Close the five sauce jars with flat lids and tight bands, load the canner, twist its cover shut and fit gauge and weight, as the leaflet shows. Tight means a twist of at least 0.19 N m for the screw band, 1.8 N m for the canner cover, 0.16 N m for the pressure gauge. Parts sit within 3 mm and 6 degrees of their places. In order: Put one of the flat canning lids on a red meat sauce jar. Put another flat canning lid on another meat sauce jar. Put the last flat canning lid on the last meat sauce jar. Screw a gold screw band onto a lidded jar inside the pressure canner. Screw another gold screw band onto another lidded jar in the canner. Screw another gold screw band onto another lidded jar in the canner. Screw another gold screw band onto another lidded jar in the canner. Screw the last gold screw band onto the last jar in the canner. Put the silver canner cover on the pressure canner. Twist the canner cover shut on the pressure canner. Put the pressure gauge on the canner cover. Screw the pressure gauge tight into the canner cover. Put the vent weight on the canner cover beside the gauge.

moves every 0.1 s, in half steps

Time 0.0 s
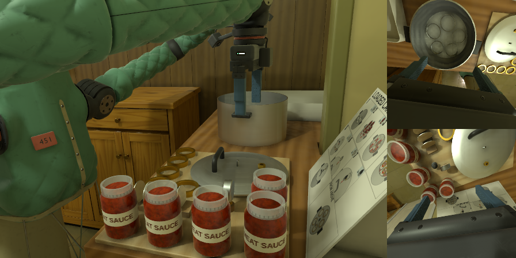C518 R527538401500600500544500590110e433501318 L548521537500600500456500410110e470511626

R496498498 L496496500
B496501502
B484504508
B469507515
B456510521
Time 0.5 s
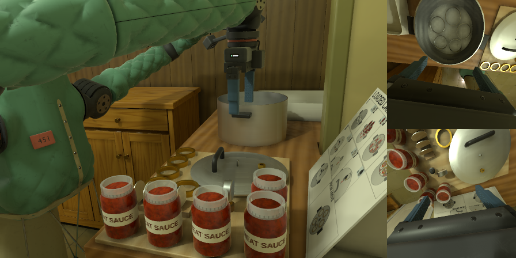C518 R523539412499600500541500591110e431501324 L539522548499600500459500409110e461512633

L488492506 B447512525
B445512527
B446512527
B453510524
R504502494 B466508517
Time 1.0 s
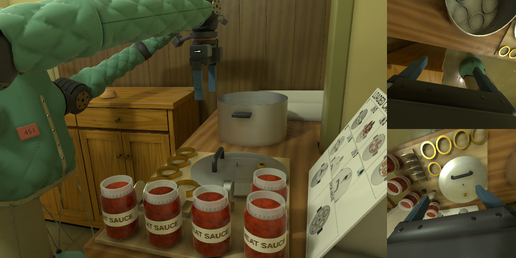C518 R506538442500600500533500594110e422501348 L511521579500600500467500406110e424511658

B482504510
hold
hold
hold
hold
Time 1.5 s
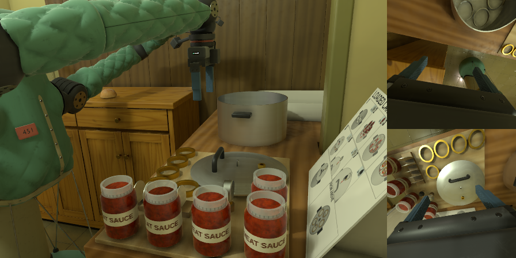C518 R504539446499600500531500595110e421501352 L507522584500600500469500405110e418511662

hold
hold
hold
hold
hold
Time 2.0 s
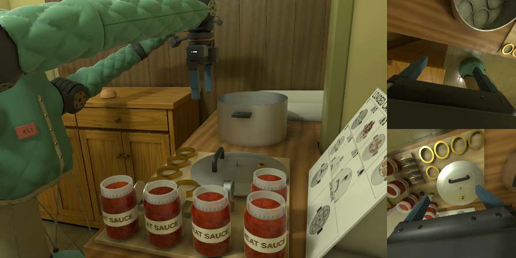C518 R503538447500600500531500595110e421501352 L506521584500600500469500405110e417511662

hold
R494496477506506502500 L502502474498500498468e521500490
R492496453514512505500 L506508446496500496500e538500481
R491500431521518508500 L508516418494498494500e542498477
R490502425525522510500 L506520404493498491500e536484475
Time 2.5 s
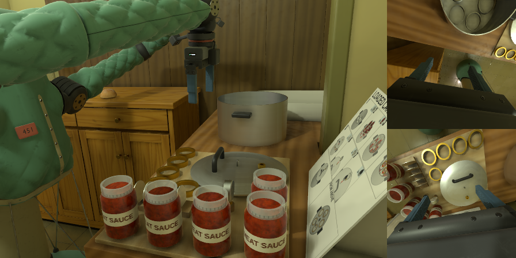C518 R502538437496599511541492591110e416505345 L508524572503600497470498405078e423511660

R490502423527524512500 L498526396491498491500e530474472
R490502419531528513500 L491530389491498491500e530470470
R489504413535532515500 L485536382489498489500e533470469
R489502413537532515500 L479534380487498487500e531470468
R491504415537534515500 L473534381485498487500e531472468
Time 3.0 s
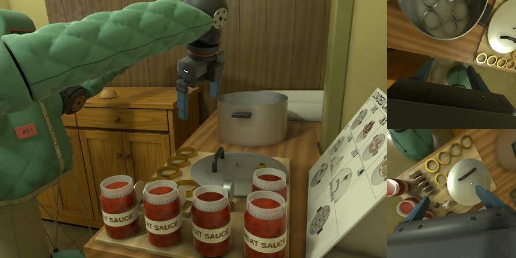C518 R500540415491590542565473571110e403518327 L505534542513599489471493405078e429504653

R493502413539534515500 L467536381485496487500e533472465
R493500415539534515500 L463536381485496487500e535468461
R493502417539534515500 L459534384485498487500e536468457
R493502415539536517500 L457534384485498485500e538464453
R495502417539534517500 L453534386485498485500e540462447
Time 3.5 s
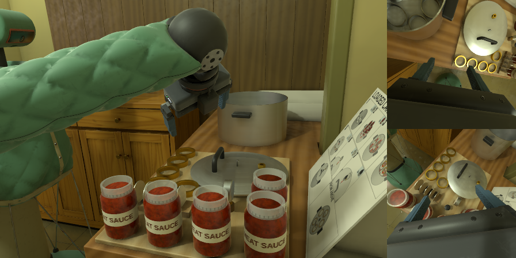C518 R499541395497571570586466539110e386532313 L497543514524595478472485405078e437496644

R497500415539534515500 L451534388485498487500e543460439
R497502413539534515500 L447536389485498487500e543458433
R497502413539534515500 L446536391485496485500e546456425
R497502411539534515500 L444536391483496485500e549452416
R499502410537534515500 L442534395485498487500e550452406
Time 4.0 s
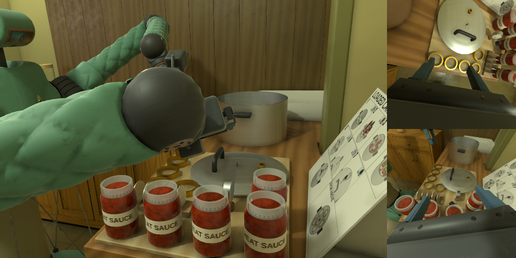C518 R499542369516541590596474495110e369544304 L482554482538586467473476407078e447484626

R499502408537534515500 L440536397485498487500e550454396
R500504406537534515500 L440538397485498485500e556460382
R497504406535530513500 L440536399485498487500e558468374
R499506408531528513500 L438538399485498487500e561478362
R499508416527526510500 L438540399485498487500e562490352
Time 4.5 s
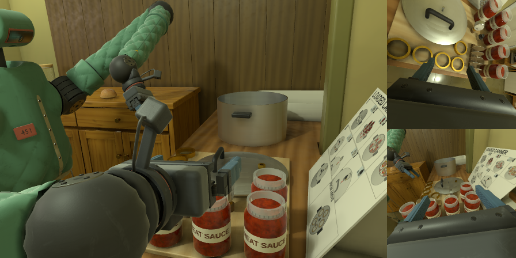C518 R499544346536517592593492465110e353552299 L468564457548578459472469409078e460473595

R499508438519520508500 L442540403487498487500e560502346
R497506458514512505500 L440542401487498487500e559510334
R499502482508506503500 L442546401487498489500e554522330
R498502496 L448550404487498489500e546534331
L461550409489498489500e537544342
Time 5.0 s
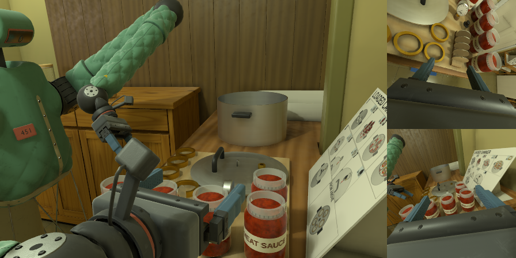C518 R499546335545509589589500455110e348555298 L452578428557566451470462413078e473475553

L479550416491498491500e531552364
L495544437493500493500e524550404
L507530462494500496500
L509516483
hold
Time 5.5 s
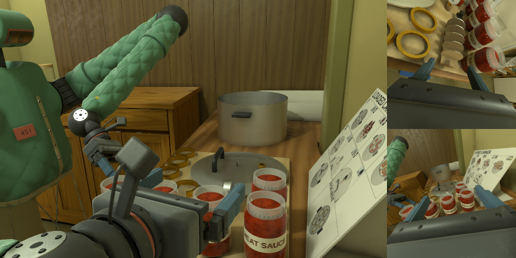C518 R499546335545509589589500455110e348555298 L452587415560561449469459414078e477484532

hold
hold
hold
hold
hold
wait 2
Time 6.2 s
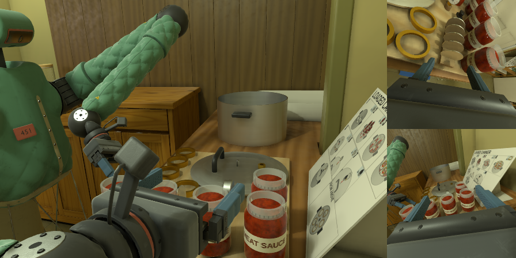C518 R499546335545509589589500455110e348555298 L452587415560561449469459414078e478484531

R498492506 L498496504
L496494506
R498492506
hold
hold
hold
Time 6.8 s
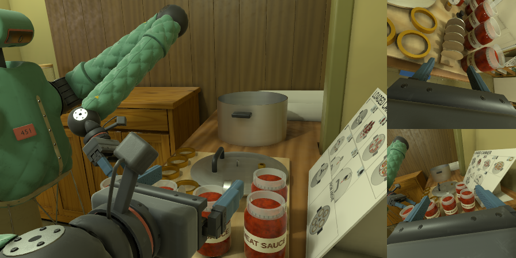C518 R498545336545509589589500455110e348554298 L452586416560561449469459414078e477484532

L511508493500500498500
L521520484e512524481
L526526478e514528479
L526524478e514530481
L519518483e511526485
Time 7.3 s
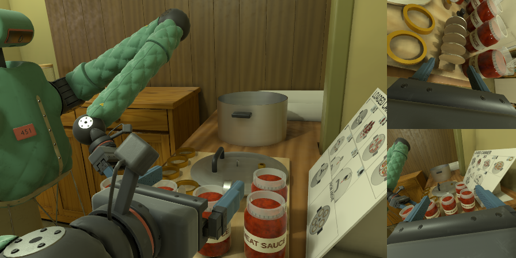C518 R499546336545509589589500455110e348554298 L457591411561561449469460414078e479488528

L515514489e509522487
L508506497e507514491
L502500500
hold
hold
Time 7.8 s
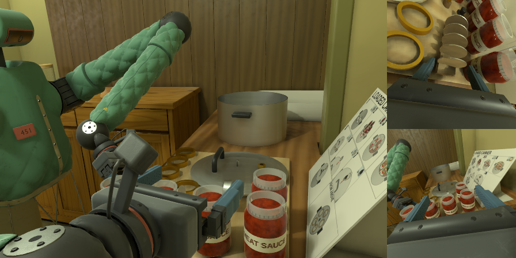C518 R498545336545509589589500455110e348554298 L459594409561561449469460414078e480490527

L500496502500500500484
hold
hold
hold
L498494502
L498474502
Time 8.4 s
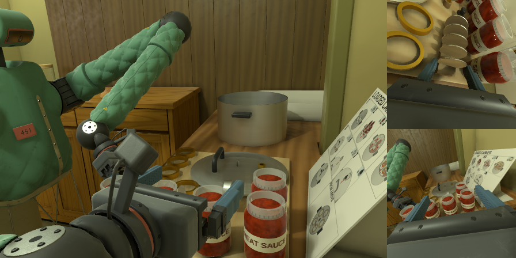C518 R499546336545509589589500455110e348554298 L460593409561561449469460414066e480490527

L498448502500500504500e486472519
L496426502508500521500e478450544
L494418502515500541500e479454563
L494420498520502556500e510508571
L494430494521502560500e545578560
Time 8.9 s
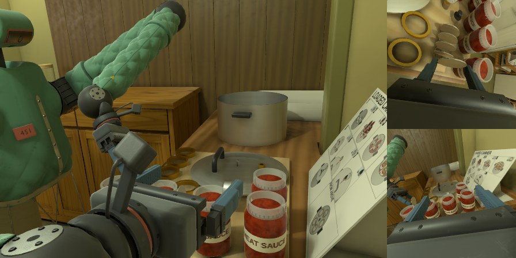C518 R498545336545509589589500455110e348554298 L458576409543579456478462410065e477481541

L499442490521502562500e562620533
L501448484523504564500e552612502
L502448476523504566500
L505452466525504568500
L509460457526504572500
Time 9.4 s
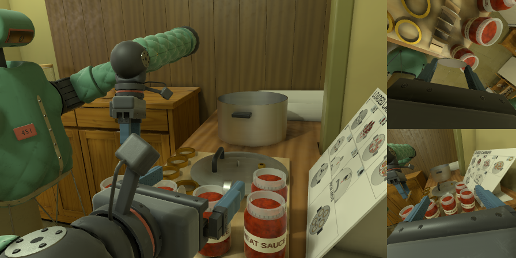C518 R499546336545509589589500455110e348554298 L460562403490596475496474403065e487504541

L518474447528502574500
L523488442528502572500e513598385
L521502443523502564500e505594388
L514512453518502552500e500586402
L504514472511502533500e497566432
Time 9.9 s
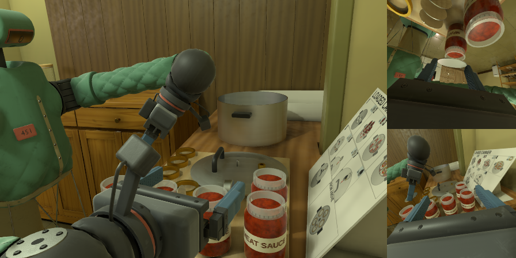C518 R499546336545509589589500455110e348554298 L465559390439579494503495400065e490525518

L497510488507502519500e496540454
L494506496503500508500e496526470
hold
L500498502
hold
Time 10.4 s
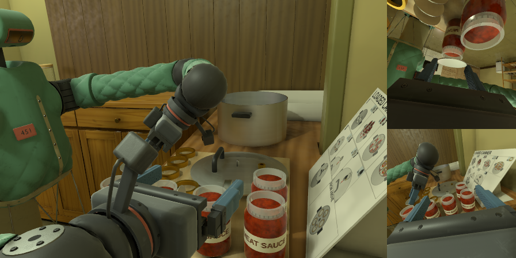C518 R498545336545509589589500455110e348554298 L465562386429571498502500400065e490530514

hold
hold
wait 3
L482500503
L466506501
L456512500
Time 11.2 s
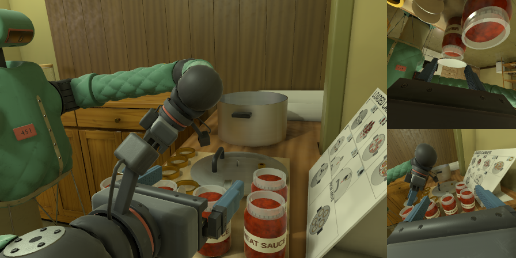C518 R499546336545509589589500455110e348554298 L461563386429571498502500400065e490530514

L454516500
L462520499
L474522500e497512484
L486518501e497510484
L494512504e499516486
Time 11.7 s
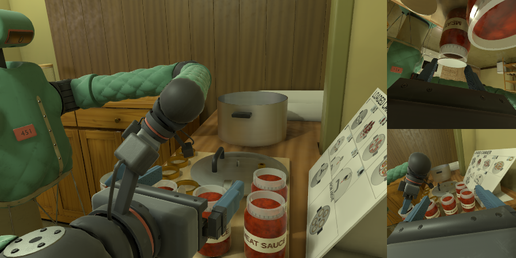C518 R499546336545509589589500455110e348555298 L453568386429571499502500400065e490532514

hold
L500500504500500500511
hold
hold
hold
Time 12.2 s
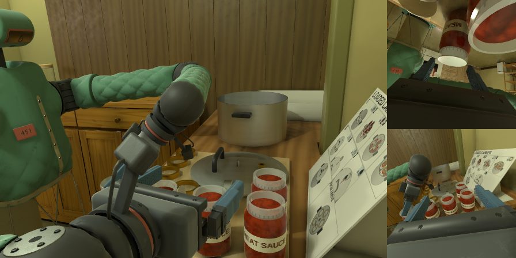C518 R498546336545509589589500455110e348554298 L453569386429571499502500400076e491533514

hold
hold
L500474506498500496500
L501456514495500488500
L489462543489502463500
L472486570483502442500e496410572
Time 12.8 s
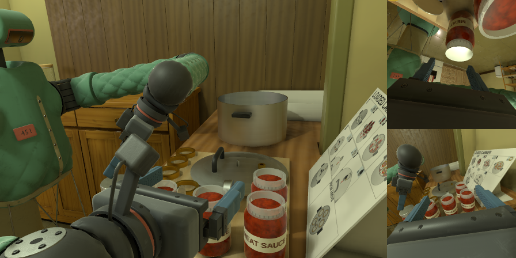C518 R499546336545509589589500455110e348554298 L452564391443582495501495400076e490525519

L469502582480502430500e489396583
L474514578478502426500e482400577
L482526569480502428500e475410562
L491534563480502428500
L504544556478504426500
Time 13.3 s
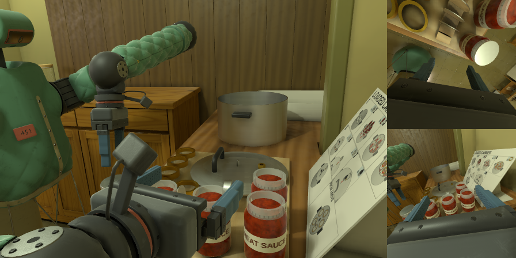C518 R498546336545509589589500455110e348555298 L447571410505597477490477403076e485498540

L514552549478504426500
L532558527479502430500e472446474
L548562504481502432500e479464442
L555556486483502436500e492496425
L554548476484502447500e506526426
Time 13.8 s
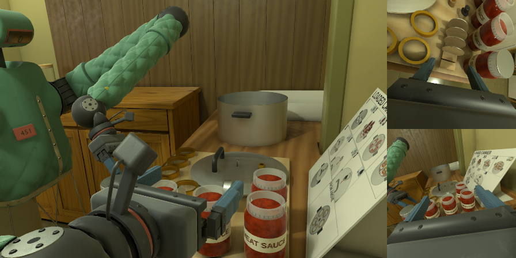C518 R498546336545509589589500455110e348555298 L456585413553576462473473408076e478485534

L548538476489502465500e511536441
L536530481495500486500e513536463
L525522486e512532477
L519516489e511526485
L510508495
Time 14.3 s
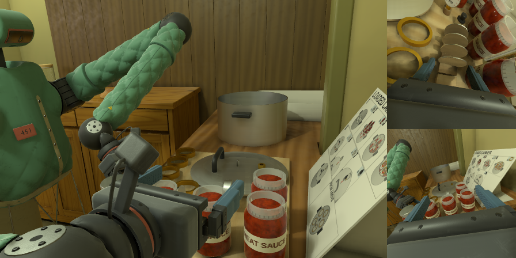C518 R499545336545509589589500455110e348554298 L466594408564565458468473409076e480491526

hold
hold
hold
L498496502500500500485
hold
hold
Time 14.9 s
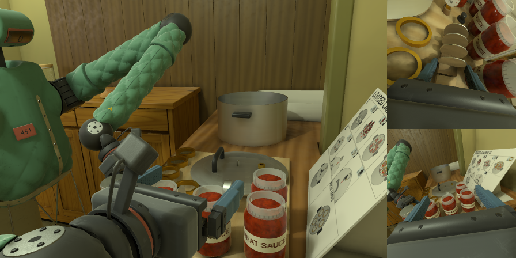C518 R498546336545509589589500455110e348554298 L466594408564565458468473409066e481491526

L500498502
L500496502
L500476502
L500452502e491480511
L508428499499496512500e487468531
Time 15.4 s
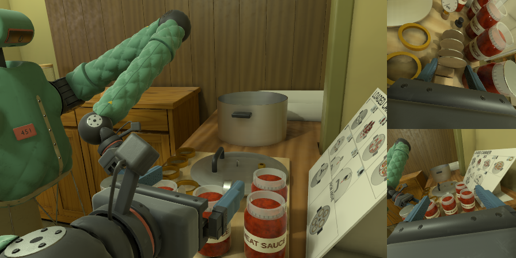C518 R499546336545509589589500455110e348554298 L466589407564565458468473409066e480489528

L523414492498490526500e490472545
L548418480497486540500e502494550
L573432470496482550500e515522541
L587450461495480558500e526548524
L592460457495478564500
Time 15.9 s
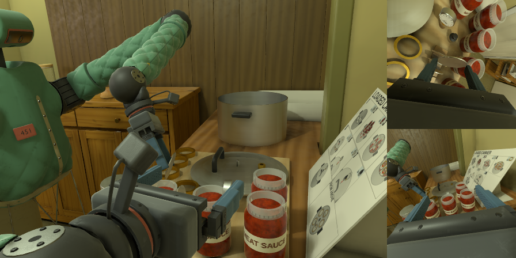C518 R499546336545509589589500455110e348554298 L483570399536586464498463407066e480488540

L590466457495476564500
L590470457495476566500
L592472453495476568500e536602451
L590478453495476568500e529602434
L590480451495476566500e521600417
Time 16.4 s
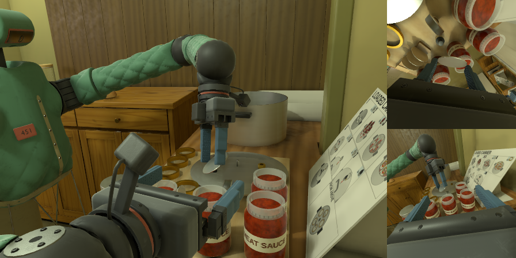C518 R499546336545509589589500455110e348554298 L508564387487592464540471413066e489510533

L590482451495476564500e512598399
L588484451495478558500e499584388
L578488454496482548500
L570490457497484540500
L557496460497488532500
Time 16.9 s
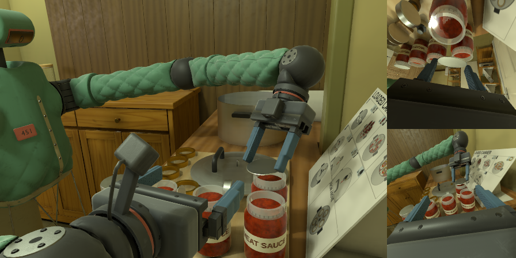C518 R499546336545509589589500455110e348554298 L531560374453576456563493422066e488528509

L541500467498490524500
L520506478501494516500
L505506490501496508500
L496502498
hold
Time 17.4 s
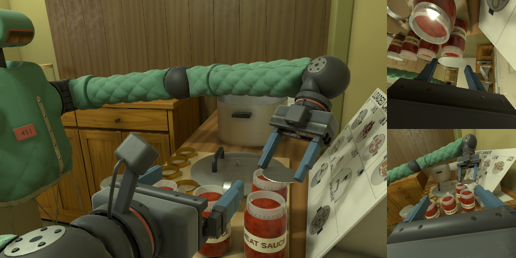C518 R499545336545509589589500455110e348554298 L536562369447571453566500425066e484534494

hold
hold
hold
hold
hold
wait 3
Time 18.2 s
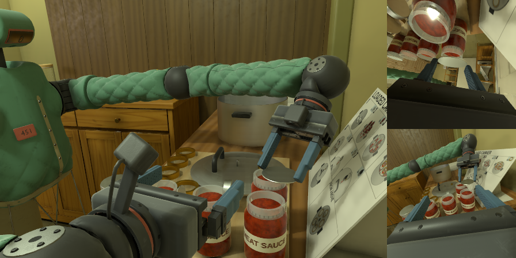C518 R498545336545509589589500455110e348554298 L535562369447571454566500425066e484534494

L485500493
L473506482
L464512475
L466516475e485516459
L472520480e485520459
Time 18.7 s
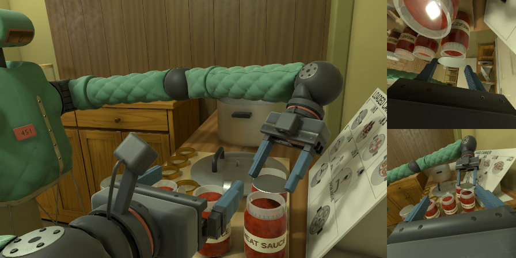C518 R498546336545509589589500455110e347554298 L530564365447571454566500425066e484535493

L479520488e487522465
L488518497e489522465
L496512502
hold
L498500504500500500511
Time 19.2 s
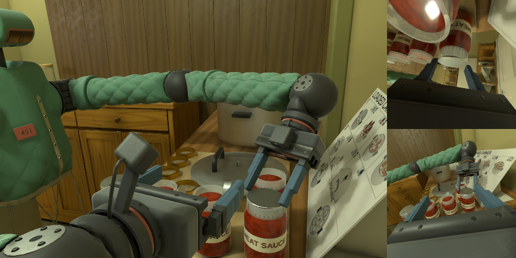C518 R499546336545509589589500455110e348554298 L527569362447571454566500425066e484537493

L498496504
hold
hold
hold
hold
L500472506498500498500
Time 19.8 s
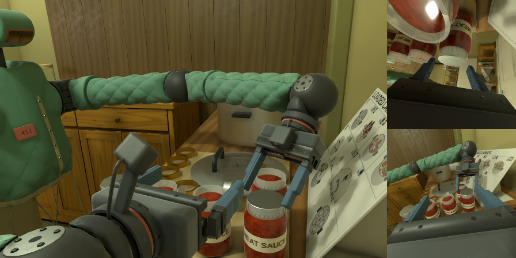C518 R499546336545509589589500455110e348554298 L527569362447571454566500425077e484537493

L499450514499502492500
L480442530500506480500
L456452547500510470500e515452565
L439468561499512462500e521444590
L428490566500514454500e516446596
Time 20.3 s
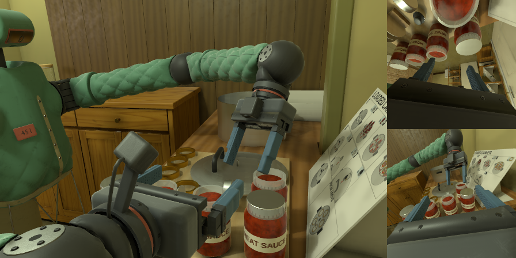C518 R498545336545509589589500455110e347554298 L518559372463582456559484421077e488524510

L420506568500516448500e509446593
L414516569500518444500e501442588
L414522569499518440500e492432580
L414526569499520438500
L414530569501520436500
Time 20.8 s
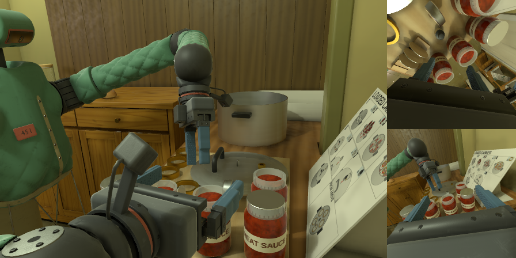C518 R498545336545509589589500455110e348554298 L498564388500591458533461414077e487504537

L414534567501520434500
L419536564499518438500
L419540562499518440500
L419546560501518440500e479458486
L419556554501518442500e489480467
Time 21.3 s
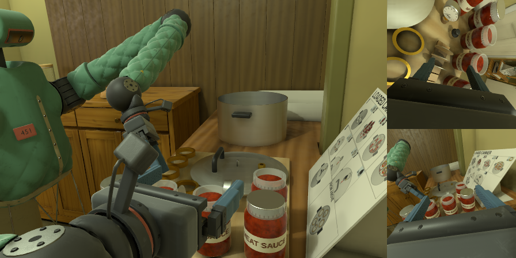C518 R498545336545509589589500455110e348554298 L475576405546576454488454412077e480486545

L435560541500514450500e504508454
L464566519499512460500e515532443
L496560498500508470500e517540441
L515544485e515538457
L521528484e512532473
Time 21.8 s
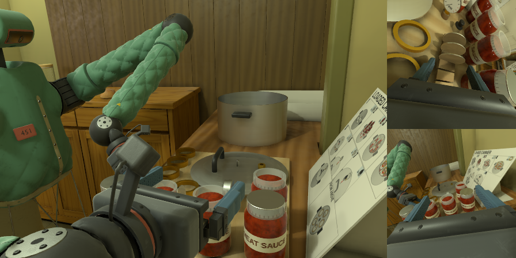C518 R499546336545509589589500455110e348555298 L470591407561561449469459414077e481491534

L519516485e510524481
L513510491
L506504496
hold
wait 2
L500496502
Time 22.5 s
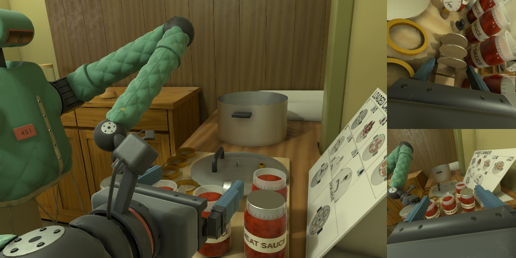C518 R498546336545509589589500455110e348554298 L473594405561561449469460414077e483494532

L502496502500500500485
hold
hold
hold
L500494500
L500472500
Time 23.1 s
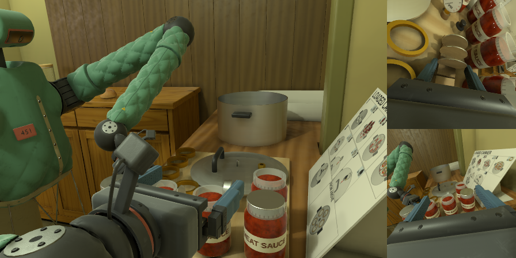C518 R499546336545509589589500455110e348554298 L473594405561562450469460414066e482494532

L500446500500502502500e487472511
L498424498506502521500e480454530
L498412496515502541500e496484552
L505418490520502556500e526546554
L511436483521502560500e550604530
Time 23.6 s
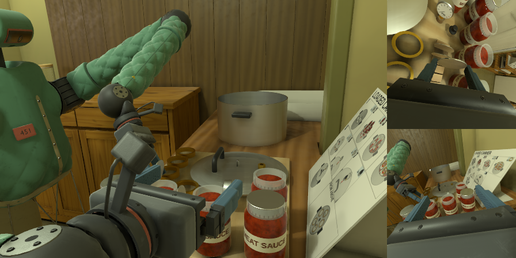C518 R498545336545509589589500455110e348554298 L474576403543579456478462410065e481490543

L518446475523502564500e548614496
L523452468525502570500e535594463
L525456460526504572500
L528460454528504576500
L534466451528504576500
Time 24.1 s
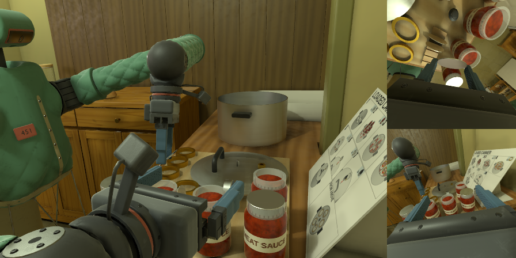C518 R498546336545509589589500455110e348554298 L480563394484596477497476403065e489512533

L538476449526502574500
L538484447525502568500
L532494450521502558500
L521504460517502543500
L506510476512502525500
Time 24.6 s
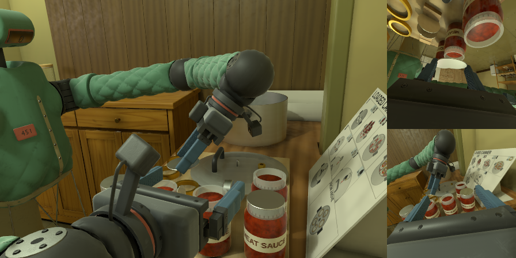C518 R499546336545509589589500455110e348554298 L490560380434575496503497400066e487530504

L495510490507500513500
hold
L498500504500500502500
hold
hold
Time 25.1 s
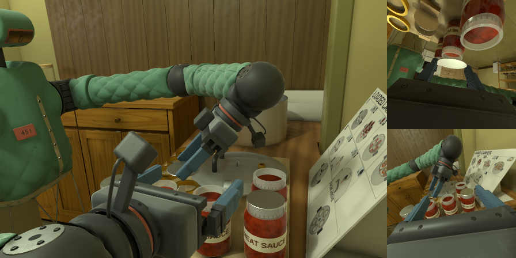C518 R498545336545509589589500455110e348554298 L490562379429571498502500400066e486533500

hold
hold
L498496502
hold
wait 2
L482502503
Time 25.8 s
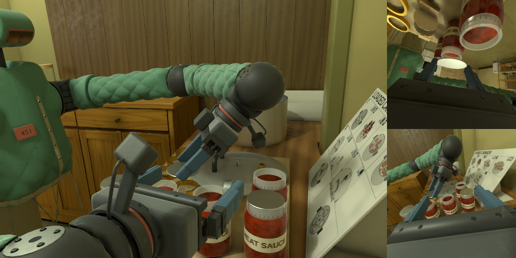C518 R499546336545509589589500455110e348554298 L489562378429571498502500400066e486533500

L464506501
L454510502
L454514502
L462518501
L472522502
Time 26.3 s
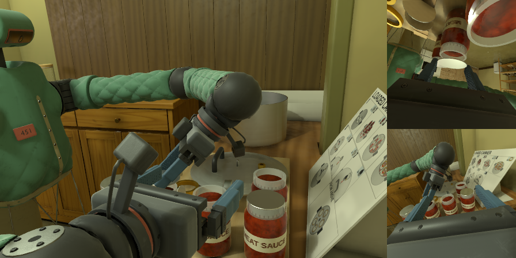C518 R498545336545509589589500455110e348554298 L479566378429571498502500400066e488536503

L484520503
L494514504
L498504502
L498498502500500500511
hold
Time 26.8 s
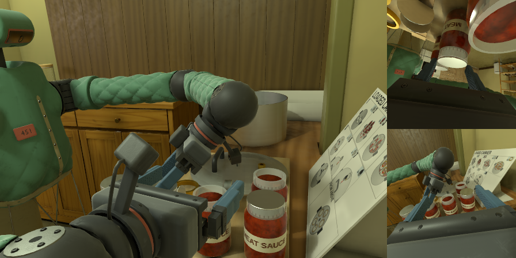C518 R499546336545509589589500455110e348554298 L477569378429571498502500400077e488538503

hold
hold
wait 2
L504472502498500496500e491482483
L506446506497500488500e493464491
L500430526489500465500e500432526
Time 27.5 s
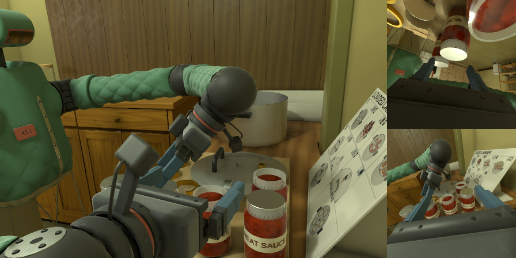C518 R499545336545509589589500455110e348554298 L478563379434575497502498400077e488533504

L492434548483502442500e503408566
L482468569480502430500e504410595
L472508576478502426500e504424603
L472540572478502426500e500442596
L475552564478504424500e492442580
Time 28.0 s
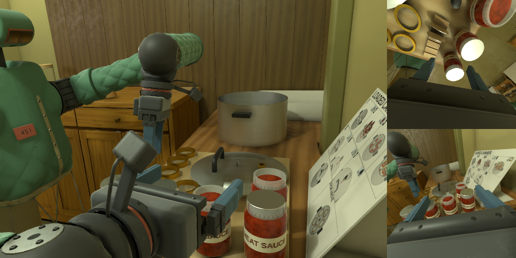C518 R498545336545509589589500455110e348554298 L473563396492598480493480402077e489510531

L480560555480504428500e487448557
L484564553478502426500
L492566546479502430500e487462515
L499572538481502432500e489472489
L514572521483502440500e497498466
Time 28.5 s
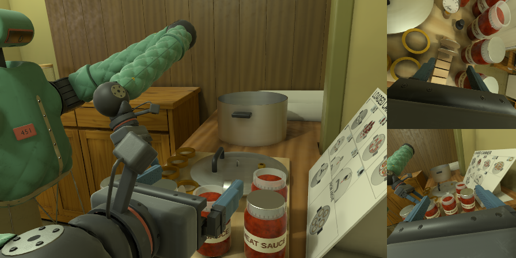C518 R498545336545509589589500455110e348554298 L471579406545582465476473407077e484497540

L528566500484502449500e508526452
L535552489489502465500
L531536484
L527522486498500496500
L519516489
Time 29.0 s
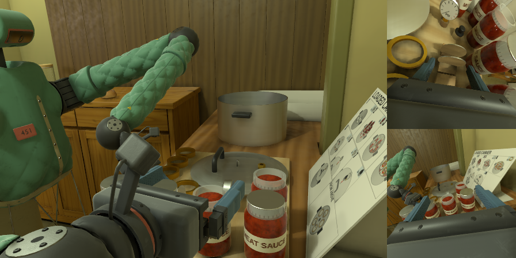C518 R499546336545509589589500455110e348554298 L479593404564564457468472410077e486503533

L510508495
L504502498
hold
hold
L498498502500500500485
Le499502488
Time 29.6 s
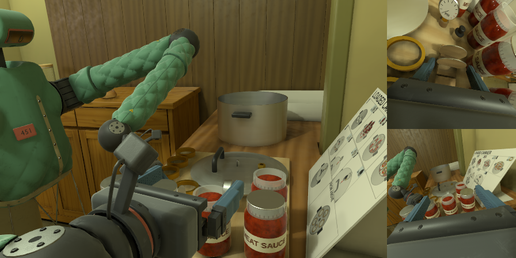C518 R498546336545509589589500455110e348554298 L480594403564564458468472410077e487505533

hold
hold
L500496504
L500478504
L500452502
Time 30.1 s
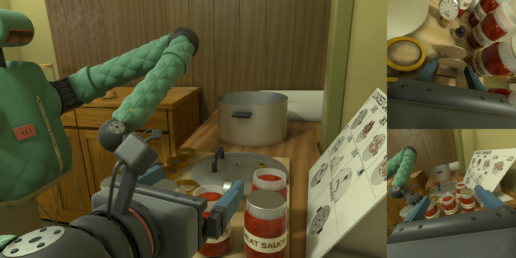C518 R499546336545509589589500455110e348554298 L480594403564565458468472409066e486503533

L504428498503496516500e489468517
L513412493505490539500e488466527
L526412480505488559500e510520531
L538430471507488569500e527566514
L553448468508486577500
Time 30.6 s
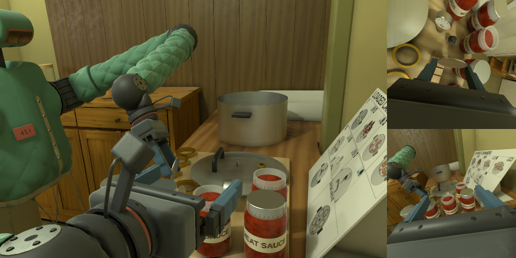C518 R498545336545509589589500455110e348554298 L485573399538586466487468406066e487502540

L555456460508484579500
L554462456508484579500
L554466454510484581500
L558468454508484581500
L560474451508484577500e497584381
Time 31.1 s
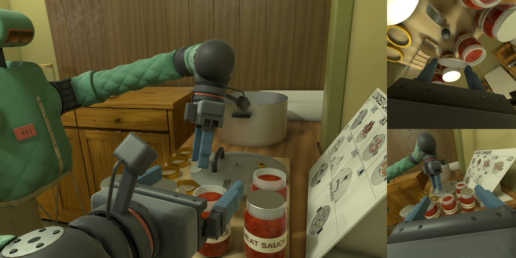C518 R498546336545509589589500455110e348554298 L501563387474593474521480404066e491522526

L560480451508486571500e484574368
L550488452507488559500e475564366
L537496459504490544500
L516502473502494526500
L501506488503498512500
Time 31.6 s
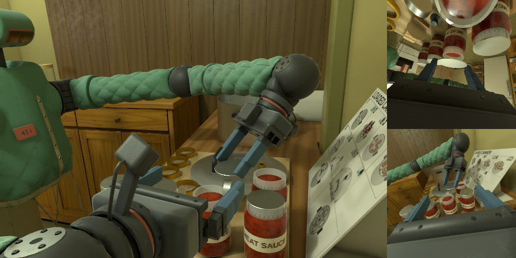C518 R499546336545509589589500455110e348554298 L513561375435572474536499407066e487535501

hold
L496500502
hold
hold
hold
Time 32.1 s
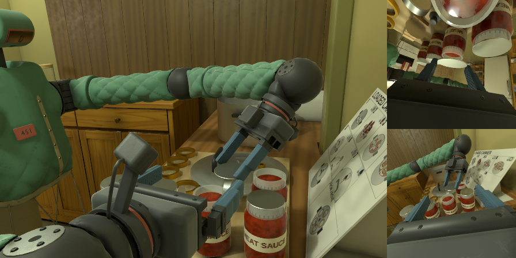C518 R498545336545509589589500455110e348554298 L513562375434571475536500407066e486536499

hold
hold
hold
L482500497
L467506487
L457512485
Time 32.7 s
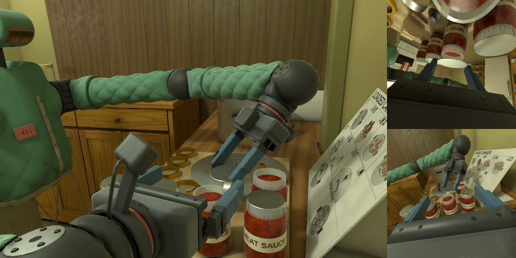C518 R499545336545509589589500455110e348554298 L509563373434571475536500407066e487536499

L457514485
L465518487
L475520492e491518481
L486518499e493516481
L494512502e494518477
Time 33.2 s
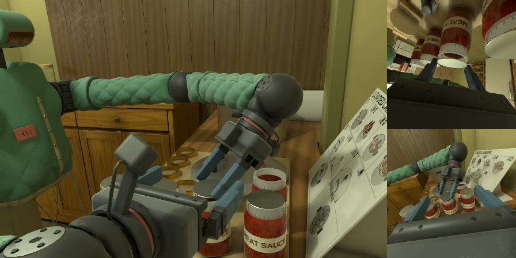C518 R499546336545509589589500455110e348555298 L502568370434571475536500407066e487539500

Le492512475
L498500504500500500511
hold
L500496502
hold
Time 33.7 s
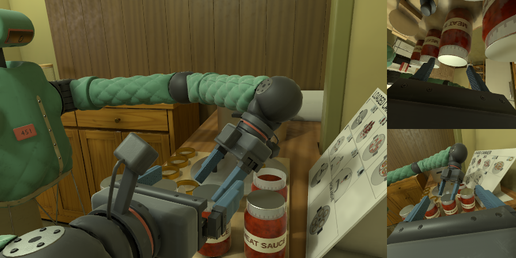C518 R498545336545509589589500455110e348554298 L502569369434571475536500407077e487539500

hold
L498498504
hold
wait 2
L502474504498500498500
L499452510499502492500
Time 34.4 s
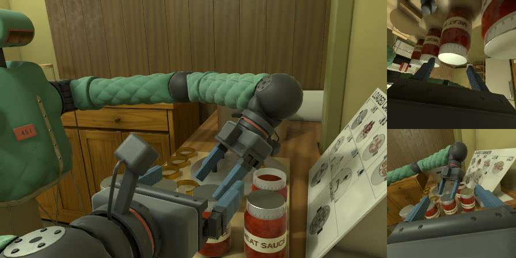C518 R499546336545509589589500455110e348554298 L502567370435572475536499407077e487539500

L477448534498506472500
L451458558498512452500e511426569
L438476575497516440500
L434496577497518434500
L434512573498520430500
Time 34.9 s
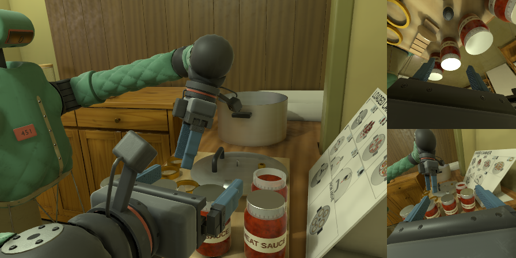C518 R498545336545509589589500455110e347554298 L489561386474594478519483403077e490519521

L440520567498520430500e489424561
L445526566497518432500e484424551
L447530566496518429500e481430541
L451544562498520430500e478438522
L462556555498520430500
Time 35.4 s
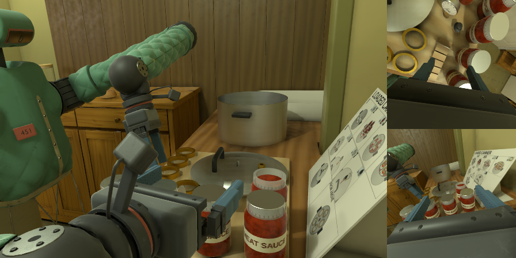C518 R498545336545509589589500455110e348554298 L475571402533591475488478403077e485498537

L491574537497518432500
L519584518497516438500
L536572499498512450500e504520448
L543552487499510464500e504522452
L537536485500506480500e507528464
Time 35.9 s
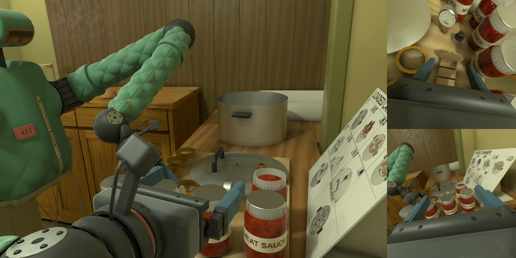C518 R499546336545509589589500455110e348554298 L482590403566568467468486406077e483496530

L531528488e510532477
L523516490e509528483
L517512493e507524485
L508508497e505518488
hold
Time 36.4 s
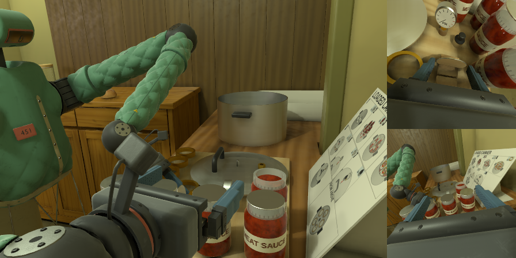C518 R499546336545509589589500455110e348554298 L487594401567567467467486407077e485500527

L500496502
hold
hold
hold
L498498502498500500485
hold
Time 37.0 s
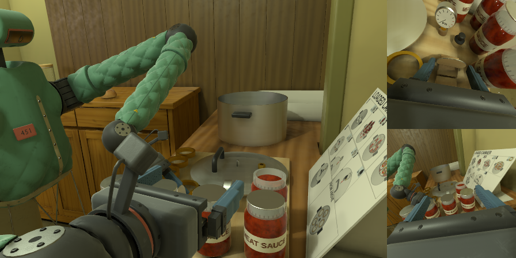C518 R498546336545509589589500455110e348554298 L486594401567567466467486407066e485500527

hold
hold
L500484502
L500462502
L506438502499496508500e493476513
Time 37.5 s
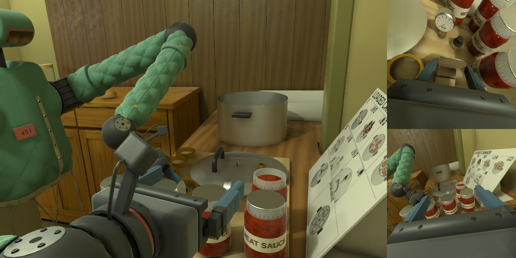C518 R499546336545509589589500455110e348554298 L487590401566567467468485407065e484499528

L520422502500490524500e494476528
L542420499498484544500e503496540
L564438499497480562500e517532539
L579450496496476572500e526558526
L579462492496476574500e530576506
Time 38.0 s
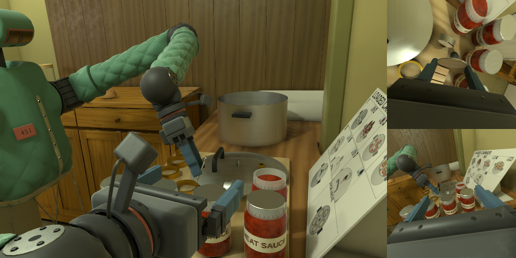C518 R499546336545509589589500455110e348554298 L501573400532591474495475403065e486499539

L577464492496474574500e529584486
L573468492496476572500e525584468
L575468490496476574500e520584451
L575470488496474574500
L577470488496474570500
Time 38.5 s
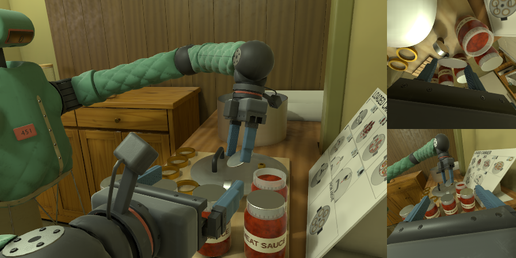C518 R498545336545509589589500455110e348554298 L520566397479594473529480407065e491519533

L579474486497476566500
L575478486497480560500
L561484487498484546500
L545492488499488532500
L521500490501494518500
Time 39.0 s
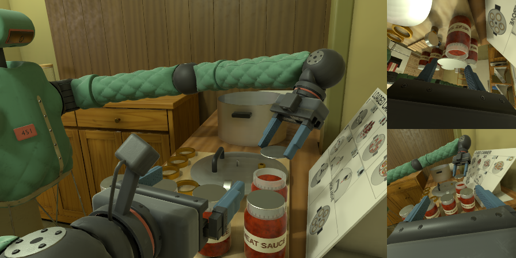C518 R499546336545509589589500455110e347554298 L540561392441573464551498414065e490533511

L504504494499496510500
L498500500500498504500
R500496504 L498498504
hold
hold
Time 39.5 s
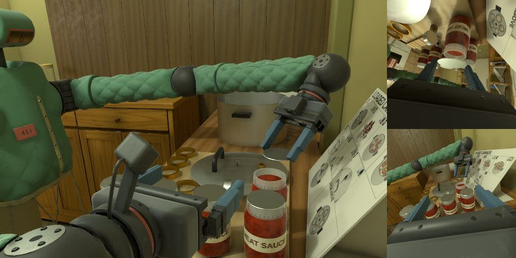C518 R499546336545509589589500455110e348554298 L540562392440571463552500415065e489535508

hold
hold
hold
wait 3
L485504491e489506463
L472514478
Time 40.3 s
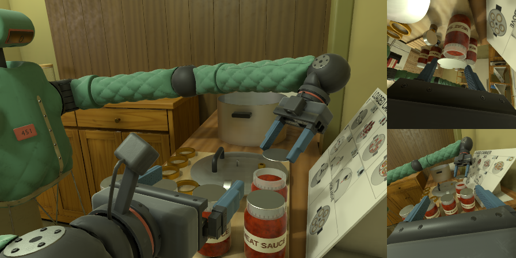C518 R499546336545509589589500455110e348554298 L539563391440571463552500415065e489535507

L468522473
L474528480
L483524491
L494516500
L498506504
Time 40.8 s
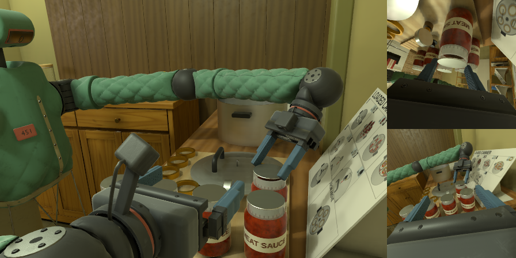C518 R499546336545509589589500455110e348554298 L534569386440571463552500415065e489538507

L498500504500500500511
hold
hold
hold
hold
hold
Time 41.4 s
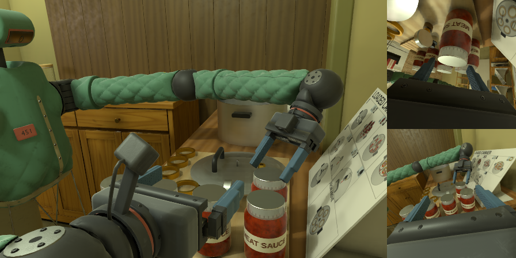C518 R499546336545509589589500455110e348554298 L534570386440571463552500415076e489538507

L498474506500500498500
L493456513502500496508
L469458534505502488500e506472527
L442480554510502481500e514464573
L426496566512504475500e513462589
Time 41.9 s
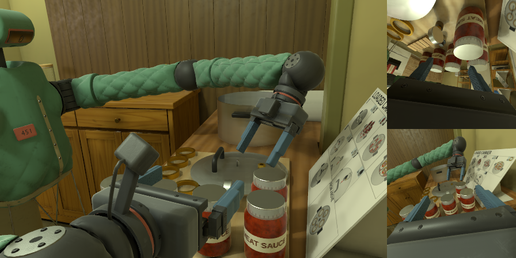C518 R499545336545509589589500455110e348554298 L526563393447578468551499414084e491531519

L416508574516504471500e509462585
L412520573519504467500e502458578
L412526571519506465500e497456566
L416532570519506465500e494458554
L418538570519506465500e491456543
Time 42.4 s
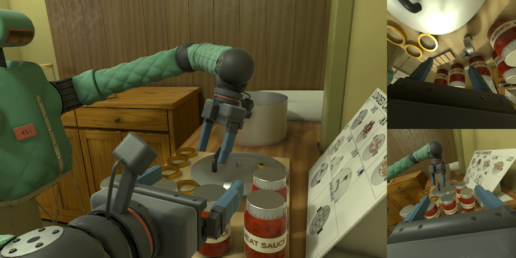C518 R498546336545509589589500455110e347554298 L504570411473595484547498412084e491517543

L420548570519506465500e489460531
L427556564519504467500e490468519
L440564551516504471500e494480502
L459564537514504479500e499496488
L476552522509502487500e501504482
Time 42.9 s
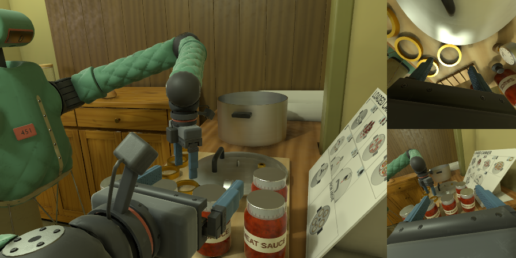C518 R498546336545509589589500455110e348554298 L489587424497600499543500410084e489508550

L491534511505502492500
L498516506
L498504504500500498500
hold
hold
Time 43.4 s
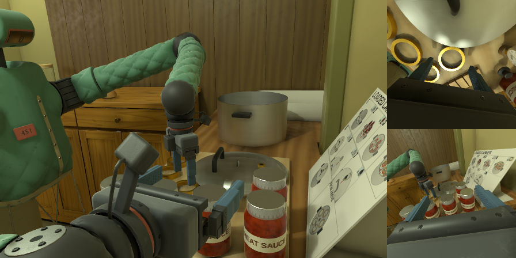C518 R499546336545509589589500455110e348554298 L488590425500600500543500410084e489508550

hold
hold
hold
L500512502
L502528502
L502538502
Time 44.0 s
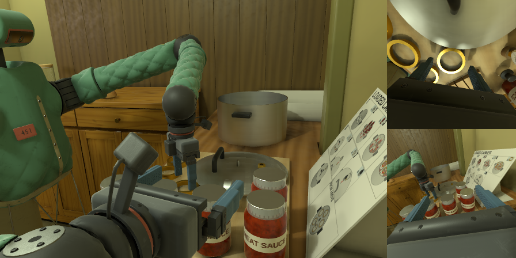C518 R499546336545509589589500455110e348554298 L489594425500600500543500410084e489510549

L500534502
L498526504500500500500
L498516504
L498508502
hold
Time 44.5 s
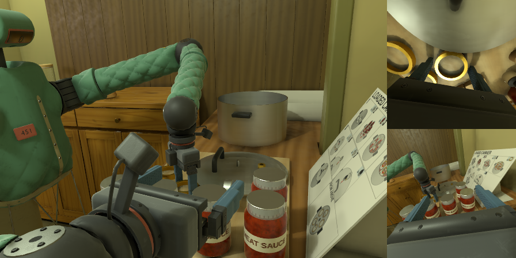C518 R499546336545509589589500455110e348554298 L489600425500600500543500410084e490513548

hold
hold
L500496504500500500470
hold
L498498502
hold
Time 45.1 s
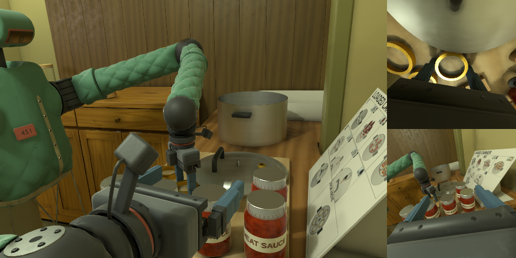C518 R499546336545509589589500455110e348554298 L489600425500600500543500410071e490513548

L498486502e499496486
L500462502
L511438493500492500500
L528420478500480500500
L547416462500472500500
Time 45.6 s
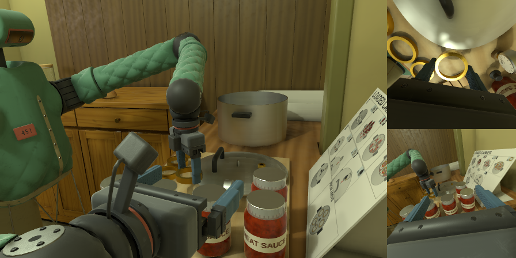C518 R498545336545509589589500455110e348554298 L493587422500600500551500414071e489508547

L560424451500468500500e491478441
L571432445500464500500e492484429
L575434440498460498500e490486421
L575442440498458498500e491494415
L577444438500458498500e489502407
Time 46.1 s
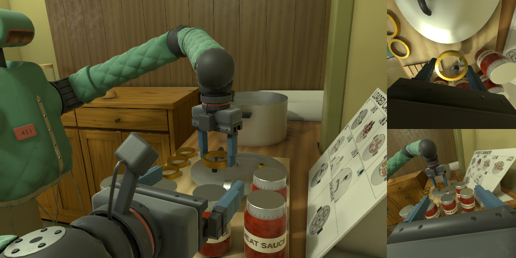C518 R499546336545509589589500455110e348554298 L512570406499600500578501437071e486501532

L581448438500460498500e488508399
L579454438500462498500e484516394
L579458436498464498500e481522386
L575468440498470498500e477528386
L558484454500478498500
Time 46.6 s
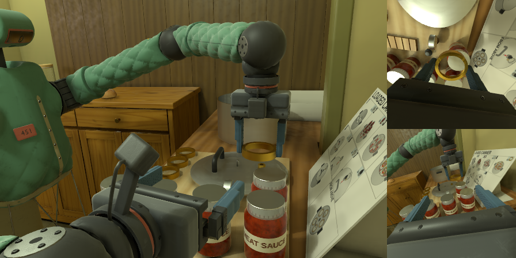C518 R499546336545509589589500455110e348554298 L533560389499600500593501465071e481502508

L534508477500488498500
L513520493
L504520502
L500514502
hold
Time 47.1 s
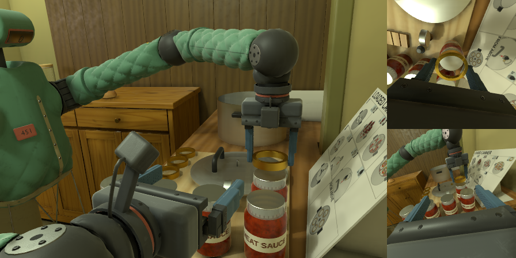C518 R499545336545509589589500455110e348554298 L536564387500600500595500468071e481506502

hold
hold
hold
hold
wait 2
L498506504
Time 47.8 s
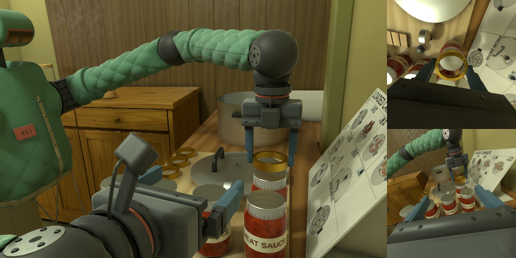C518 R499546336545509589589500455110e348554298 L536565387500600500595500467071e481506502

L498516506
L498520506
L500516504
L500512502
L498508502
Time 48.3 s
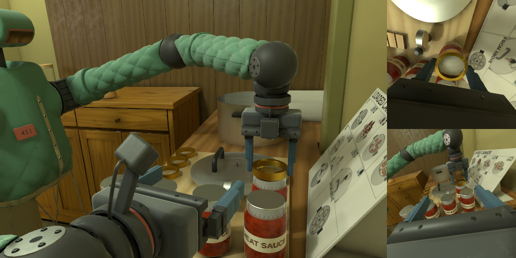C518 R499546336545509589589500455110e348554298 L536570387500600500595500467071e482509503

L498506504
L500504504
L500502504
hold
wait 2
L498500502
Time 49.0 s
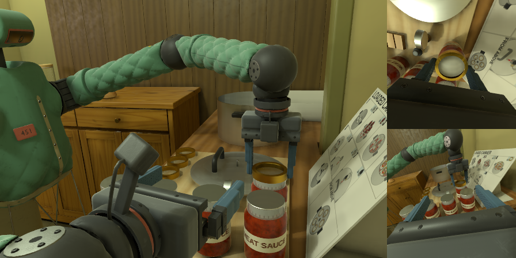C518 R499546336545509589589500455110e348554298 L536571387500600500595500467071e482509503

L498506502
L498508502
L498506504500504500500
L498502504500530500500e498520478
L500502504500562500500
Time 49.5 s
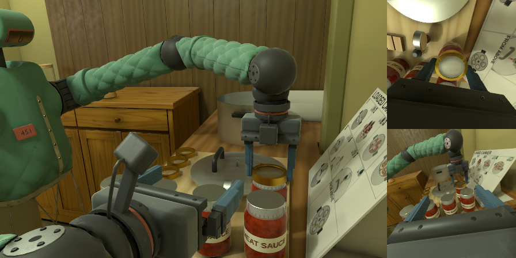C518 R498545336545509589589500455110e348554298 L536572387500600500592500460071e482510503

L498504504500590500500e504534478
L498504504500604500500
L498504502500612500500e502534478
L498504502500614500500
L498504502500612500500e502534480
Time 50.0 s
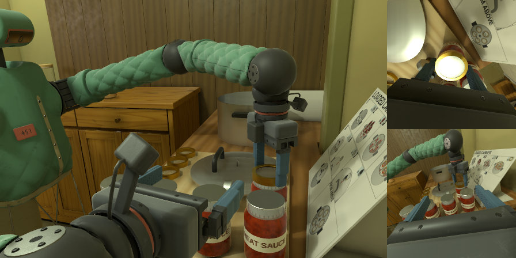C518 R499546336545509589589500455110e348554298 L536573387500600500523500403071e484514504

L500504502500610500500
L498504502500612500500e502534478
L498504502500612500500
L498504502500612500500e500530478
L498504502500612500500
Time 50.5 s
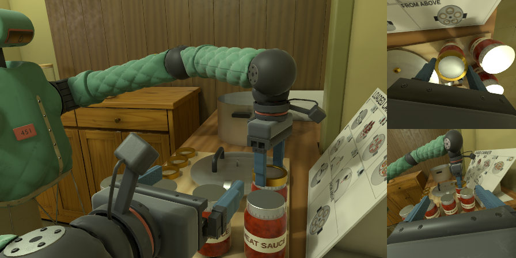C518 R499546336545509589589500455110e348554298 L536573387500600500429500429071e485519504

L498504502500610500500e500530476
L498504502500612500500
L498504502500612500500e498526476
L498504502500612500500
L498504502500612500500e498526474
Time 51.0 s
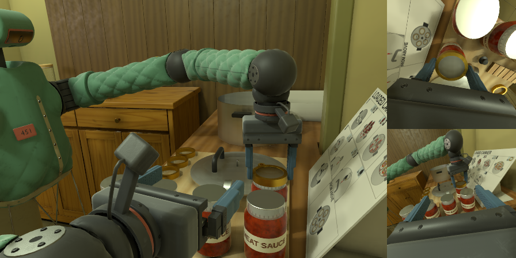C518 R499546336545509589589500455110e348554298 L536573387500600500401500513071e486522505

L498504502500610500500
L498504502500612500500e496520476
L498504504500614500500
L498504504500614500500
L498504502500614500500e496522476
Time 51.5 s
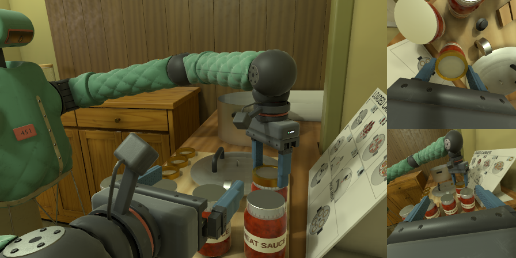C518 R499546336545509589589500455110e348554298 L536573387500600500467500594071e487525505

L498504502500612500500
L498504502500608500500
L498504504500600500500e498522478
L498502504500578500500
L498500504500548500500
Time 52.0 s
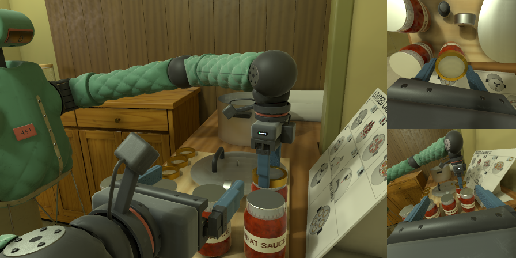C518 R499545336545509589589500455110e348554298 L536573387500600500554500584071e487527505

L498480502500524500500
L496458502500506500500
L494432504500484500500
L488418503500464498500e482466472
L480418502500446498500e482466474
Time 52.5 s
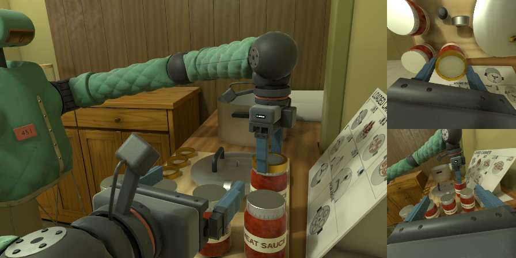C518 R499546336545509589589500455110e347554298 L535563387500600500551500586071e486521504

L472430502500434500500e484472479
L468444501498428500500e487476483
L464448503500424500500e487476487
L460452503500424500500e489480487
L460454503500424500500e489480487
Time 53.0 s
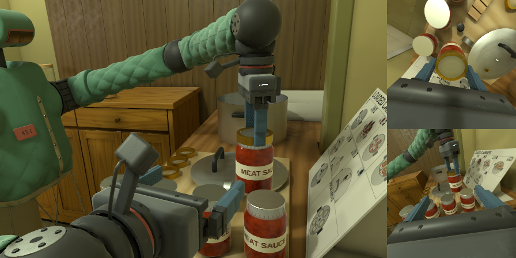C518 R499546336545509589589500455110e348554298 L527549387500600500488500599071e484512506

L458458503500424500500e489480487
R498496506 L458460503500424500500e489482487
R490498525 L458460503500426498500e489482485
R482498549 L456460502500426500500e487478487
R476498578 L452458504500426500500e487476487
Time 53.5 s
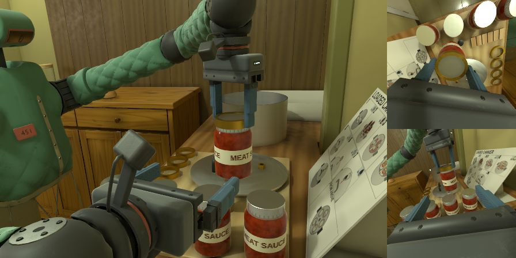C518 R497546341545509589589500455110e346554297 L516541387500600500427500569071e482504509

R476498600 L450458504500426500500e487476487
R483500613 L452460502500428500500e485476487
R495502616 L454460502500436500500e483474485
R509504609 L464468501500454500500e487484483
R522504598 L476476502500472500500e491494483
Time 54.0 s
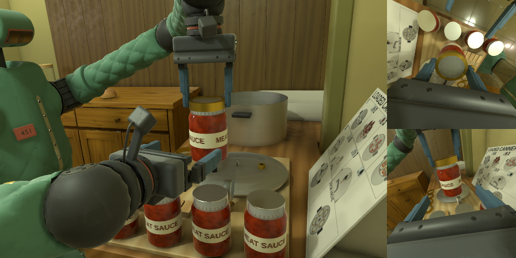C518 R495547368545509589589500455110e346555297 L504532387500600500401500517071e479495511

R528504580 L490486501500486500500e495504482
R529504569 Le495506482
R525502558
R524500556
R517498541
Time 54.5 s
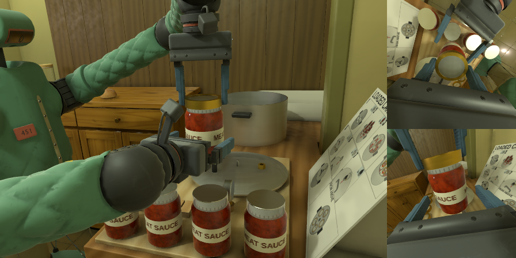C518 R502549386545509589589500455110e357555300 L503531386500600500401500511071e478493510

R510498529
R503498514 L498492504
hold
hold
R500496502500500500461
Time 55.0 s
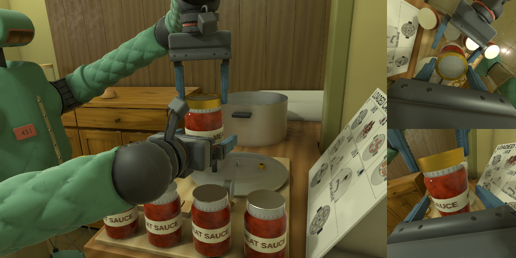C518 R504549389545509589589500455110e359556301 L503531387500600500401500511071e478493510

hold
hold
hold
R498496504
hold
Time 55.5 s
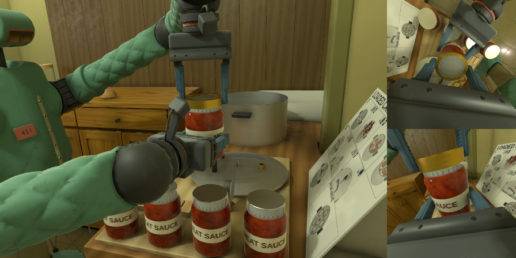C518 R504549389545509589589500455076e360556301 L503531387500600500401500511071e478493511

L498492504500506500500
L498494504500532500500
L498494504500562500500
L498494502500588500500e508532479
L498494502500604502500
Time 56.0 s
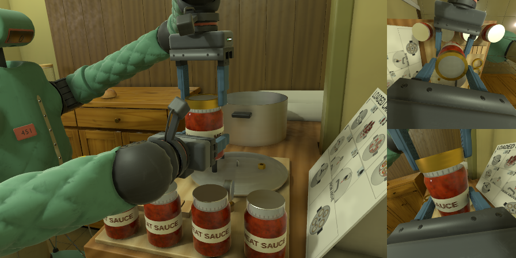C518 R504549389545509589589500455076e360556301 L503531387500600500413500549071e479497510

L498494502500610500500e506532478
L498494504498610500500
L498494504500612500500e506532480
L498494504500610502500e504526478
L498494502500592500500
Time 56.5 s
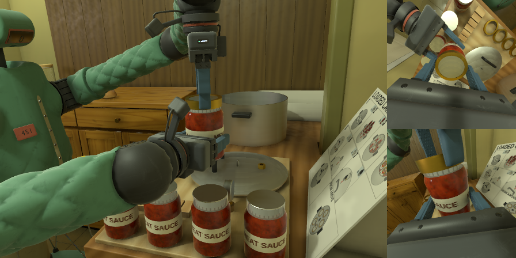C518 R504549389546509589589500454076e359556301 L503531387500600500496500600071e481502509

L498494502500572500500
R498496504500496500506 L496494502498550500500
R496496504500496500505 L498494504500534500500
R496496504500494500500 L498494504500522500500
L498494504
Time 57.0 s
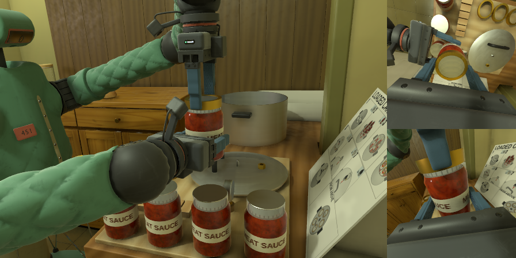C518 R504549389547509588588500453076e359555300 L503531386500600500535500594071e482505508

hold
hold
R498494504
hold
hold
R498496504500496500528
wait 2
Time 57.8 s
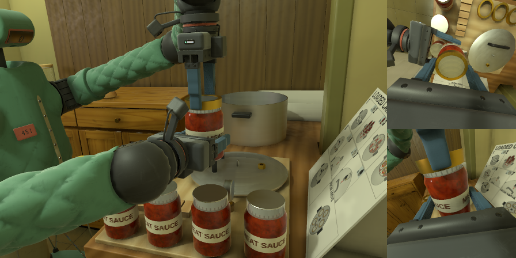C518 R504549389547509588588500453090e359556300 L503531387500600500536500593071e482505509

hold
R498496502500498500506
R491494489 L504492520e502504500
R482492470 L515492543e508506525
R470490445 L526490574500496500500e516510551
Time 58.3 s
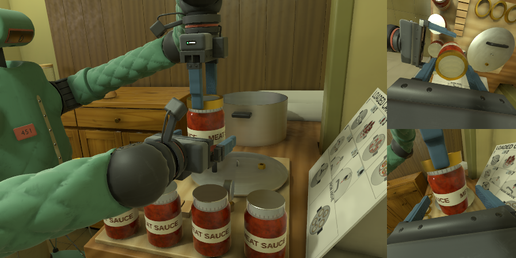C518 R502549386545509589589500455110e357556300 L504532390500600500537500593071e483505513

R458490424 L536490597500492500500e520514572
R451488410 L541490612500486500500e519512586
R447490406e445498490 L543492616500476500500e517514586
R448492404 L543492616500470500500e513514585
R449492406 L543492614500466500500e507508583
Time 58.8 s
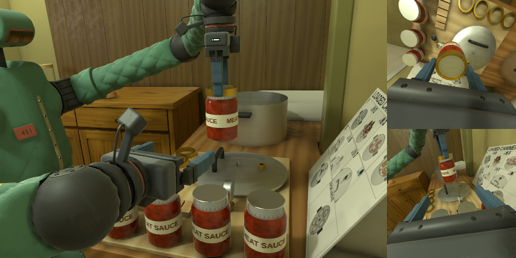C518 R490547363545509589589500454110e340554296 L515531418500600500521500598071e488506539

R455494414 L545492616500464500500e503508585
R462494427 L545490618500462500500e501510582
R474494454 L541490614500462502500e498510576
R482496470 L543492614500460502500e494508578
R491498487 L543492616500460500500e492510576
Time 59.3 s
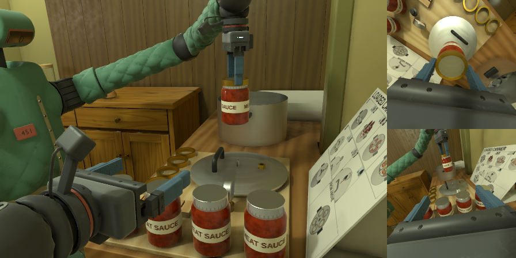C518 R482546346545509589589500455110e330554295 L526531445499600500490500599071e487507565

L545492616502458500500e490510571
L543492614502458500500e489512565
R498496502 L543492614500458500500e487512565
L543492616500456500500e485512563
L541490612500456500500e483510557
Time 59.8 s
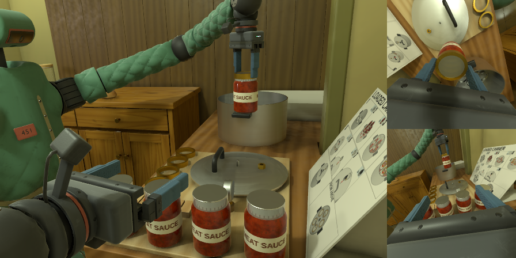C518 R481546345545509589589500455110e330554295 L538531475499600500453499588071e483509587

L541490612500458500500e484510553
L541492614500458500500e484512551
L541494614500458500500e484512547
L543494614500458500500e485510541
L543492614500460500500e485508537
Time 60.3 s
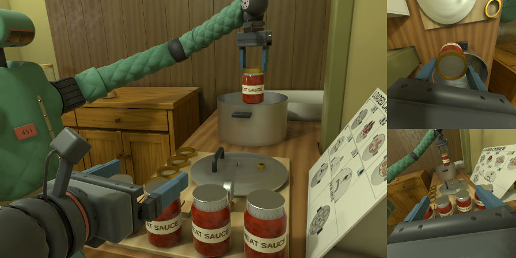C518 R481546345545509589589500455110e330554295 L551531508499600500420499559071e476512604

L543490616500460500500e485510535
L541492614500460500500e485510531
L541492614502462500500e486510527
L543492616502464500500e488512523
L543492612500466500500e493508515
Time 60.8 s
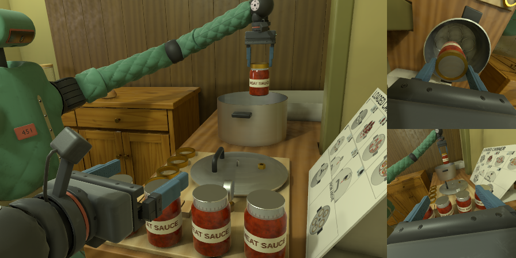C518 R481546345545509589589500455110e330554295 L562530538499600500404499528071e470514616

L540494607500470500500e493508513
L535494595500474498500e497508508
L526494572500482498500e500502500
L516492545500488500500
L506490521
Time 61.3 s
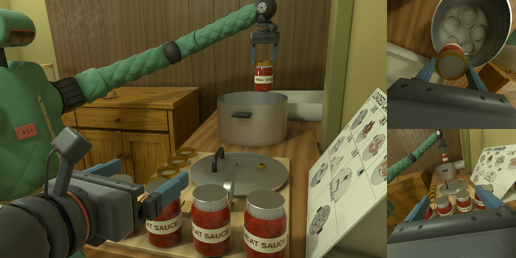C518 R481546345545509589589500455110e330554295 L571531559499600500400499507071e467515621

hold
hold
hold
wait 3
R498498498 L496492498
hold
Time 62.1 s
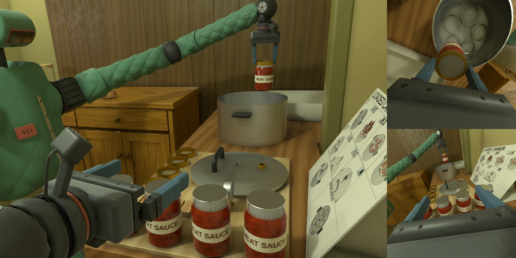C518 R481546345545509589589500455110e330554295 L572530561499600500400499506071e467515621

R496498498 L496492498
hold
hold
L490514501
L484538501
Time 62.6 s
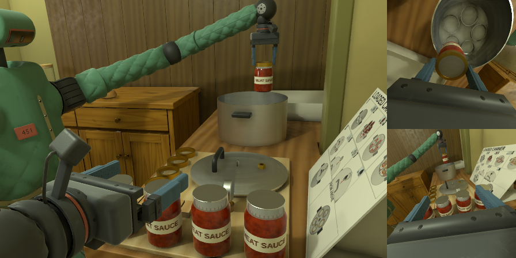C518 R481547344545509589589500455110e330554295 L570533560499600500400499506071e467516622

L486564503
L492578501e501532510
L496590502e503536508
L496590500e504538506
L496586500e506536502
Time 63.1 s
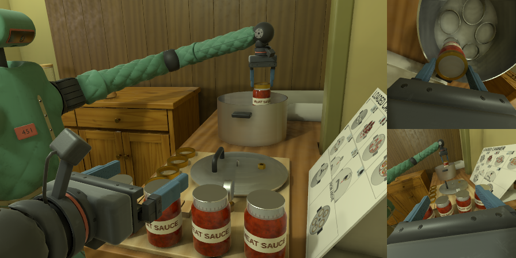C518 R481547345545509589589500455110e330554295 L569557560499600500400499506071e465525628

L496578502e506532500
L498558502e508522495
L498536500
L496526498
L496524500
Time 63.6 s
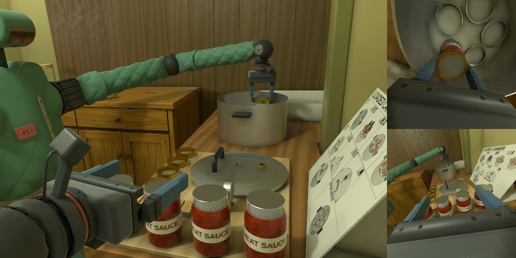C518 R481546345545509589589500455110e330554295 L569570560499600500400499506071e464531630

L498520502
L498512502
L498504500
hold
hold
hold
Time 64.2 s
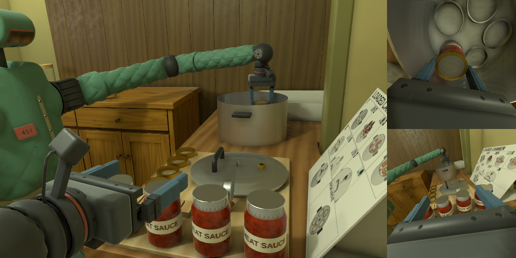C518 R481546345545509589589500455110e330554295 L569574560499600500400499506071e464532631

L498494500
hold
hold
L498494502
L498492500
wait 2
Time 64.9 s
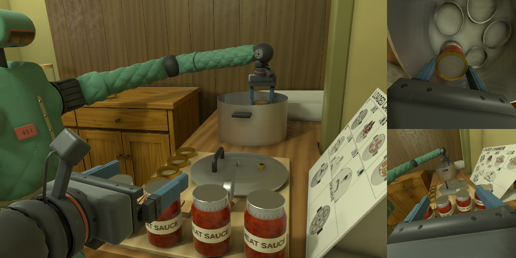C518 R481547345545509589589500455110e330554295 L569574560499600500400499506071e464532630

hold
hold
L496496502500500500512
hold
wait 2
L500488502
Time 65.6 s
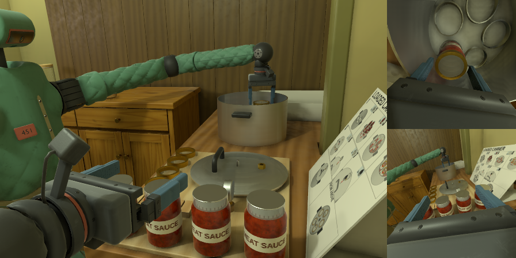C518 R481546344545509589589500455110e330554295 L569574560499600500400499506083e464532631

L500466502
L492440495500498500500
R498496502 L483416483
L465416461500496500500e510468479
L445438433500494500500e510472481
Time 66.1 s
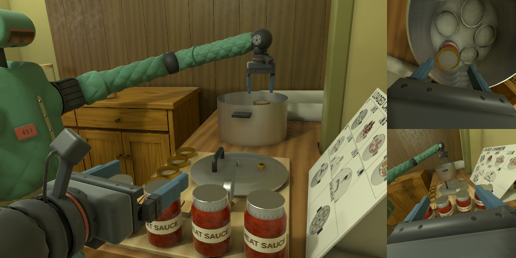C518 R481546345545509589589500455110e330554295 L567561558499600500400499505083e465527629

L431464414500492500500e512484481
L425482406500492500500e514490479
L423494408500492500500e516494477
L423500406500492500500e518496475
L423506406500492500500e520496472
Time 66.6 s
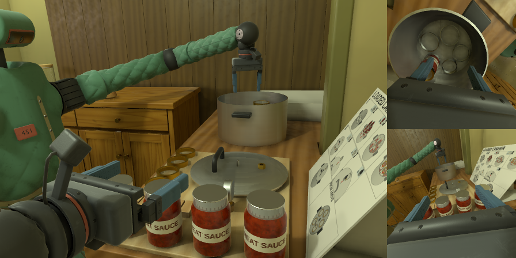C518 R481547344545509589589500455110e330554295 L547554532500600501400500497083e466524626

L421510405498492502500e523496468
L421512405498492502500e525496464
L421514405498490502500e527494458
L423516408500490500500e530494454
L425520408500490500500e532498450
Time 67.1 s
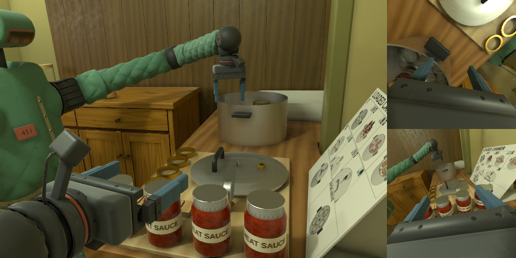C518 R481547344545509589589500455110e330554295 L527558507500600501401500489083e470521619

L425520408498492500500e532496446
L423522408498492502500e533494440
L423522408498490502500e535496435
L425524410500490500500e536496431
L423526410500490500500e536496425
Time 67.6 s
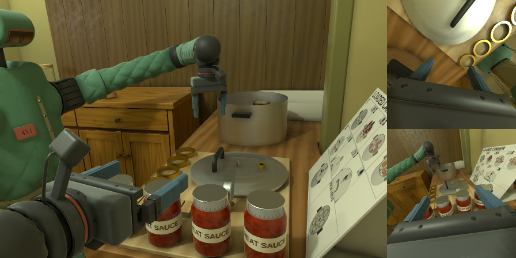C518 R481547344545509589589500455110e330554295 L507565482500600501402500480083e478519604

L425528410498492500500e534496420
L427530412498492500500e533498418
L427532412498492502500e533504410
L427534412500492502500e532502406
L427536412500492500500
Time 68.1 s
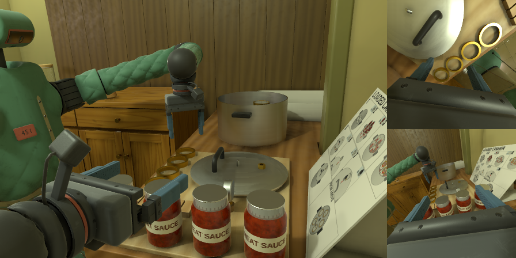C518 R481547344545509589589500455110e330554295 L488573458500600500404500472083e486517584

L427538412498492500500
L431540414498492500500e524512400
L436544425498492500500e520514405
L441546433e517520413
L459540455498496500500e511522435
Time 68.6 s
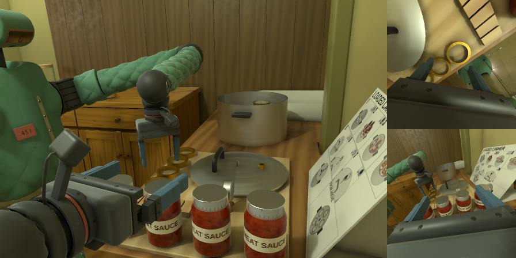C518 R481547344545509589589500455110e330554295 L470585436500600500406500466083e491519560

L480528476
L491518493
hold
L498500502500500500500
hold
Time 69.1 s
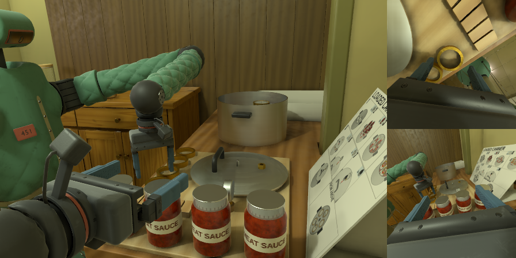C518 R481546345545509589589500455110e330554295 L467590432500600500406500465083e492520555

hold
hold
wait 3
L500496504
L502496504
hold
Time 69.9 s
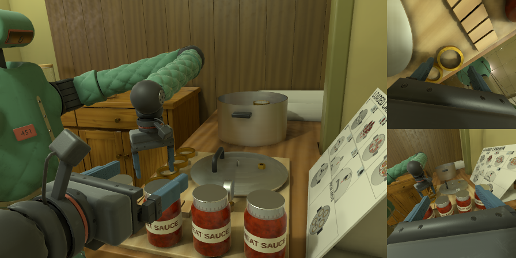C518 R481547344545509589589500455110e330554295 L468590432500600500406500465083e492520555

hold
hold
L502514504
L504530506
L504536504
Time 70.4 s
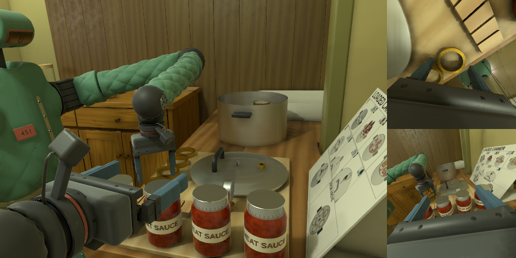C518 R481547344545509589589500455110e330554295 L468593433500600500406500465083e492523556

L502532502
L498526502
L498518504
L498508504
hold
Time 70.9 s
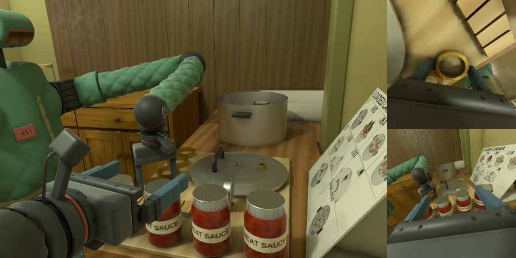C518 R481547344545509589589500455110e330554295 L468600433500600500406500465083e493526555

L500498502
hold
hold
hold
L498498502500500500472
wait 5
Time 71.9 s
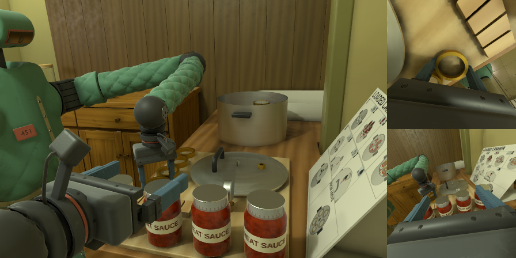C518 R481547344545509589589500455110e330554295 L468600433500600500406500465070e493527555

L500482502500498500500e500494496
L500458502500496500500e496478494
L507434487500478500500
L521420460500450500500
L535418437500430500500
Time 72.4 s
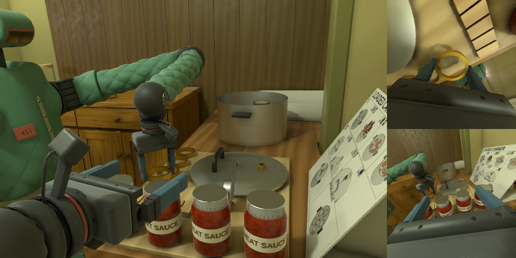C518 R481546344545509589589500455110e330554295 L471589429500600500414500449070e492519553

L542426425500418500500e490456427
L544438423498414500500e488460423
L542446425498416498500e486464421
L542450425498416498500e484468419
L542454425498416498500e483474416
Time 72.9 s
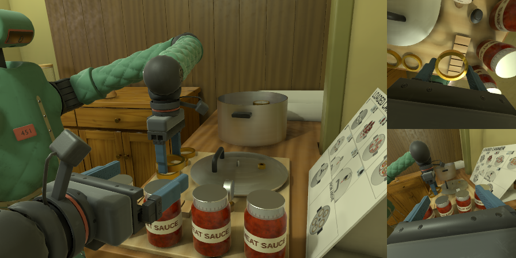C518 R481547344545509589589500455110e330554295 L482573408500600500474500403070e488507534

L542456425500416498500e481478412
L544458423500414498500e477480408
L545460419498414498500e474482404
L547462415498416498500e470490397
L549466414498420498500e469500389
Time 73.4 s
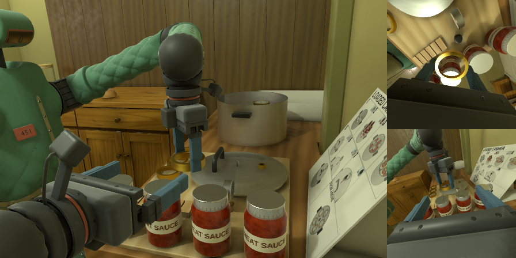C518 R481547344545509589589500455110e330554295 L493564389500600501544501410070e481500513

L551470412498424498500e465510383
L542488427498440498500e470520397
L526510454498462498500e482528426
L512524481498482498500e493530457
L504522498e500528474
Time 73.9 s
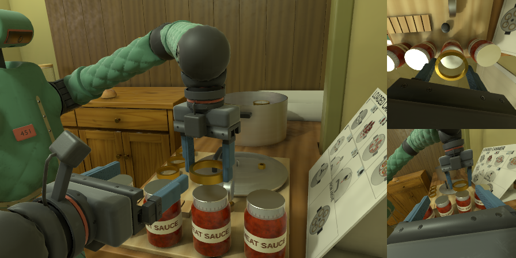C518 R481547344545509589589500455110e330554296 L503562370500600500583500445070e475501495

L500516504e500522478
Le500520480
hold
hold
hold
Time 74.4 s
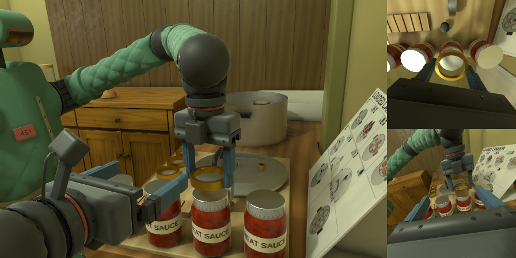C518 R481547344545509589589500455110e330554295 L504565370500600500583500445070e476502495

hold
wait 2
L498506504
L498516504
L500520504
L500516502
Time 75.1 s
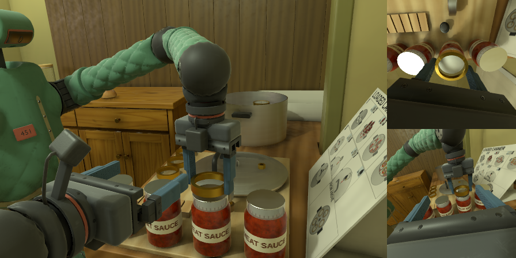C518 R481547344545509589589500455110e330554295 L504568370500600500583500445070e477504495

L498512502
L498510502500500500500
L498506504
L498506504
hold
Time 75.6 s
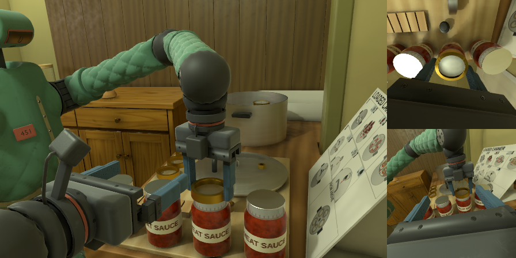C518 R481547344545509589589500455110e330554295 L503571370500600500583500445070e477505495

hold
hold
L500500502
L500504504
L498506504
L498506504500504500500
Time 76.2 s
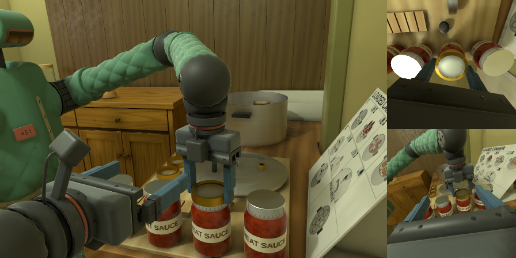C518 R481547344545509589589500455110e330554295 L504573370500600500583500445070e478506495

L498502502500532500500e500522480
L498504504500564500500
L498504504500592500500e505536484
L498504504500608500500
L498504504500616500500e507540485
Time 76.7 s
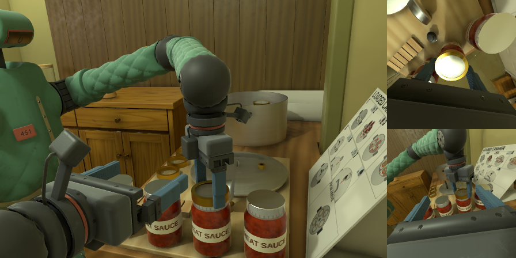C518 R481547344545509589589500455110e330554295 L504573370500600500527500404070e479510496

L498504504500618500500
L498504504500618500500e505538484
L498504504500614500500
L498504504500616500500e503536482
L500504502500612500500
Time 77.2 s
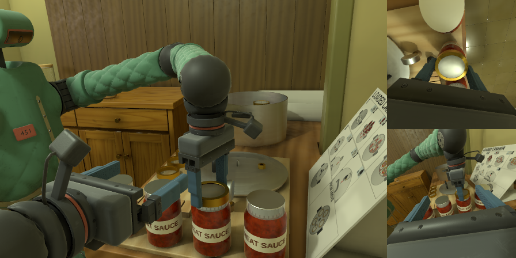C518 R481547344545509589589500455110e330554295 L504573371500600500430500428070e481516497

L500504502500612500500e501534482
L500504502500614500500
L500504502500612500500e499530482
L500504502500610500500
L500504502500612500500e499530482
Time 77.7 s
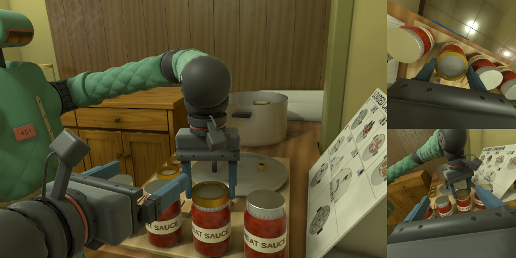C518 R481547344545509589589500455110e330554296 L504573371500600500402500521070e483521497

L498504502500614500500
L498504502500614500500e497526482
L498504502500612500500
L498504502500612500500e497526482
L498504502500612500500
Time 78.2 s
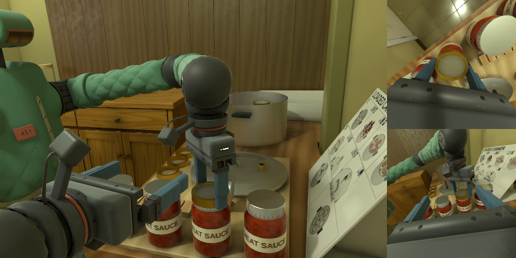C518 R481547344545509589589500455110e330554295 L504573371500600500467500595070e484525496

L498504502500610500500e496520478
L498504502500612500500
L498504502500610500500
L498504502500608500500e498524480
L498504502500594500500
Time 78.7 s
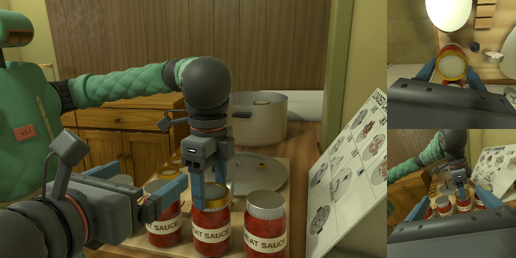C518 R481546344545509589589500455110e330554295 L504574370500600500561500580070e484528496

L498504502500566500500
L498494502500540500500
L498476502e491496481
L498452504500500500500e488478479
L496430504500480500500
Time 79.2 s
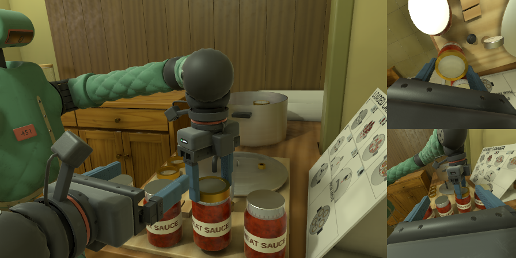C518 R481547344545509589589500455110e330554295 L504569370500600500576500565070e484526496

L496426506500460498500
L495434508500442498500
L499446512498430500500e491478487
L499452514498426500500e491478491
L499454516500426500500e491480491
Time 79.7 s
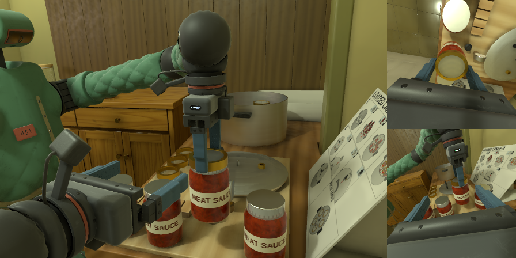C518 R481547344545509589589500455110e330554295 L504555372500600500529500596070e482518497

L497456516500426500500e491482491
L499456518500426500500e491478493
L496460520500428500500e492482495
L496460520500426500500e492482495
L498460522500424500500e492482497
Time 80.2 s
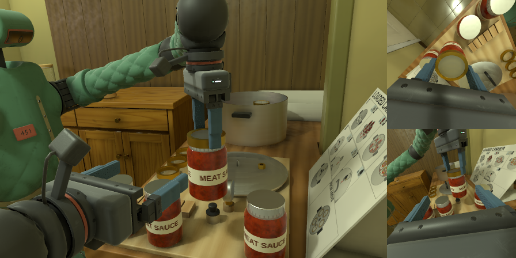C518 R481546344545509589589500455110e330554295 L503547376500600500468500595070e481510500

L496462522500424500500e492482497
L496460522500426498500e492482497
R503496512 L496460524500428500500e494484500
R513496533 L498458526500426500500e492480501
R527496560 L498458528500426500500e492476503
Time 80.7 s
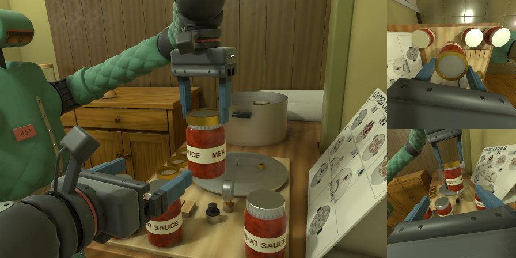C518 R483547349545509589589500455110e331554296 L503537382500600500411500546070e480503506

R541498588 L496460530500432500500e494480504
R550498606 L498464528500442500500e494484504
R553500611 L498472520500460500500e494492498
R550502602 L497480512500478500500e495498490
R539504583 L498486506500492500500e495502486
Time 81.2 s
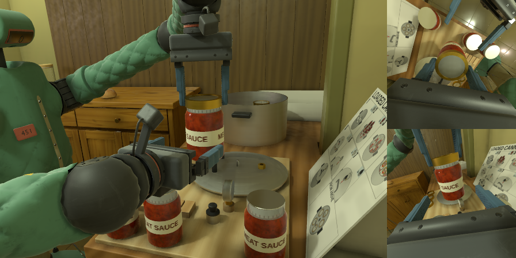C518 R497548375545509589589500455110e347555298 L503531387500600500400500510070e479496510

R532504571
R529502564
R525500560
R519500544
R510498527
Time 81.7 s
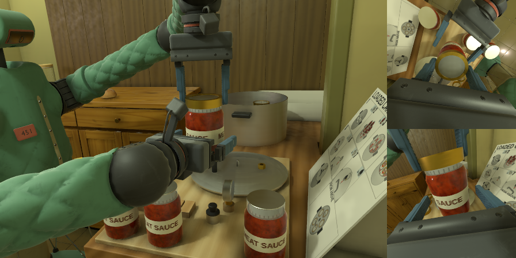C518 R504549389545509589589500455110e359556300 L503531387500600500400499509070e479496510

hold
hold
hold
R500496504
hold
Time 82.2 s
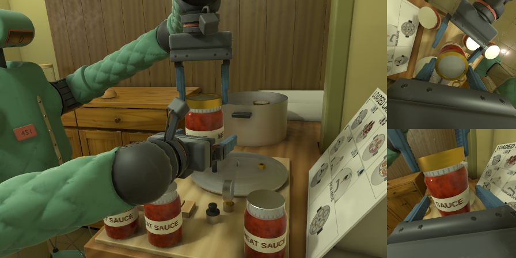C518 R504549389545509589589500455110e359556301 L503531387500600500400500509070e479496511

hold
R500496504
hold
R500496504
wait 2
R498496504500500500461
hold
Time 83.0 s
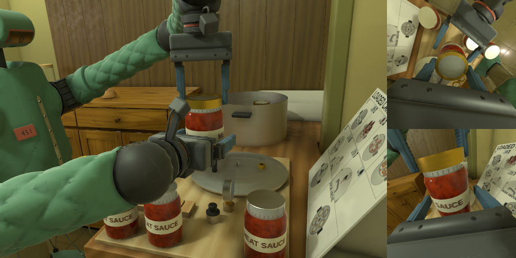C518 R504549390545509589589500455091e360556301 L503531387500600500400500509070e479496510

hold
hold
hold
hold
L498492504498510500500
L498492504498540500500
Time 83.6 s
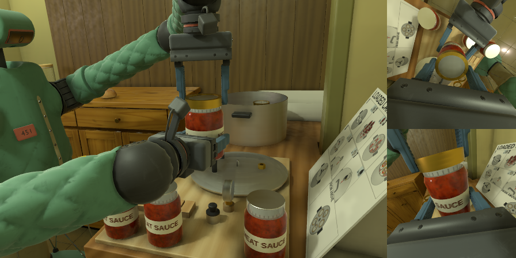C518 R504549390545509589589500455076e360556301 L503531387500600500401500515070e479496511

L498494504498574500500e508530481
L500494502500598500500
R500496502500500500500 L500494502500606500500e506532476
L498494502500610500500e504528478
L498492504498612500500
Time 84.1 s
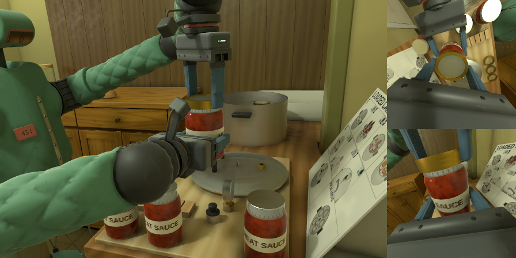C518 R504549390545509589589500455076e360556301 L503532387500600500453500588070e481502510

L498492504500614500500e504530478
L500494504500606500500e504526478
L498494502500588500500
L498494502500566500500e500518480
L498494504500542500500
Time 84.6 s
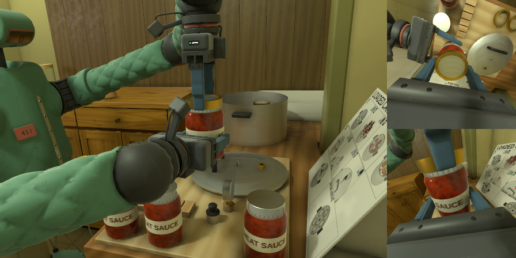C518 R504549390545509589589500454076e360556301 L503532387500600500526500597070e483506509

L498492504500524500500
L498492504500514500500
hold
hold
hold
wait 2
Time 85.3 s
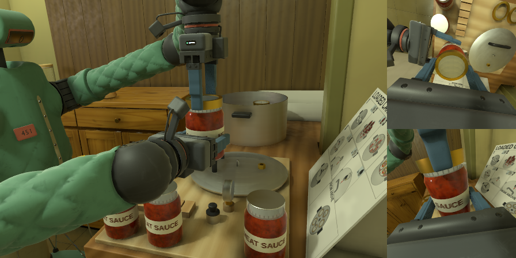C518 R504549390547509588588500453076e359556301 L503532387500600500536501593070e483507509

L496492506
hold
hold
hold
R498498502500498500528
hold
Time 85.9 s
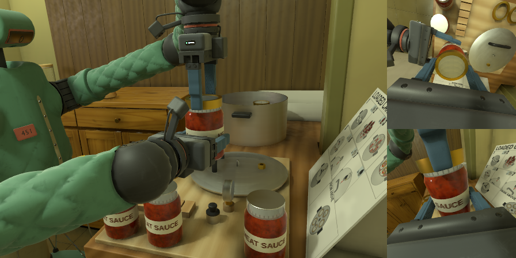C518 R504549390547509588588500453076e359556301 L503532387500600499536501593070e483507509

R498496502
L498492504
hold
hold
R493496491500498500506 L505492516
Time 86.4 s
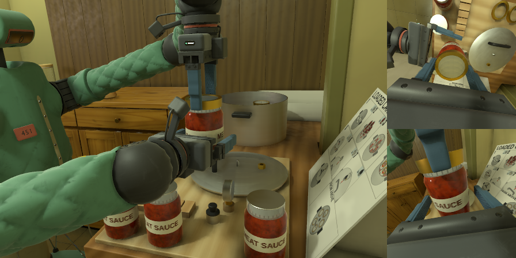C518 R504549389545509589589500454110e360556301 L503532387500600500537500593070e483507509

R482494470e490500497 L515492539
R470490443 L529492568500494500500
R461486417 L543490596500486500500e519508568
R462490401 L549490610500472500500e518506582
R471488389 L553490615500458500500e515508583
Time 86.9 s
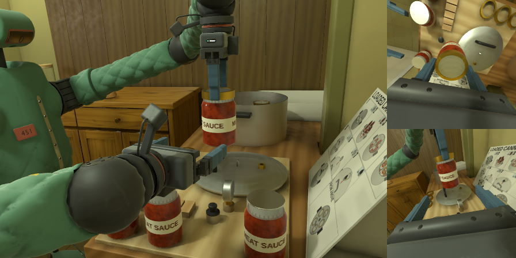C518 R497547373545509589589500455110e349555298 L512532405500600500527500596070e487508526

R485490382 L553492615500448500500e511508585
R501494382 L553492615500442500500e507506583
R511496393 L551492614500438500500e504506581
R515494407 L553492617500434500500e502506578
R516494429 L553490617500432500500e498504576
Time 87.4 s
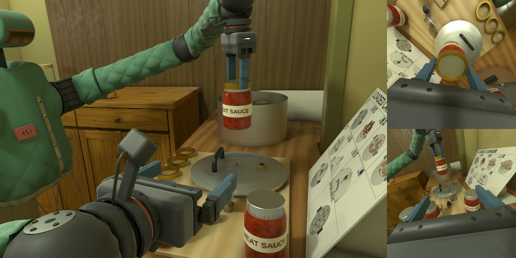C518 R498547341545508589589500455110e346555297 L527532438500600500467500595070e489508553

R512494455 L553490617500432500500e494504574
R506496478 L549492612500432500500e493506566
L551492612500428500500e491506563
R500496500 L553490617500426500500e491506561
L551492614500428500500e489508557
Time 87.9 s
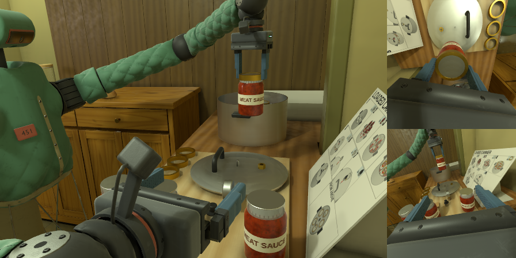C518 R499546336545508589589500455110e348555298 L542531468500600500416500555070e485508575

L551492616500428500500e488506555
L551492612500428500500e488506547
L551490612500428500500e489506543
L551492612500432500500e489508539
L551494614500434500500e489510535
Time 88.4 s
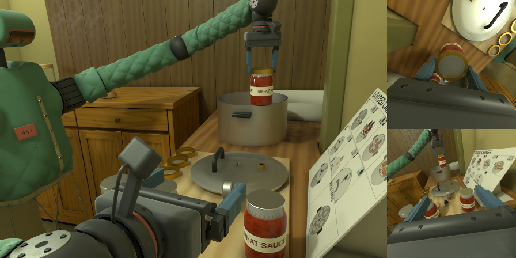C518 R499546336545509589589500455110e348555298 L556531498500600500400500493070e480509593

L551492616500434500500e489508533
L549492612500438500500e492508525
L551492612500440500500e492508521
L549494610500444500500e495508516
L544492600500454500500e497504508
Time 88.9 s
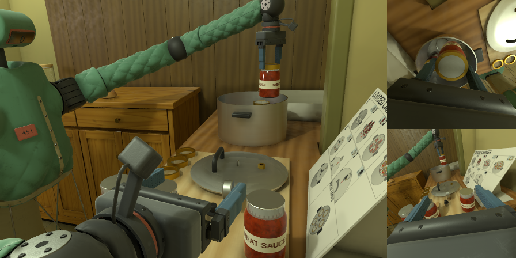C518 R499546336545509589589500455110e348555298 L570531527499600500419499441070e476510604

L534494579500466500500
L522492550500478498500
L512492527500488498500
hold
L498492502
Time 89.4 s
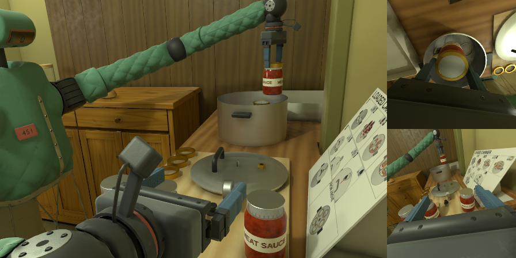C518 R499546336545509589589500455110e348555298 L575531537500600500429500430070e474511607

hold
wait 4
R496496500 L498492500
L498492498
hold
hold
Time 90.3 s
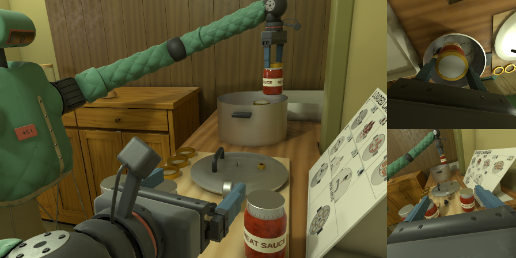C518 R499546336545509589589500455110e348555298 L575531536500600500428500430070e474511607

hold
L496516502
L494540502
L496566502e510532501
L498580502e510534501
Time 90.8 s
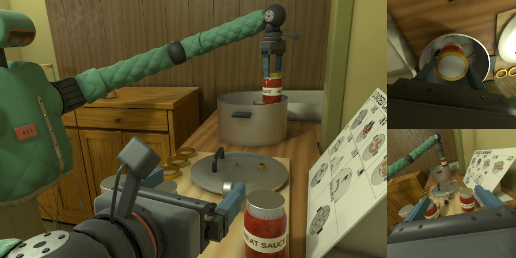C518 R499546336545509589589500455110e348555298 L574542536500600500428500430070e474515610

L498588502e510536501
L498592504e512544501
L498584502e512544499
L496576502e512536495
L496558502e511524491
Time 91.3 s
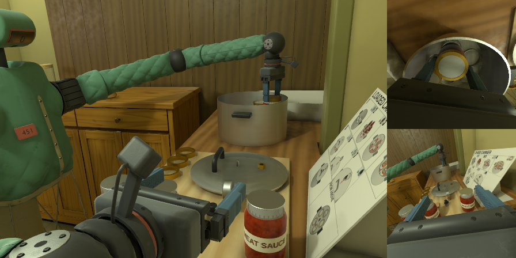C518 R499546336545509589589500455110e348555298 L574566536500600500428500430070e474524614

L498538502
L498526500
L498522500
L498518502
L498514502
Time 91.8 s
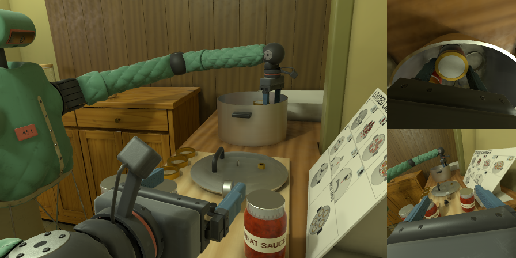C518 R499546336545509589589500455110e348555298 L574575537500600500428500430070e474528615

L496504502
L496498500
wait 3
L498494502
hold
hold
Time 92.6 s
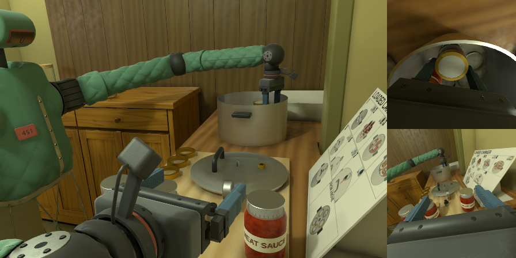C518 R499547336545509589589500455110e348555298 L574575536500600500428500430070e474529615

hold
L498492502
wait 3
L498492500500500500513
L498496502
hold
L498500502
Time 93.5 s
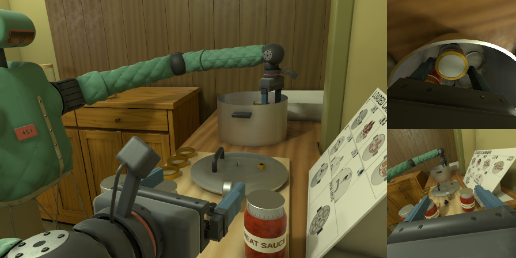C518 R499546336545509589589500455110e348555298 L574575536500600500428500430083e474529615

hold
L498486502
L498464502
L492438495500496500500
L479418484500490500500e508470477
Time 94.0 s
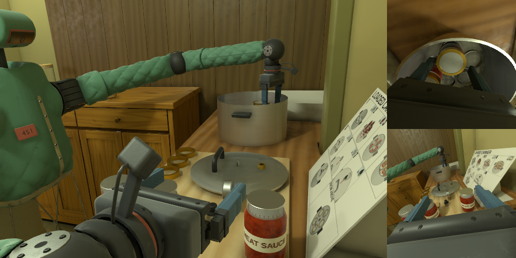C518 R499546336545509589589500455110e348555298 L574569536500600500429500430083e474527615

L455422464500484500500e503468482
L430444444500480500500e501476488
L415468431500476500500e503488490
L410480425500472500500e505492488
L406492422500470502500e507492485
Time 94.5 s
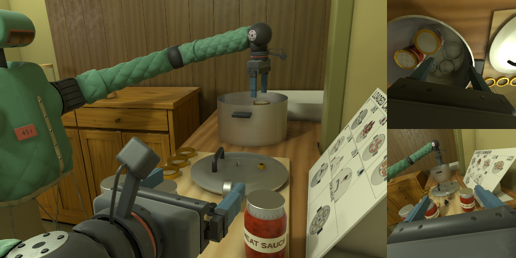C518 R499546336545508589589500455110e348555298 L558556523500600501442501419083e473520615

L406498424500470502500e507490483
L406502424498470500500
L406504424498468500500
L406510422498466502500e517494469
L410514425500466502500e517490465
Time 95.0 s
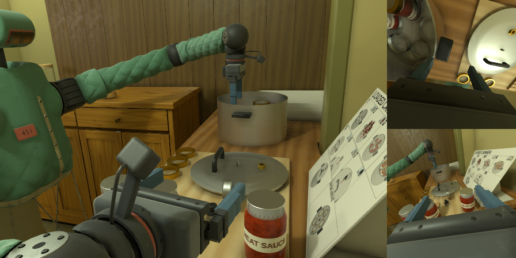C518 R499546336545508589589500455110e348555298 L534556502501600501467501406083e473517612

L408516424500466502500e519490461
L408520426498466502500e519492459
L408522424498466500500e522492454
L408526426500468500500e524494448
L410528427500468502500e525490442
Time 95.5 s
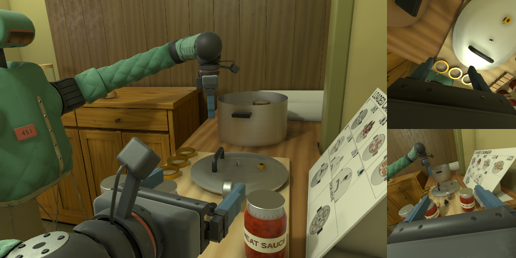C518 R499546336545508589589500455110e348555298 L508563480500600501501501400083e477513603

L410532427498468502500
L413534429498470500500
L415540431498470500500
L419548435500472500500e526500428
L421558437500474502500e526504424
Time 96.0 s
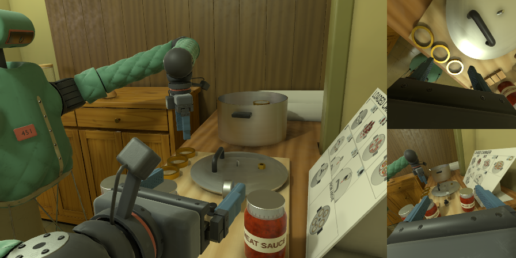C518 R499546336545509589589500455110e348555298 L485574461500600501529501404083e483511587

L432564446498476502500e526516432
L449568462498480500500e523524444
L470556478498486500500
L485536491498492500500
L494520500
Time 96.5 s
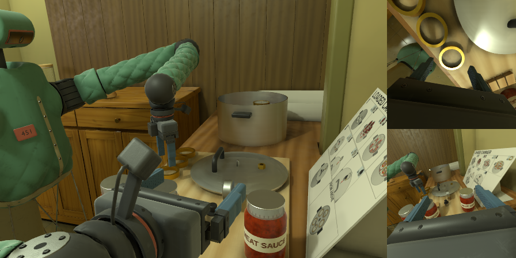C518 R499546336545509589589500455110e348555298 L474589451500600500544500410083e487514575

L498506502500498500500
hold
hold
hold
hold
hold
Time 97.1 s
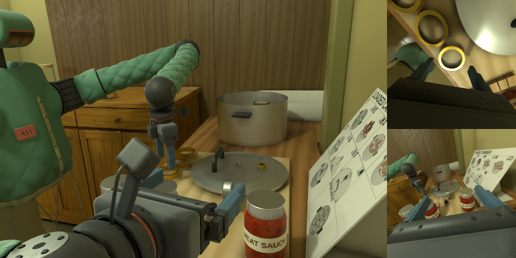C518 R499546336545509589589500455110e348555298 L473590451500600500544500410083e487515575

hold
L500498504
hold
L500498504
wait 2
L500500502
L500512502
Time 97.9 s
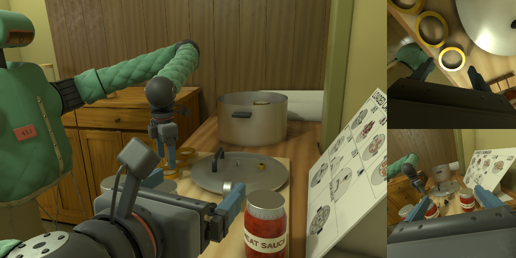C518 R499546336545509589589500455110e348555298 L474590451500600500544500410083e487515575

L500528502
L500536502
L500532502
L500526502
L498518502e505510486
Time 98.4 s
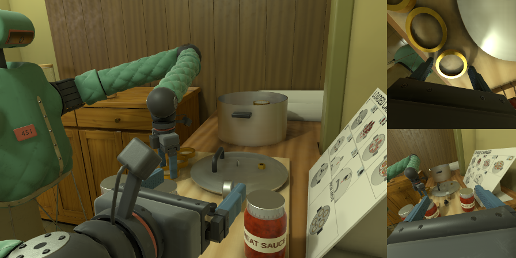C518 R499546336545509589589500455110e348555298 L474599451500600500544500410083e489519574

L498510502
hold
hold
hold
L500496502500500500471
hold
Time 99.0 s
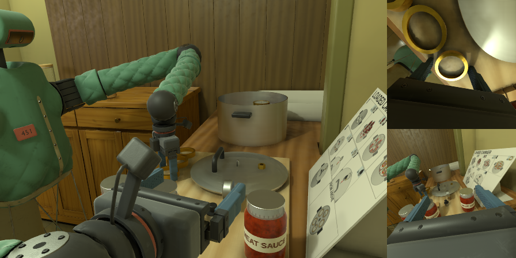C518 R499546336545509589589500455110e348555298 L474600451500600500544500410078e489519574

hold
hold
L498498504
hold
L498484500
L498460498
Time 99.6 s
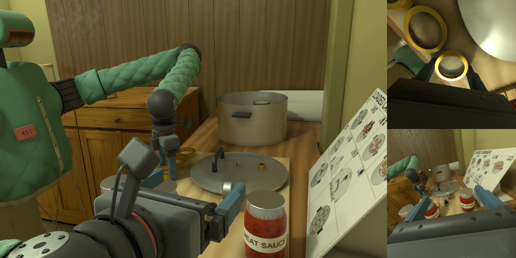C518 R499546336545509589589500455110e348555298 L474598451500600500544500410071e489519574

L500438476500496500500
L505428440500492500500
L505430410500488500500e505466406
L506434396500486500500e504468394
L505438392498486498500e501472390
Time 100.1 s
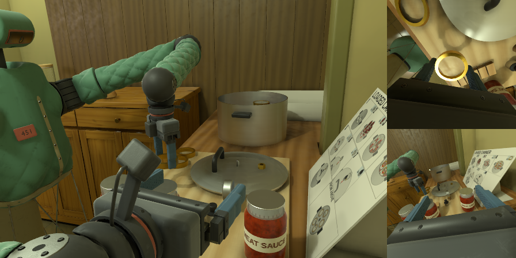C518 R499547335545508589589500455110e348555298 L475581431499600501553501415071e489510558

L507440392498486498500e497478387
L507444392498484500500e493482385
L507444390498484500500e489484385
L505446390498484500500e485486382
L507450392500484498500e481492382
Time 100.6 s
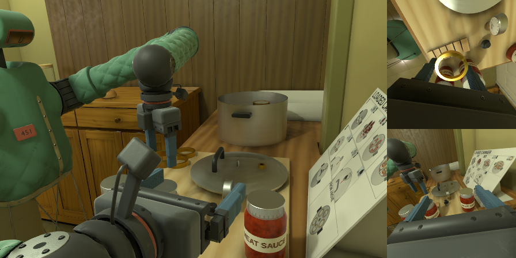C518 R499546336545508589589500455110e348555298 L477567401499600501564501424071e486502530

L507454392498486498500e477498382
L506460394498488498500e473502383
L505474412498490500500e476508400
L502498446
L502516476
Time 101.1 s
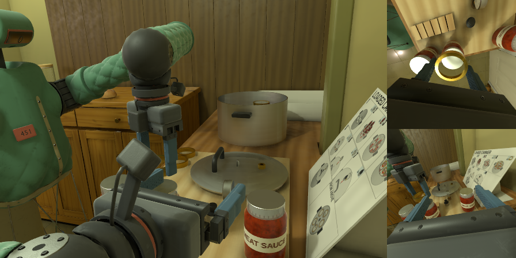C518 R499547336545508589589500455110e348555298 L479561379499600500571501429071e480500507

L500520494
L498514502
hold
L498498502
hold
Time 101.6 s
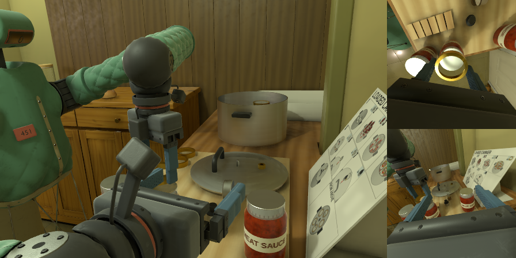C518 R499546336545508589589500455110e348555298 L479565378500600500570500429071e480502505

hold
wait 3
L500506504
L502516504
L502520504
L500516504
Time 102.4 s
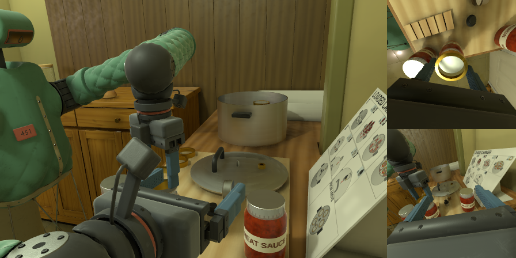C518 R499546336545509589589500455110e348555298 L479568378500600500570500429071e481504506

L498512504
L498510502
L500508502
L500506502
hold
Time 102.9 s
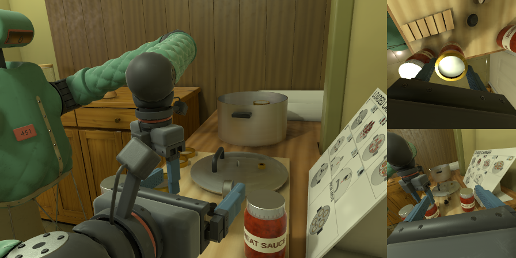C518 R499546336545508589589500455110e348555298 L479571378500600500570500429071e482506506

hold
hold
L498502504
L498506504
L500506502
L500504502500504500500e497510484
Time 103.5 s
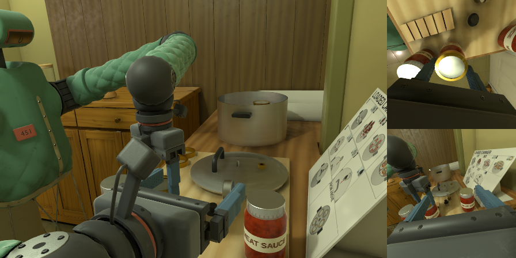C518 R499546336545509589589500455110e348555298 L479572378500600500570500429071e482507505

L500504504500530498500e501518486
L500504504500562498500
L500504502500592500500e509540487
L500504502500610500500
L500504502500612500500e509544487
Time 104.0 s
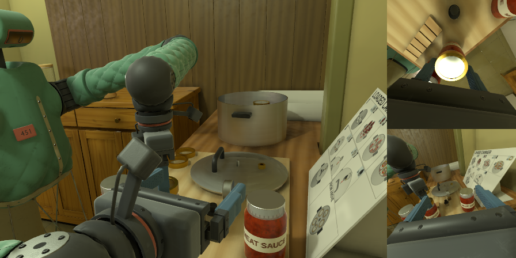C518 R499546336545509589589500455110e349555298 L479573378500600500517500402071e483511505

L500504502500614500500
L500504502500612500500e507542487
L500504502500610500500e505536486
L500504502500610500500
L500504502500614500500e503534484
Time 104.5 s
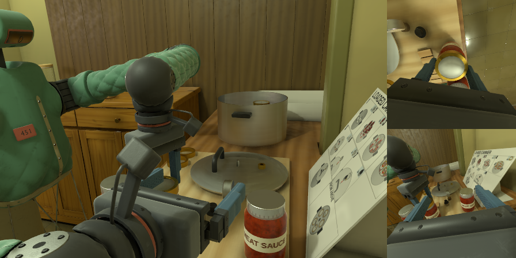C518 R499546336545508589589500455110e348555298 L479573378500600500425500433071e485518505

L500504502500614500500
L500504502500610500500
L498504502500614500500e503534486
L498504502500610500500
L498504502500612500500e501528486
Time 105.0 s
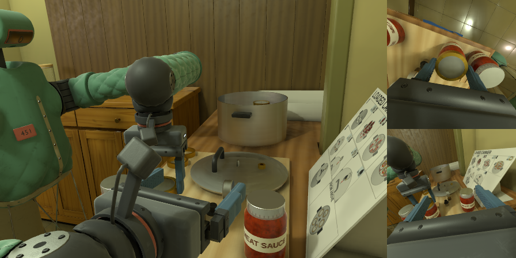C518 R499546336545509589589500455110e348555298 L479573378500600500402500520071e486524505

L498504502500612500500
L498504502500612500500e501530488
L498504504500610500500
L498504504500614500500e501528488
L498504504500612500500
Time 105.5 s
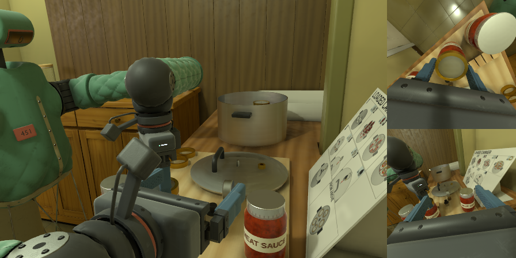C518 R499546336545509589589500455110e348555298 L479573378500600500474500597071e487528505

L498504504500614500500e499524484
L500504504500614500500
L500504502500612500500e499524488
L500504502500606500500
L500504504500598500500e499520488
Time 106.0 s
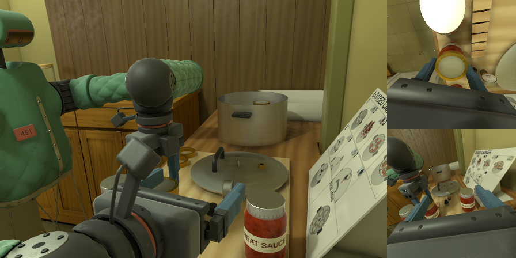C518 R499546336545509589589500455110e348555298 L479573378500600500568500573071e488532504

L498504504500574500500
L498498502500546500500
L498478502500522500500
L498454504500504500500
L500432504500478500500e491470487
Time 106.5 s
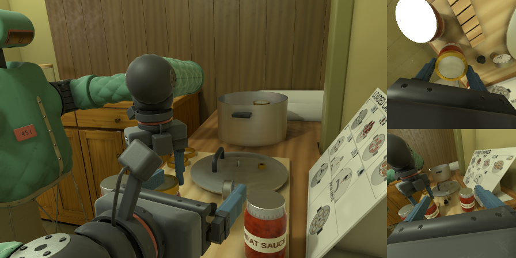C518 R499547336545508589589500455110e348555298 L479570378500600500590500543071e487531504

L502428504500458498500e489462489
L506430506500440498500e489464489
L511438507498426500500e491472489
L517448507498422500500e493478491
L519454510500422500500e491474491
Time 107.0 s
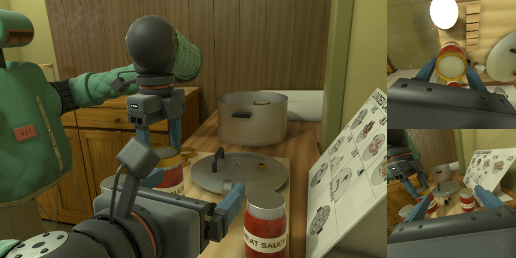C518 R499546336545509589589500455110e348555298 L482555379500600500553500585071e486521505

L519456510500422500500e491474491
L521456510500420498500e491478491
L521462512500422498500e493482491
L523462512500424500500e492484495
L525464512500422500500e491480491
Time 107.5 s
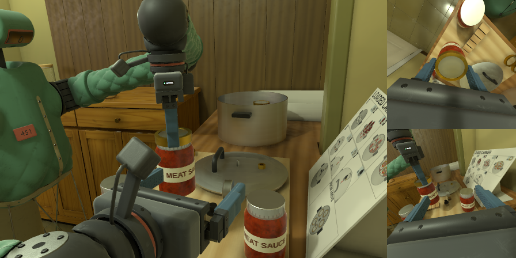C518 R499546336545508589589500455110e348555298 L488546381500600500484500599071e484513507

L525464512500422500500e491480491
L525462512500422498500e491482491
R495496508 L529462514500420500500e491482491
R490496527 L529464514500422500500e489480491
R482496551 L531460515498422500500e491480489
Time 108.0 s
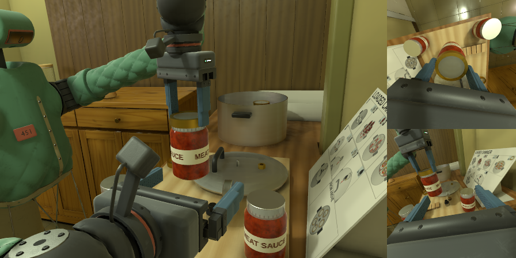C518 R498546338545508589589500455110e347555298 L496539384500600500423499563071e482506509

R476496580 L529460514500424498500e489484487
R474496600 L527462514500434498500e489486485
R481498613 L519470510500452500500e489490483
R495500614 L513476507498470500500
R511502609 L506486504
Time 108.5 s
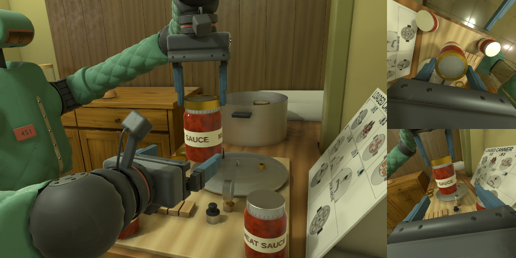C518 R494547363545509589589500455110e344555297 L502531387500600500401500516071e481500510

R522504600 L502492504500496500500
R525502582e551502510
R527502564e549502512 Le498510480
R525500558
R522500554
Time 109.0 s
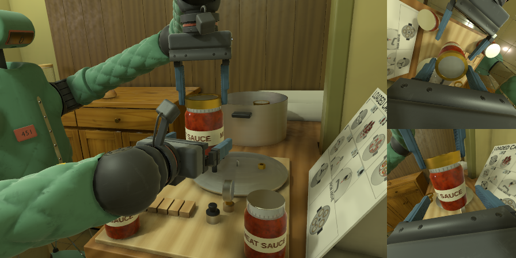C518 R501548383545508589589500455110e355555299 L503531386500600500401500514071e480500510

R517502541
R512498527
R505498512
hold
hold
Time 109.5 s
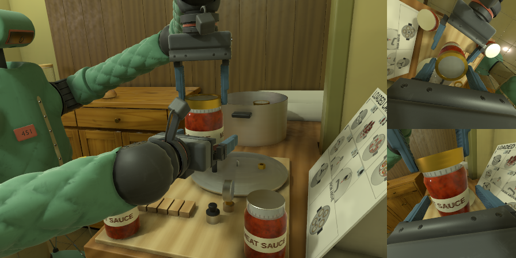C518 R504549389545508589589500455110e360556301 L502531387500600500401500514071e481500510

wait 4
R498496504
hold
R500496504
hold
R498496504500500500461
hold
hold
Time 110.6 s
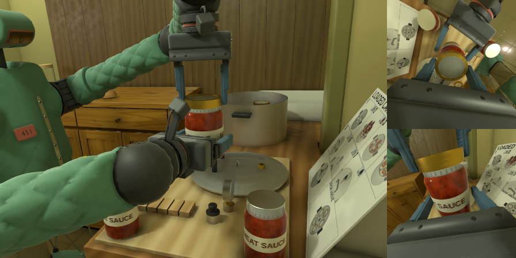C518 R504549390545508589589500455080e360556301 L503531387500600500401500514071e481500510

hold
hold
L498492504500520500500
L498494504500550500500
R500498502 L498494504500580500500e504524480
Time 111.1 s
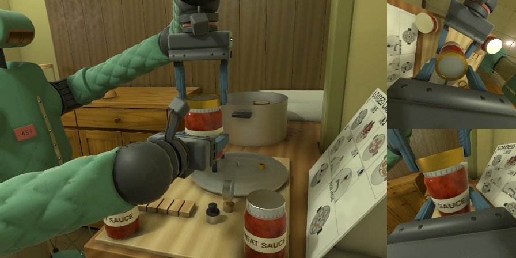C518 R504549390545508589589500455075e360556301 L502531387500600500405500530071e481502510

L498494504500600500500
L498492504500610500500e504526478
L496494504500610500500e504528478
L496492504500612500500e502524480
L496492504500610500500e502524480
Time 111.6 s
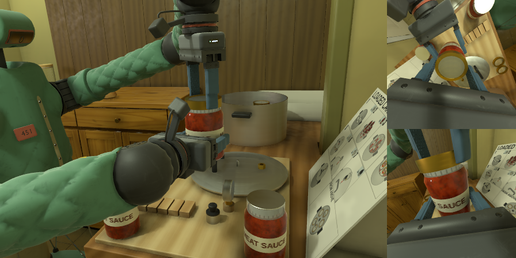C518 R504549389545508589589500455075e360556301 L503532387500600500461500592071e483506509

L498492504500602500500e502524480
L498492504500582500500e500518480
L498492504500556500500e495498486
L496492504500536500500e491486487
L496490504500520500500e491488487
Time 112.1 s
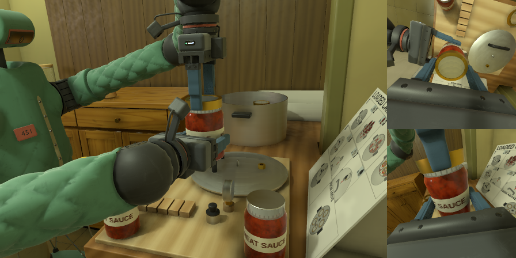C518 R504549389546508589589500454075e360556301 L503532387500600500535500594071e483506509

L496492504500510500500e495500484
Le497506482
R500498504500498502500
hold
R498496504
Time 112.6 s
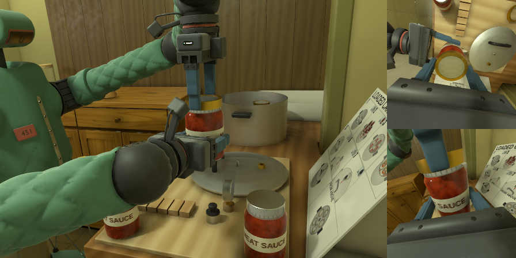C518 R504549390546508588589500454075e359556301 L503532387500600500538500592071e482505509

R498496502500498502529
hold
hold
R498496504
L498492504500500500500
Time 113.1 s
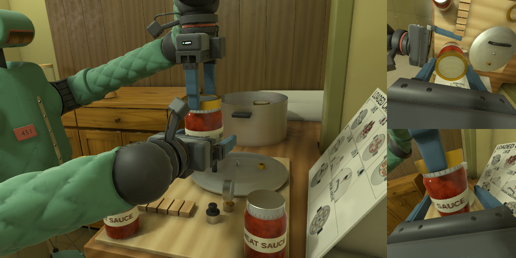C518 R504549389546509589589500454104e360556301 L502532387500600500539500592071e482505509

hold
R494496496498500500506 L501492512
R486494479 L507492537
R475492456 L515492567500498500500e514508545
R461488431 L522492598500492500500e520508576
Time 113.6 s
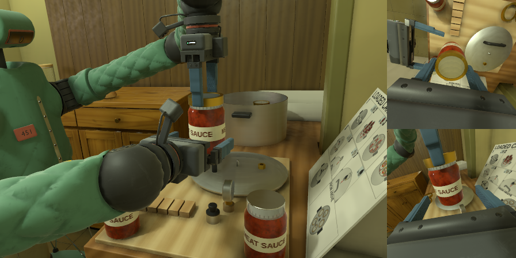C518 R501549382546509589589500454110e356555300 L505532396500600500538500592071e484506516

R453486416 L525490616500482500500e521510592
R449488408 L528490625500468500500e518512598
R449492406 L528492625500460500500e512508599
R450492404 L530492625500454500500e506506601
R453492408 L528492625500450500500e502508600
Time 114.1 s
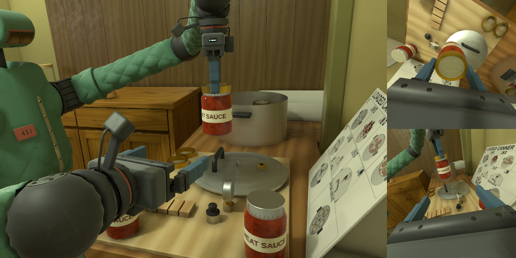C518 R487547357546509588589500454110e338555296 L512531428500600500507500600071e488506546

R458494422 L530492627500448500500e498510600
R469496441 L530492627500446500500e492506598
R479498464 L530492627500444500500e488506595
R488496479 L530492627500442500500e485508593
R494496494 L528492625500442500500e481508589
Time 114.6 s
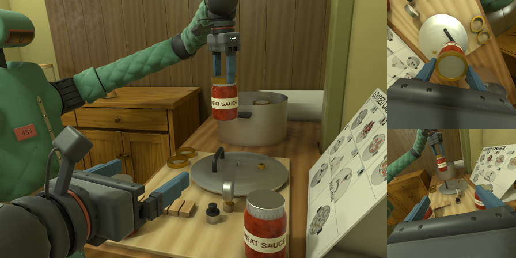C518 R481546345546509589589500454110e330554296 L520531460501600500458500591071e485507576

L528492627500440500500e477508588
L528490625500440500500e475510584
L528492625500440500500e474510580
L526492624500440500500e472512578
L526492622500442500500e470514574
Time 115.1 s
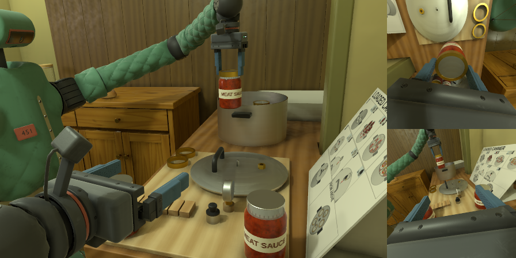C518 R481546345546509589589500454110e330555295 L527531490501600500419500559071e476509601

L528492623500442500500e468514570
L529492621500442500500e467514566
L526492622500444500500e467516562
L528494625500444500500e467520560
L528492623500448500500e468518554
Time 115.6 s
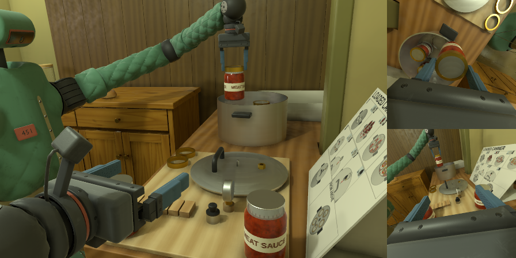C518 R481546345545509589589500454110e330555296 L536531525500600501400500505071e466513622

L528492623500450500500e468516550
L526492622500452500500e468518546
L525492618500454500500e471520542
L523492608500460500500e478514530
L521492590500470500500e482510523
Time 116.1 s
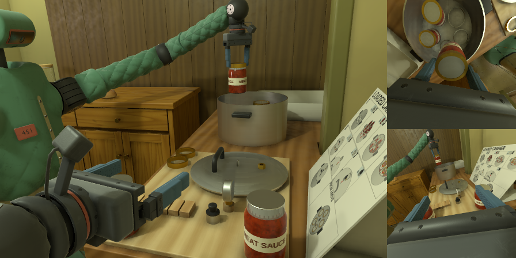C518 R481546345545509589589500454110e330555296 L543531556500600501406500465071e456517636

L513492561500480500500e491508511
L505492533500490500500e500506502
L501492512500496500500e504500494
hold
hold
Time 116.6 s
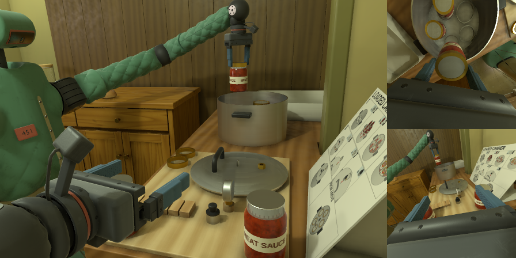C518 R481547345545510589589500454110e330555296 L545531563500600500409500458071e453519639

hold
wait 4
R496498498 L496492498
hold
hold
hold
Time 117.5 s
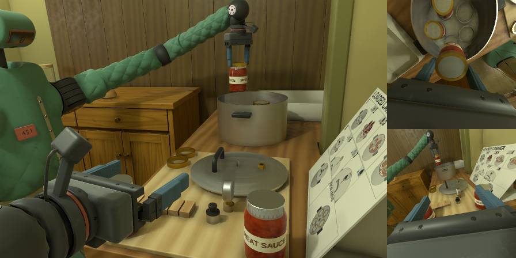C518 R481547345545509589589500454110e330555296 L544531562500600500409500458071e453519639

L498514500
L500540500
L500566500
L498580500e501530508
L498590500e501532508
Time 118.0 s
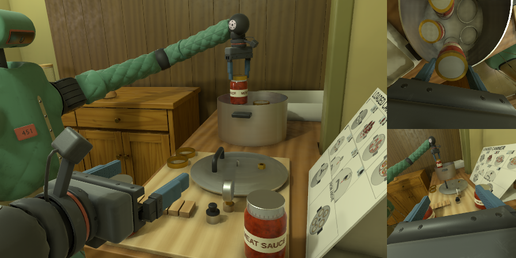C518 R481547345545509589589500454110e330555295 L545547562500600500409500458071e452524642

L496590502e499528508
L496584502e502526504
L496576500e504522500
L498558500
L498538500
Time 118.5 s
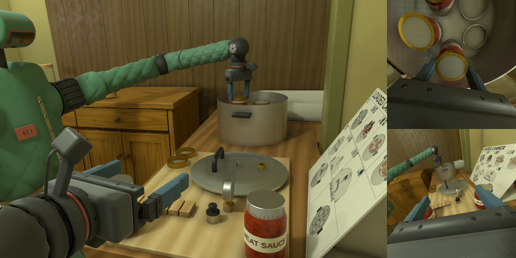C518 R481547345545510589589500454110e330555296 L545569562500600500409500458071e450531645

L498526500
L496522500
L498518500
L498514502
L498504502
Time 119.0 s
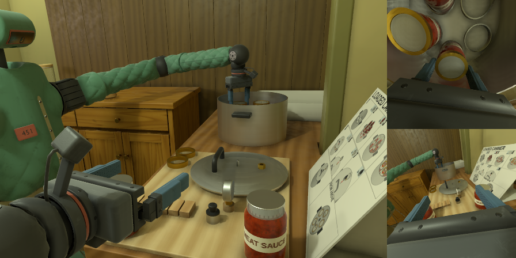C518 R481547345545509589589500454110e330555295 L545575562500600500409500458071e450534646

hold
L498498500
hold
L498494500
hold
hold
hold
L498492500
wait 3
L498492502500500500512
L498496502
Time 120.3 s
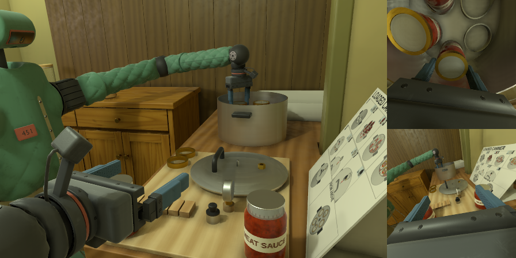C518 R481547345545509589589500454110e330555295 L545575562499600500409500458072e450534645

hold
hold
hold
L498486500
L498462500
L491434489500494498500
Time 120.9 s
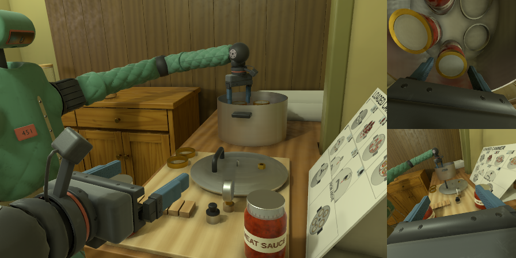C518 R481547345545509589589500454110e330555296 L545571562499600500409500458083e451533645

L480414474500484498500
L462422451500474500500e518466475
L444444423500466500500
L433470406500460500500
L428486400500454500500
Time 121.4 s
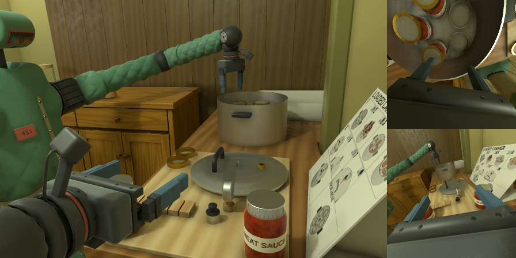C518 R481547345545509589589500454110e330555295 L534556547500600501423501437083e453526641

L426498398500450500500e531478462
L426506398498450502500e531476460
L424510398498448502500e534478457
L426514400498448500500e538484451
L428520400498446500500e541482445
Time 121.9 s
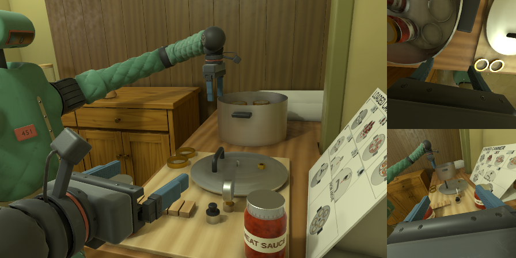C518 R481547345545509589589500454110e330555295 L517557522500600501455501410083e460521632

L430524402498446502500e541478441
L430528402498448502500e541480439
L428534402498448500500e544482431
L431540408500448500500e544486427
L433546408500448500500e546488421
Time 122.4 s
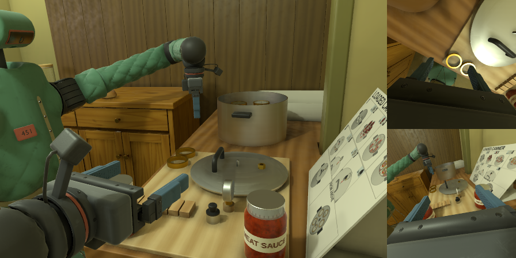C518 R481547345545509589589500454110e330555296 L498565496500600501503501400083e470514616

L437554413498452500500e544494421
L438562417498456500500e543496419
L447570432498460500500
L460576447498466500500
L476562468498476500500
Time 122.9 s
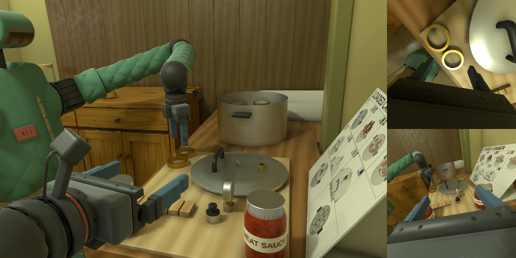C518 R481547345545509589589500454110e330555296 L482584473500600501545501411083e480514598

L489542487498486500500
L494522500498492500500
hold
hold
hold
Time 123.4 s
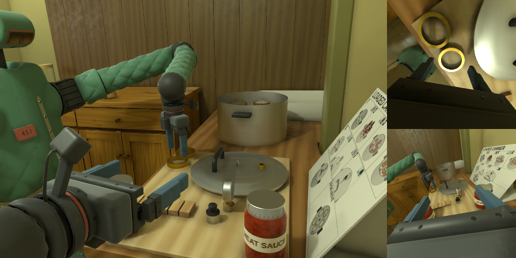C518 R481547345545509589589500454110e330555296 L480590471500600500551500414083e481517596

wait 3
L498498502
hold
L500500504
hold
hold
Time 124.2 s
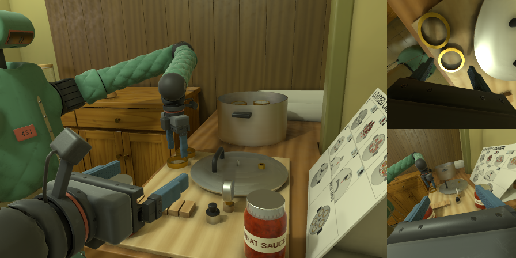C518 R481547345545509589589500454110e330555296 L481590471500600500551500414083e481517596

hold
L498514502
L496530502e509514487
L498536502e509514487
L500532502500500500500
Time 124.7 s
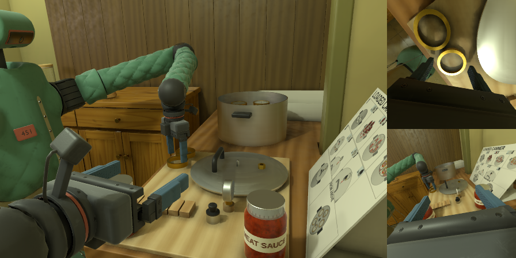C518 R481547345545509589589500454110e330555296 L480595471500600500551500414083e482518595

L498526502
L498518502
hold
L500502502
hold
hold
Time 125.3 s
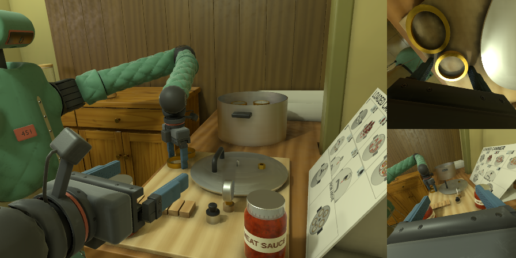C518 R481547345545509589589500454110e330555295 L480600471500600500551500414083e483521595

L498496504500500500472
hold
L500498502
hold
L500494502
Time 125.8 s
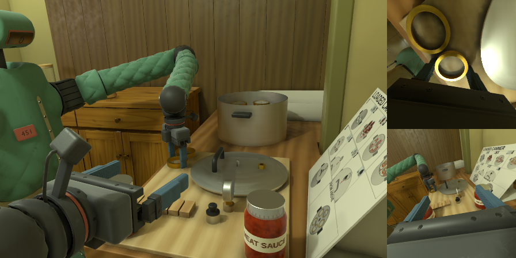C518 R481547345545509589589500454110e330555296 L480600471500600500551500414071e483521595

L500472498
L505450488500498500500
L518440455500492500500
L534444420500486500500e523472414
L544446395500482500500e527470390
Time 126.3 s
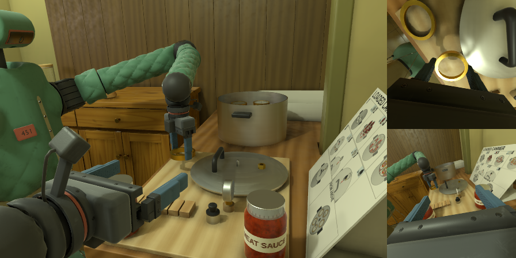C518 R481547345546509589589500454110e330555295 L486588458500600501557501418072e485515586

L547454393500480500500e523476389
L546458395498478498500e519484389
L547456393498476498500e515486385
L547456393498476498500e511488383
L547460393498476500500e508492380
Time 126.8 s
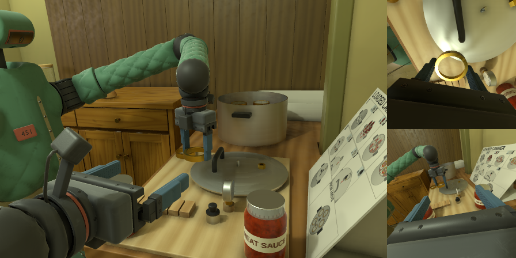C518 R481547345545509589589500454110e330555296 L499577430499600501573501432071e488509558

L549462390498476498500e504498376
L547464391498476498500e498498375
L547464393500476498500e492500373
L548464396500476498500e488506371
L549466392498476498500e483512364
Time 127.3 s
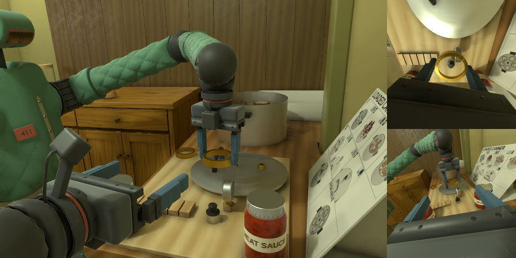C518 R481547345545509589589500454110e330555295 L510569403499600501585501448071e487506527

L549468392498476498500e475516362
L547468393498478498500e467520355
L547468391498480498500e458528344
L546474395498482498500e449538339
L544480405500484498500e437546338
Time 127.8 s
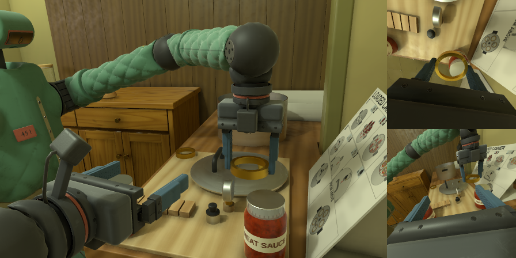C518 R481547345545509589589500454110e330555295 L524561371499600500594501467071e477509493

L532494430500488498500
L517512461498494496500
L509520489498496498500
L504518502
L500512504
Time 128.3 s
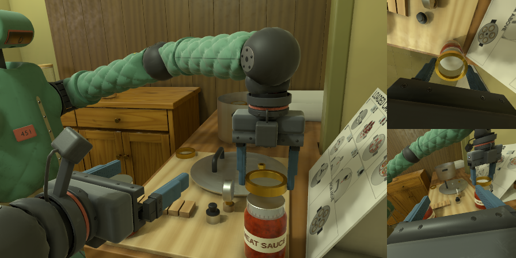C518 R481547345545509589589500454110e330555296 L528564363499600500596501472071e471515478

hold
hold
hold
hold
hold
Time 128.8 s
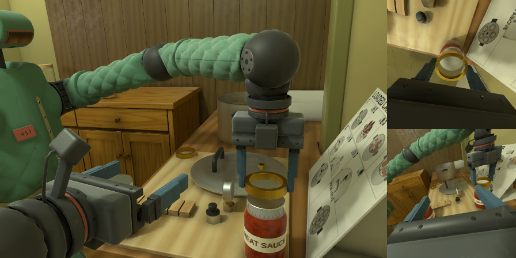C518 R481547345545509589589500454110e330555295 L528565362500600500596500472071e471515477

hold
hold
L498506506
L499514508
L501518508
L500516506
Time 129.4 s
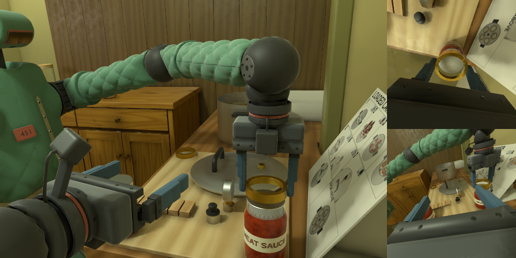C518 R481547345545509589589500454110e330555295 L528567363500600500596500472071e472517478

L498514504
L498510504
L498504504
hold
L500500502
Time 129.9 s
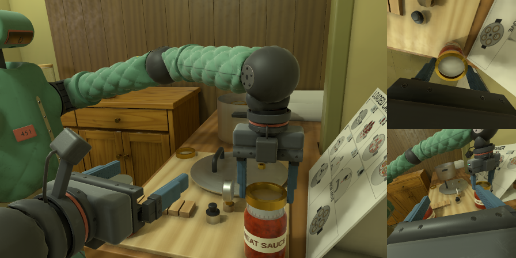C518 R481547345545509589589500454110e330555295 L528571363499600500596501472071e473518479

L500502502
L498502504
hold
hold
hold
L498498502
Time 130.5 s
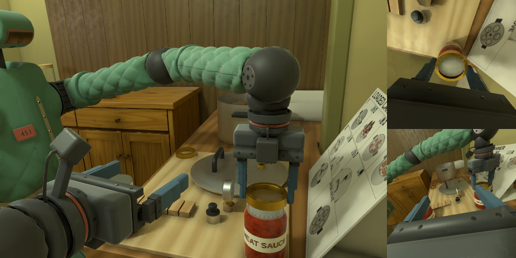C518 R481547345545509589589500454110e330555296 L529571363499600500596501472071e473518478

L496496502
hold
hold
hold
L498498504
L498500504
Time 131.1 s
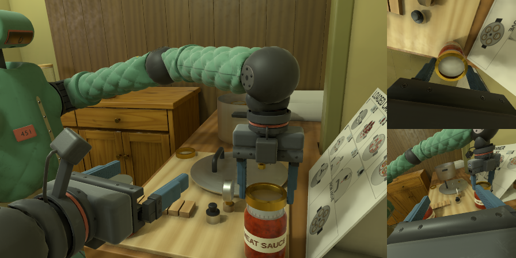C518 R481547345545509589589500454110e330555295 L528571363500600500596500472071e473518478

hold
L498500504
L498498504
hold
hold
L498500504
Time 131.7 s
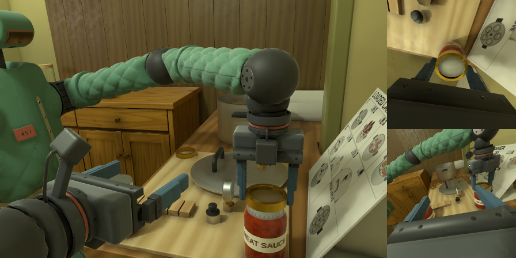C518 R481547345545509589589500454110e330555296 L528571363499600500596501472071e473519478

L500506504
L500508504
L500506504500506500500
L500504504500532500500e486520473
L500504504500562500500
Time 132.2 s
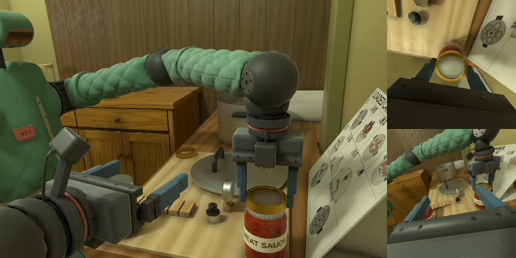C518 R481547345545509589589500454110e330555295 L528573363500600500593500463071e473519478

L500504504500590500500
L500504504500606500500e490530473
L500504504500612500500
L500504504500610500500e490528471
L500504504500614500500
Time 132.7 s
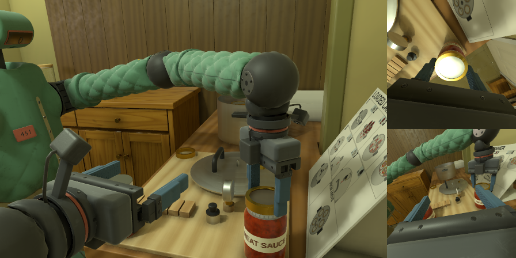C518 R481547345545509589589500454110e330555296 L529573363500600500527500404071e474521478

L500504504500612500500
L500504504500612500500e490528471
L500504504500612500500
L500504504500614500500e488524471
L500504504500612500500
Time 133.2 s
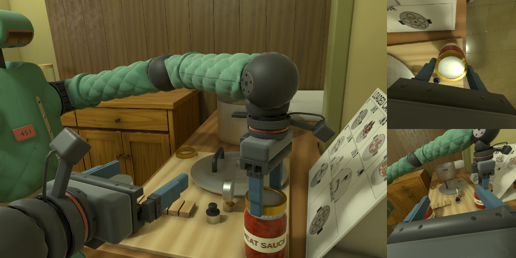C518 R481547345545509589589500454110e330555296 L529573363500600500433500426071e474524478

L500504504500614500500e488524471
L500504504500612500500
L498504504500610500500e488522473
L498504504500612500500
L498504504500614500500
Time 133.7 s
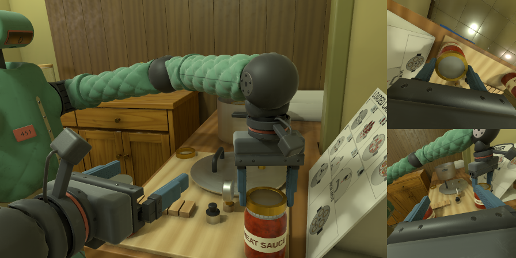C518 R481547345545509589589500454110e330555295 L528573363500600500402500518071e475525478

L498504504500614500500e490524475
L498504504500614500500
L498504504500610500500e488518473
L498504504500612500500
L500504504500614500500
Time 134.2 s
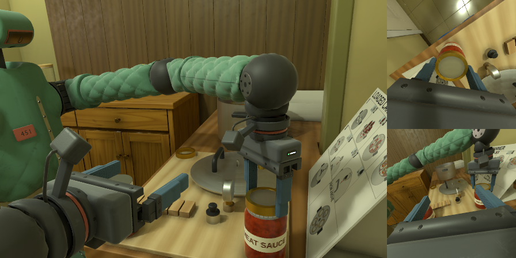C518 R481547345545509589589500454110e330555296 L528573363500600500464500593071e475527479

L500504504500612500500e488522471
L498504504500608500500
L498504504500602500500e488518475
L498504504500576500500
L498500504500550500500
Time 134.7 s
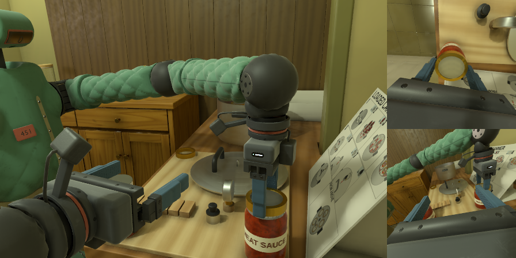C518 R481547345545509589589500454110e330554296 L528574363500600500551500586071e476528479

L498482504500524500500
L498460504500506500500
L496434506500486500500e473474466
L489420509498468500500
L483416517498448498500
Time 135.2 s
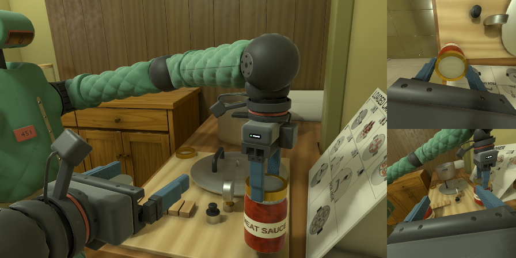C518 R481547344545509589589500454110e330555295 L528566363499600500553500585071e475523479

L478426522500434498500
L474442526500428500500e496480502
L470452528500428500500e499480510
L469454532500426500500e501478516
L465458531500428500500e501480516
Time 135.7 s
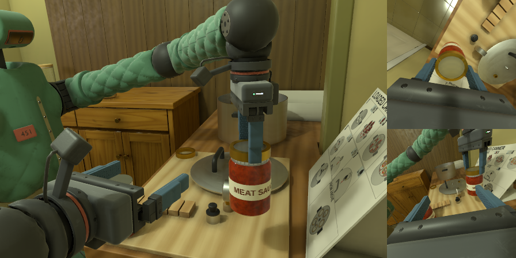C518 R481547345545509589589500454110e330555295 L521550370500600500488500599071e477514488

L465458533500426500500e503482518
L465462533500428500500e503486516
L465462533500426500500e501482518
L463462533500426500500e499480518
L463462533500426500500e497476518
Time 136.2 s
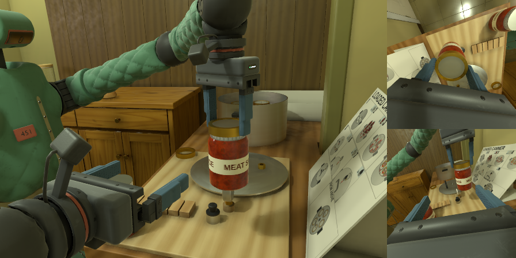C518 R481547345545509589589500454110e330555295 L512541378500600500428500569071e479506500

R500496506 L463458535500428500500e496476520
R510496527 L463454537500430500500e496474520
R524496552 L465456535500438500500e495476518
R540498581 L474466526500456500500e493484507
R548500598 L485476517500474500500e494494496
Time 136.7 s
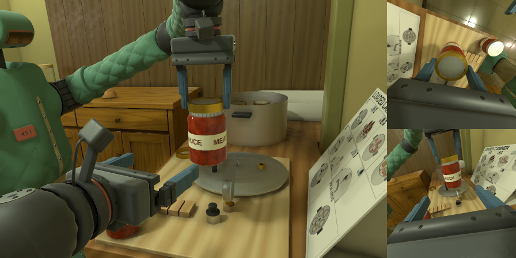C518 R486547354545509589589500454110e336555296 L503533386500600500402500519071e479497509

R553502609 L491484509500486500500e497502488
R550502606 Le499508484
R541502592500500498500
R534500575
R529502566
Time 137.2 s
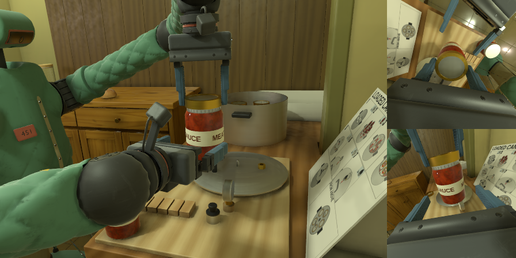C518 R498548377545509589589500455110e352556299 L503531387500600500401500513071e479496510

R527502562
R520502548
R513498533e531500509
R507496515e520502506
Re516508505
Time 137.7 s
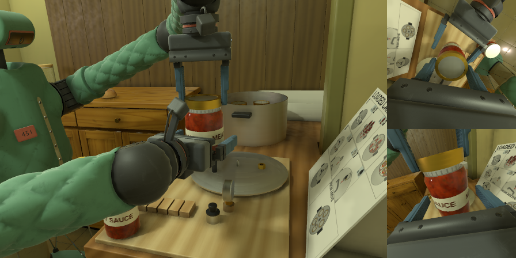C518 R504549389545509589589500455110e359556301 L503532387500600500401500513071e478496510

R498498502
hold
hold
hold
R500494506
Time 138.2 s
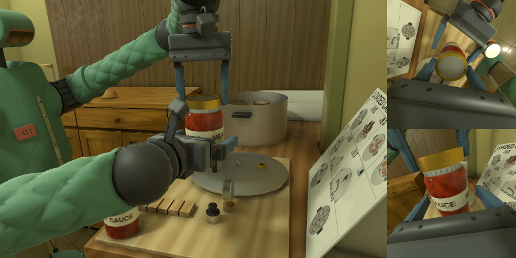C518 R504549389545509589589500455110e359556301 L503532387500600500401500513071e479495510

R500494506 L498490504
hold
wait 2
R500496504500500500461
hold
hold
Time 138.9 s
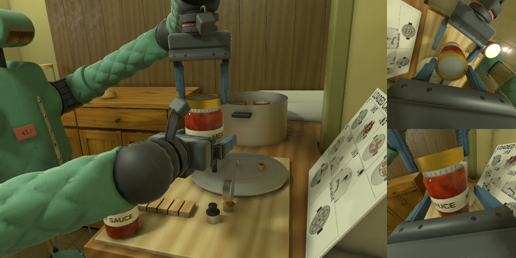C518 R504549390545509589589500455093e360556301 L503531387500600500401500513071e479495510

R498496502
hold
hold
L498494504500518500500
L498494504500548500500e501522482
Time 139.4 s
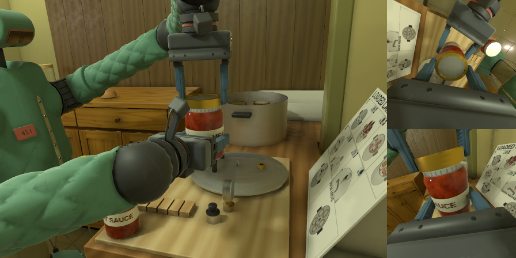C518 R504549390545509589589499455075e360556301 L503531387500600500402500522071e479496510

L498494504500580502500
L496494504500602500500e508534481
L496494504500612500500e508532481
L496494506500614500500e508532481
L496494506500612502500e508534481
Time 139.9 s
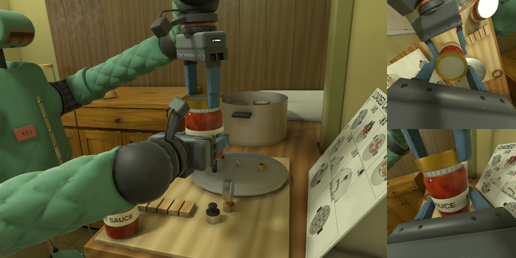C518 R504549390545509589589499455075e360557301 L502531387500600500460500592071e481501510

L496494506500610502500
L496494506500604500500e506530480
L498494506500580500500
L498492504502558500500e497516482
L496492504502536500500e495508482
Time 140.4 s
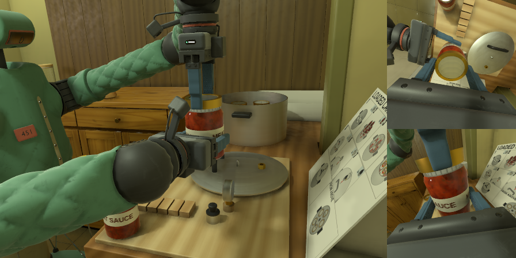C518 R504549390546509589589499454075e360557301 L503532387500600500533500594071e483506509

L496494504500520500500
hold
hold
hold
R498496502502498502528
hold
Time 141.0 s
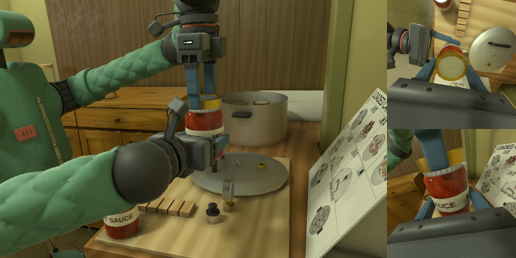C518 R504549390546509588589500454076e360557301 L502532387500600499538501592071e483506510

hold
hold
L498492504500500500500
hold
R494496496500500500507 L501492512
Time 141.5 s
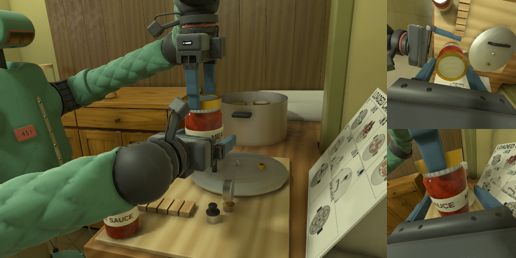C518 R504549389545509589589500455110e360557301 L502532387500600500539500592071e483506510

R486494479 L509492533
R475490456e478502494 L519490560500496500500
R463488433e457496489 L531490589500488500500
R453488416 L536492605500478500500e520512578
R449490408 L539492611500468500500e517510586
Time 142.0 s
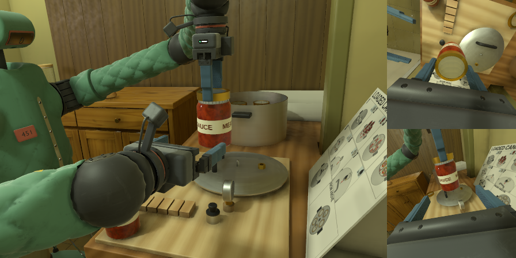C518 R496547373546509589589500454110e349555298 L509532407500600500528500596071e487507525

R448490402 L543490616500458500500e513506589
R450494404 L541492616500452500500e509510589
R453494412 L541492612500450500500e503506585
R458494420 L543492616500446500500e501506584
R468494443 L541490614500446500500e498506580
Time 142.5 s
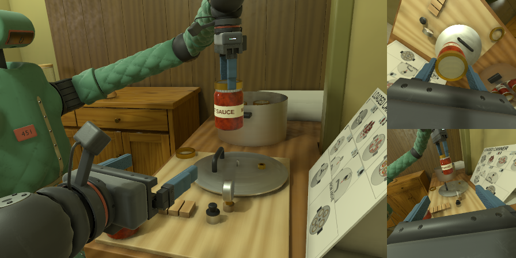C518 R484546349546509589589500454110e333555296 L521532437500600500484500599071e488508553

R479496464 L541490614500444500500e494506580
R486496479 L543492616500442500500e492508580
R494496494 L539494613500444500500e490508573
L539492611500442500500e486506571
L539490611500442500500e485506567
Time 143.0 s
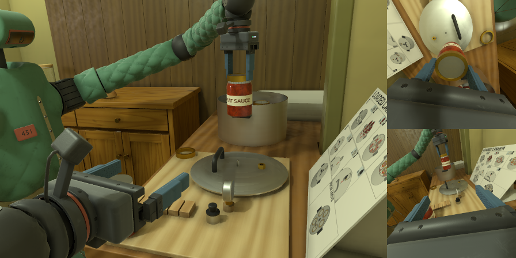C518 R481546345545509589589500454110e330554295 L531531464500600500439500580071e485508578

L539490611500444500500e485510563
L541492614500444500500e483510563
L541494614500444500500e481510561
L541492616500446500500e482510555
L539492611500450500500e480508551
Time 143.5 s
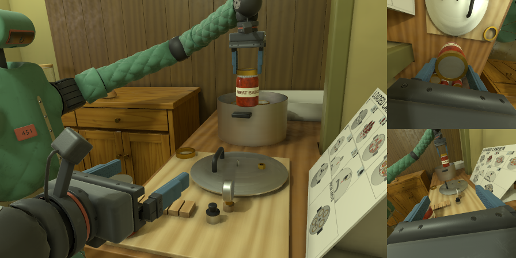C518 R481546345545509589589500454110e330554295 L542531493500600500408500539071e478510598

L541492614500450500500e480512549
L538492607500456500500e483510541
L534492599500462500500e485512535
L526492578500472500500e490510523
L518494556500482500500e497508510
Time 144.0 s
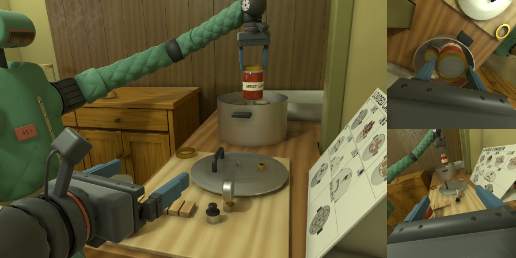C518 R481546345545509589589500454110e330554295 L552531521500600500400500501071e472512611

L510492531500490500500e500504500
L503492512
hold
hold
L498492502
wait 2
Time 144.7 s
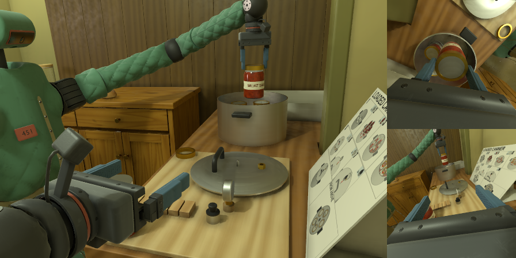C518 R481546345545509589589500454110e330555295 L554531523500600500400500498071e471512613

hold
L498494502
hold
L498494502
L498494502
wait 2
L496516502
L498540504
L500566504
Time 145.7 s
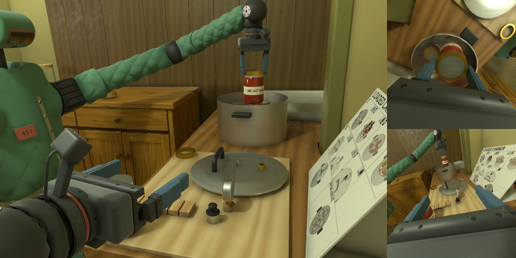C518 R481546345545509589589500454110e330555295 L553536523500600500400500498071e471515614

L500582506e508534505
L498592504e506534506
L496588504e508538505
L496582502e510536499
L498574502e508534499
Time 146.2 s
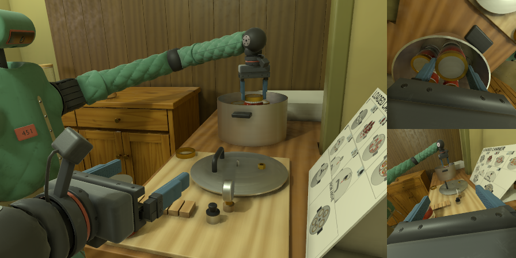C518 R481546345545509589589500454110e330554295 L553562523500600500400500498071e471524619

L498558502e508530497
L498536502e509520493
L498526502e509514491
L498524502e509514491
L498520502e509512491
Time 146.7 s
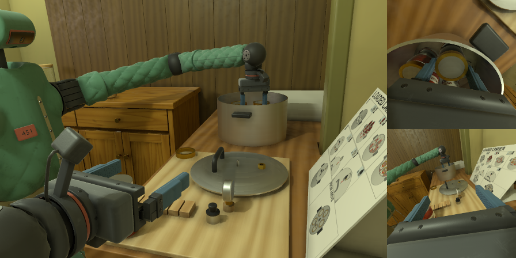C518 R481546345545509589589500454110e330554295 L553573523500600500400500498071e471529620

L498514502e509508489
L498504502
hold
hold
L498494502
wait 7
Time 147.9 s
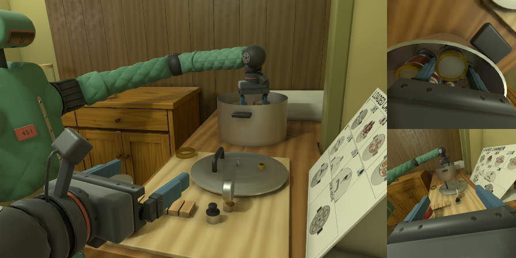C518 R481546345545509589589500454110e330555295 L553575523500600500400500498071e471530620

L498492502500500500512
L498498502
L498498502
hold
hold
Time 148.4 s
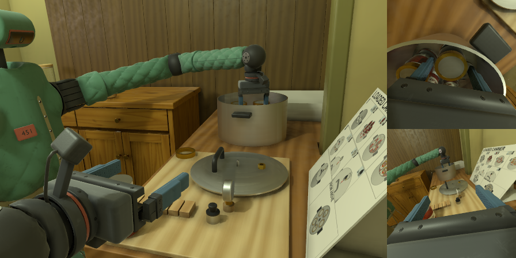C518 R481546345545509589589500454110e330555295 L553575523500600500400500498083e471530620

L500486502
L500464504
L492436499500494500500
L481414492500486500500e503470484
L454418478500476500500e501464486
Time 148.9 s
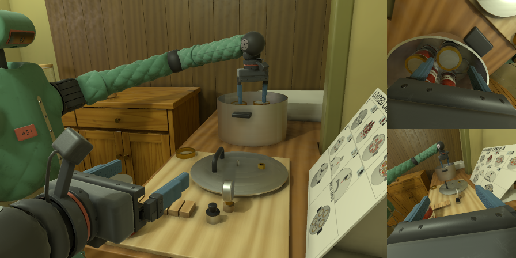C518 R481546345545509589589500454110e330555295 L551561522500600500400500491083e471526619

L425442464500466500500
L403470454500460500500
L396492450500456500500
L392510447500452500500e500494498
L396520450498450502500e503492492
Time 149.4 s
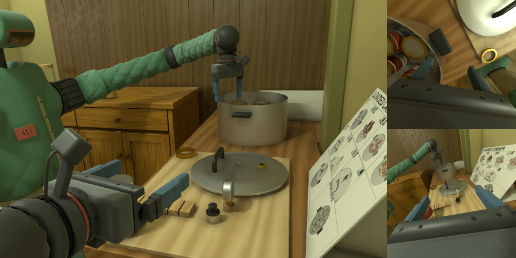C518 R481546345545509589589500454110e330554295 L525557509501600501412501453083e469521621

L398528452498448502500e505498492
L398536452498448502500e509502487
L401546454500450502500e511500485
L403556454500450502500
L411566457500452500500
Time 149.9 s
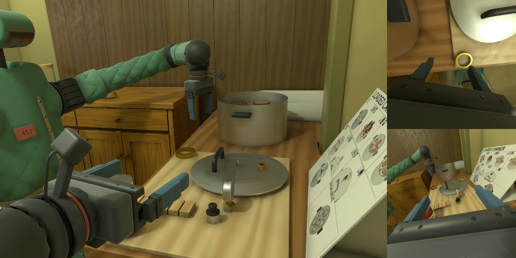C518 R481546345545509589589500454110e330555295 L499569496500600501442501418083e470520619

L417576461498454500500
L434580471498460502500
L455578480498468502500e518520479
L473566490500476502500e515518483
L486542497500486500500
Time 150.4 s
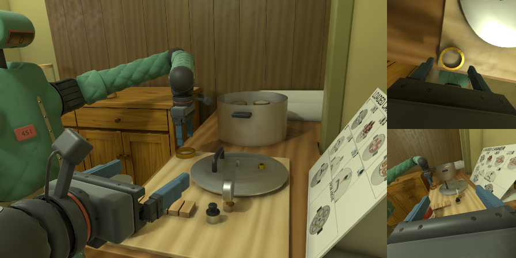C518 R481546345545509589589500454110e330555296 L487588490500600501470501405083e473524615

L494520500498494500500
L498506502
L500500504500500500500
L500498502
hold
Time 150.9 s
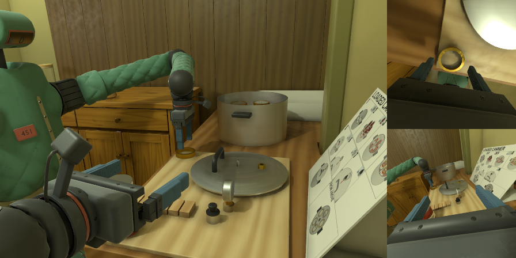C518 R481546345545509589589500454110e330555295 L486590490500600500471500404083e474525615

hold
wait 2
L498500504
L498514504
L496528504
L496534502
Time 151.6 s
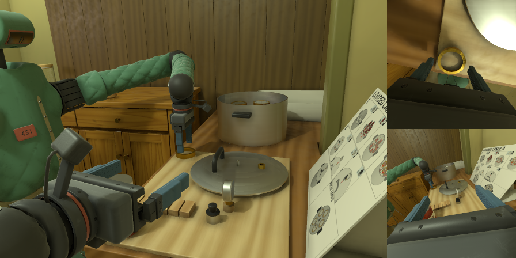C518 R481546345545509589589500454110e330555295 L486593490500600500471500404083e474527615

L498534502
L500528502
L500518502
L498508502
hold
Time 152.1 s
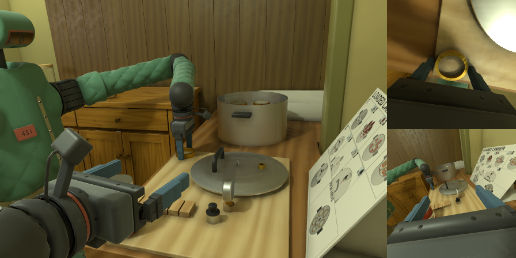C518 R481546345545509589589500454110e330555296 L486600490500600500471500404083e475530615

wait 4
L502496502
hold
hold
hold
L498498502500500500472
hold
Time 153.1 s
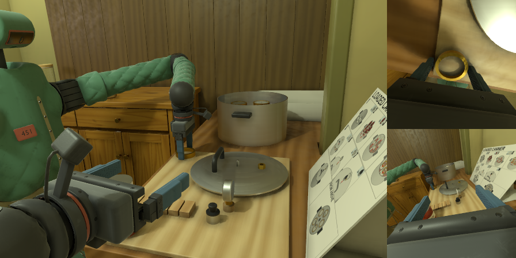C518 R481546345545509589589500454110e330555296 L486600490500600500471500404083e475530615

hold
hold
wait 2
L498486502
L496464498498498500500e501480490
L490450473498494500500e513472469
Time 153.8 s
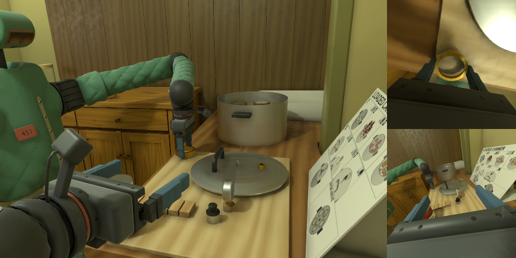C518 R481546345545509589589500454110e330555296 L486597489500600500471500404071e475528615

L479448436500486500500e532468430
L471454407502480500500e544464401
L468456399500478500500
L468454395498476500500
L466456397498474500500e533468390
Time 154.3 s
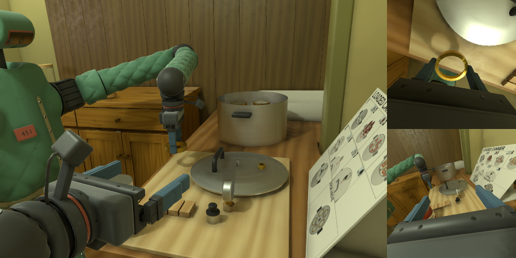C518 R482547345545508589589501454110e330555295 L479585466500600500489500401071e483518592

L466460399500472500500e527464386
L464458395500472500500e522462379
L466460397498472500500e513466385
L466458393498470500500
L466460397498470500500
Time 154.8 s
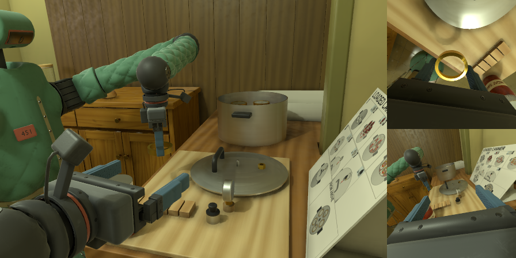C518 R481547345545508589589500454110e330555296 L471575438500600501515501401071e487507562

L466460397498472500500
L466460395498472500500e493472381
L466462397500472498500e487470383
L464462395500472498500e481474380
L466464397498476500500e479482386
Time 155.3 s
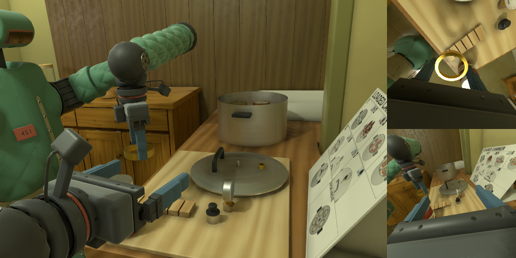C518 R481546345545509589589500454110e330554295 L463566412500600501538501408071e484498533

L468468397498478500500e477488388
L470470401498478500500e473490389
L474486426498484500500
L482504454498492500500
L493518481498496500500
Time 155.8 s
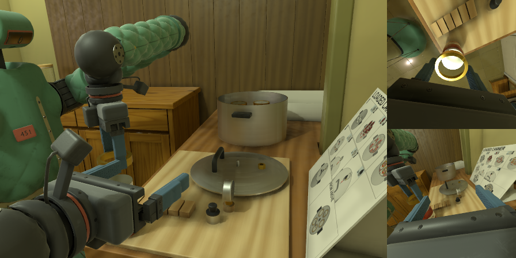C518 R481547345545508589589500454110e330554296 L455561387500600500555500416071e478495511

L498520496
L498512502
hold
L498498502
hold
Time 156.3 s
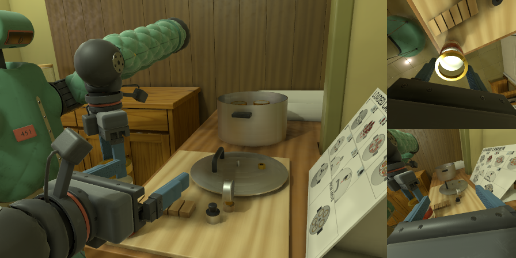C518 R481546345545509589589500454110e330554295 L455564386500600500555500417071e479496510

hold
hold
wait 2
L498508502
L500516502
L500520502
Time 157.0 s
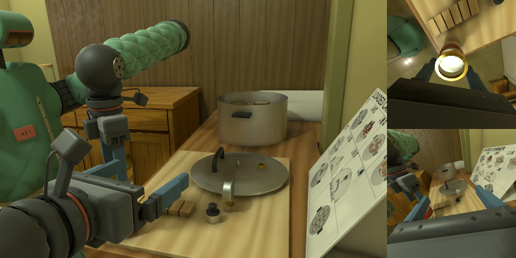C518 R481546345545509589589500454110e330554295 L455567386500600500555500417071e479497510

L500516502
L498514504
L498510504
L498508502
L500504502
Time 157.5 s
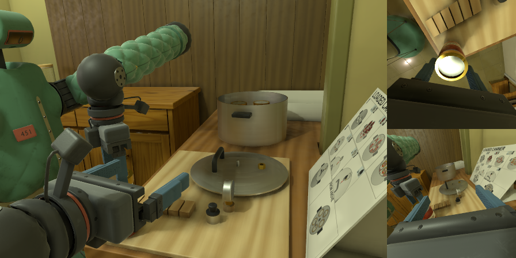C518 R481546345545509589589500454110e330554295 L455571386500600500555500417071e480500510

L500502502
hold
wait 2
L498500504
L498504504
L500506502e499506486
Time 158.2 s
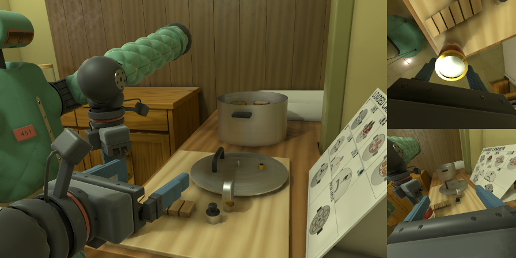C518 R481546345545509589589500454110e330554296 L455572386500600500555500417071e480500510

L500506502500506498500e499508486
L500504502500532498500e505522486
L500504502500564500500
L500504502500592500500e515548489
L500504502498608500500
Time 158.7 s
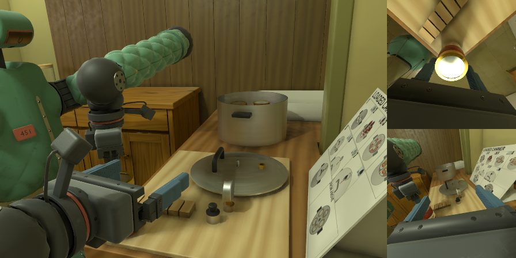C518 R481546345545509589589500454110e330554296 L455573386500600500526500404071e482504509

L500504502500614500500e515552489
L500504502500616500500
L500504502500616500500e513548491
L498504502500618500500
L498504502500618500500e509544489
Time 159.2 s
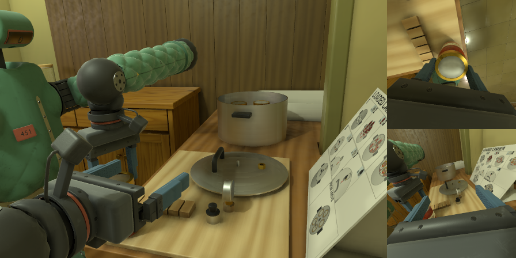C518 R481546345545509589589500454110e330554296 L455573386501600500422500437071e485514509

L498504502500616502500
L498504502500614500500e507542487
L498504502500612500500
L498504502500614500500e505538486
L498504502500614500500
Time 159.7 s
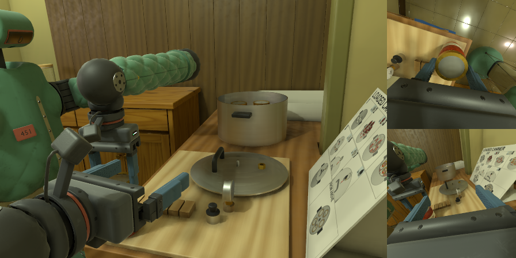C518 R481546345545509589589500454110e330554296 L455573386500600500406500535071e487522508

L498504502500612500500e503536486
L498504502500610500500
L498504502500610500500e503532490
L498504502500612500500
L498504502500614500500
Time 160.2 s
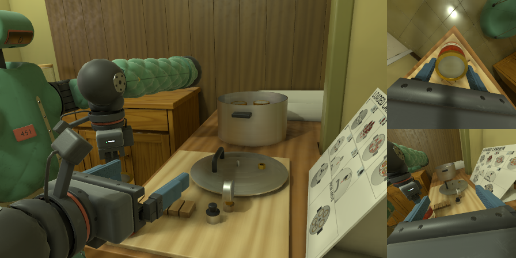C518 R481546345545509589589500454110e330554296 L455573386500600500480500598071e488528508

L498504504500612500500e501528488
L498504504500612500500
L498504502500612500500
L498504502500610500500e499526486
L498504504500608500500
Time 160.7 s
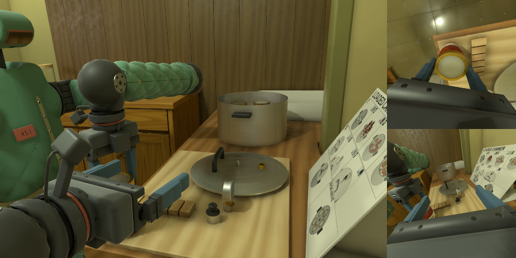C518 R481546345545509589589500454110e330554296 L455573386500600500572500569071e489533507

L498504504500592500500
L498504502500564498500
L498494502500538500500
L498472504500518500500e497492492
L500446504500496500500e494472494
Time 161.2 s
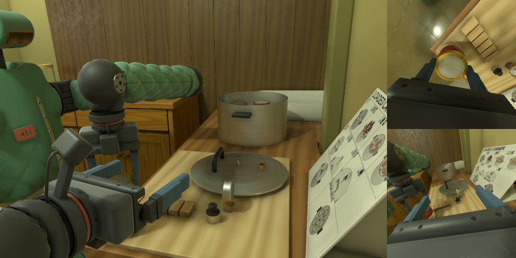C518 R481547345545509589589500454110e330555296 L455573386500600500597500525071e489535506

L506424504500474498500
L514420503500454498500
L528428502498436500500
L538442503498428500500e494468502
L544456504500426500500e494470502
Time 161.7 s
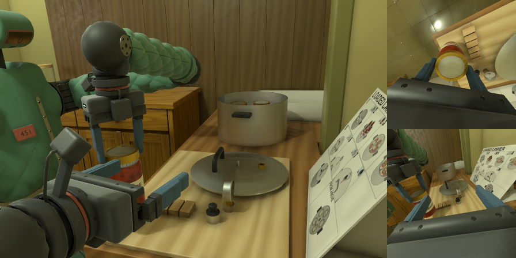C518 R481546345545509589589500454110e330554295 L460556386500600500577500564071e487524508

L544458502500424498500e492472495
L542464501500424498500e494478498
L542464503500424500500e494480498
L542466503498424500500e494480498
L546470504500422500500e492480495
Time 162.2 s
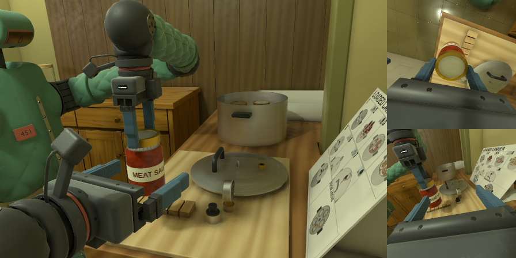C518 R481546345545509589589500454110e330554295 L471549386499600500524500597071e486516510

L546470504500424498500e492482495
L544470505500424498500e493484491
L544468504500424500500e491480491
L544470504500426500500e491482489
L546472504500424500500e491486487
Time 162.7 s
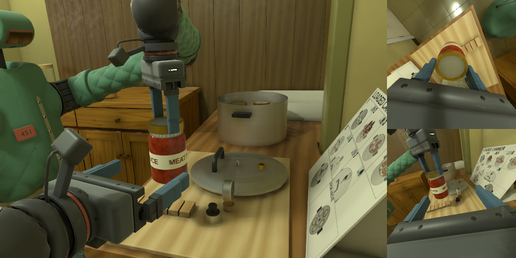C518 R481546345545509589589500454110e330554295 L485542386500600500449500586071e484509511

L548468504500422498500e489484485
L550466504500424498500e487482483
R503496514 L548464504498428500500e490486479
R515496535 L548460504498430500500e488486477
R529496563 L542464505500440500500e488488475
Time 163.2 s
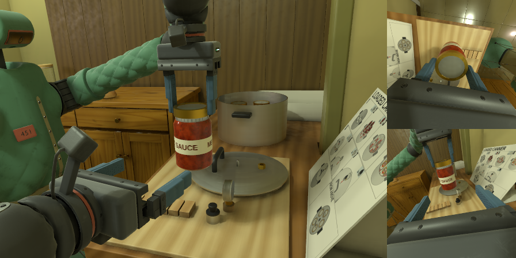C518 R483546348545509589589500454110e332554296 L498534387500600500406500533071e482503511

R543498590 L530470504500460500500e490494473
R550500606 L516480503500478500500e492498475
R551502610 L504486502e494502477
R546502602 Le496506480
R539502585
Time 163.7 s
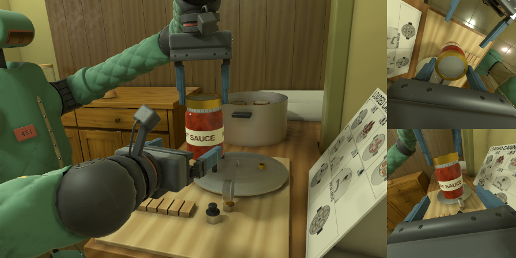C518 R496548373545509589589500455110e348555298 L503531387500600500401500513071e481501510

R533502569
R529502564
R524502554
R517500541
R510498525
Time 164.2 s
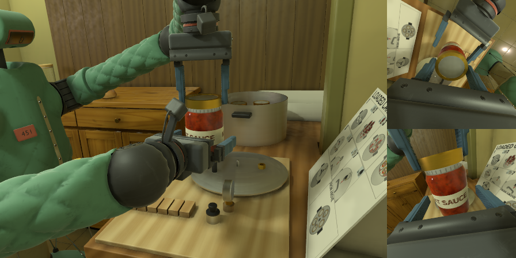C518 R503549388545509589589500455110e359556300 L503531387500600500401500513071e481501510

hold
R500496504
hold
hold
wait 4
R498496504498500500461 L498492504
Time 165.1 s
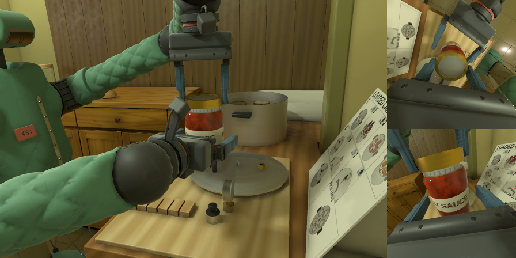C518 R504549389545509589589500454110e360556301 L503531387500600500401500513071e481501510

hold
hold
hold
hold
L496492504500498500500
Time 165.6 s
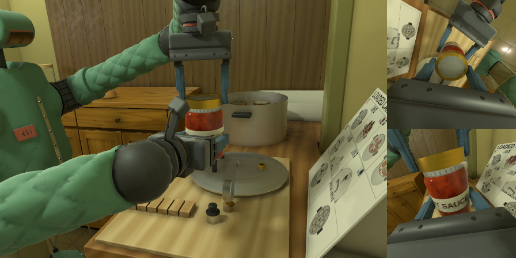C518 R504549390545509589589500454076e360556301 L503531387500600500401500513071e481500510

L496492504500514500500
L498492504500544500500
R500496502500500500500 L498494504500574500500e504524480
L498494504500596500500
L496494504500610500500e504528480
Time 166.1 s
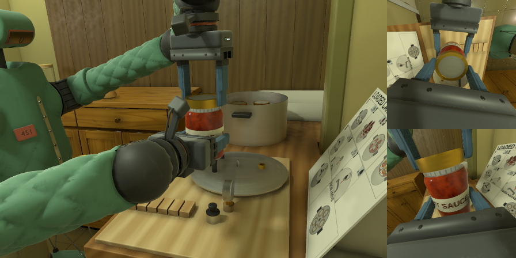C518 R504549390545509589589500455076e360556301 L503531387500600500425500566071e482504509

R498498502e510500503 L496494506500612502500
Re510502503 L496494506500610502500
L498492506500610500500
L498492506502608500500e502526478
L498494504502586500500e495506482
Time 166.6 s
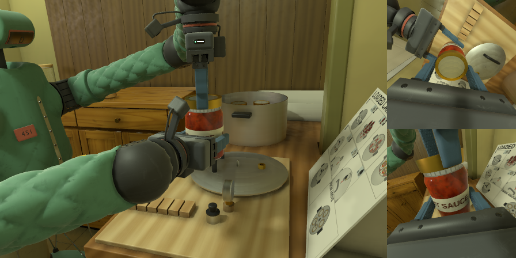C518 R504549390545509589589500455076e360555301 L503532387500600500514500599071e483509509

L498492504502562500500e489484489
L496492506500538500500e491484489
L496490506500524500500e495498486
Le497508482
hold
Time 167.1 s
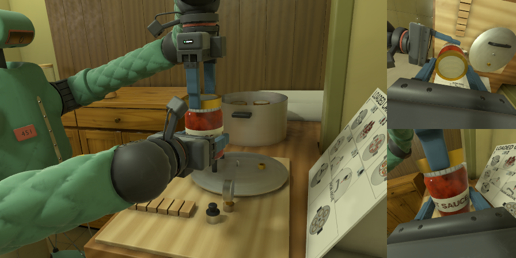C518 R504549390546509588588499453076e359555300 L503531387500600499538501593071e483506510

L498494504
hold
R498496502500496500528
hold
R498496502500498502500
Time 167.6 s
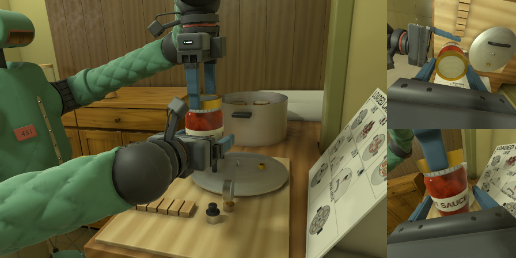C518 R504549389546509589589499454104e359556301 L503532387500600500539500592071e483506510

hold
R496496500500500500506 L499492510500500500500
R487494483 L504492530
R477492460 L509492559500496500500e513508539
R465490437 L519490592500486500500e519506570
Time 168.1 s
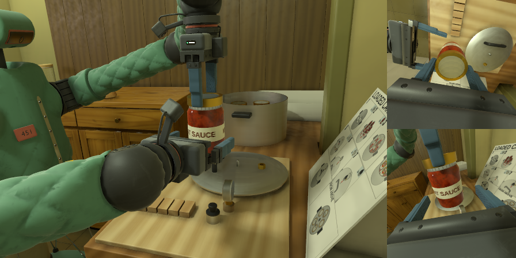C518 R502549385546509589589500454110e356556300 L504532393500600500538500592071e484506515

R454488418 L523490614500472500500e519504592
R449488410 L524490622500454500500e516506600
R448490402500498500500 L524490626500438500500e512504603
R448492402 L526492624500428500500e506502603
R451492408 L526492622500424500500e500500600
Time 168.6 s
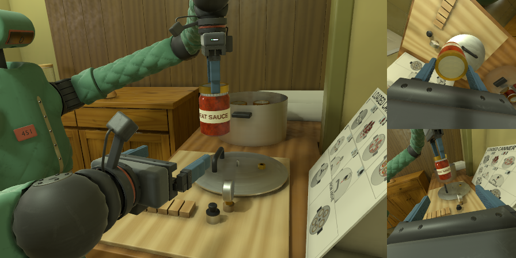C518 R488547358545509589589500455110e339555296 L511531426500600500489500599071e488505545

R456494418 L526492622500422500500e496500598
R465494435 L525490620500420500500e490498596
R477496460 L523492616500420500500e487500589
R486498477 L523492612500422500500e485502585
L523492610500422500500e481500583
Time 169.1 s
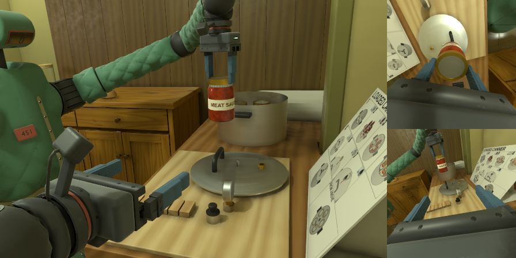C518 R481546345545509589589500455110e330555296 L517531457500600500426500568071e484504573

L523490610500420500500e480500579
R498496504 L521492610500420500500e478504576
L519492610500422500500e476504572
L521492610500422500500e472504572
L521492610500422500500e473506568
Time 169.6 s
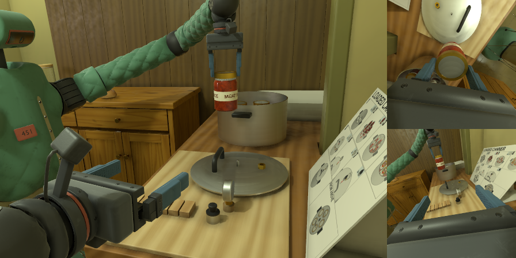C518 R481546345545509589589500455110e330555296 L523531485500600500400500501071e476504597

L521492612500422500500e471508568
L521492612500424500500e469508566
L525492618500422500500e467512566
L525492618500424500500e467514562
L524494622500424500500e465516561
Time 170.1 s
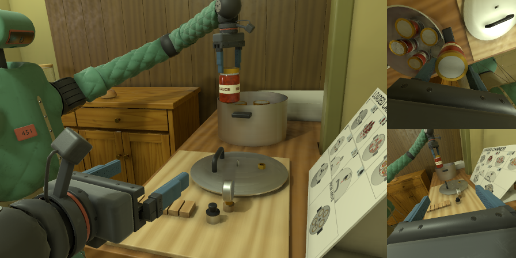C518 R481546345545509589589500455110e330555296 L530531515500600500423500436071e466506618

L523492616500432500500e465516555
L521492612500440500500e470518548
L517492592500452500500e477516536
L513492565500468500500e486510521
L507494541500480500500e495506508
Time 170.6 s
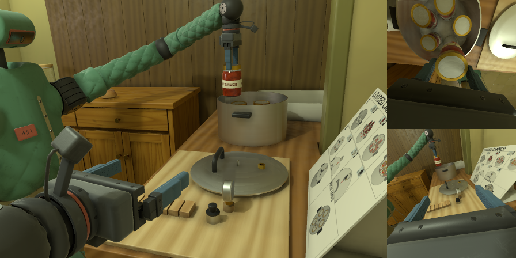C518 R481546345545509589589500455110e330555296 L535531539500600500459500409071e457510632

L501494516e502502498
hold
hold
L498492500
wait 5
R496498500 L496492498
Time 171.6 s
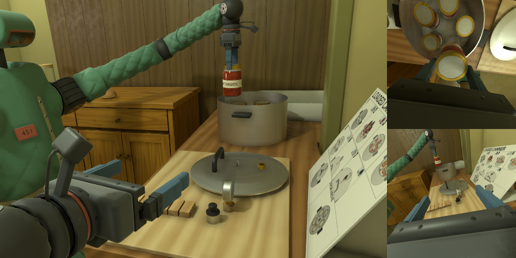C518 R481546345545509589589500455110e330555296 L535531540500600500461500408071e456511633

hold
hold
hold
L498516502
L498540500
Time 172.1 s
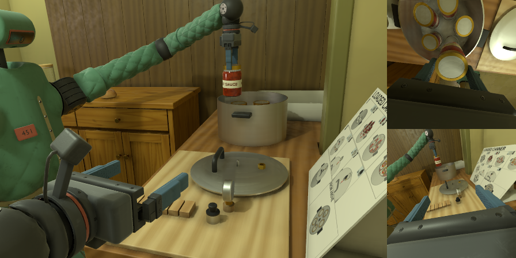C518 R481547345545509589589500455110e330555295 L535531540500600500461500408071e456511633

L498566500
L498580500e506528504
L496590502e506532506
L496590502e506532506
L498582502e508530503
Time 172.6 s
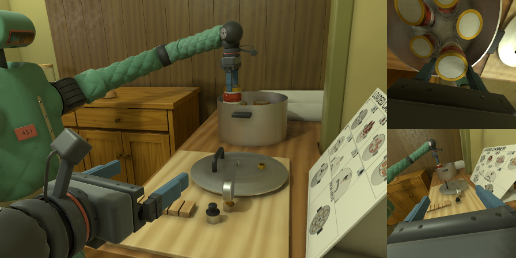C518 R481547345545509589589500455110e330555295 L535552539500600500461500408071e456520637

L498576502e508528501
L498558502e508518497
L498538502
L498526502
L496524502
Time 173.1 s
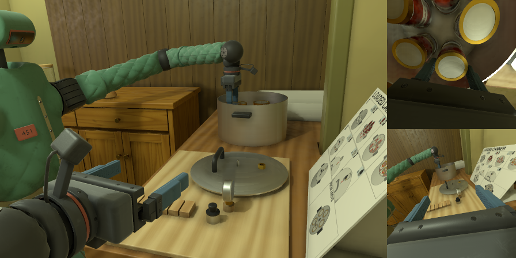C518 R481547345545509589589500455110e330555295 L535571540500600500461500408071e456525638

L498520500
L498514500
hold
L498498502
hold
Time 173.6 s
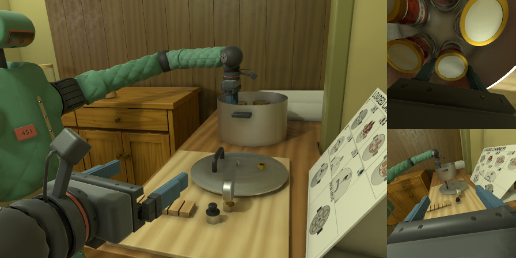C518 R481547345545509589589500455110e330555296 L535575539500600500461500408071e456526639

hold
L498494502500500500500
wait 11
L498498502500500500512
hold
hold
hold
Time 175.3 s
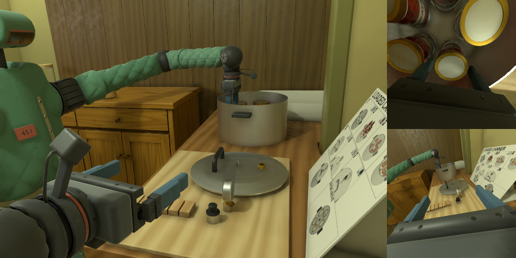C518 R481547345545509589589500455110e330555296 L535575540500600500461500408083e456527639

L498494502
L498476502
L498450500500498500460
L497422488500496500460
L496406470500490500460e523462464
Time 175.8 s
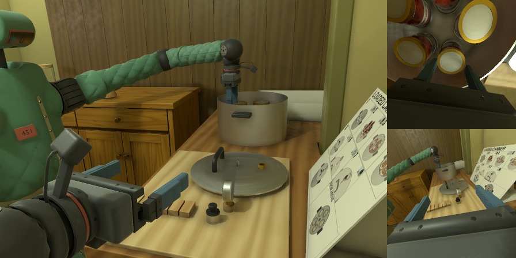C518 R481547345545509589589500455110e330555295 L535566539500600500462500408056e456524637

L493422433500484500480e537452443
L490454399500482500500e550458426
L489486381500480500500e557466414
L490504375500476500500e559474408
L488518379500474500500e555480408
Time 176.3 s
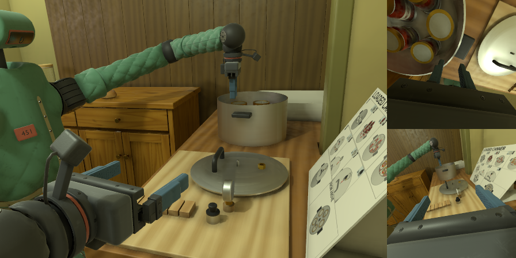C518 R481547345545509589589500455110e330555295 L533556513500600501479501402036e467513620

L487526383498476500500e554488408
L488532381498476500500e552492404
L489534385498474498500
L489540383500474498500
L489542385500476500500e545502393
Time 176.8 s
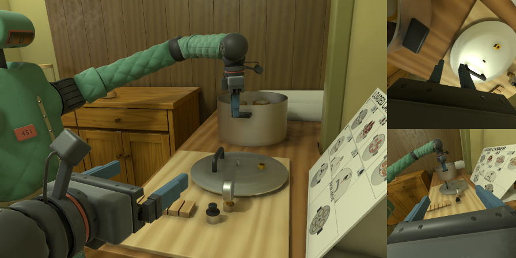C518 R481547345545509589589500455110e330555296 L530565481500600501503501400036e479511597

L489546387498478500500e541506393
L489546391498478500500e537512395
L490546399498480500500e534520398
L491542415498484498500e527518410
L493532441498490498500
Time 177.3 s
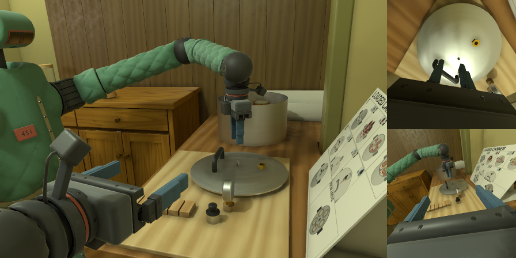C518 R481547345545509589589500455110e330555296 L528578452500600501521501402036e487512572

L495520467498494500500
L499508490
hold
hold
hold
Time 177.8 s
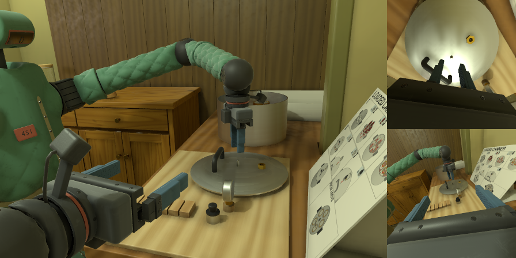C518 R481547345545509589589500455110e330555295 L527581448500600500524500403036e488513568

L498498502
hold
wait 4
L500496504
hold
hold
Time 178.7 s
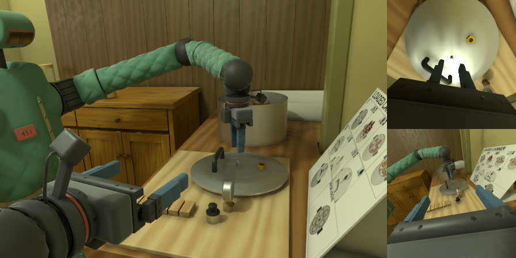C518 R481547345545509589589500455110e330555295 L527581448500600500524500403036e488513569

hold
L498518502
L500538502
L500546502
R500496502 L500540502e509524483
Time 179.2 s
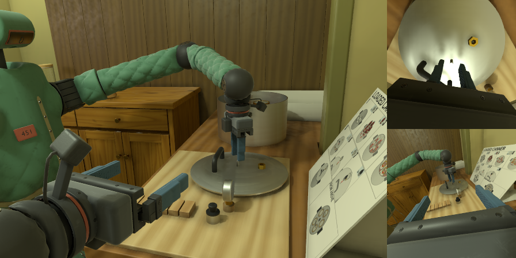C518 R481547345545509589589500455110e330555295 L528587448500600500524500403036e489517568

L498534504e507518485
L498522504
L498512502
hold
L500498502
hold
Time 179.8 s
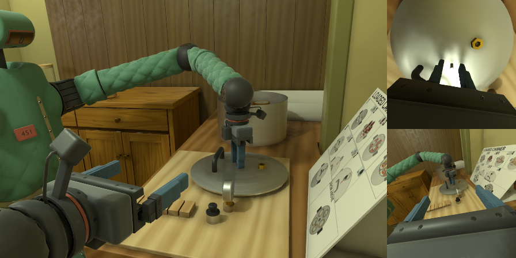C518 R481547345545509589589500455110e330555295 L528593448500600500524500403036e490519568

L500498502500498498464
hold
L498496502500500500500
hold
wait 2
L498494502
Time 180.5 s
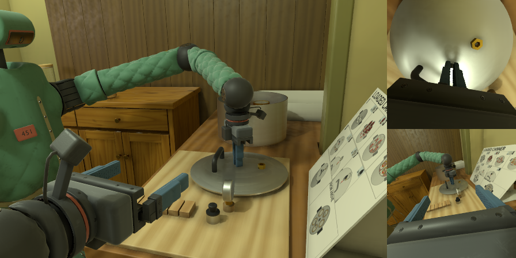C518 R481547345545509589589500455110e330555295 L528593448500600500524500403008e490518568

L498482502
R499496508500500500494 L498468502
R506492529498500500500 L500450504500498500500
R514486553496500502500 L500434504500494500500
R526486582494500502500 L499420508498488500500e495472492
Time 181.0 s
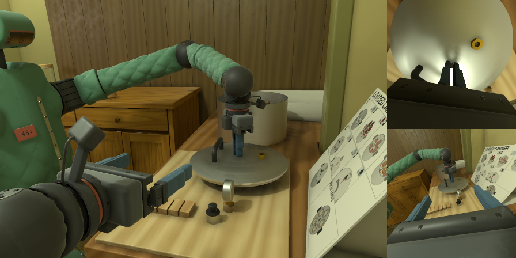C518 R484545352545511589589500455104e332555296 L528584448500600501527501404008e489515569

R530488601494500504500 L501414514498484500500e490466497
R535490613494498504500 L506406527500480498500e488464505
R535492611492498503500 L509404537500478500500e487468511
R535494613492498503500 L512404549500476500500e484468521
R533496611492500503500 L513414559500474500500e484474527
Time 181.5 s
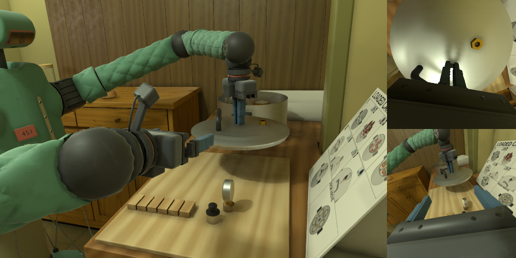C518 R493544381543518588590500456104e347552298 L530561457500600500546500411008e484505575

R533496611490500503500 L517424568500474500500e483480533
R535498609490500505500e584474523 L520432576498472500500e483482539
R535498613490498505500e590470527 L523442584500472500500e482490545
R535498611490498503500e590470531 L525450588500472500500e484496545
R535502611490498503500e591468535 L525460592500470500500e482498547
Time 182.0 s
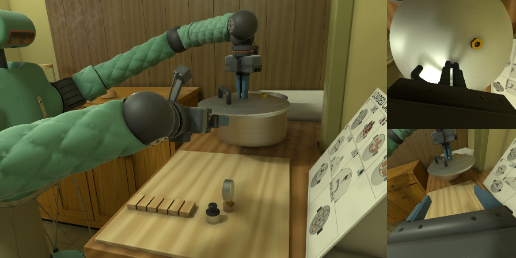C518 R503545410541527587591499458104e367544303 L536547478500600500567500426008e478500589

R533504609490500505500e591466539 L523466590500470498500e482502545
R533504609490500505500e593464546 L523472592500472500500e484508545
R535504609490498503500e594460552 L525476594500472500500e484510545
R535506611490498503500e596458558 L526480598500470500500e482510545
R535508611492500505500e593460562 L524488598500470500500e483514543
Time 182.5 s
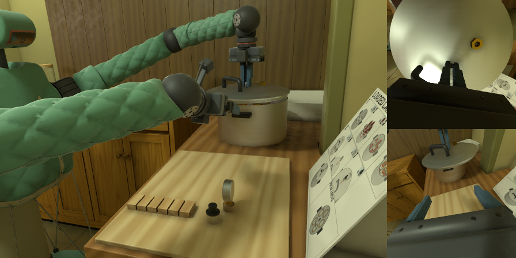C518 R512547436538536585591499459104e389532314 L543543501500600500583500445008e471500605

R536508607492500503500e593462568 L523490594500472500500e485516539
R536512607490498503500 L525494594500474500500e485518539
R536516605490498503500 L525498594500474500500e487518535
R534518605492500503500 L525502592502474500500e487520533
R536520605492500503500 L523504590502476498500e487522531
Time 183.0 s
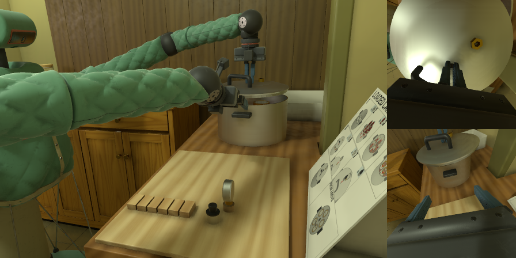C518 R524552468536545582592500460104e410519333 L551545529500600500595500469008e464504619

R534524601492500503500 L519508584500480498500e490522527
R531528591494500504500 L516512572500482500500e492520521
R528526580496500502500 L514512555500486500500e499520512
R520524556496500500500 L507510535500492500500e504516502
R511514533498500500500 L503506518500496500500e506510496
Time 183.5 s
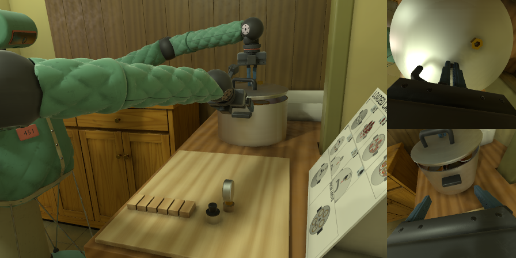C518 R532560489534550580592500461104e426514352 L555550544500600500598500481008e460509627

R503502512 L498498506e509506493
L496492502500498500500e511504489
R496496498 Le513506487
hold
hold
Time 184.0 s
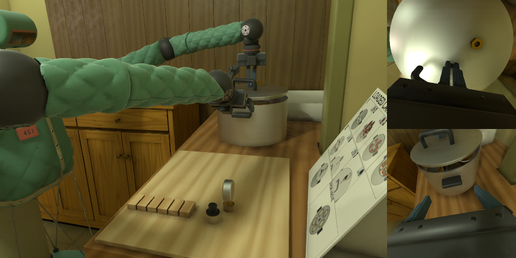C518 R532560490534550580592500461104e427514354 L555551545500600500598500483008e460510628

hold
hold
L496490496
R496496496 L495490492
hold
hold
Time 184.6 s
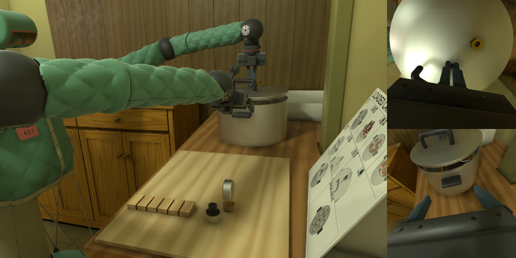C518 R532560489534550580592500461104e427514353 L555551544500600500598500483008e460510628

hold
hold
hold
hold
R503504512 L498496498
R508514527 L498502500
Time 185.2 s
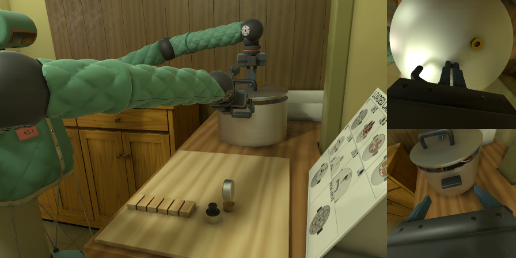C518 R533561491534550580592500461104e428514354 L555551544500600500598500483008e460510628

R511520537 L498508502
R513520537 L498508502
R513520537 L498504498
R513520537 L496500496e511500487
R513520537 L496500496e511500487
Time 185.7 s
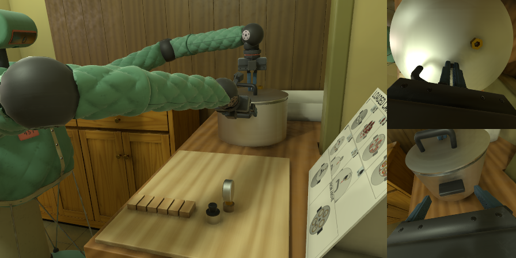C518 R537568502534550580592500461104e434517363 L555555544500600500598500483008e460511628

R513520535 L496502498e511502487
R510514529 L496504500
R504508520 L496502500
R501502508
hold
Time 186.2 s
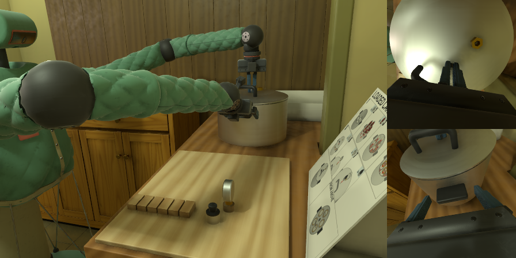C518 R540571507534550580592500461104e438519369 L555557544500600500598500482008e460511628

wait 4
R498494502
hold
hold
hold
L496492500
hold
hold
hold
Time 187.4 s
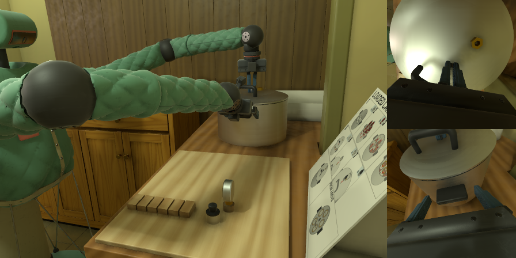C518 R540571508534550580592500461104e439519369 L555557544500600500598500482008e460511628

L496490500
hold
hold
hold
L496496500500500500522
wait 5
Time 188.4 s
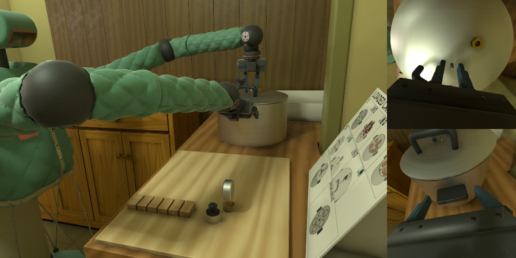C518 R540571508534550580592500461104e439519369 L555557545500600499598500482030e460512629

R498498500500500500460 L498494498
R498498500500500500460 L498478498
R496496498500500500460 L494458496502500500540
R496494498500500500460 L487438487502500500540
R496494498500500500460 L476430474500500498529e508474477
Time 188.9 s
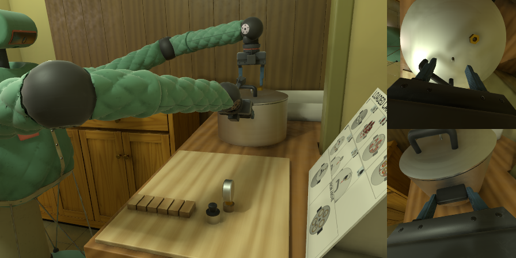C518 R540571508534550580592500461070e439519369 L554548543500600500598500482079e460509627

R496494498500500500490 L463442459e508478479
R496494498500500500490 L454466450e510484479
R496494498500500500490 L461500457
L474524472
L485538485
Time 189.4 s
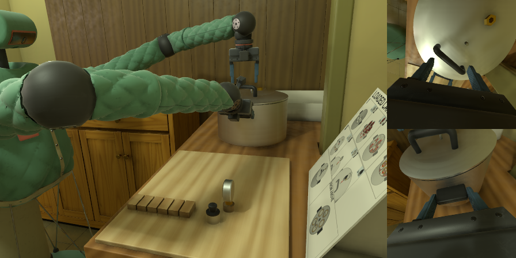C518 R540571508534550580592500461070e439519370 L546546533501600500598499483079e460506626

L493538493
L496532498
L496522500500502500500
L496508500500514500500
L494500502500528500500e509504493
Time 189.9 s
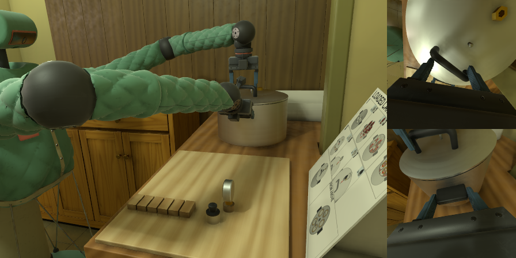C518 R540571508534550580592500461070e439519370 L545553533500600500598500479079e460509627

L489496509500540500500
L481496513500546500500
L483496517500548500500
L483496517502548500500
L484496519500546500500e497512508
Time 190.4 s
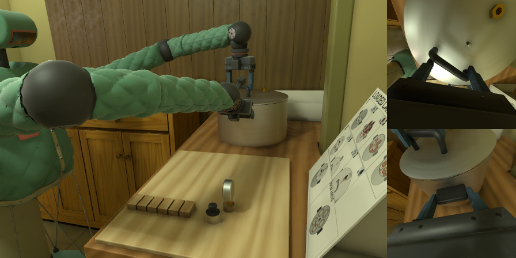C518 R540571508534550580592500461070e439519369 L542553538500600500580500439080e458512631

L486498519500548500500e497510508
L488498521500548500500e500512506
L490496521500548500500
L492496521500548500500
L494496522502548500500
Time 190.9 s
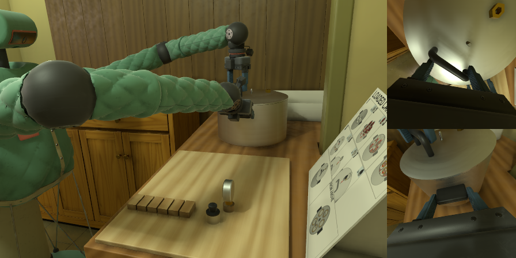C518 R540571508534550580592500461070e439519369 L540553544500600500547500412080e455515636

L496496522502546500500
L498496520500542500500
L499496518500536500500e502506500
L499496514500530500500e504502496
L501496512500526500500
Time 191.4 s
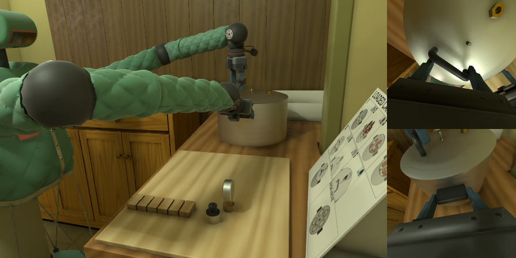C518 R540571508534550580592500461070e439519369 L541554548500600500518500402080e453517638

L501496512500528500500
L503496512500528500500
L503496512500528500500
L503496512500528498500
L503496510500524498500
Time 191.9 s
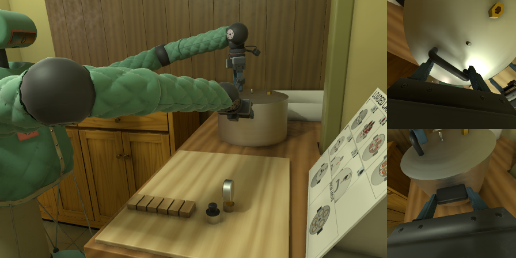C518 R539571508535550579592500460070e439518370 L542554550500600500502500400081e453518639

L499496508500520500500
R498496494
L498496504
hold
L498496504500516500500
L496496502500508500500
R498496494500496500530 L496496500500498500500
L494496498500490500500e509494489
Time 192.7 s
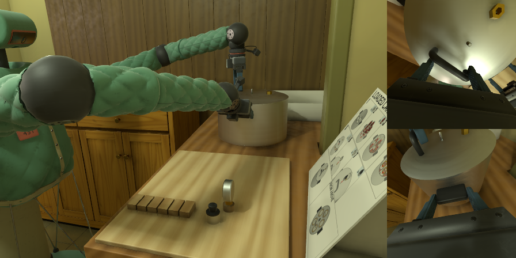C518 R539571508535550579591500459070e438518370 L542554551500600499504499400080e453518639

R497492490 L494496496500486500500
R488482475 L494494494502486500500
R478468454500498500510 L496490496502490500500
R469454431500500498500 L496466496500496500500
R461446415502500498500 L495444490500500500488
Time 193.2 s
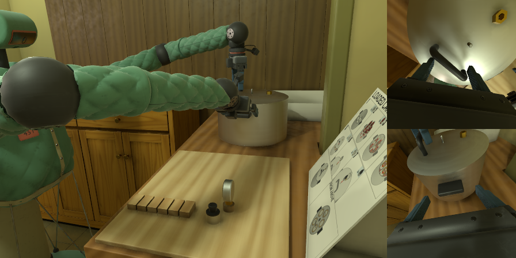C518 R536566499534550580592500460110e433517361 L542552550500600500514500401079e453517638

R456446396504500496500 L489436459500504500500
R455452384508500497500 L484450424500506500500e532464450
R458460376510500497500 L480476396500506500500
R458466374508500497500e429550408 L477496380500508500500
R456470372508502497500e423550412 L476512374500510500500
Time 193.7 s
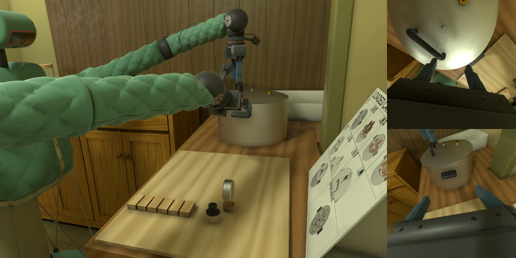C518 R525555468537544582591499460110e414522335 L538542530500600500509500400067e460509627

R454472374510502497500e424558420 L474514376500510498500
R456478374510500495500e422570424 L474518380500510500500
R456480370510500495500e416570427 L476520376498510500500
R456484370510502495500e415570435 L476522376498510500500
R458486372512502495500e416570443 L476524378500512500500
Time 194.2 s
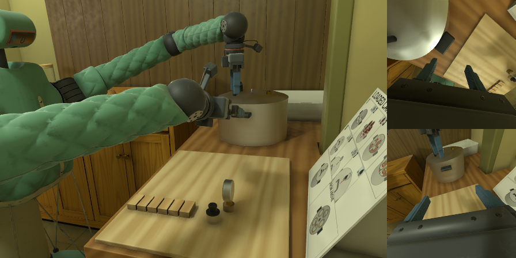C518 R514549434540534585591499458110e389535314 L532548497500600500500500400067e471504608

R458488376512500495500e421564454 L476524380500512500500
R456488370510500495500 L476526376498512500500
R456490370510502495500 L475526380498512500500e542502395
R456490372510502495500 L476526380498512500500e539500391
R456492376510500495500 L475530382500512500500e537508387
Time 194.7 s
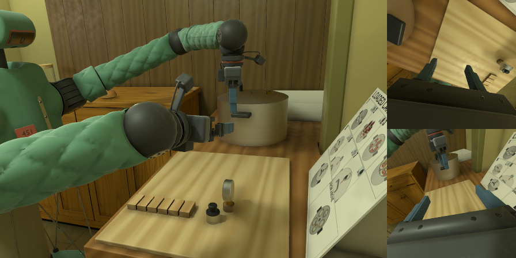C518 R504547403543525587590499456110e364548302 L527555467500600500490500401067e481502583

R456494376510500497500 L477532384500512500500e533514386
R456494376510502497500 L479532384498512498500e529516384
R454494376510502495500 L479532384498510498500e525520384
R451496380508500495500 L477532384498510500500e520520381
R451496382508500497500 L477534384498510500500
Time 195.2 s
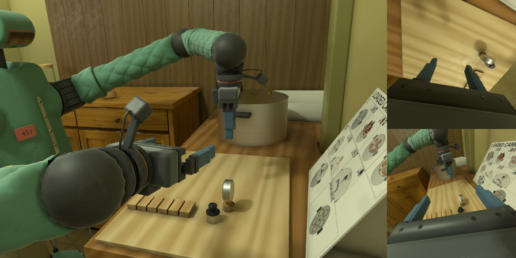C518 R492546369544515588589500455110e342555297 L521564435500600501480501402067e487504555

R452496394506502496500 L477536384498510500500
R459496410506502496500 L477538388498508500500e508534378
R471494437 L480538400500508500500e501530386
R482496469 L484534420500506498500e498528404
R491496489 L490526449498504498500
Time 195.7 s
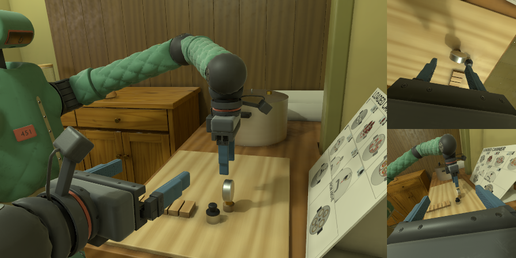C518 R481546345545509589589500454110e330556296 L515576404500600501471501404067e488509528

L494516475
L496506494
hold
L498496502
hold
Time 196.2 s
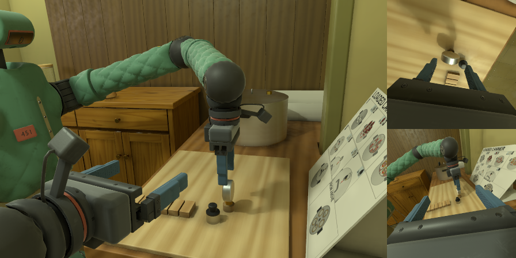C518 R481546345546509589589500454110e330556296 L514578400500600500470500405067e488511525

R500496502
hold
hold
hold
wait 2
R500496504 L500498504
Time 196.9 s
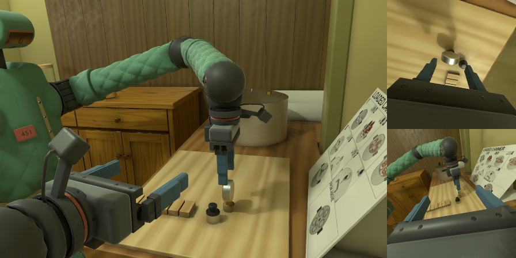C518 R481546344545509589589500454110e330556296 L515578400500600500470500404067e488511525

R500496506 L501498508
hold
hold
hold
L500516504
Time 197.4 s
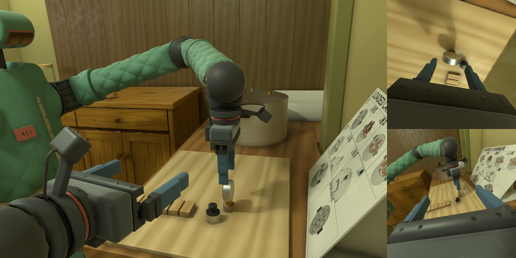C518 R481546345545509589589500454110e330556296 L515578401501600500470500404067e488511525

L502536506500502500500
R500498504 L504546506
L502540504
L500534502e503524482
L498524502
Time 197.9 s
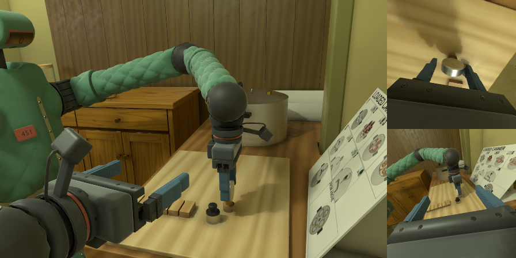C518 R481547345545509589589500454110e330556296 L516590402500600500470500405067e490517525

L498510502
hold
hold
L498496502500500500460
L498496502500500500460
L498496502500500500460
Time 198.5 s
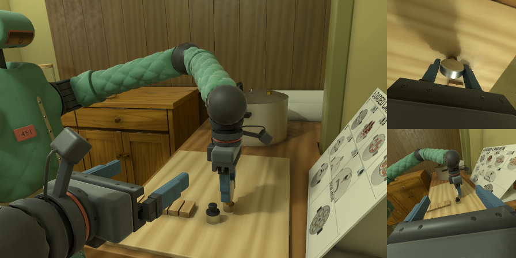C518 R481547345545509589589500454110e330556296 L515591401500600500470500405051e490517525

L500496504500500500460
L500492504500500500490
L500472506500500500490
L503448514500500500490
L520438550e498480530
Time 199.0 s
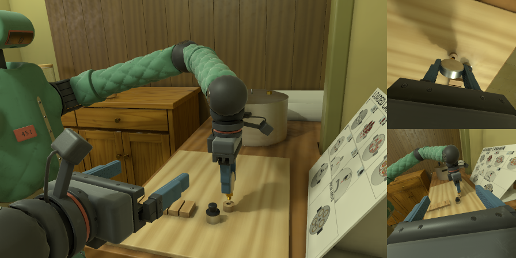C518 R481547345545509589589500454110e330556296 L516584403500600500469500405050e489515527

L535446589e503484562
L545450610498502500500e506494581
L549454614e503496583
L547456612e500496576
L546456608502502500500e496496570
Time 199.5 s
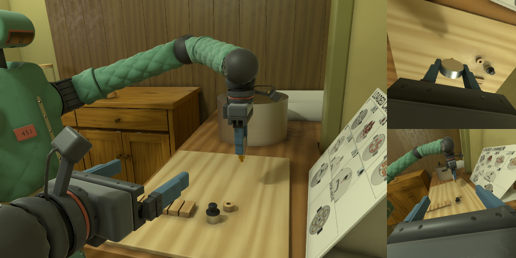C518 R481546345546509589589500454110e330556296 L529572431500600499468500405050e489510551

L545454610e494500572
L547456612502502500500e492502570
L547456612500504500500e491500565
L547456614e489502565
L547458614500502500500e489504559
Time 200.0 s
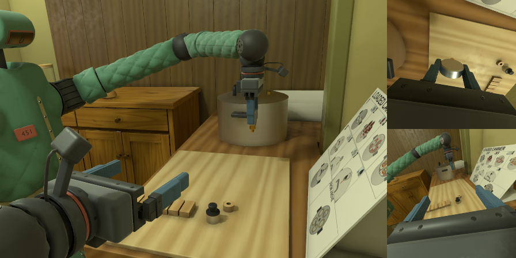C518 R481546345545509589589500454110e330556296 L541561461500600500466500406050e485508574

L547460614e488504555
L547458612500502500500e486502551
L547458612500504500500e486504549
L545460612e489506543
L547460614502502500500e487506541
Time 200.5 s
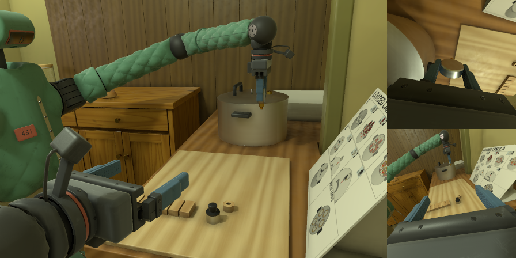C518 R481546345546509589589500454110e330556296 L554551490500600500463500407050e480508592

L547460616e487506535
L547462612500502500500e490506529
L547464612500502500500e488502527
L549462614
L545466612500502498500
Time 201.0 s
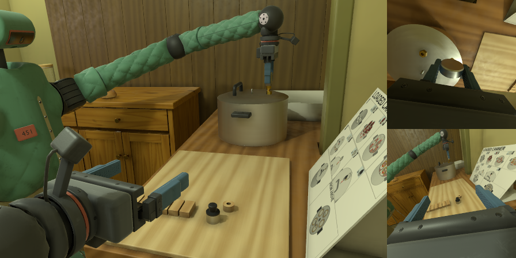C518 R481546345546509589589500454110e330556296 L566543517500600499462499407050e475508604

L544470608e497508514
L537486589500502500500e498504506
L523500560e504508496
L512510531
L503514510
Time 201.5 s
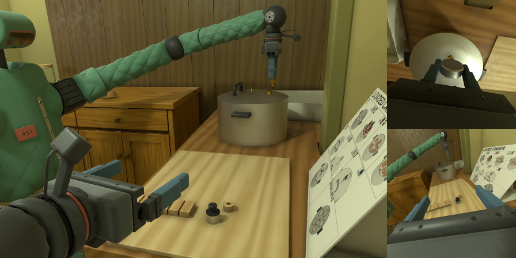C518 R481547345546509589589500454110e330557296 L575541537500600499461499408050e472509609

hold
L496502502
hold
hold
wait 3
L498498500
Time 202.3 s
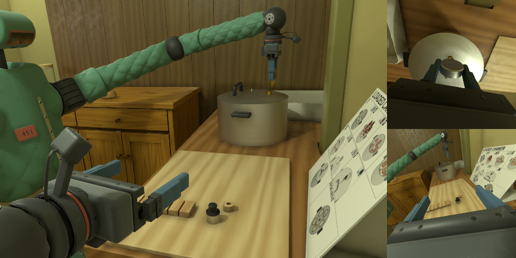C518 R481547345545509589589500454110e330557296 L574542537500600500461499408050e472510610

hold
hold
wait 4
L491502507502502498500
L483506511502506498500
L483510513502506498500
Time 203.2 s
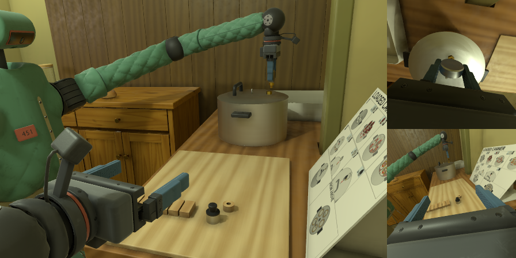C518 R481547345545509589589500454110e330557296 L573544537501600501459501409050e471510611

L489512509502504500500
L496512506
L498510502
L498508502
L498506502
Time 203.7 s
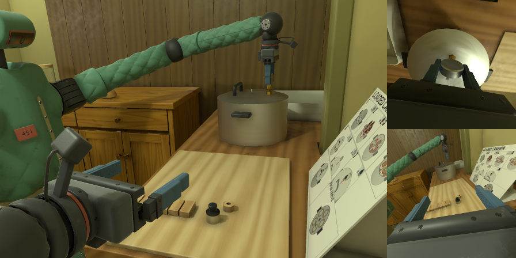C518 R481547345545509589589500454110e330557296 L572547538500600502457502410050e471512613

hold
hold
hold
L498500502
L498502502500506500500
L498502502500538500500e509504487
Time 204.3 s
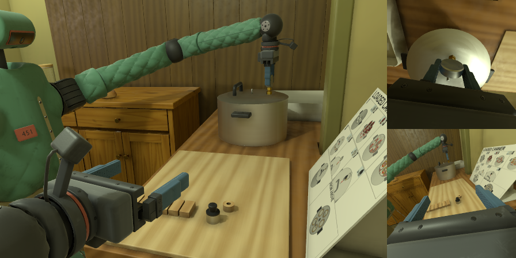C518 R481547345545509589589500454110e330557296 L572548538501600502453502412050e471513613

L498498502500574500500
L498498502500598500500e511512489
L498498502500606500500
L498498502500610500500e511512489
L498498502500610500500
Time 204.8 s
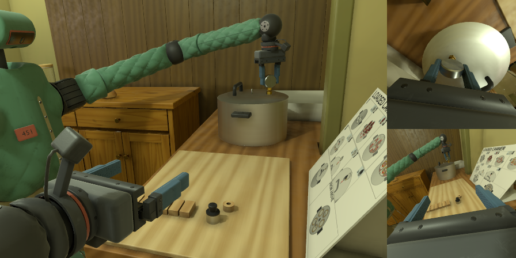C518 R481546345545509589589500454110e330557296 L572548538502600501401502483050e471515614

L498498502500610500500e511512489
L498498502500612500500
L498498502500612500500e511510487
L496498502500610502500
L496498502500610502500e513510483
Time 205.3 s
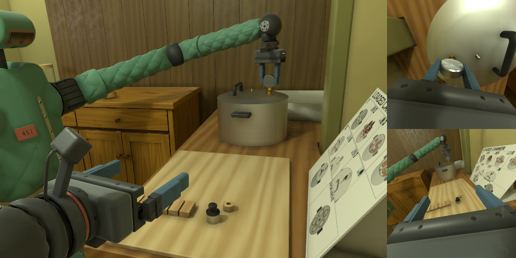C518 R481547345545509589589500454110e330557296 L572548538501600499434502575050e472517614

L496498502500612502500
L496498502500610500500e513514485
L496498502500610500500
L496498502500592500500e513508483
L496498502500570500513
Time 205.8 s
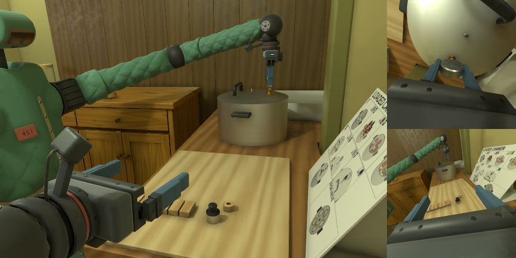C518 R481546345545509589589500454110e330556296 L572548538500600498520502598050e473520614

L496498502500538500500
L496498504500514500500
L498498504
L500498502500494500500
L500498502500462502500
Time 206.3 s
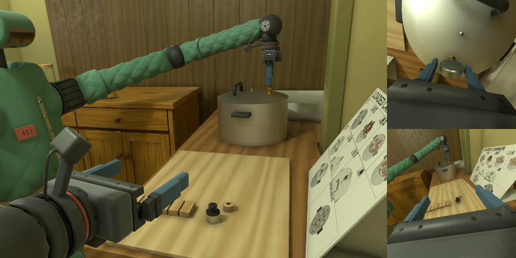C518 R481546345545509589589500454110e330556296 L572548538500600498527502596063e473520614

L498498502500426502500e507494485
L498498502500402500500
L498496502500392500500e505494488
L498496502500388502500
L500496502500384502500e505488484
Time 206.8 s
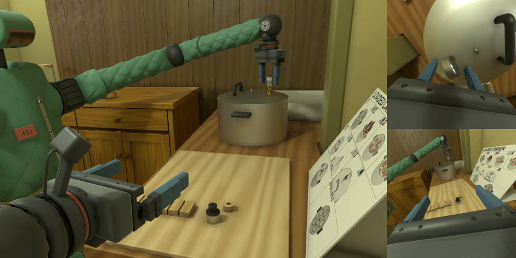C518 R481546345545509589589500454110e330556296 L572548538500600498439501579063e472518614

L500500502500388500500
L498496504502386500500
L498496504500386502500e507494485
L498496502500386502500
L498498502500388500500e509492483
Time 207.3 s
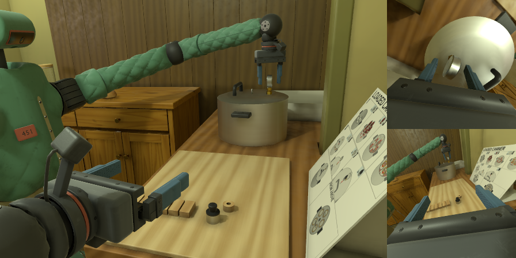C518 R481546345545509589589500454110e330557296 L572548538500600499401500487063e472515614

L498498502500388500500
L498496502500388500500e507490483
L498498502500390502500
L498496502500398502500e508488481
L498498504500418500460
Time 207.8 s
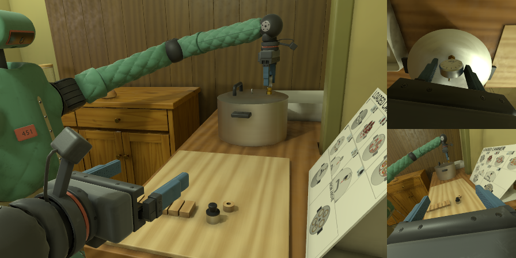C518 R481546345545509589589500454110e330557296 L572548538500600500455500411063e471513613

L498496502500450500460
L498498502500480500460
L500498502500498500460
L500498502500502500490
L500498502500500500490
L500498504500500500490
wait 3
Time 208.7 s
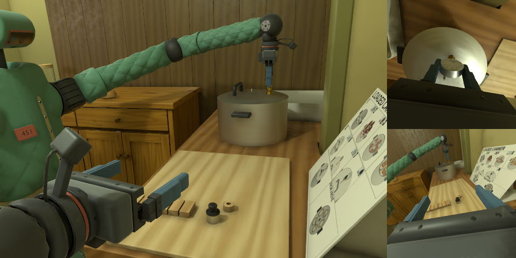C518 R481547345545509589589500454110e330557296 L572548538500600500469500405050e471512613

hold
L500498502500540500500
L500498502500582500500e509508487
L500498502498604500500
L500498502498612500500
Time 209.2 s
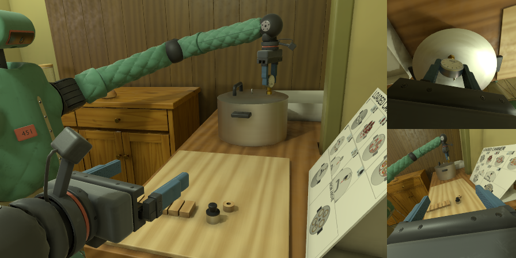C518 R481547345545509589589500454110e330557296 L572548538500600500422500437050e471513613

L500498502498614500500e513514487
L500498502498614500500
L498498502498614500500e511510487
L498498502500612500500
L498498502500610500500e513512485
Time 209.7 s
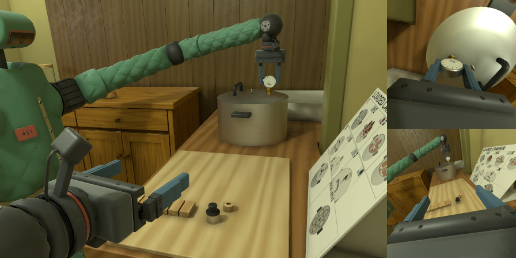C518 R481547345545509589589500454110e330557296 L572548538500600500406500534050e472516614

L498498500500612500500
L498498500500610500500e513508483
L498498500500608502500
L496498502500610502500
L496498502500608500500e513510485
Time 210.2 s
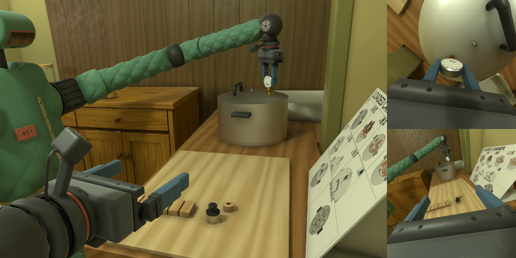C518 R481547345545509589589500454110e330557296 L572548538500600500468500595050e473518614

L496498502500600500500
L496498502500586500500
L496498502500558500514
L496498502500528500500
Le509498485
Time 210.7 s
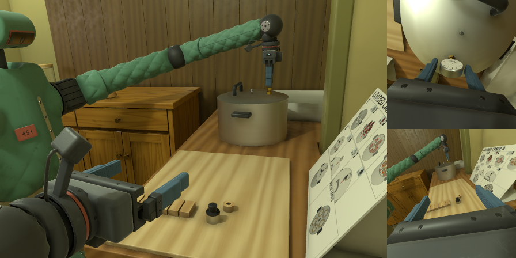C518 R481546345545509589589500454110e330557296 L572548538500600500532500595064e473520614

hold
L498498502500482500500
L500498502500450500500
L500498502500420500500e509494483
L498498504500400500500
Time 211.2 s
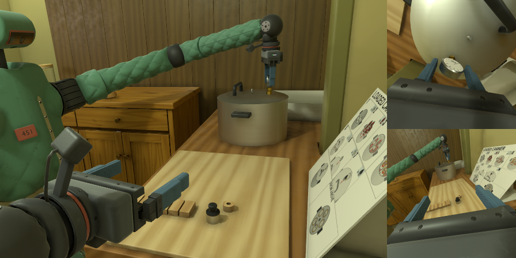C518 R481547345545509589589500454110e330557296 L572549538500600500490500599064e473519614

L496496504500388500500
L498498502500388500500e507496485
L500498502500386500500
L498496502500386500500e507490485
L498498502500386500500
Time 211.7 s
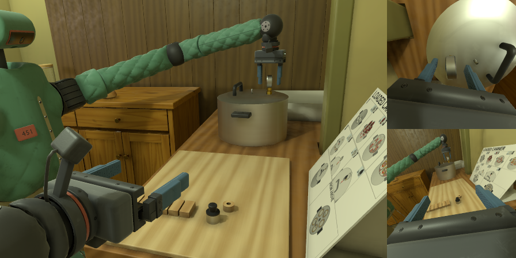C518 R481547345545509589589500454110e330557296 L572549538500600500414500552064e472517614

L498496502500386500500e507492485
L498498502500386500500
L498496502500386500500e505492484
L498498502500386500500
L498498502500386500500e507494485
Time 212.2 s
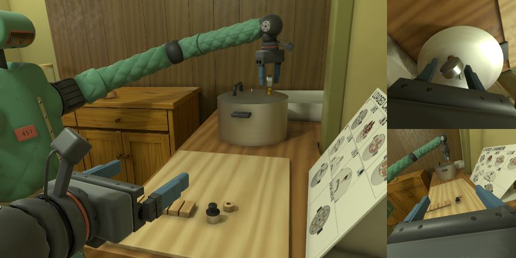C518 R481547345545509589589500454110e330557296 L572548538500600500418500443064e471514614

L500496502500388498500
L500496502500388498500e505490484
L498500502500388500500
L498498502498384500500e507492485
L498498502498386500500
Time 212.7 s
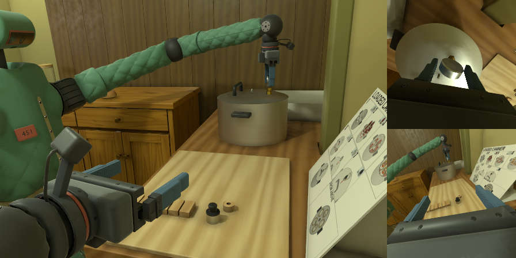C518 R481546345545509589589500454110e330557296 L572548538500600500508500400064e471512613

L498496502500388500500e505486482
L498498502500388500500
L498496502500388500500
L498498504500396500500e505492484
L498498504500412500500
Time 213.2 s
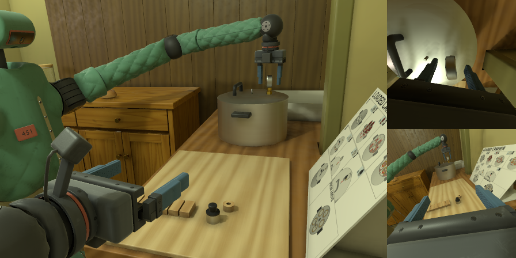C518 R481547345545509589589500454110e330557296 L572548538500600500588500452064e470508613

L498496502500442500460
L498498502500474500460
L498498502500494498460
L498498504500500498460
L498498504498500500460
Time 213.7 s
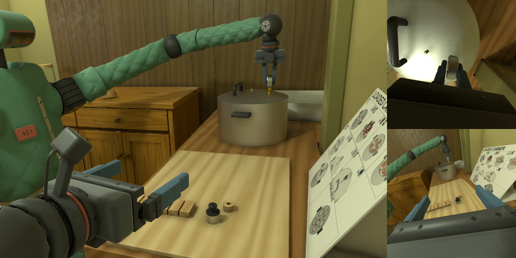C518 R481547345545509589589500454110e330557296 L572548538500600501595500469020e470507613

hold
L498498504
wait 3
L498498504500540500500e511504485
L498498504500580500500
L498498504500602500500e513514487
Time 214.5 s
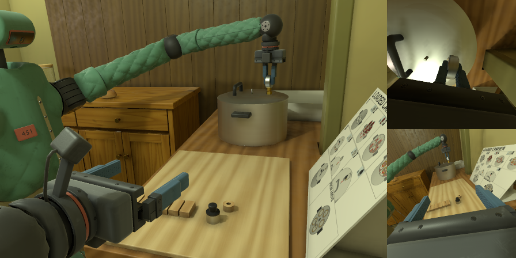C518 R481547345545509589589500454110e330556296 L572548538500600500578500437019e470508613

L498498504500608500500
L498498504500612500500e517518485
L498498504500614500500e515514485
L498498502500612500500
L498498502500612500500e515514485
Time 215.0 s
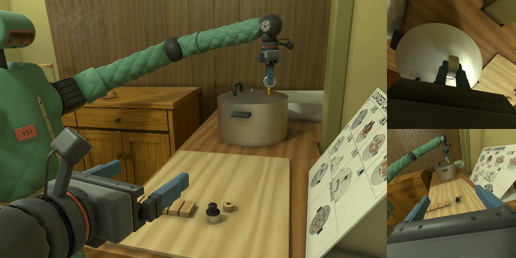C518 R481547345545509589589500454110e330557296 L572548538500600500487500401019e471512614

L498498502500614500500
L498498502500614500500e513512485
L498498502500612500500
L498498502500614500500e513512485
L498498502500612500500
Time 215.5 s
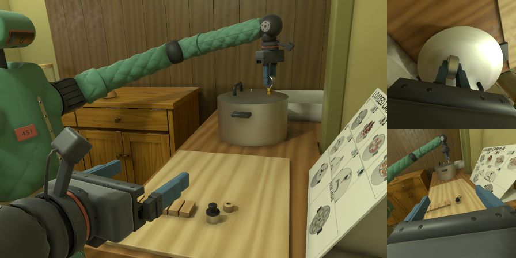C518 R481546345545509589589500454110e330556296 L572548538500600500408500460019e471514614

L498498502500614500500e511508485
L498498502500612500500
L498498502500612500500
L498498502500612500500e513512485
L498498502500612500500
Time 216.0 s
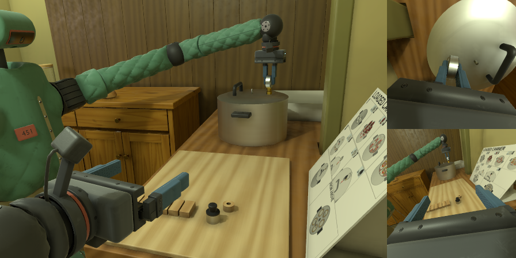C518 R481546345545509589589500454110e330556296 L572549538500600500419500559019e472517614

L496498502500610500500e511510485
L496498502500612500500
L496498502500612500500e511508485
L496498502500608500500
L496498502500592500500
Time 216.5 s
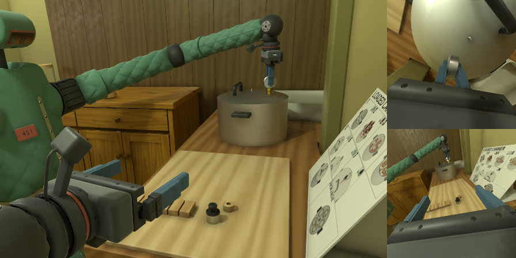C518 R481546345545509589589500454110e330557296 L572549538500600500497500600019e473519614

L496498502500570500540
L496498502500540500540e509504487
L496498502500514500540
L498496504500502500530
hold
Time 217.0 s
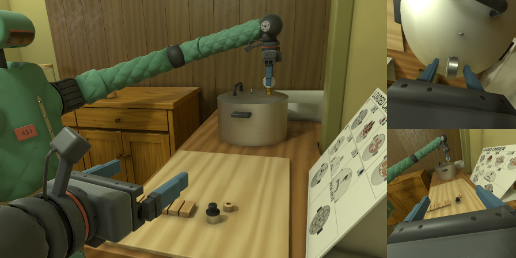C518 R481546345545509589589500454110e330556296 L572548538500600500531500595059e473519614

hold
hold
L498498502
L498498502500494500500
L498498502500466500500
L498498502500436500500e507498487
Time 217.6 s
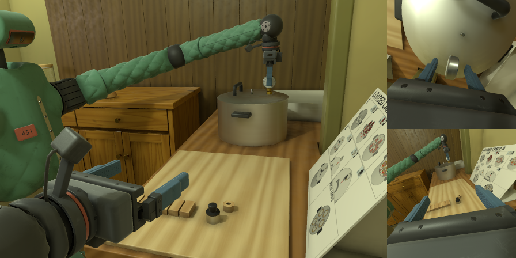C518 R481546345545509589589500454110e330556296 L572549538499600500520500598064e473519614

L498498502500410500500
L498496502500394498500e505496488
L498496502500386498500
L498496502500388500500e505494486
L500500502498384500500
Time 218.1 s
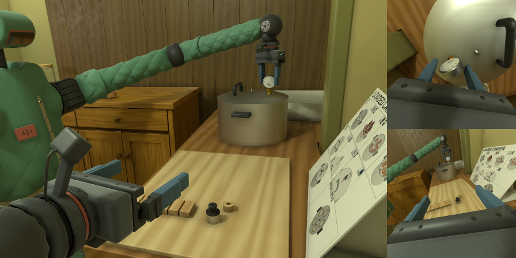C518 R481546345545509589589500454110e330556296 L572549538500600500434500575064e472518614

L500498502500386500500e505492484
L498498504500388500500
L498496502500388500500e505494486
L498498502500386500500
L498496502500388500500e505488484
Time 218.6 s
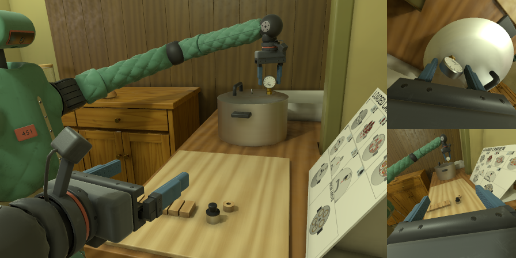C518 R481546345545509589589500454110e330556296 L572549538500600500402500481064e472515614

L498498502500384500500
L498496502500388500500e505490484
L498498502500386500500
L498498502500388500500e507494485
L498498502500388500500
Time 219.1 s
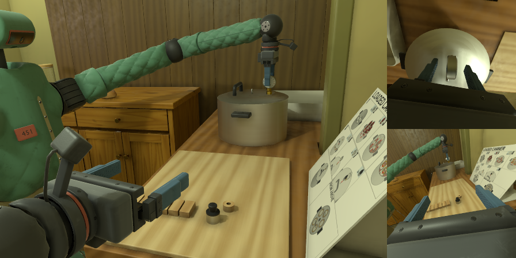C518 R481547345545509589589500454110e330556296 L572549538500600500467500406064e471512613

L498496502500386500500e505492484
L498498502500388498500
L500496502500386498500e505490484
L500498504498388500500
L498496502498388500500e505490484
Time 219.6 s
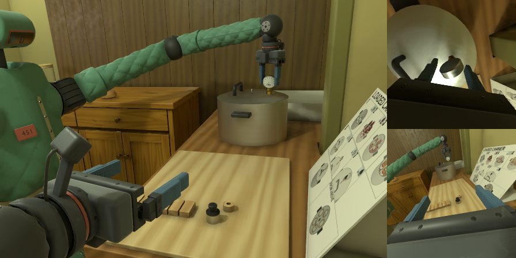C518 R481546345545509589589500454110e330556296 L572548538500600500564500423064e470509613

L498498504500402500500
L498496502500426500460
L498500502500458500460
L498500502500486500460
hold
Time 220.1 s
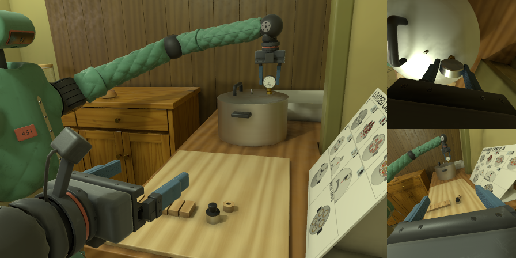C518 R481547345545509589589500454110e330557296 L572549538500600500595500470051e470508613

L498498504500500500490
L498498504500500500490
L498498504500500500490
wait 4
L498498504500540500500e509502485
L498498504500580500500
L498498504500602500500e513514487
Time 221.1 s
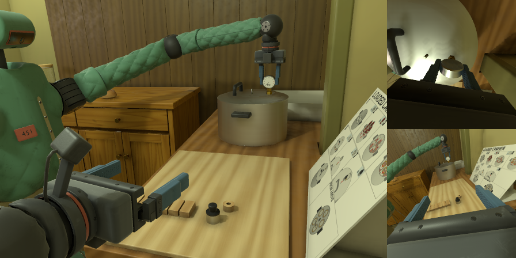C518 R481547345545509589589500454110e330557296 L572549538500600501584500445050e470508613

L498498504500610500500
L498498502500612500500e513514487
L498498502500610500500
L498498502500612500500e513514487
L498498502500614500500
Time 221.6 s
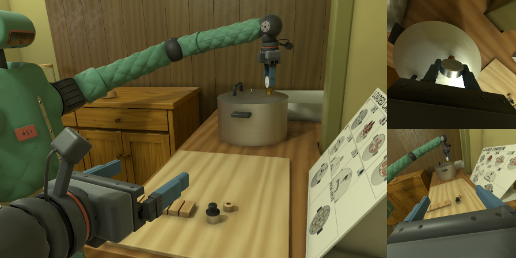C518 R481547345545509589589500454110e330557296 L572549538500600500497500400050e471512614

L498498502500612500500e513510485
L498498502500612502500
L498498502500612500500
L498498502500610500500e513512485
L498498502500614500500
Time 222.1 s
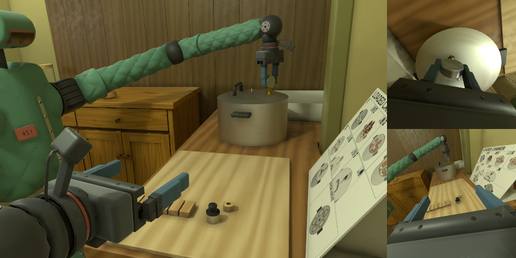C518 R481547345545509589589500454110e330557296 L572549538500600500413500450050e471515614

L498498502500614500500e513510485
L498498502500612500500
L498498502500614500500e513512485
L496498502500612502500
L496498502500610500500e513512485
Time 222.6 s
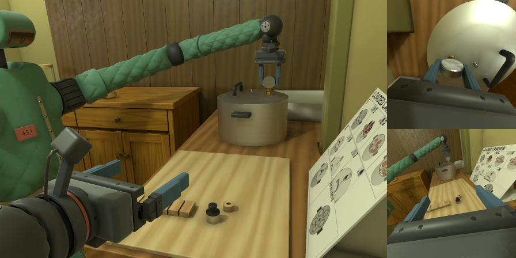C518 R481547345545509589589500454110e330557296 L572549538500600500413500549050e472517614

L496498502500614500500
L496498502500612502500e511510485
L496498502500614502500
L496498502500610500500e511508485
L496498502500594500500
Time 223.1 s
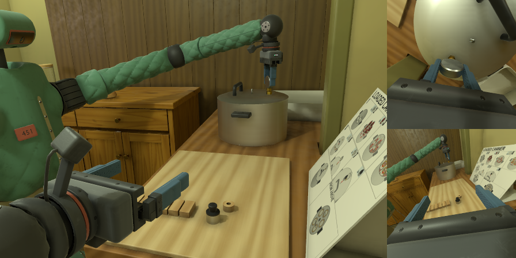C518 R481547345545509589589500454110e330556296 L572549538500600500497500600050e473519614

L496498504500572500513
L496498504500540500500
hold
hold
L500498502500494500500
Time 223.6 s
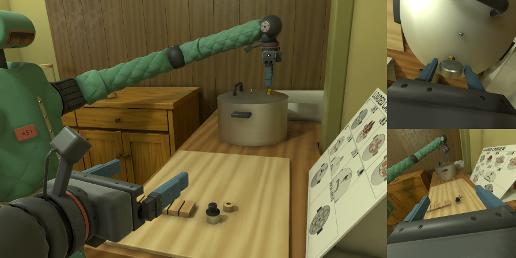C518 R481546345545509589589500454110e330557296 L572549538500600500531500595063e473520614

L500498502500466500500e509494483
L498498502500434500500
L498496502500408500500
L498496502500396500500e507494485
L500498502500386500500
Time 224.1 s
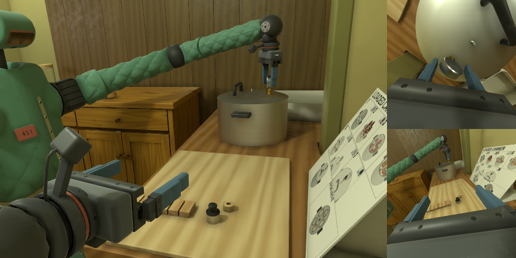C518 R481546345545509589589500454110e330557296 L572549538500600500479500598063e473519614

L498496502500386500500e507492485
L498500502500388500500
L498498502500388500500e507492485
L498498502500388500500
L498496502500386500500e507492485
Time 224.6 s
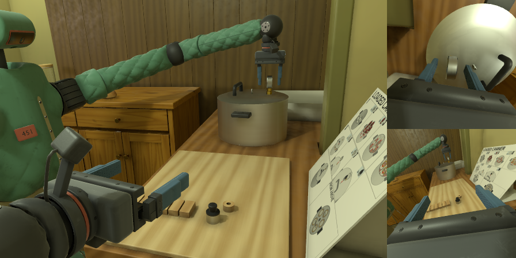C518 R481546345545509589589500454110e330557296 L572549538500600500402500521063e472516614

L498498502500388500500
L498496502500386500500e507492485
L498498502500386500500
L500496502500388500500e505492484
L500498502500388500500
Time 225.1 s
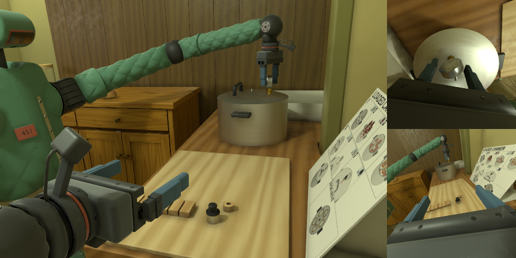C518 R481547345545509589589500454110e330556296 L572549538500600500431500427063e471514614

L498496502500386498500e505494486
L498498502500386500500e503492486
L498496504498384500500
L498498502500386500500e507490483
L498498502500386500500
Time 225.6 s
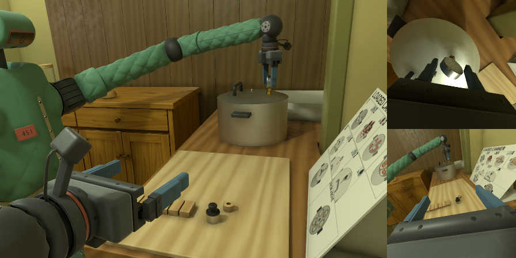C518 R481546345545509589589500454110e330557296 L572549538500600500519500402063e471511613

L498496502500388500500e507490483
L498498504500392500500
L498496502500406498500e505492484
L498498502500424498460
L498496502500456500460
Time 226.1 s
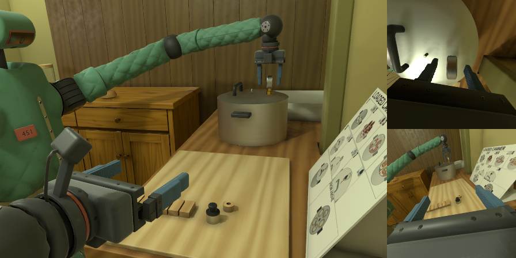C518 R481547345545509589589500454110e330557296 L572549538500600501591500458063e470508613

L500498504500486500460
L500500504
hold
hold
L498496502498500500460
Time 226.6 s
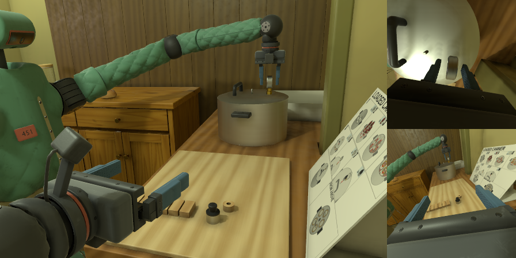C518 R481547345545509589589500454110e330557296 L572549538500600501595500469049e470508613

L498496502498500500462
hold
L498498502500500500500
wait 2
L498498502500530500500e511502485
L498498502500564500500
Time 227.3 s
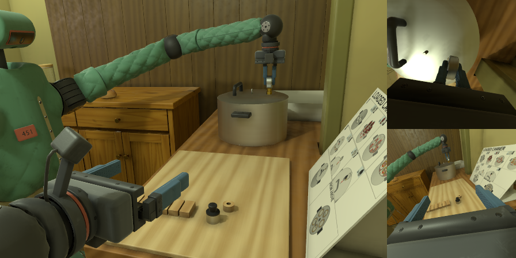C518 R481546345545509589589500454110e330557296 L572549538500600500593500462019e470508613

L498498502500590500500
L498498502500604500500e513512485
L498498502500612500500
L498498502500612500500
L498498502500612500500e513516487
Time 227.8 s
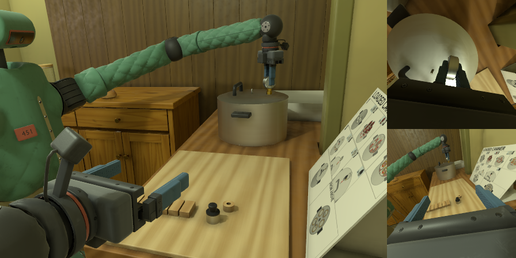C518 R481547345545509589589500454110e330556296 L572549538500600500534500406019e471511613

L498498502500612500500
L498498502500612500500e511512487
L498498502500614500500
L498498502500612500500e511512487
L498498502500612500500
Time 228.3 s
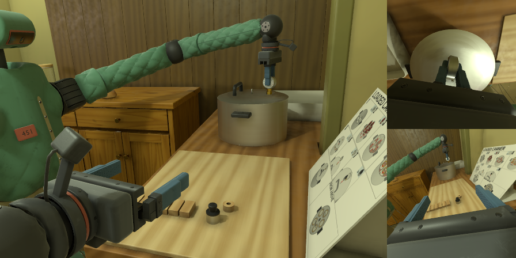C518 R481547345545509589589500454110e330557296 L572549538500600500429500430019e471514614

L498498502500610500500e511512487
L498498502500610500500
L498498502500604500500e511508485
L498498502500590500500
L498498502500570500500
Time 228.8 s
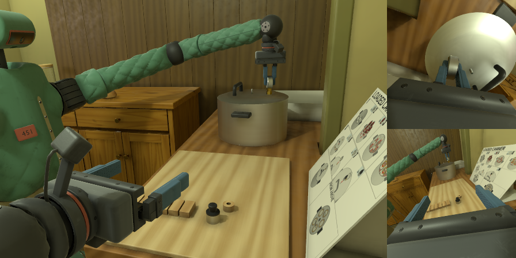C518 R481547345545509589589500454110e330557296 L572549538500600500401500516019e472516614

L498498504500554500500
L498498504500536500500
L498498504500524500500
hold
L498498502
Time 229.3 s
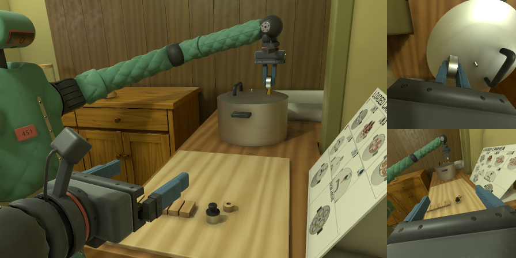C518 R481547345545509589589500454110e330557296 L572549538500600500410500543020e472518614

L498498502500506500500
hold
L498498502500506500516
hold
hold
hold
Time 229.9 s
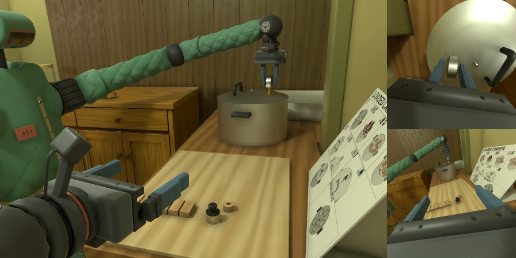C518 R481547345545509589589500454110e330557296 L572549538500600500411500545036e472518614

L498494502
L498474502e508488481
L496452500500500500514e508476475
L487446483500498500500
L479460458500496500500
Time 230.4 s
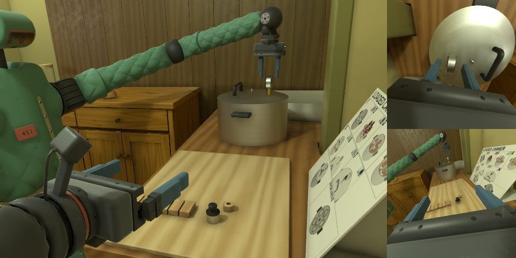C518 R481546345545509589589500454110e330557296 L570541535500600500411500545050e472514612

L466486429500494500500
L457512408500492500500e521498462
L452528400500490500500e523500458
L450528398500488500500e524502454
L452530400498488500500e526504450
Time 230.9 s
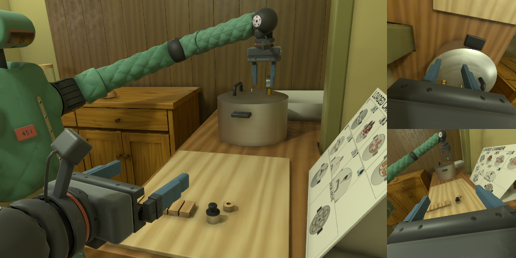C518 R481547345545509589589500454110e330557296 L560545513500600501407500538050e476512605

L450530396498488500500e529504444
L452530400498486500500e529504442
L450530398500486502500e529504434
L450530398500486502500e528504432
L450530398498486500500e528504430
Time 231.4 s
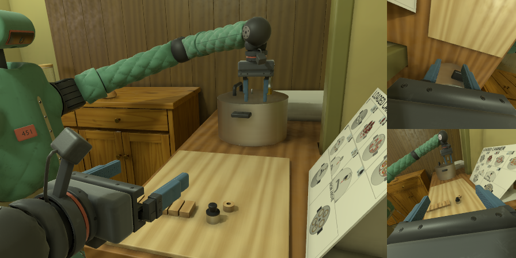C518 R481547345545509589589500454110e330556296 L546554482500600501403500524050e481511592

L452530400498486500500e526506430
L452532400498486500500e526506422
L452532398500486500500e525508418
L452530400500486500500e523508416
L450532398498486500500e523510410
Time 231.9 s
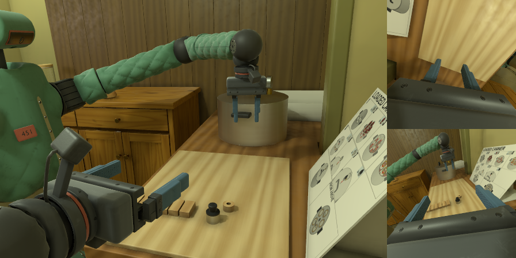C518 R481547345545509589589500454110e330557296 L535562457500600501401500513050e486511574

L450532400498486500500e519508409
L450532400498486500500e518512405
L452532400500486500500e516516401
L454532400500486500500e512516399
L452532398498488500500e508514398
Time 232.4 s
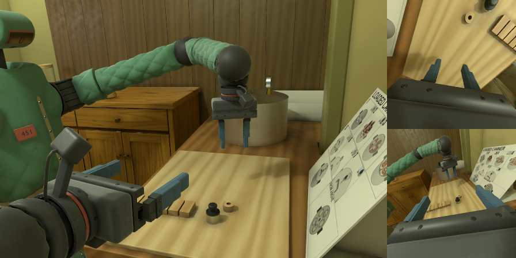C518 R481547345545509589589500454110e330556296 L521572427500600500400500498050e490512552

L450534398498488500500e507520392
L450534400498488500500e502522394
L452534402500488500500e499524392
L453532404500488500500e494526393
L459530412498490500500e492526403
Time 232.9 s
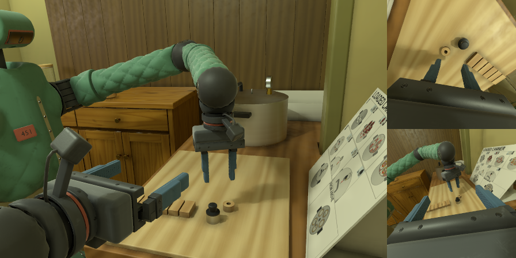C518 R481547345545509589589500454110e330556296 L509582400500600501401500488050e489515527

L464530427498494500500e491526415
L476520452498496500500
L484510475
L494502494
hold
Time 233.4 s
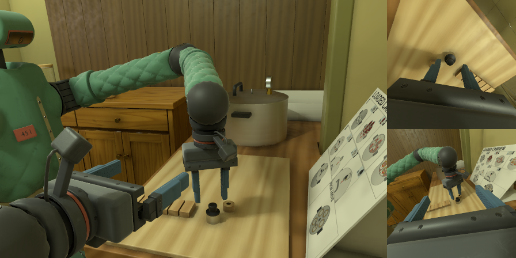C518 R481546345545509589589500454110e330556296 L505587390500600500401500485050e488517516

hold
hold
hold
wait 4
L500496504
hold
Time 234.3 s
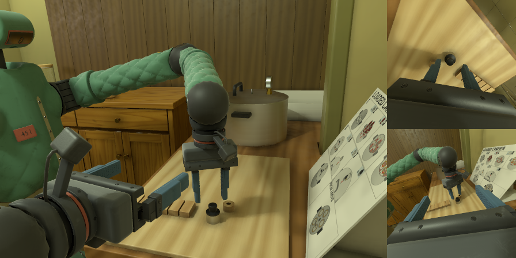C518 R481547345545509589589500454110e330556296 L505587390500600500401500485050e488517516

hold
hold
L500516504500498498500
L504536506
L504546506500500500500
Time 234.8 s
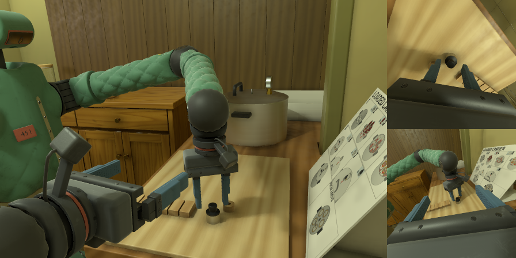C518 R481547345545509589589500454110e330556296 L505592391500600500401500484050e488519516

L502540504
L498534502e502526480
L498524502
L498512502
hold
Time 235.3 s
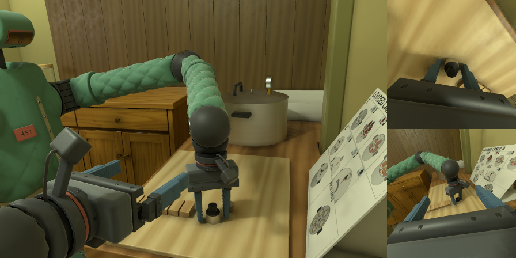C518 R481547345545509589589500454110e330556296 L505599391500600500401500485050e489523516

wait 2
L498496502500500500460
L498496502500500500460
L498496504500500500460
hold
L500496502500500500469
hold
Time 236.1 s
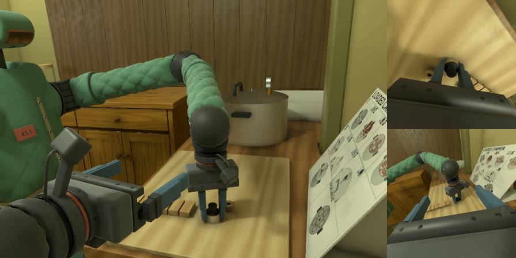C518 R481547345545509589589500454110e330556296 L505599391500600500401500485031e489524516

L500484506
L501462512
L509448537500494500500
L522446574500488500500e506478557
L534450607500484500500e507476585
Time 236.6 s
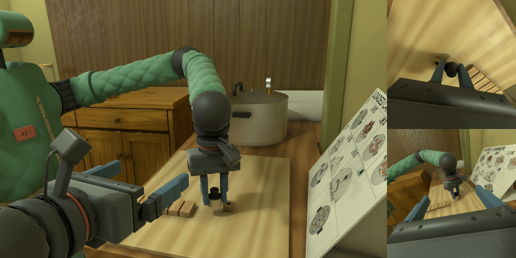C518 R481547345545509589589500454110e330556296 L508591399500600500402500480031e490519524

L535452615500482500500e507484591
L535454613500480500500e503486591
L537454615500480500500e499484590
L537456617500480500500e495486592
L535456613500478502500e493492584
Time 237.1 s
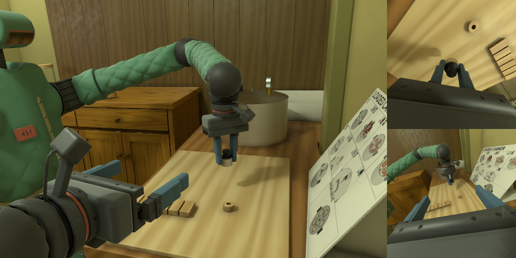C518 R481547345546509589589500454110e330556296 L518580429501600499407500464031e490512553

L535456615502476502500e489492583
L537456617502476500500e485492583
L537458615500476500500e484494581
L537456617500476500500e482496579
L535458615502476500500e480498575
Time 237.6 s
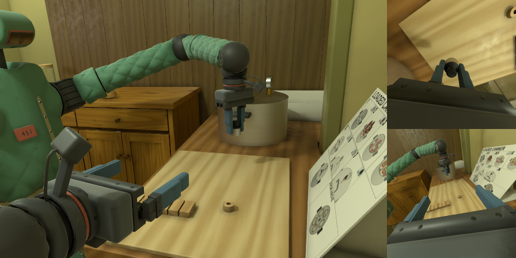C518 R481546345546509589589500454110e330556296 L528569459500600500417500444031e484508579

L535458615502476500500e478500570
L535458615500476500500e476500568
L537460617500476500500e475502566
L537460615500476500500e473502562
L535460615500478500500e473504558
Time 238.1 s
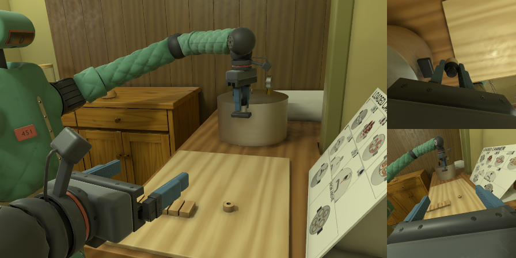C518 R481547345546509589589500454110e330557296 L537559489500600500431500427031e476507601

L537458617500478500500e474504554
L535460617502478500500e476506548
L535462617502478500500e476508546
L535464615500478500500e477504540
L537466615500480500500e477504536
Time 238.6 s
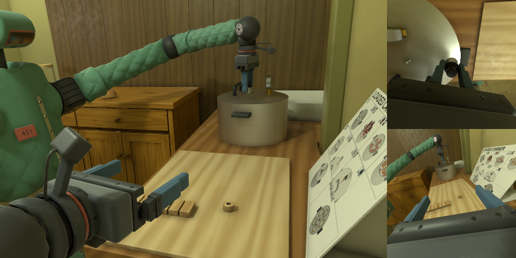C518 R481546345546509589589500454110e330556296 L547549520500600500447500415031e467508617

L539464619500482498500
L532474605502484498500
L527484590502488500500
L517498562500492500500e497508508
L506512527e502506500
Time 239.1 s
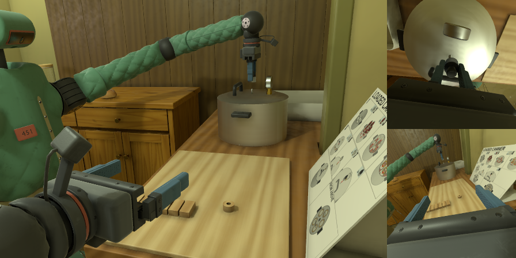C518 R481546345546509589589500454110e330557296 L555544544500600500458500409031e461511627

L500514506
hold
hold
hold
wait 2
L498498498
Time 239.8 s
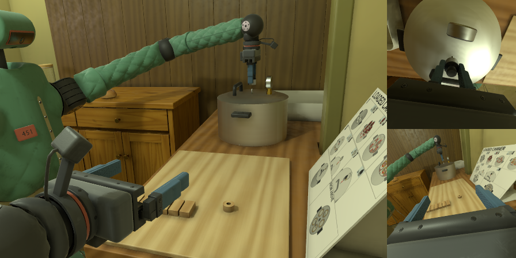C518 R481546345545509589589500454110e330557296 L556547545500600500459500409031e460512628

hold
hold
hold
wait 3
L498506502
L496514502
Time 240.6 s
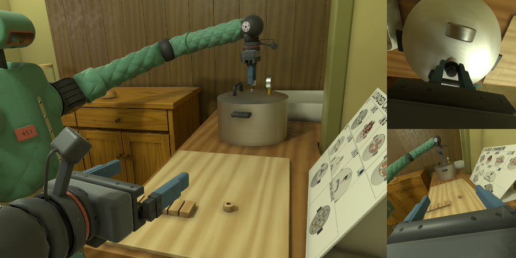C518 R481546345545509589589500454110e330557296 L556548545500600500459500409031e461512628

L496516502
L498514502
L498512502
L498510502
L498506502
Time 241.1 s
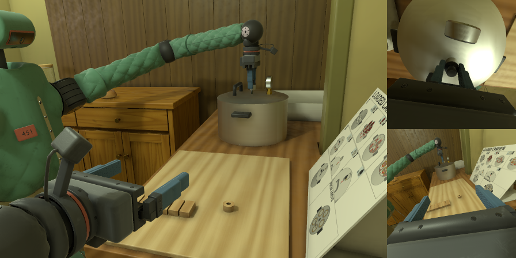C518 R481546345545509589589500454110e330557296 L555552545500600500459500409031e461514629

hold
hold
hold
L498502502
L498510502
L498514502
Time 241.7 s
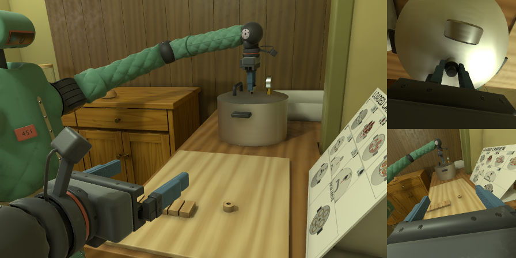C518 R481546345545509589589500454110e330557296 L555554545500600500459500409031e461515629

L498512502
L498506502
hold
hold
L498498502500500500515
hold
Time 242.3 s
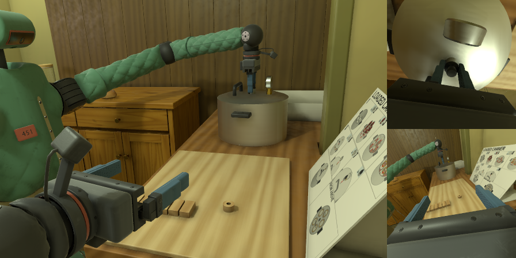C518 R481546345545509589589500454110e330557296 L555556545500600500459500409037e461516629

hold
hold
L498494502
L498476502e509484483
L498452500
L492428499
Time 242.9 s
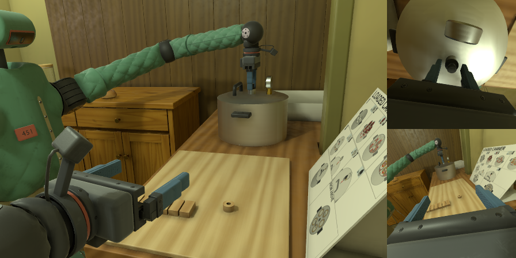C518 R481546345545509589589500454110e330557296 L555552545500600500459500409046e460513628

L482418499500500500524
L460410493e497468488
L441410487e490466495
L439424487e490474497
L448436492e496480494
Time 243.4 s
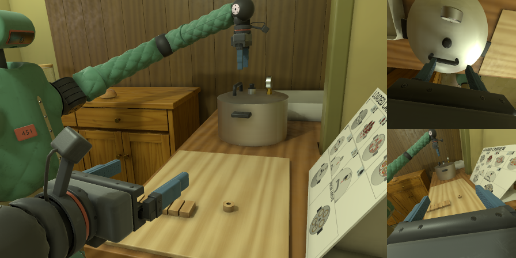C518 R481546345545509589589500454110e330557296 L546532543500600500459500409070e457506629

L470458496e503486490
L486472499
L494486500
hold
hold
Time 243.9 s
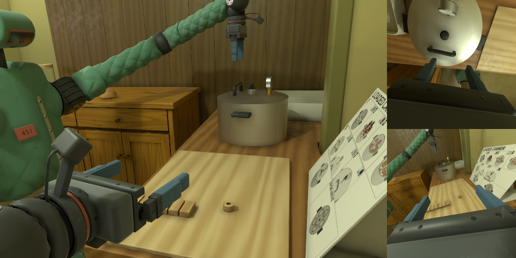C518 R481547345545509589589500454110e330556296 L541524541500600500459500409070e456504629

hold
hold
hold
hold
hold
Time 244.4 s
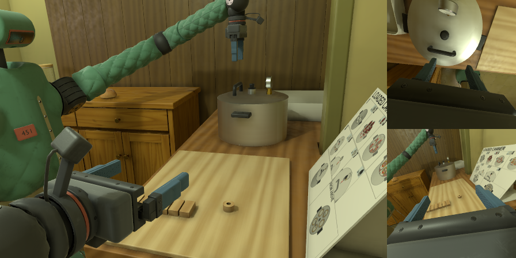C518 R481546345545509589589500454110e330556296 L541524542500600500459500409070e456504629

hold
hold
hold
hold
hold
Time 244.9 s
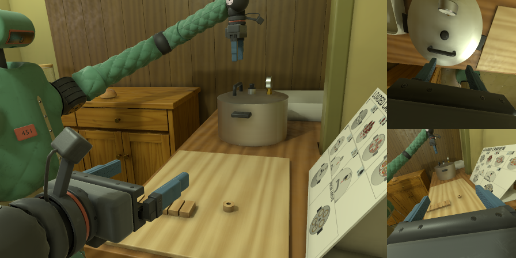C518 R481547345545509589589500454110e330556296 L541524542500600500459500409070e456504629

done
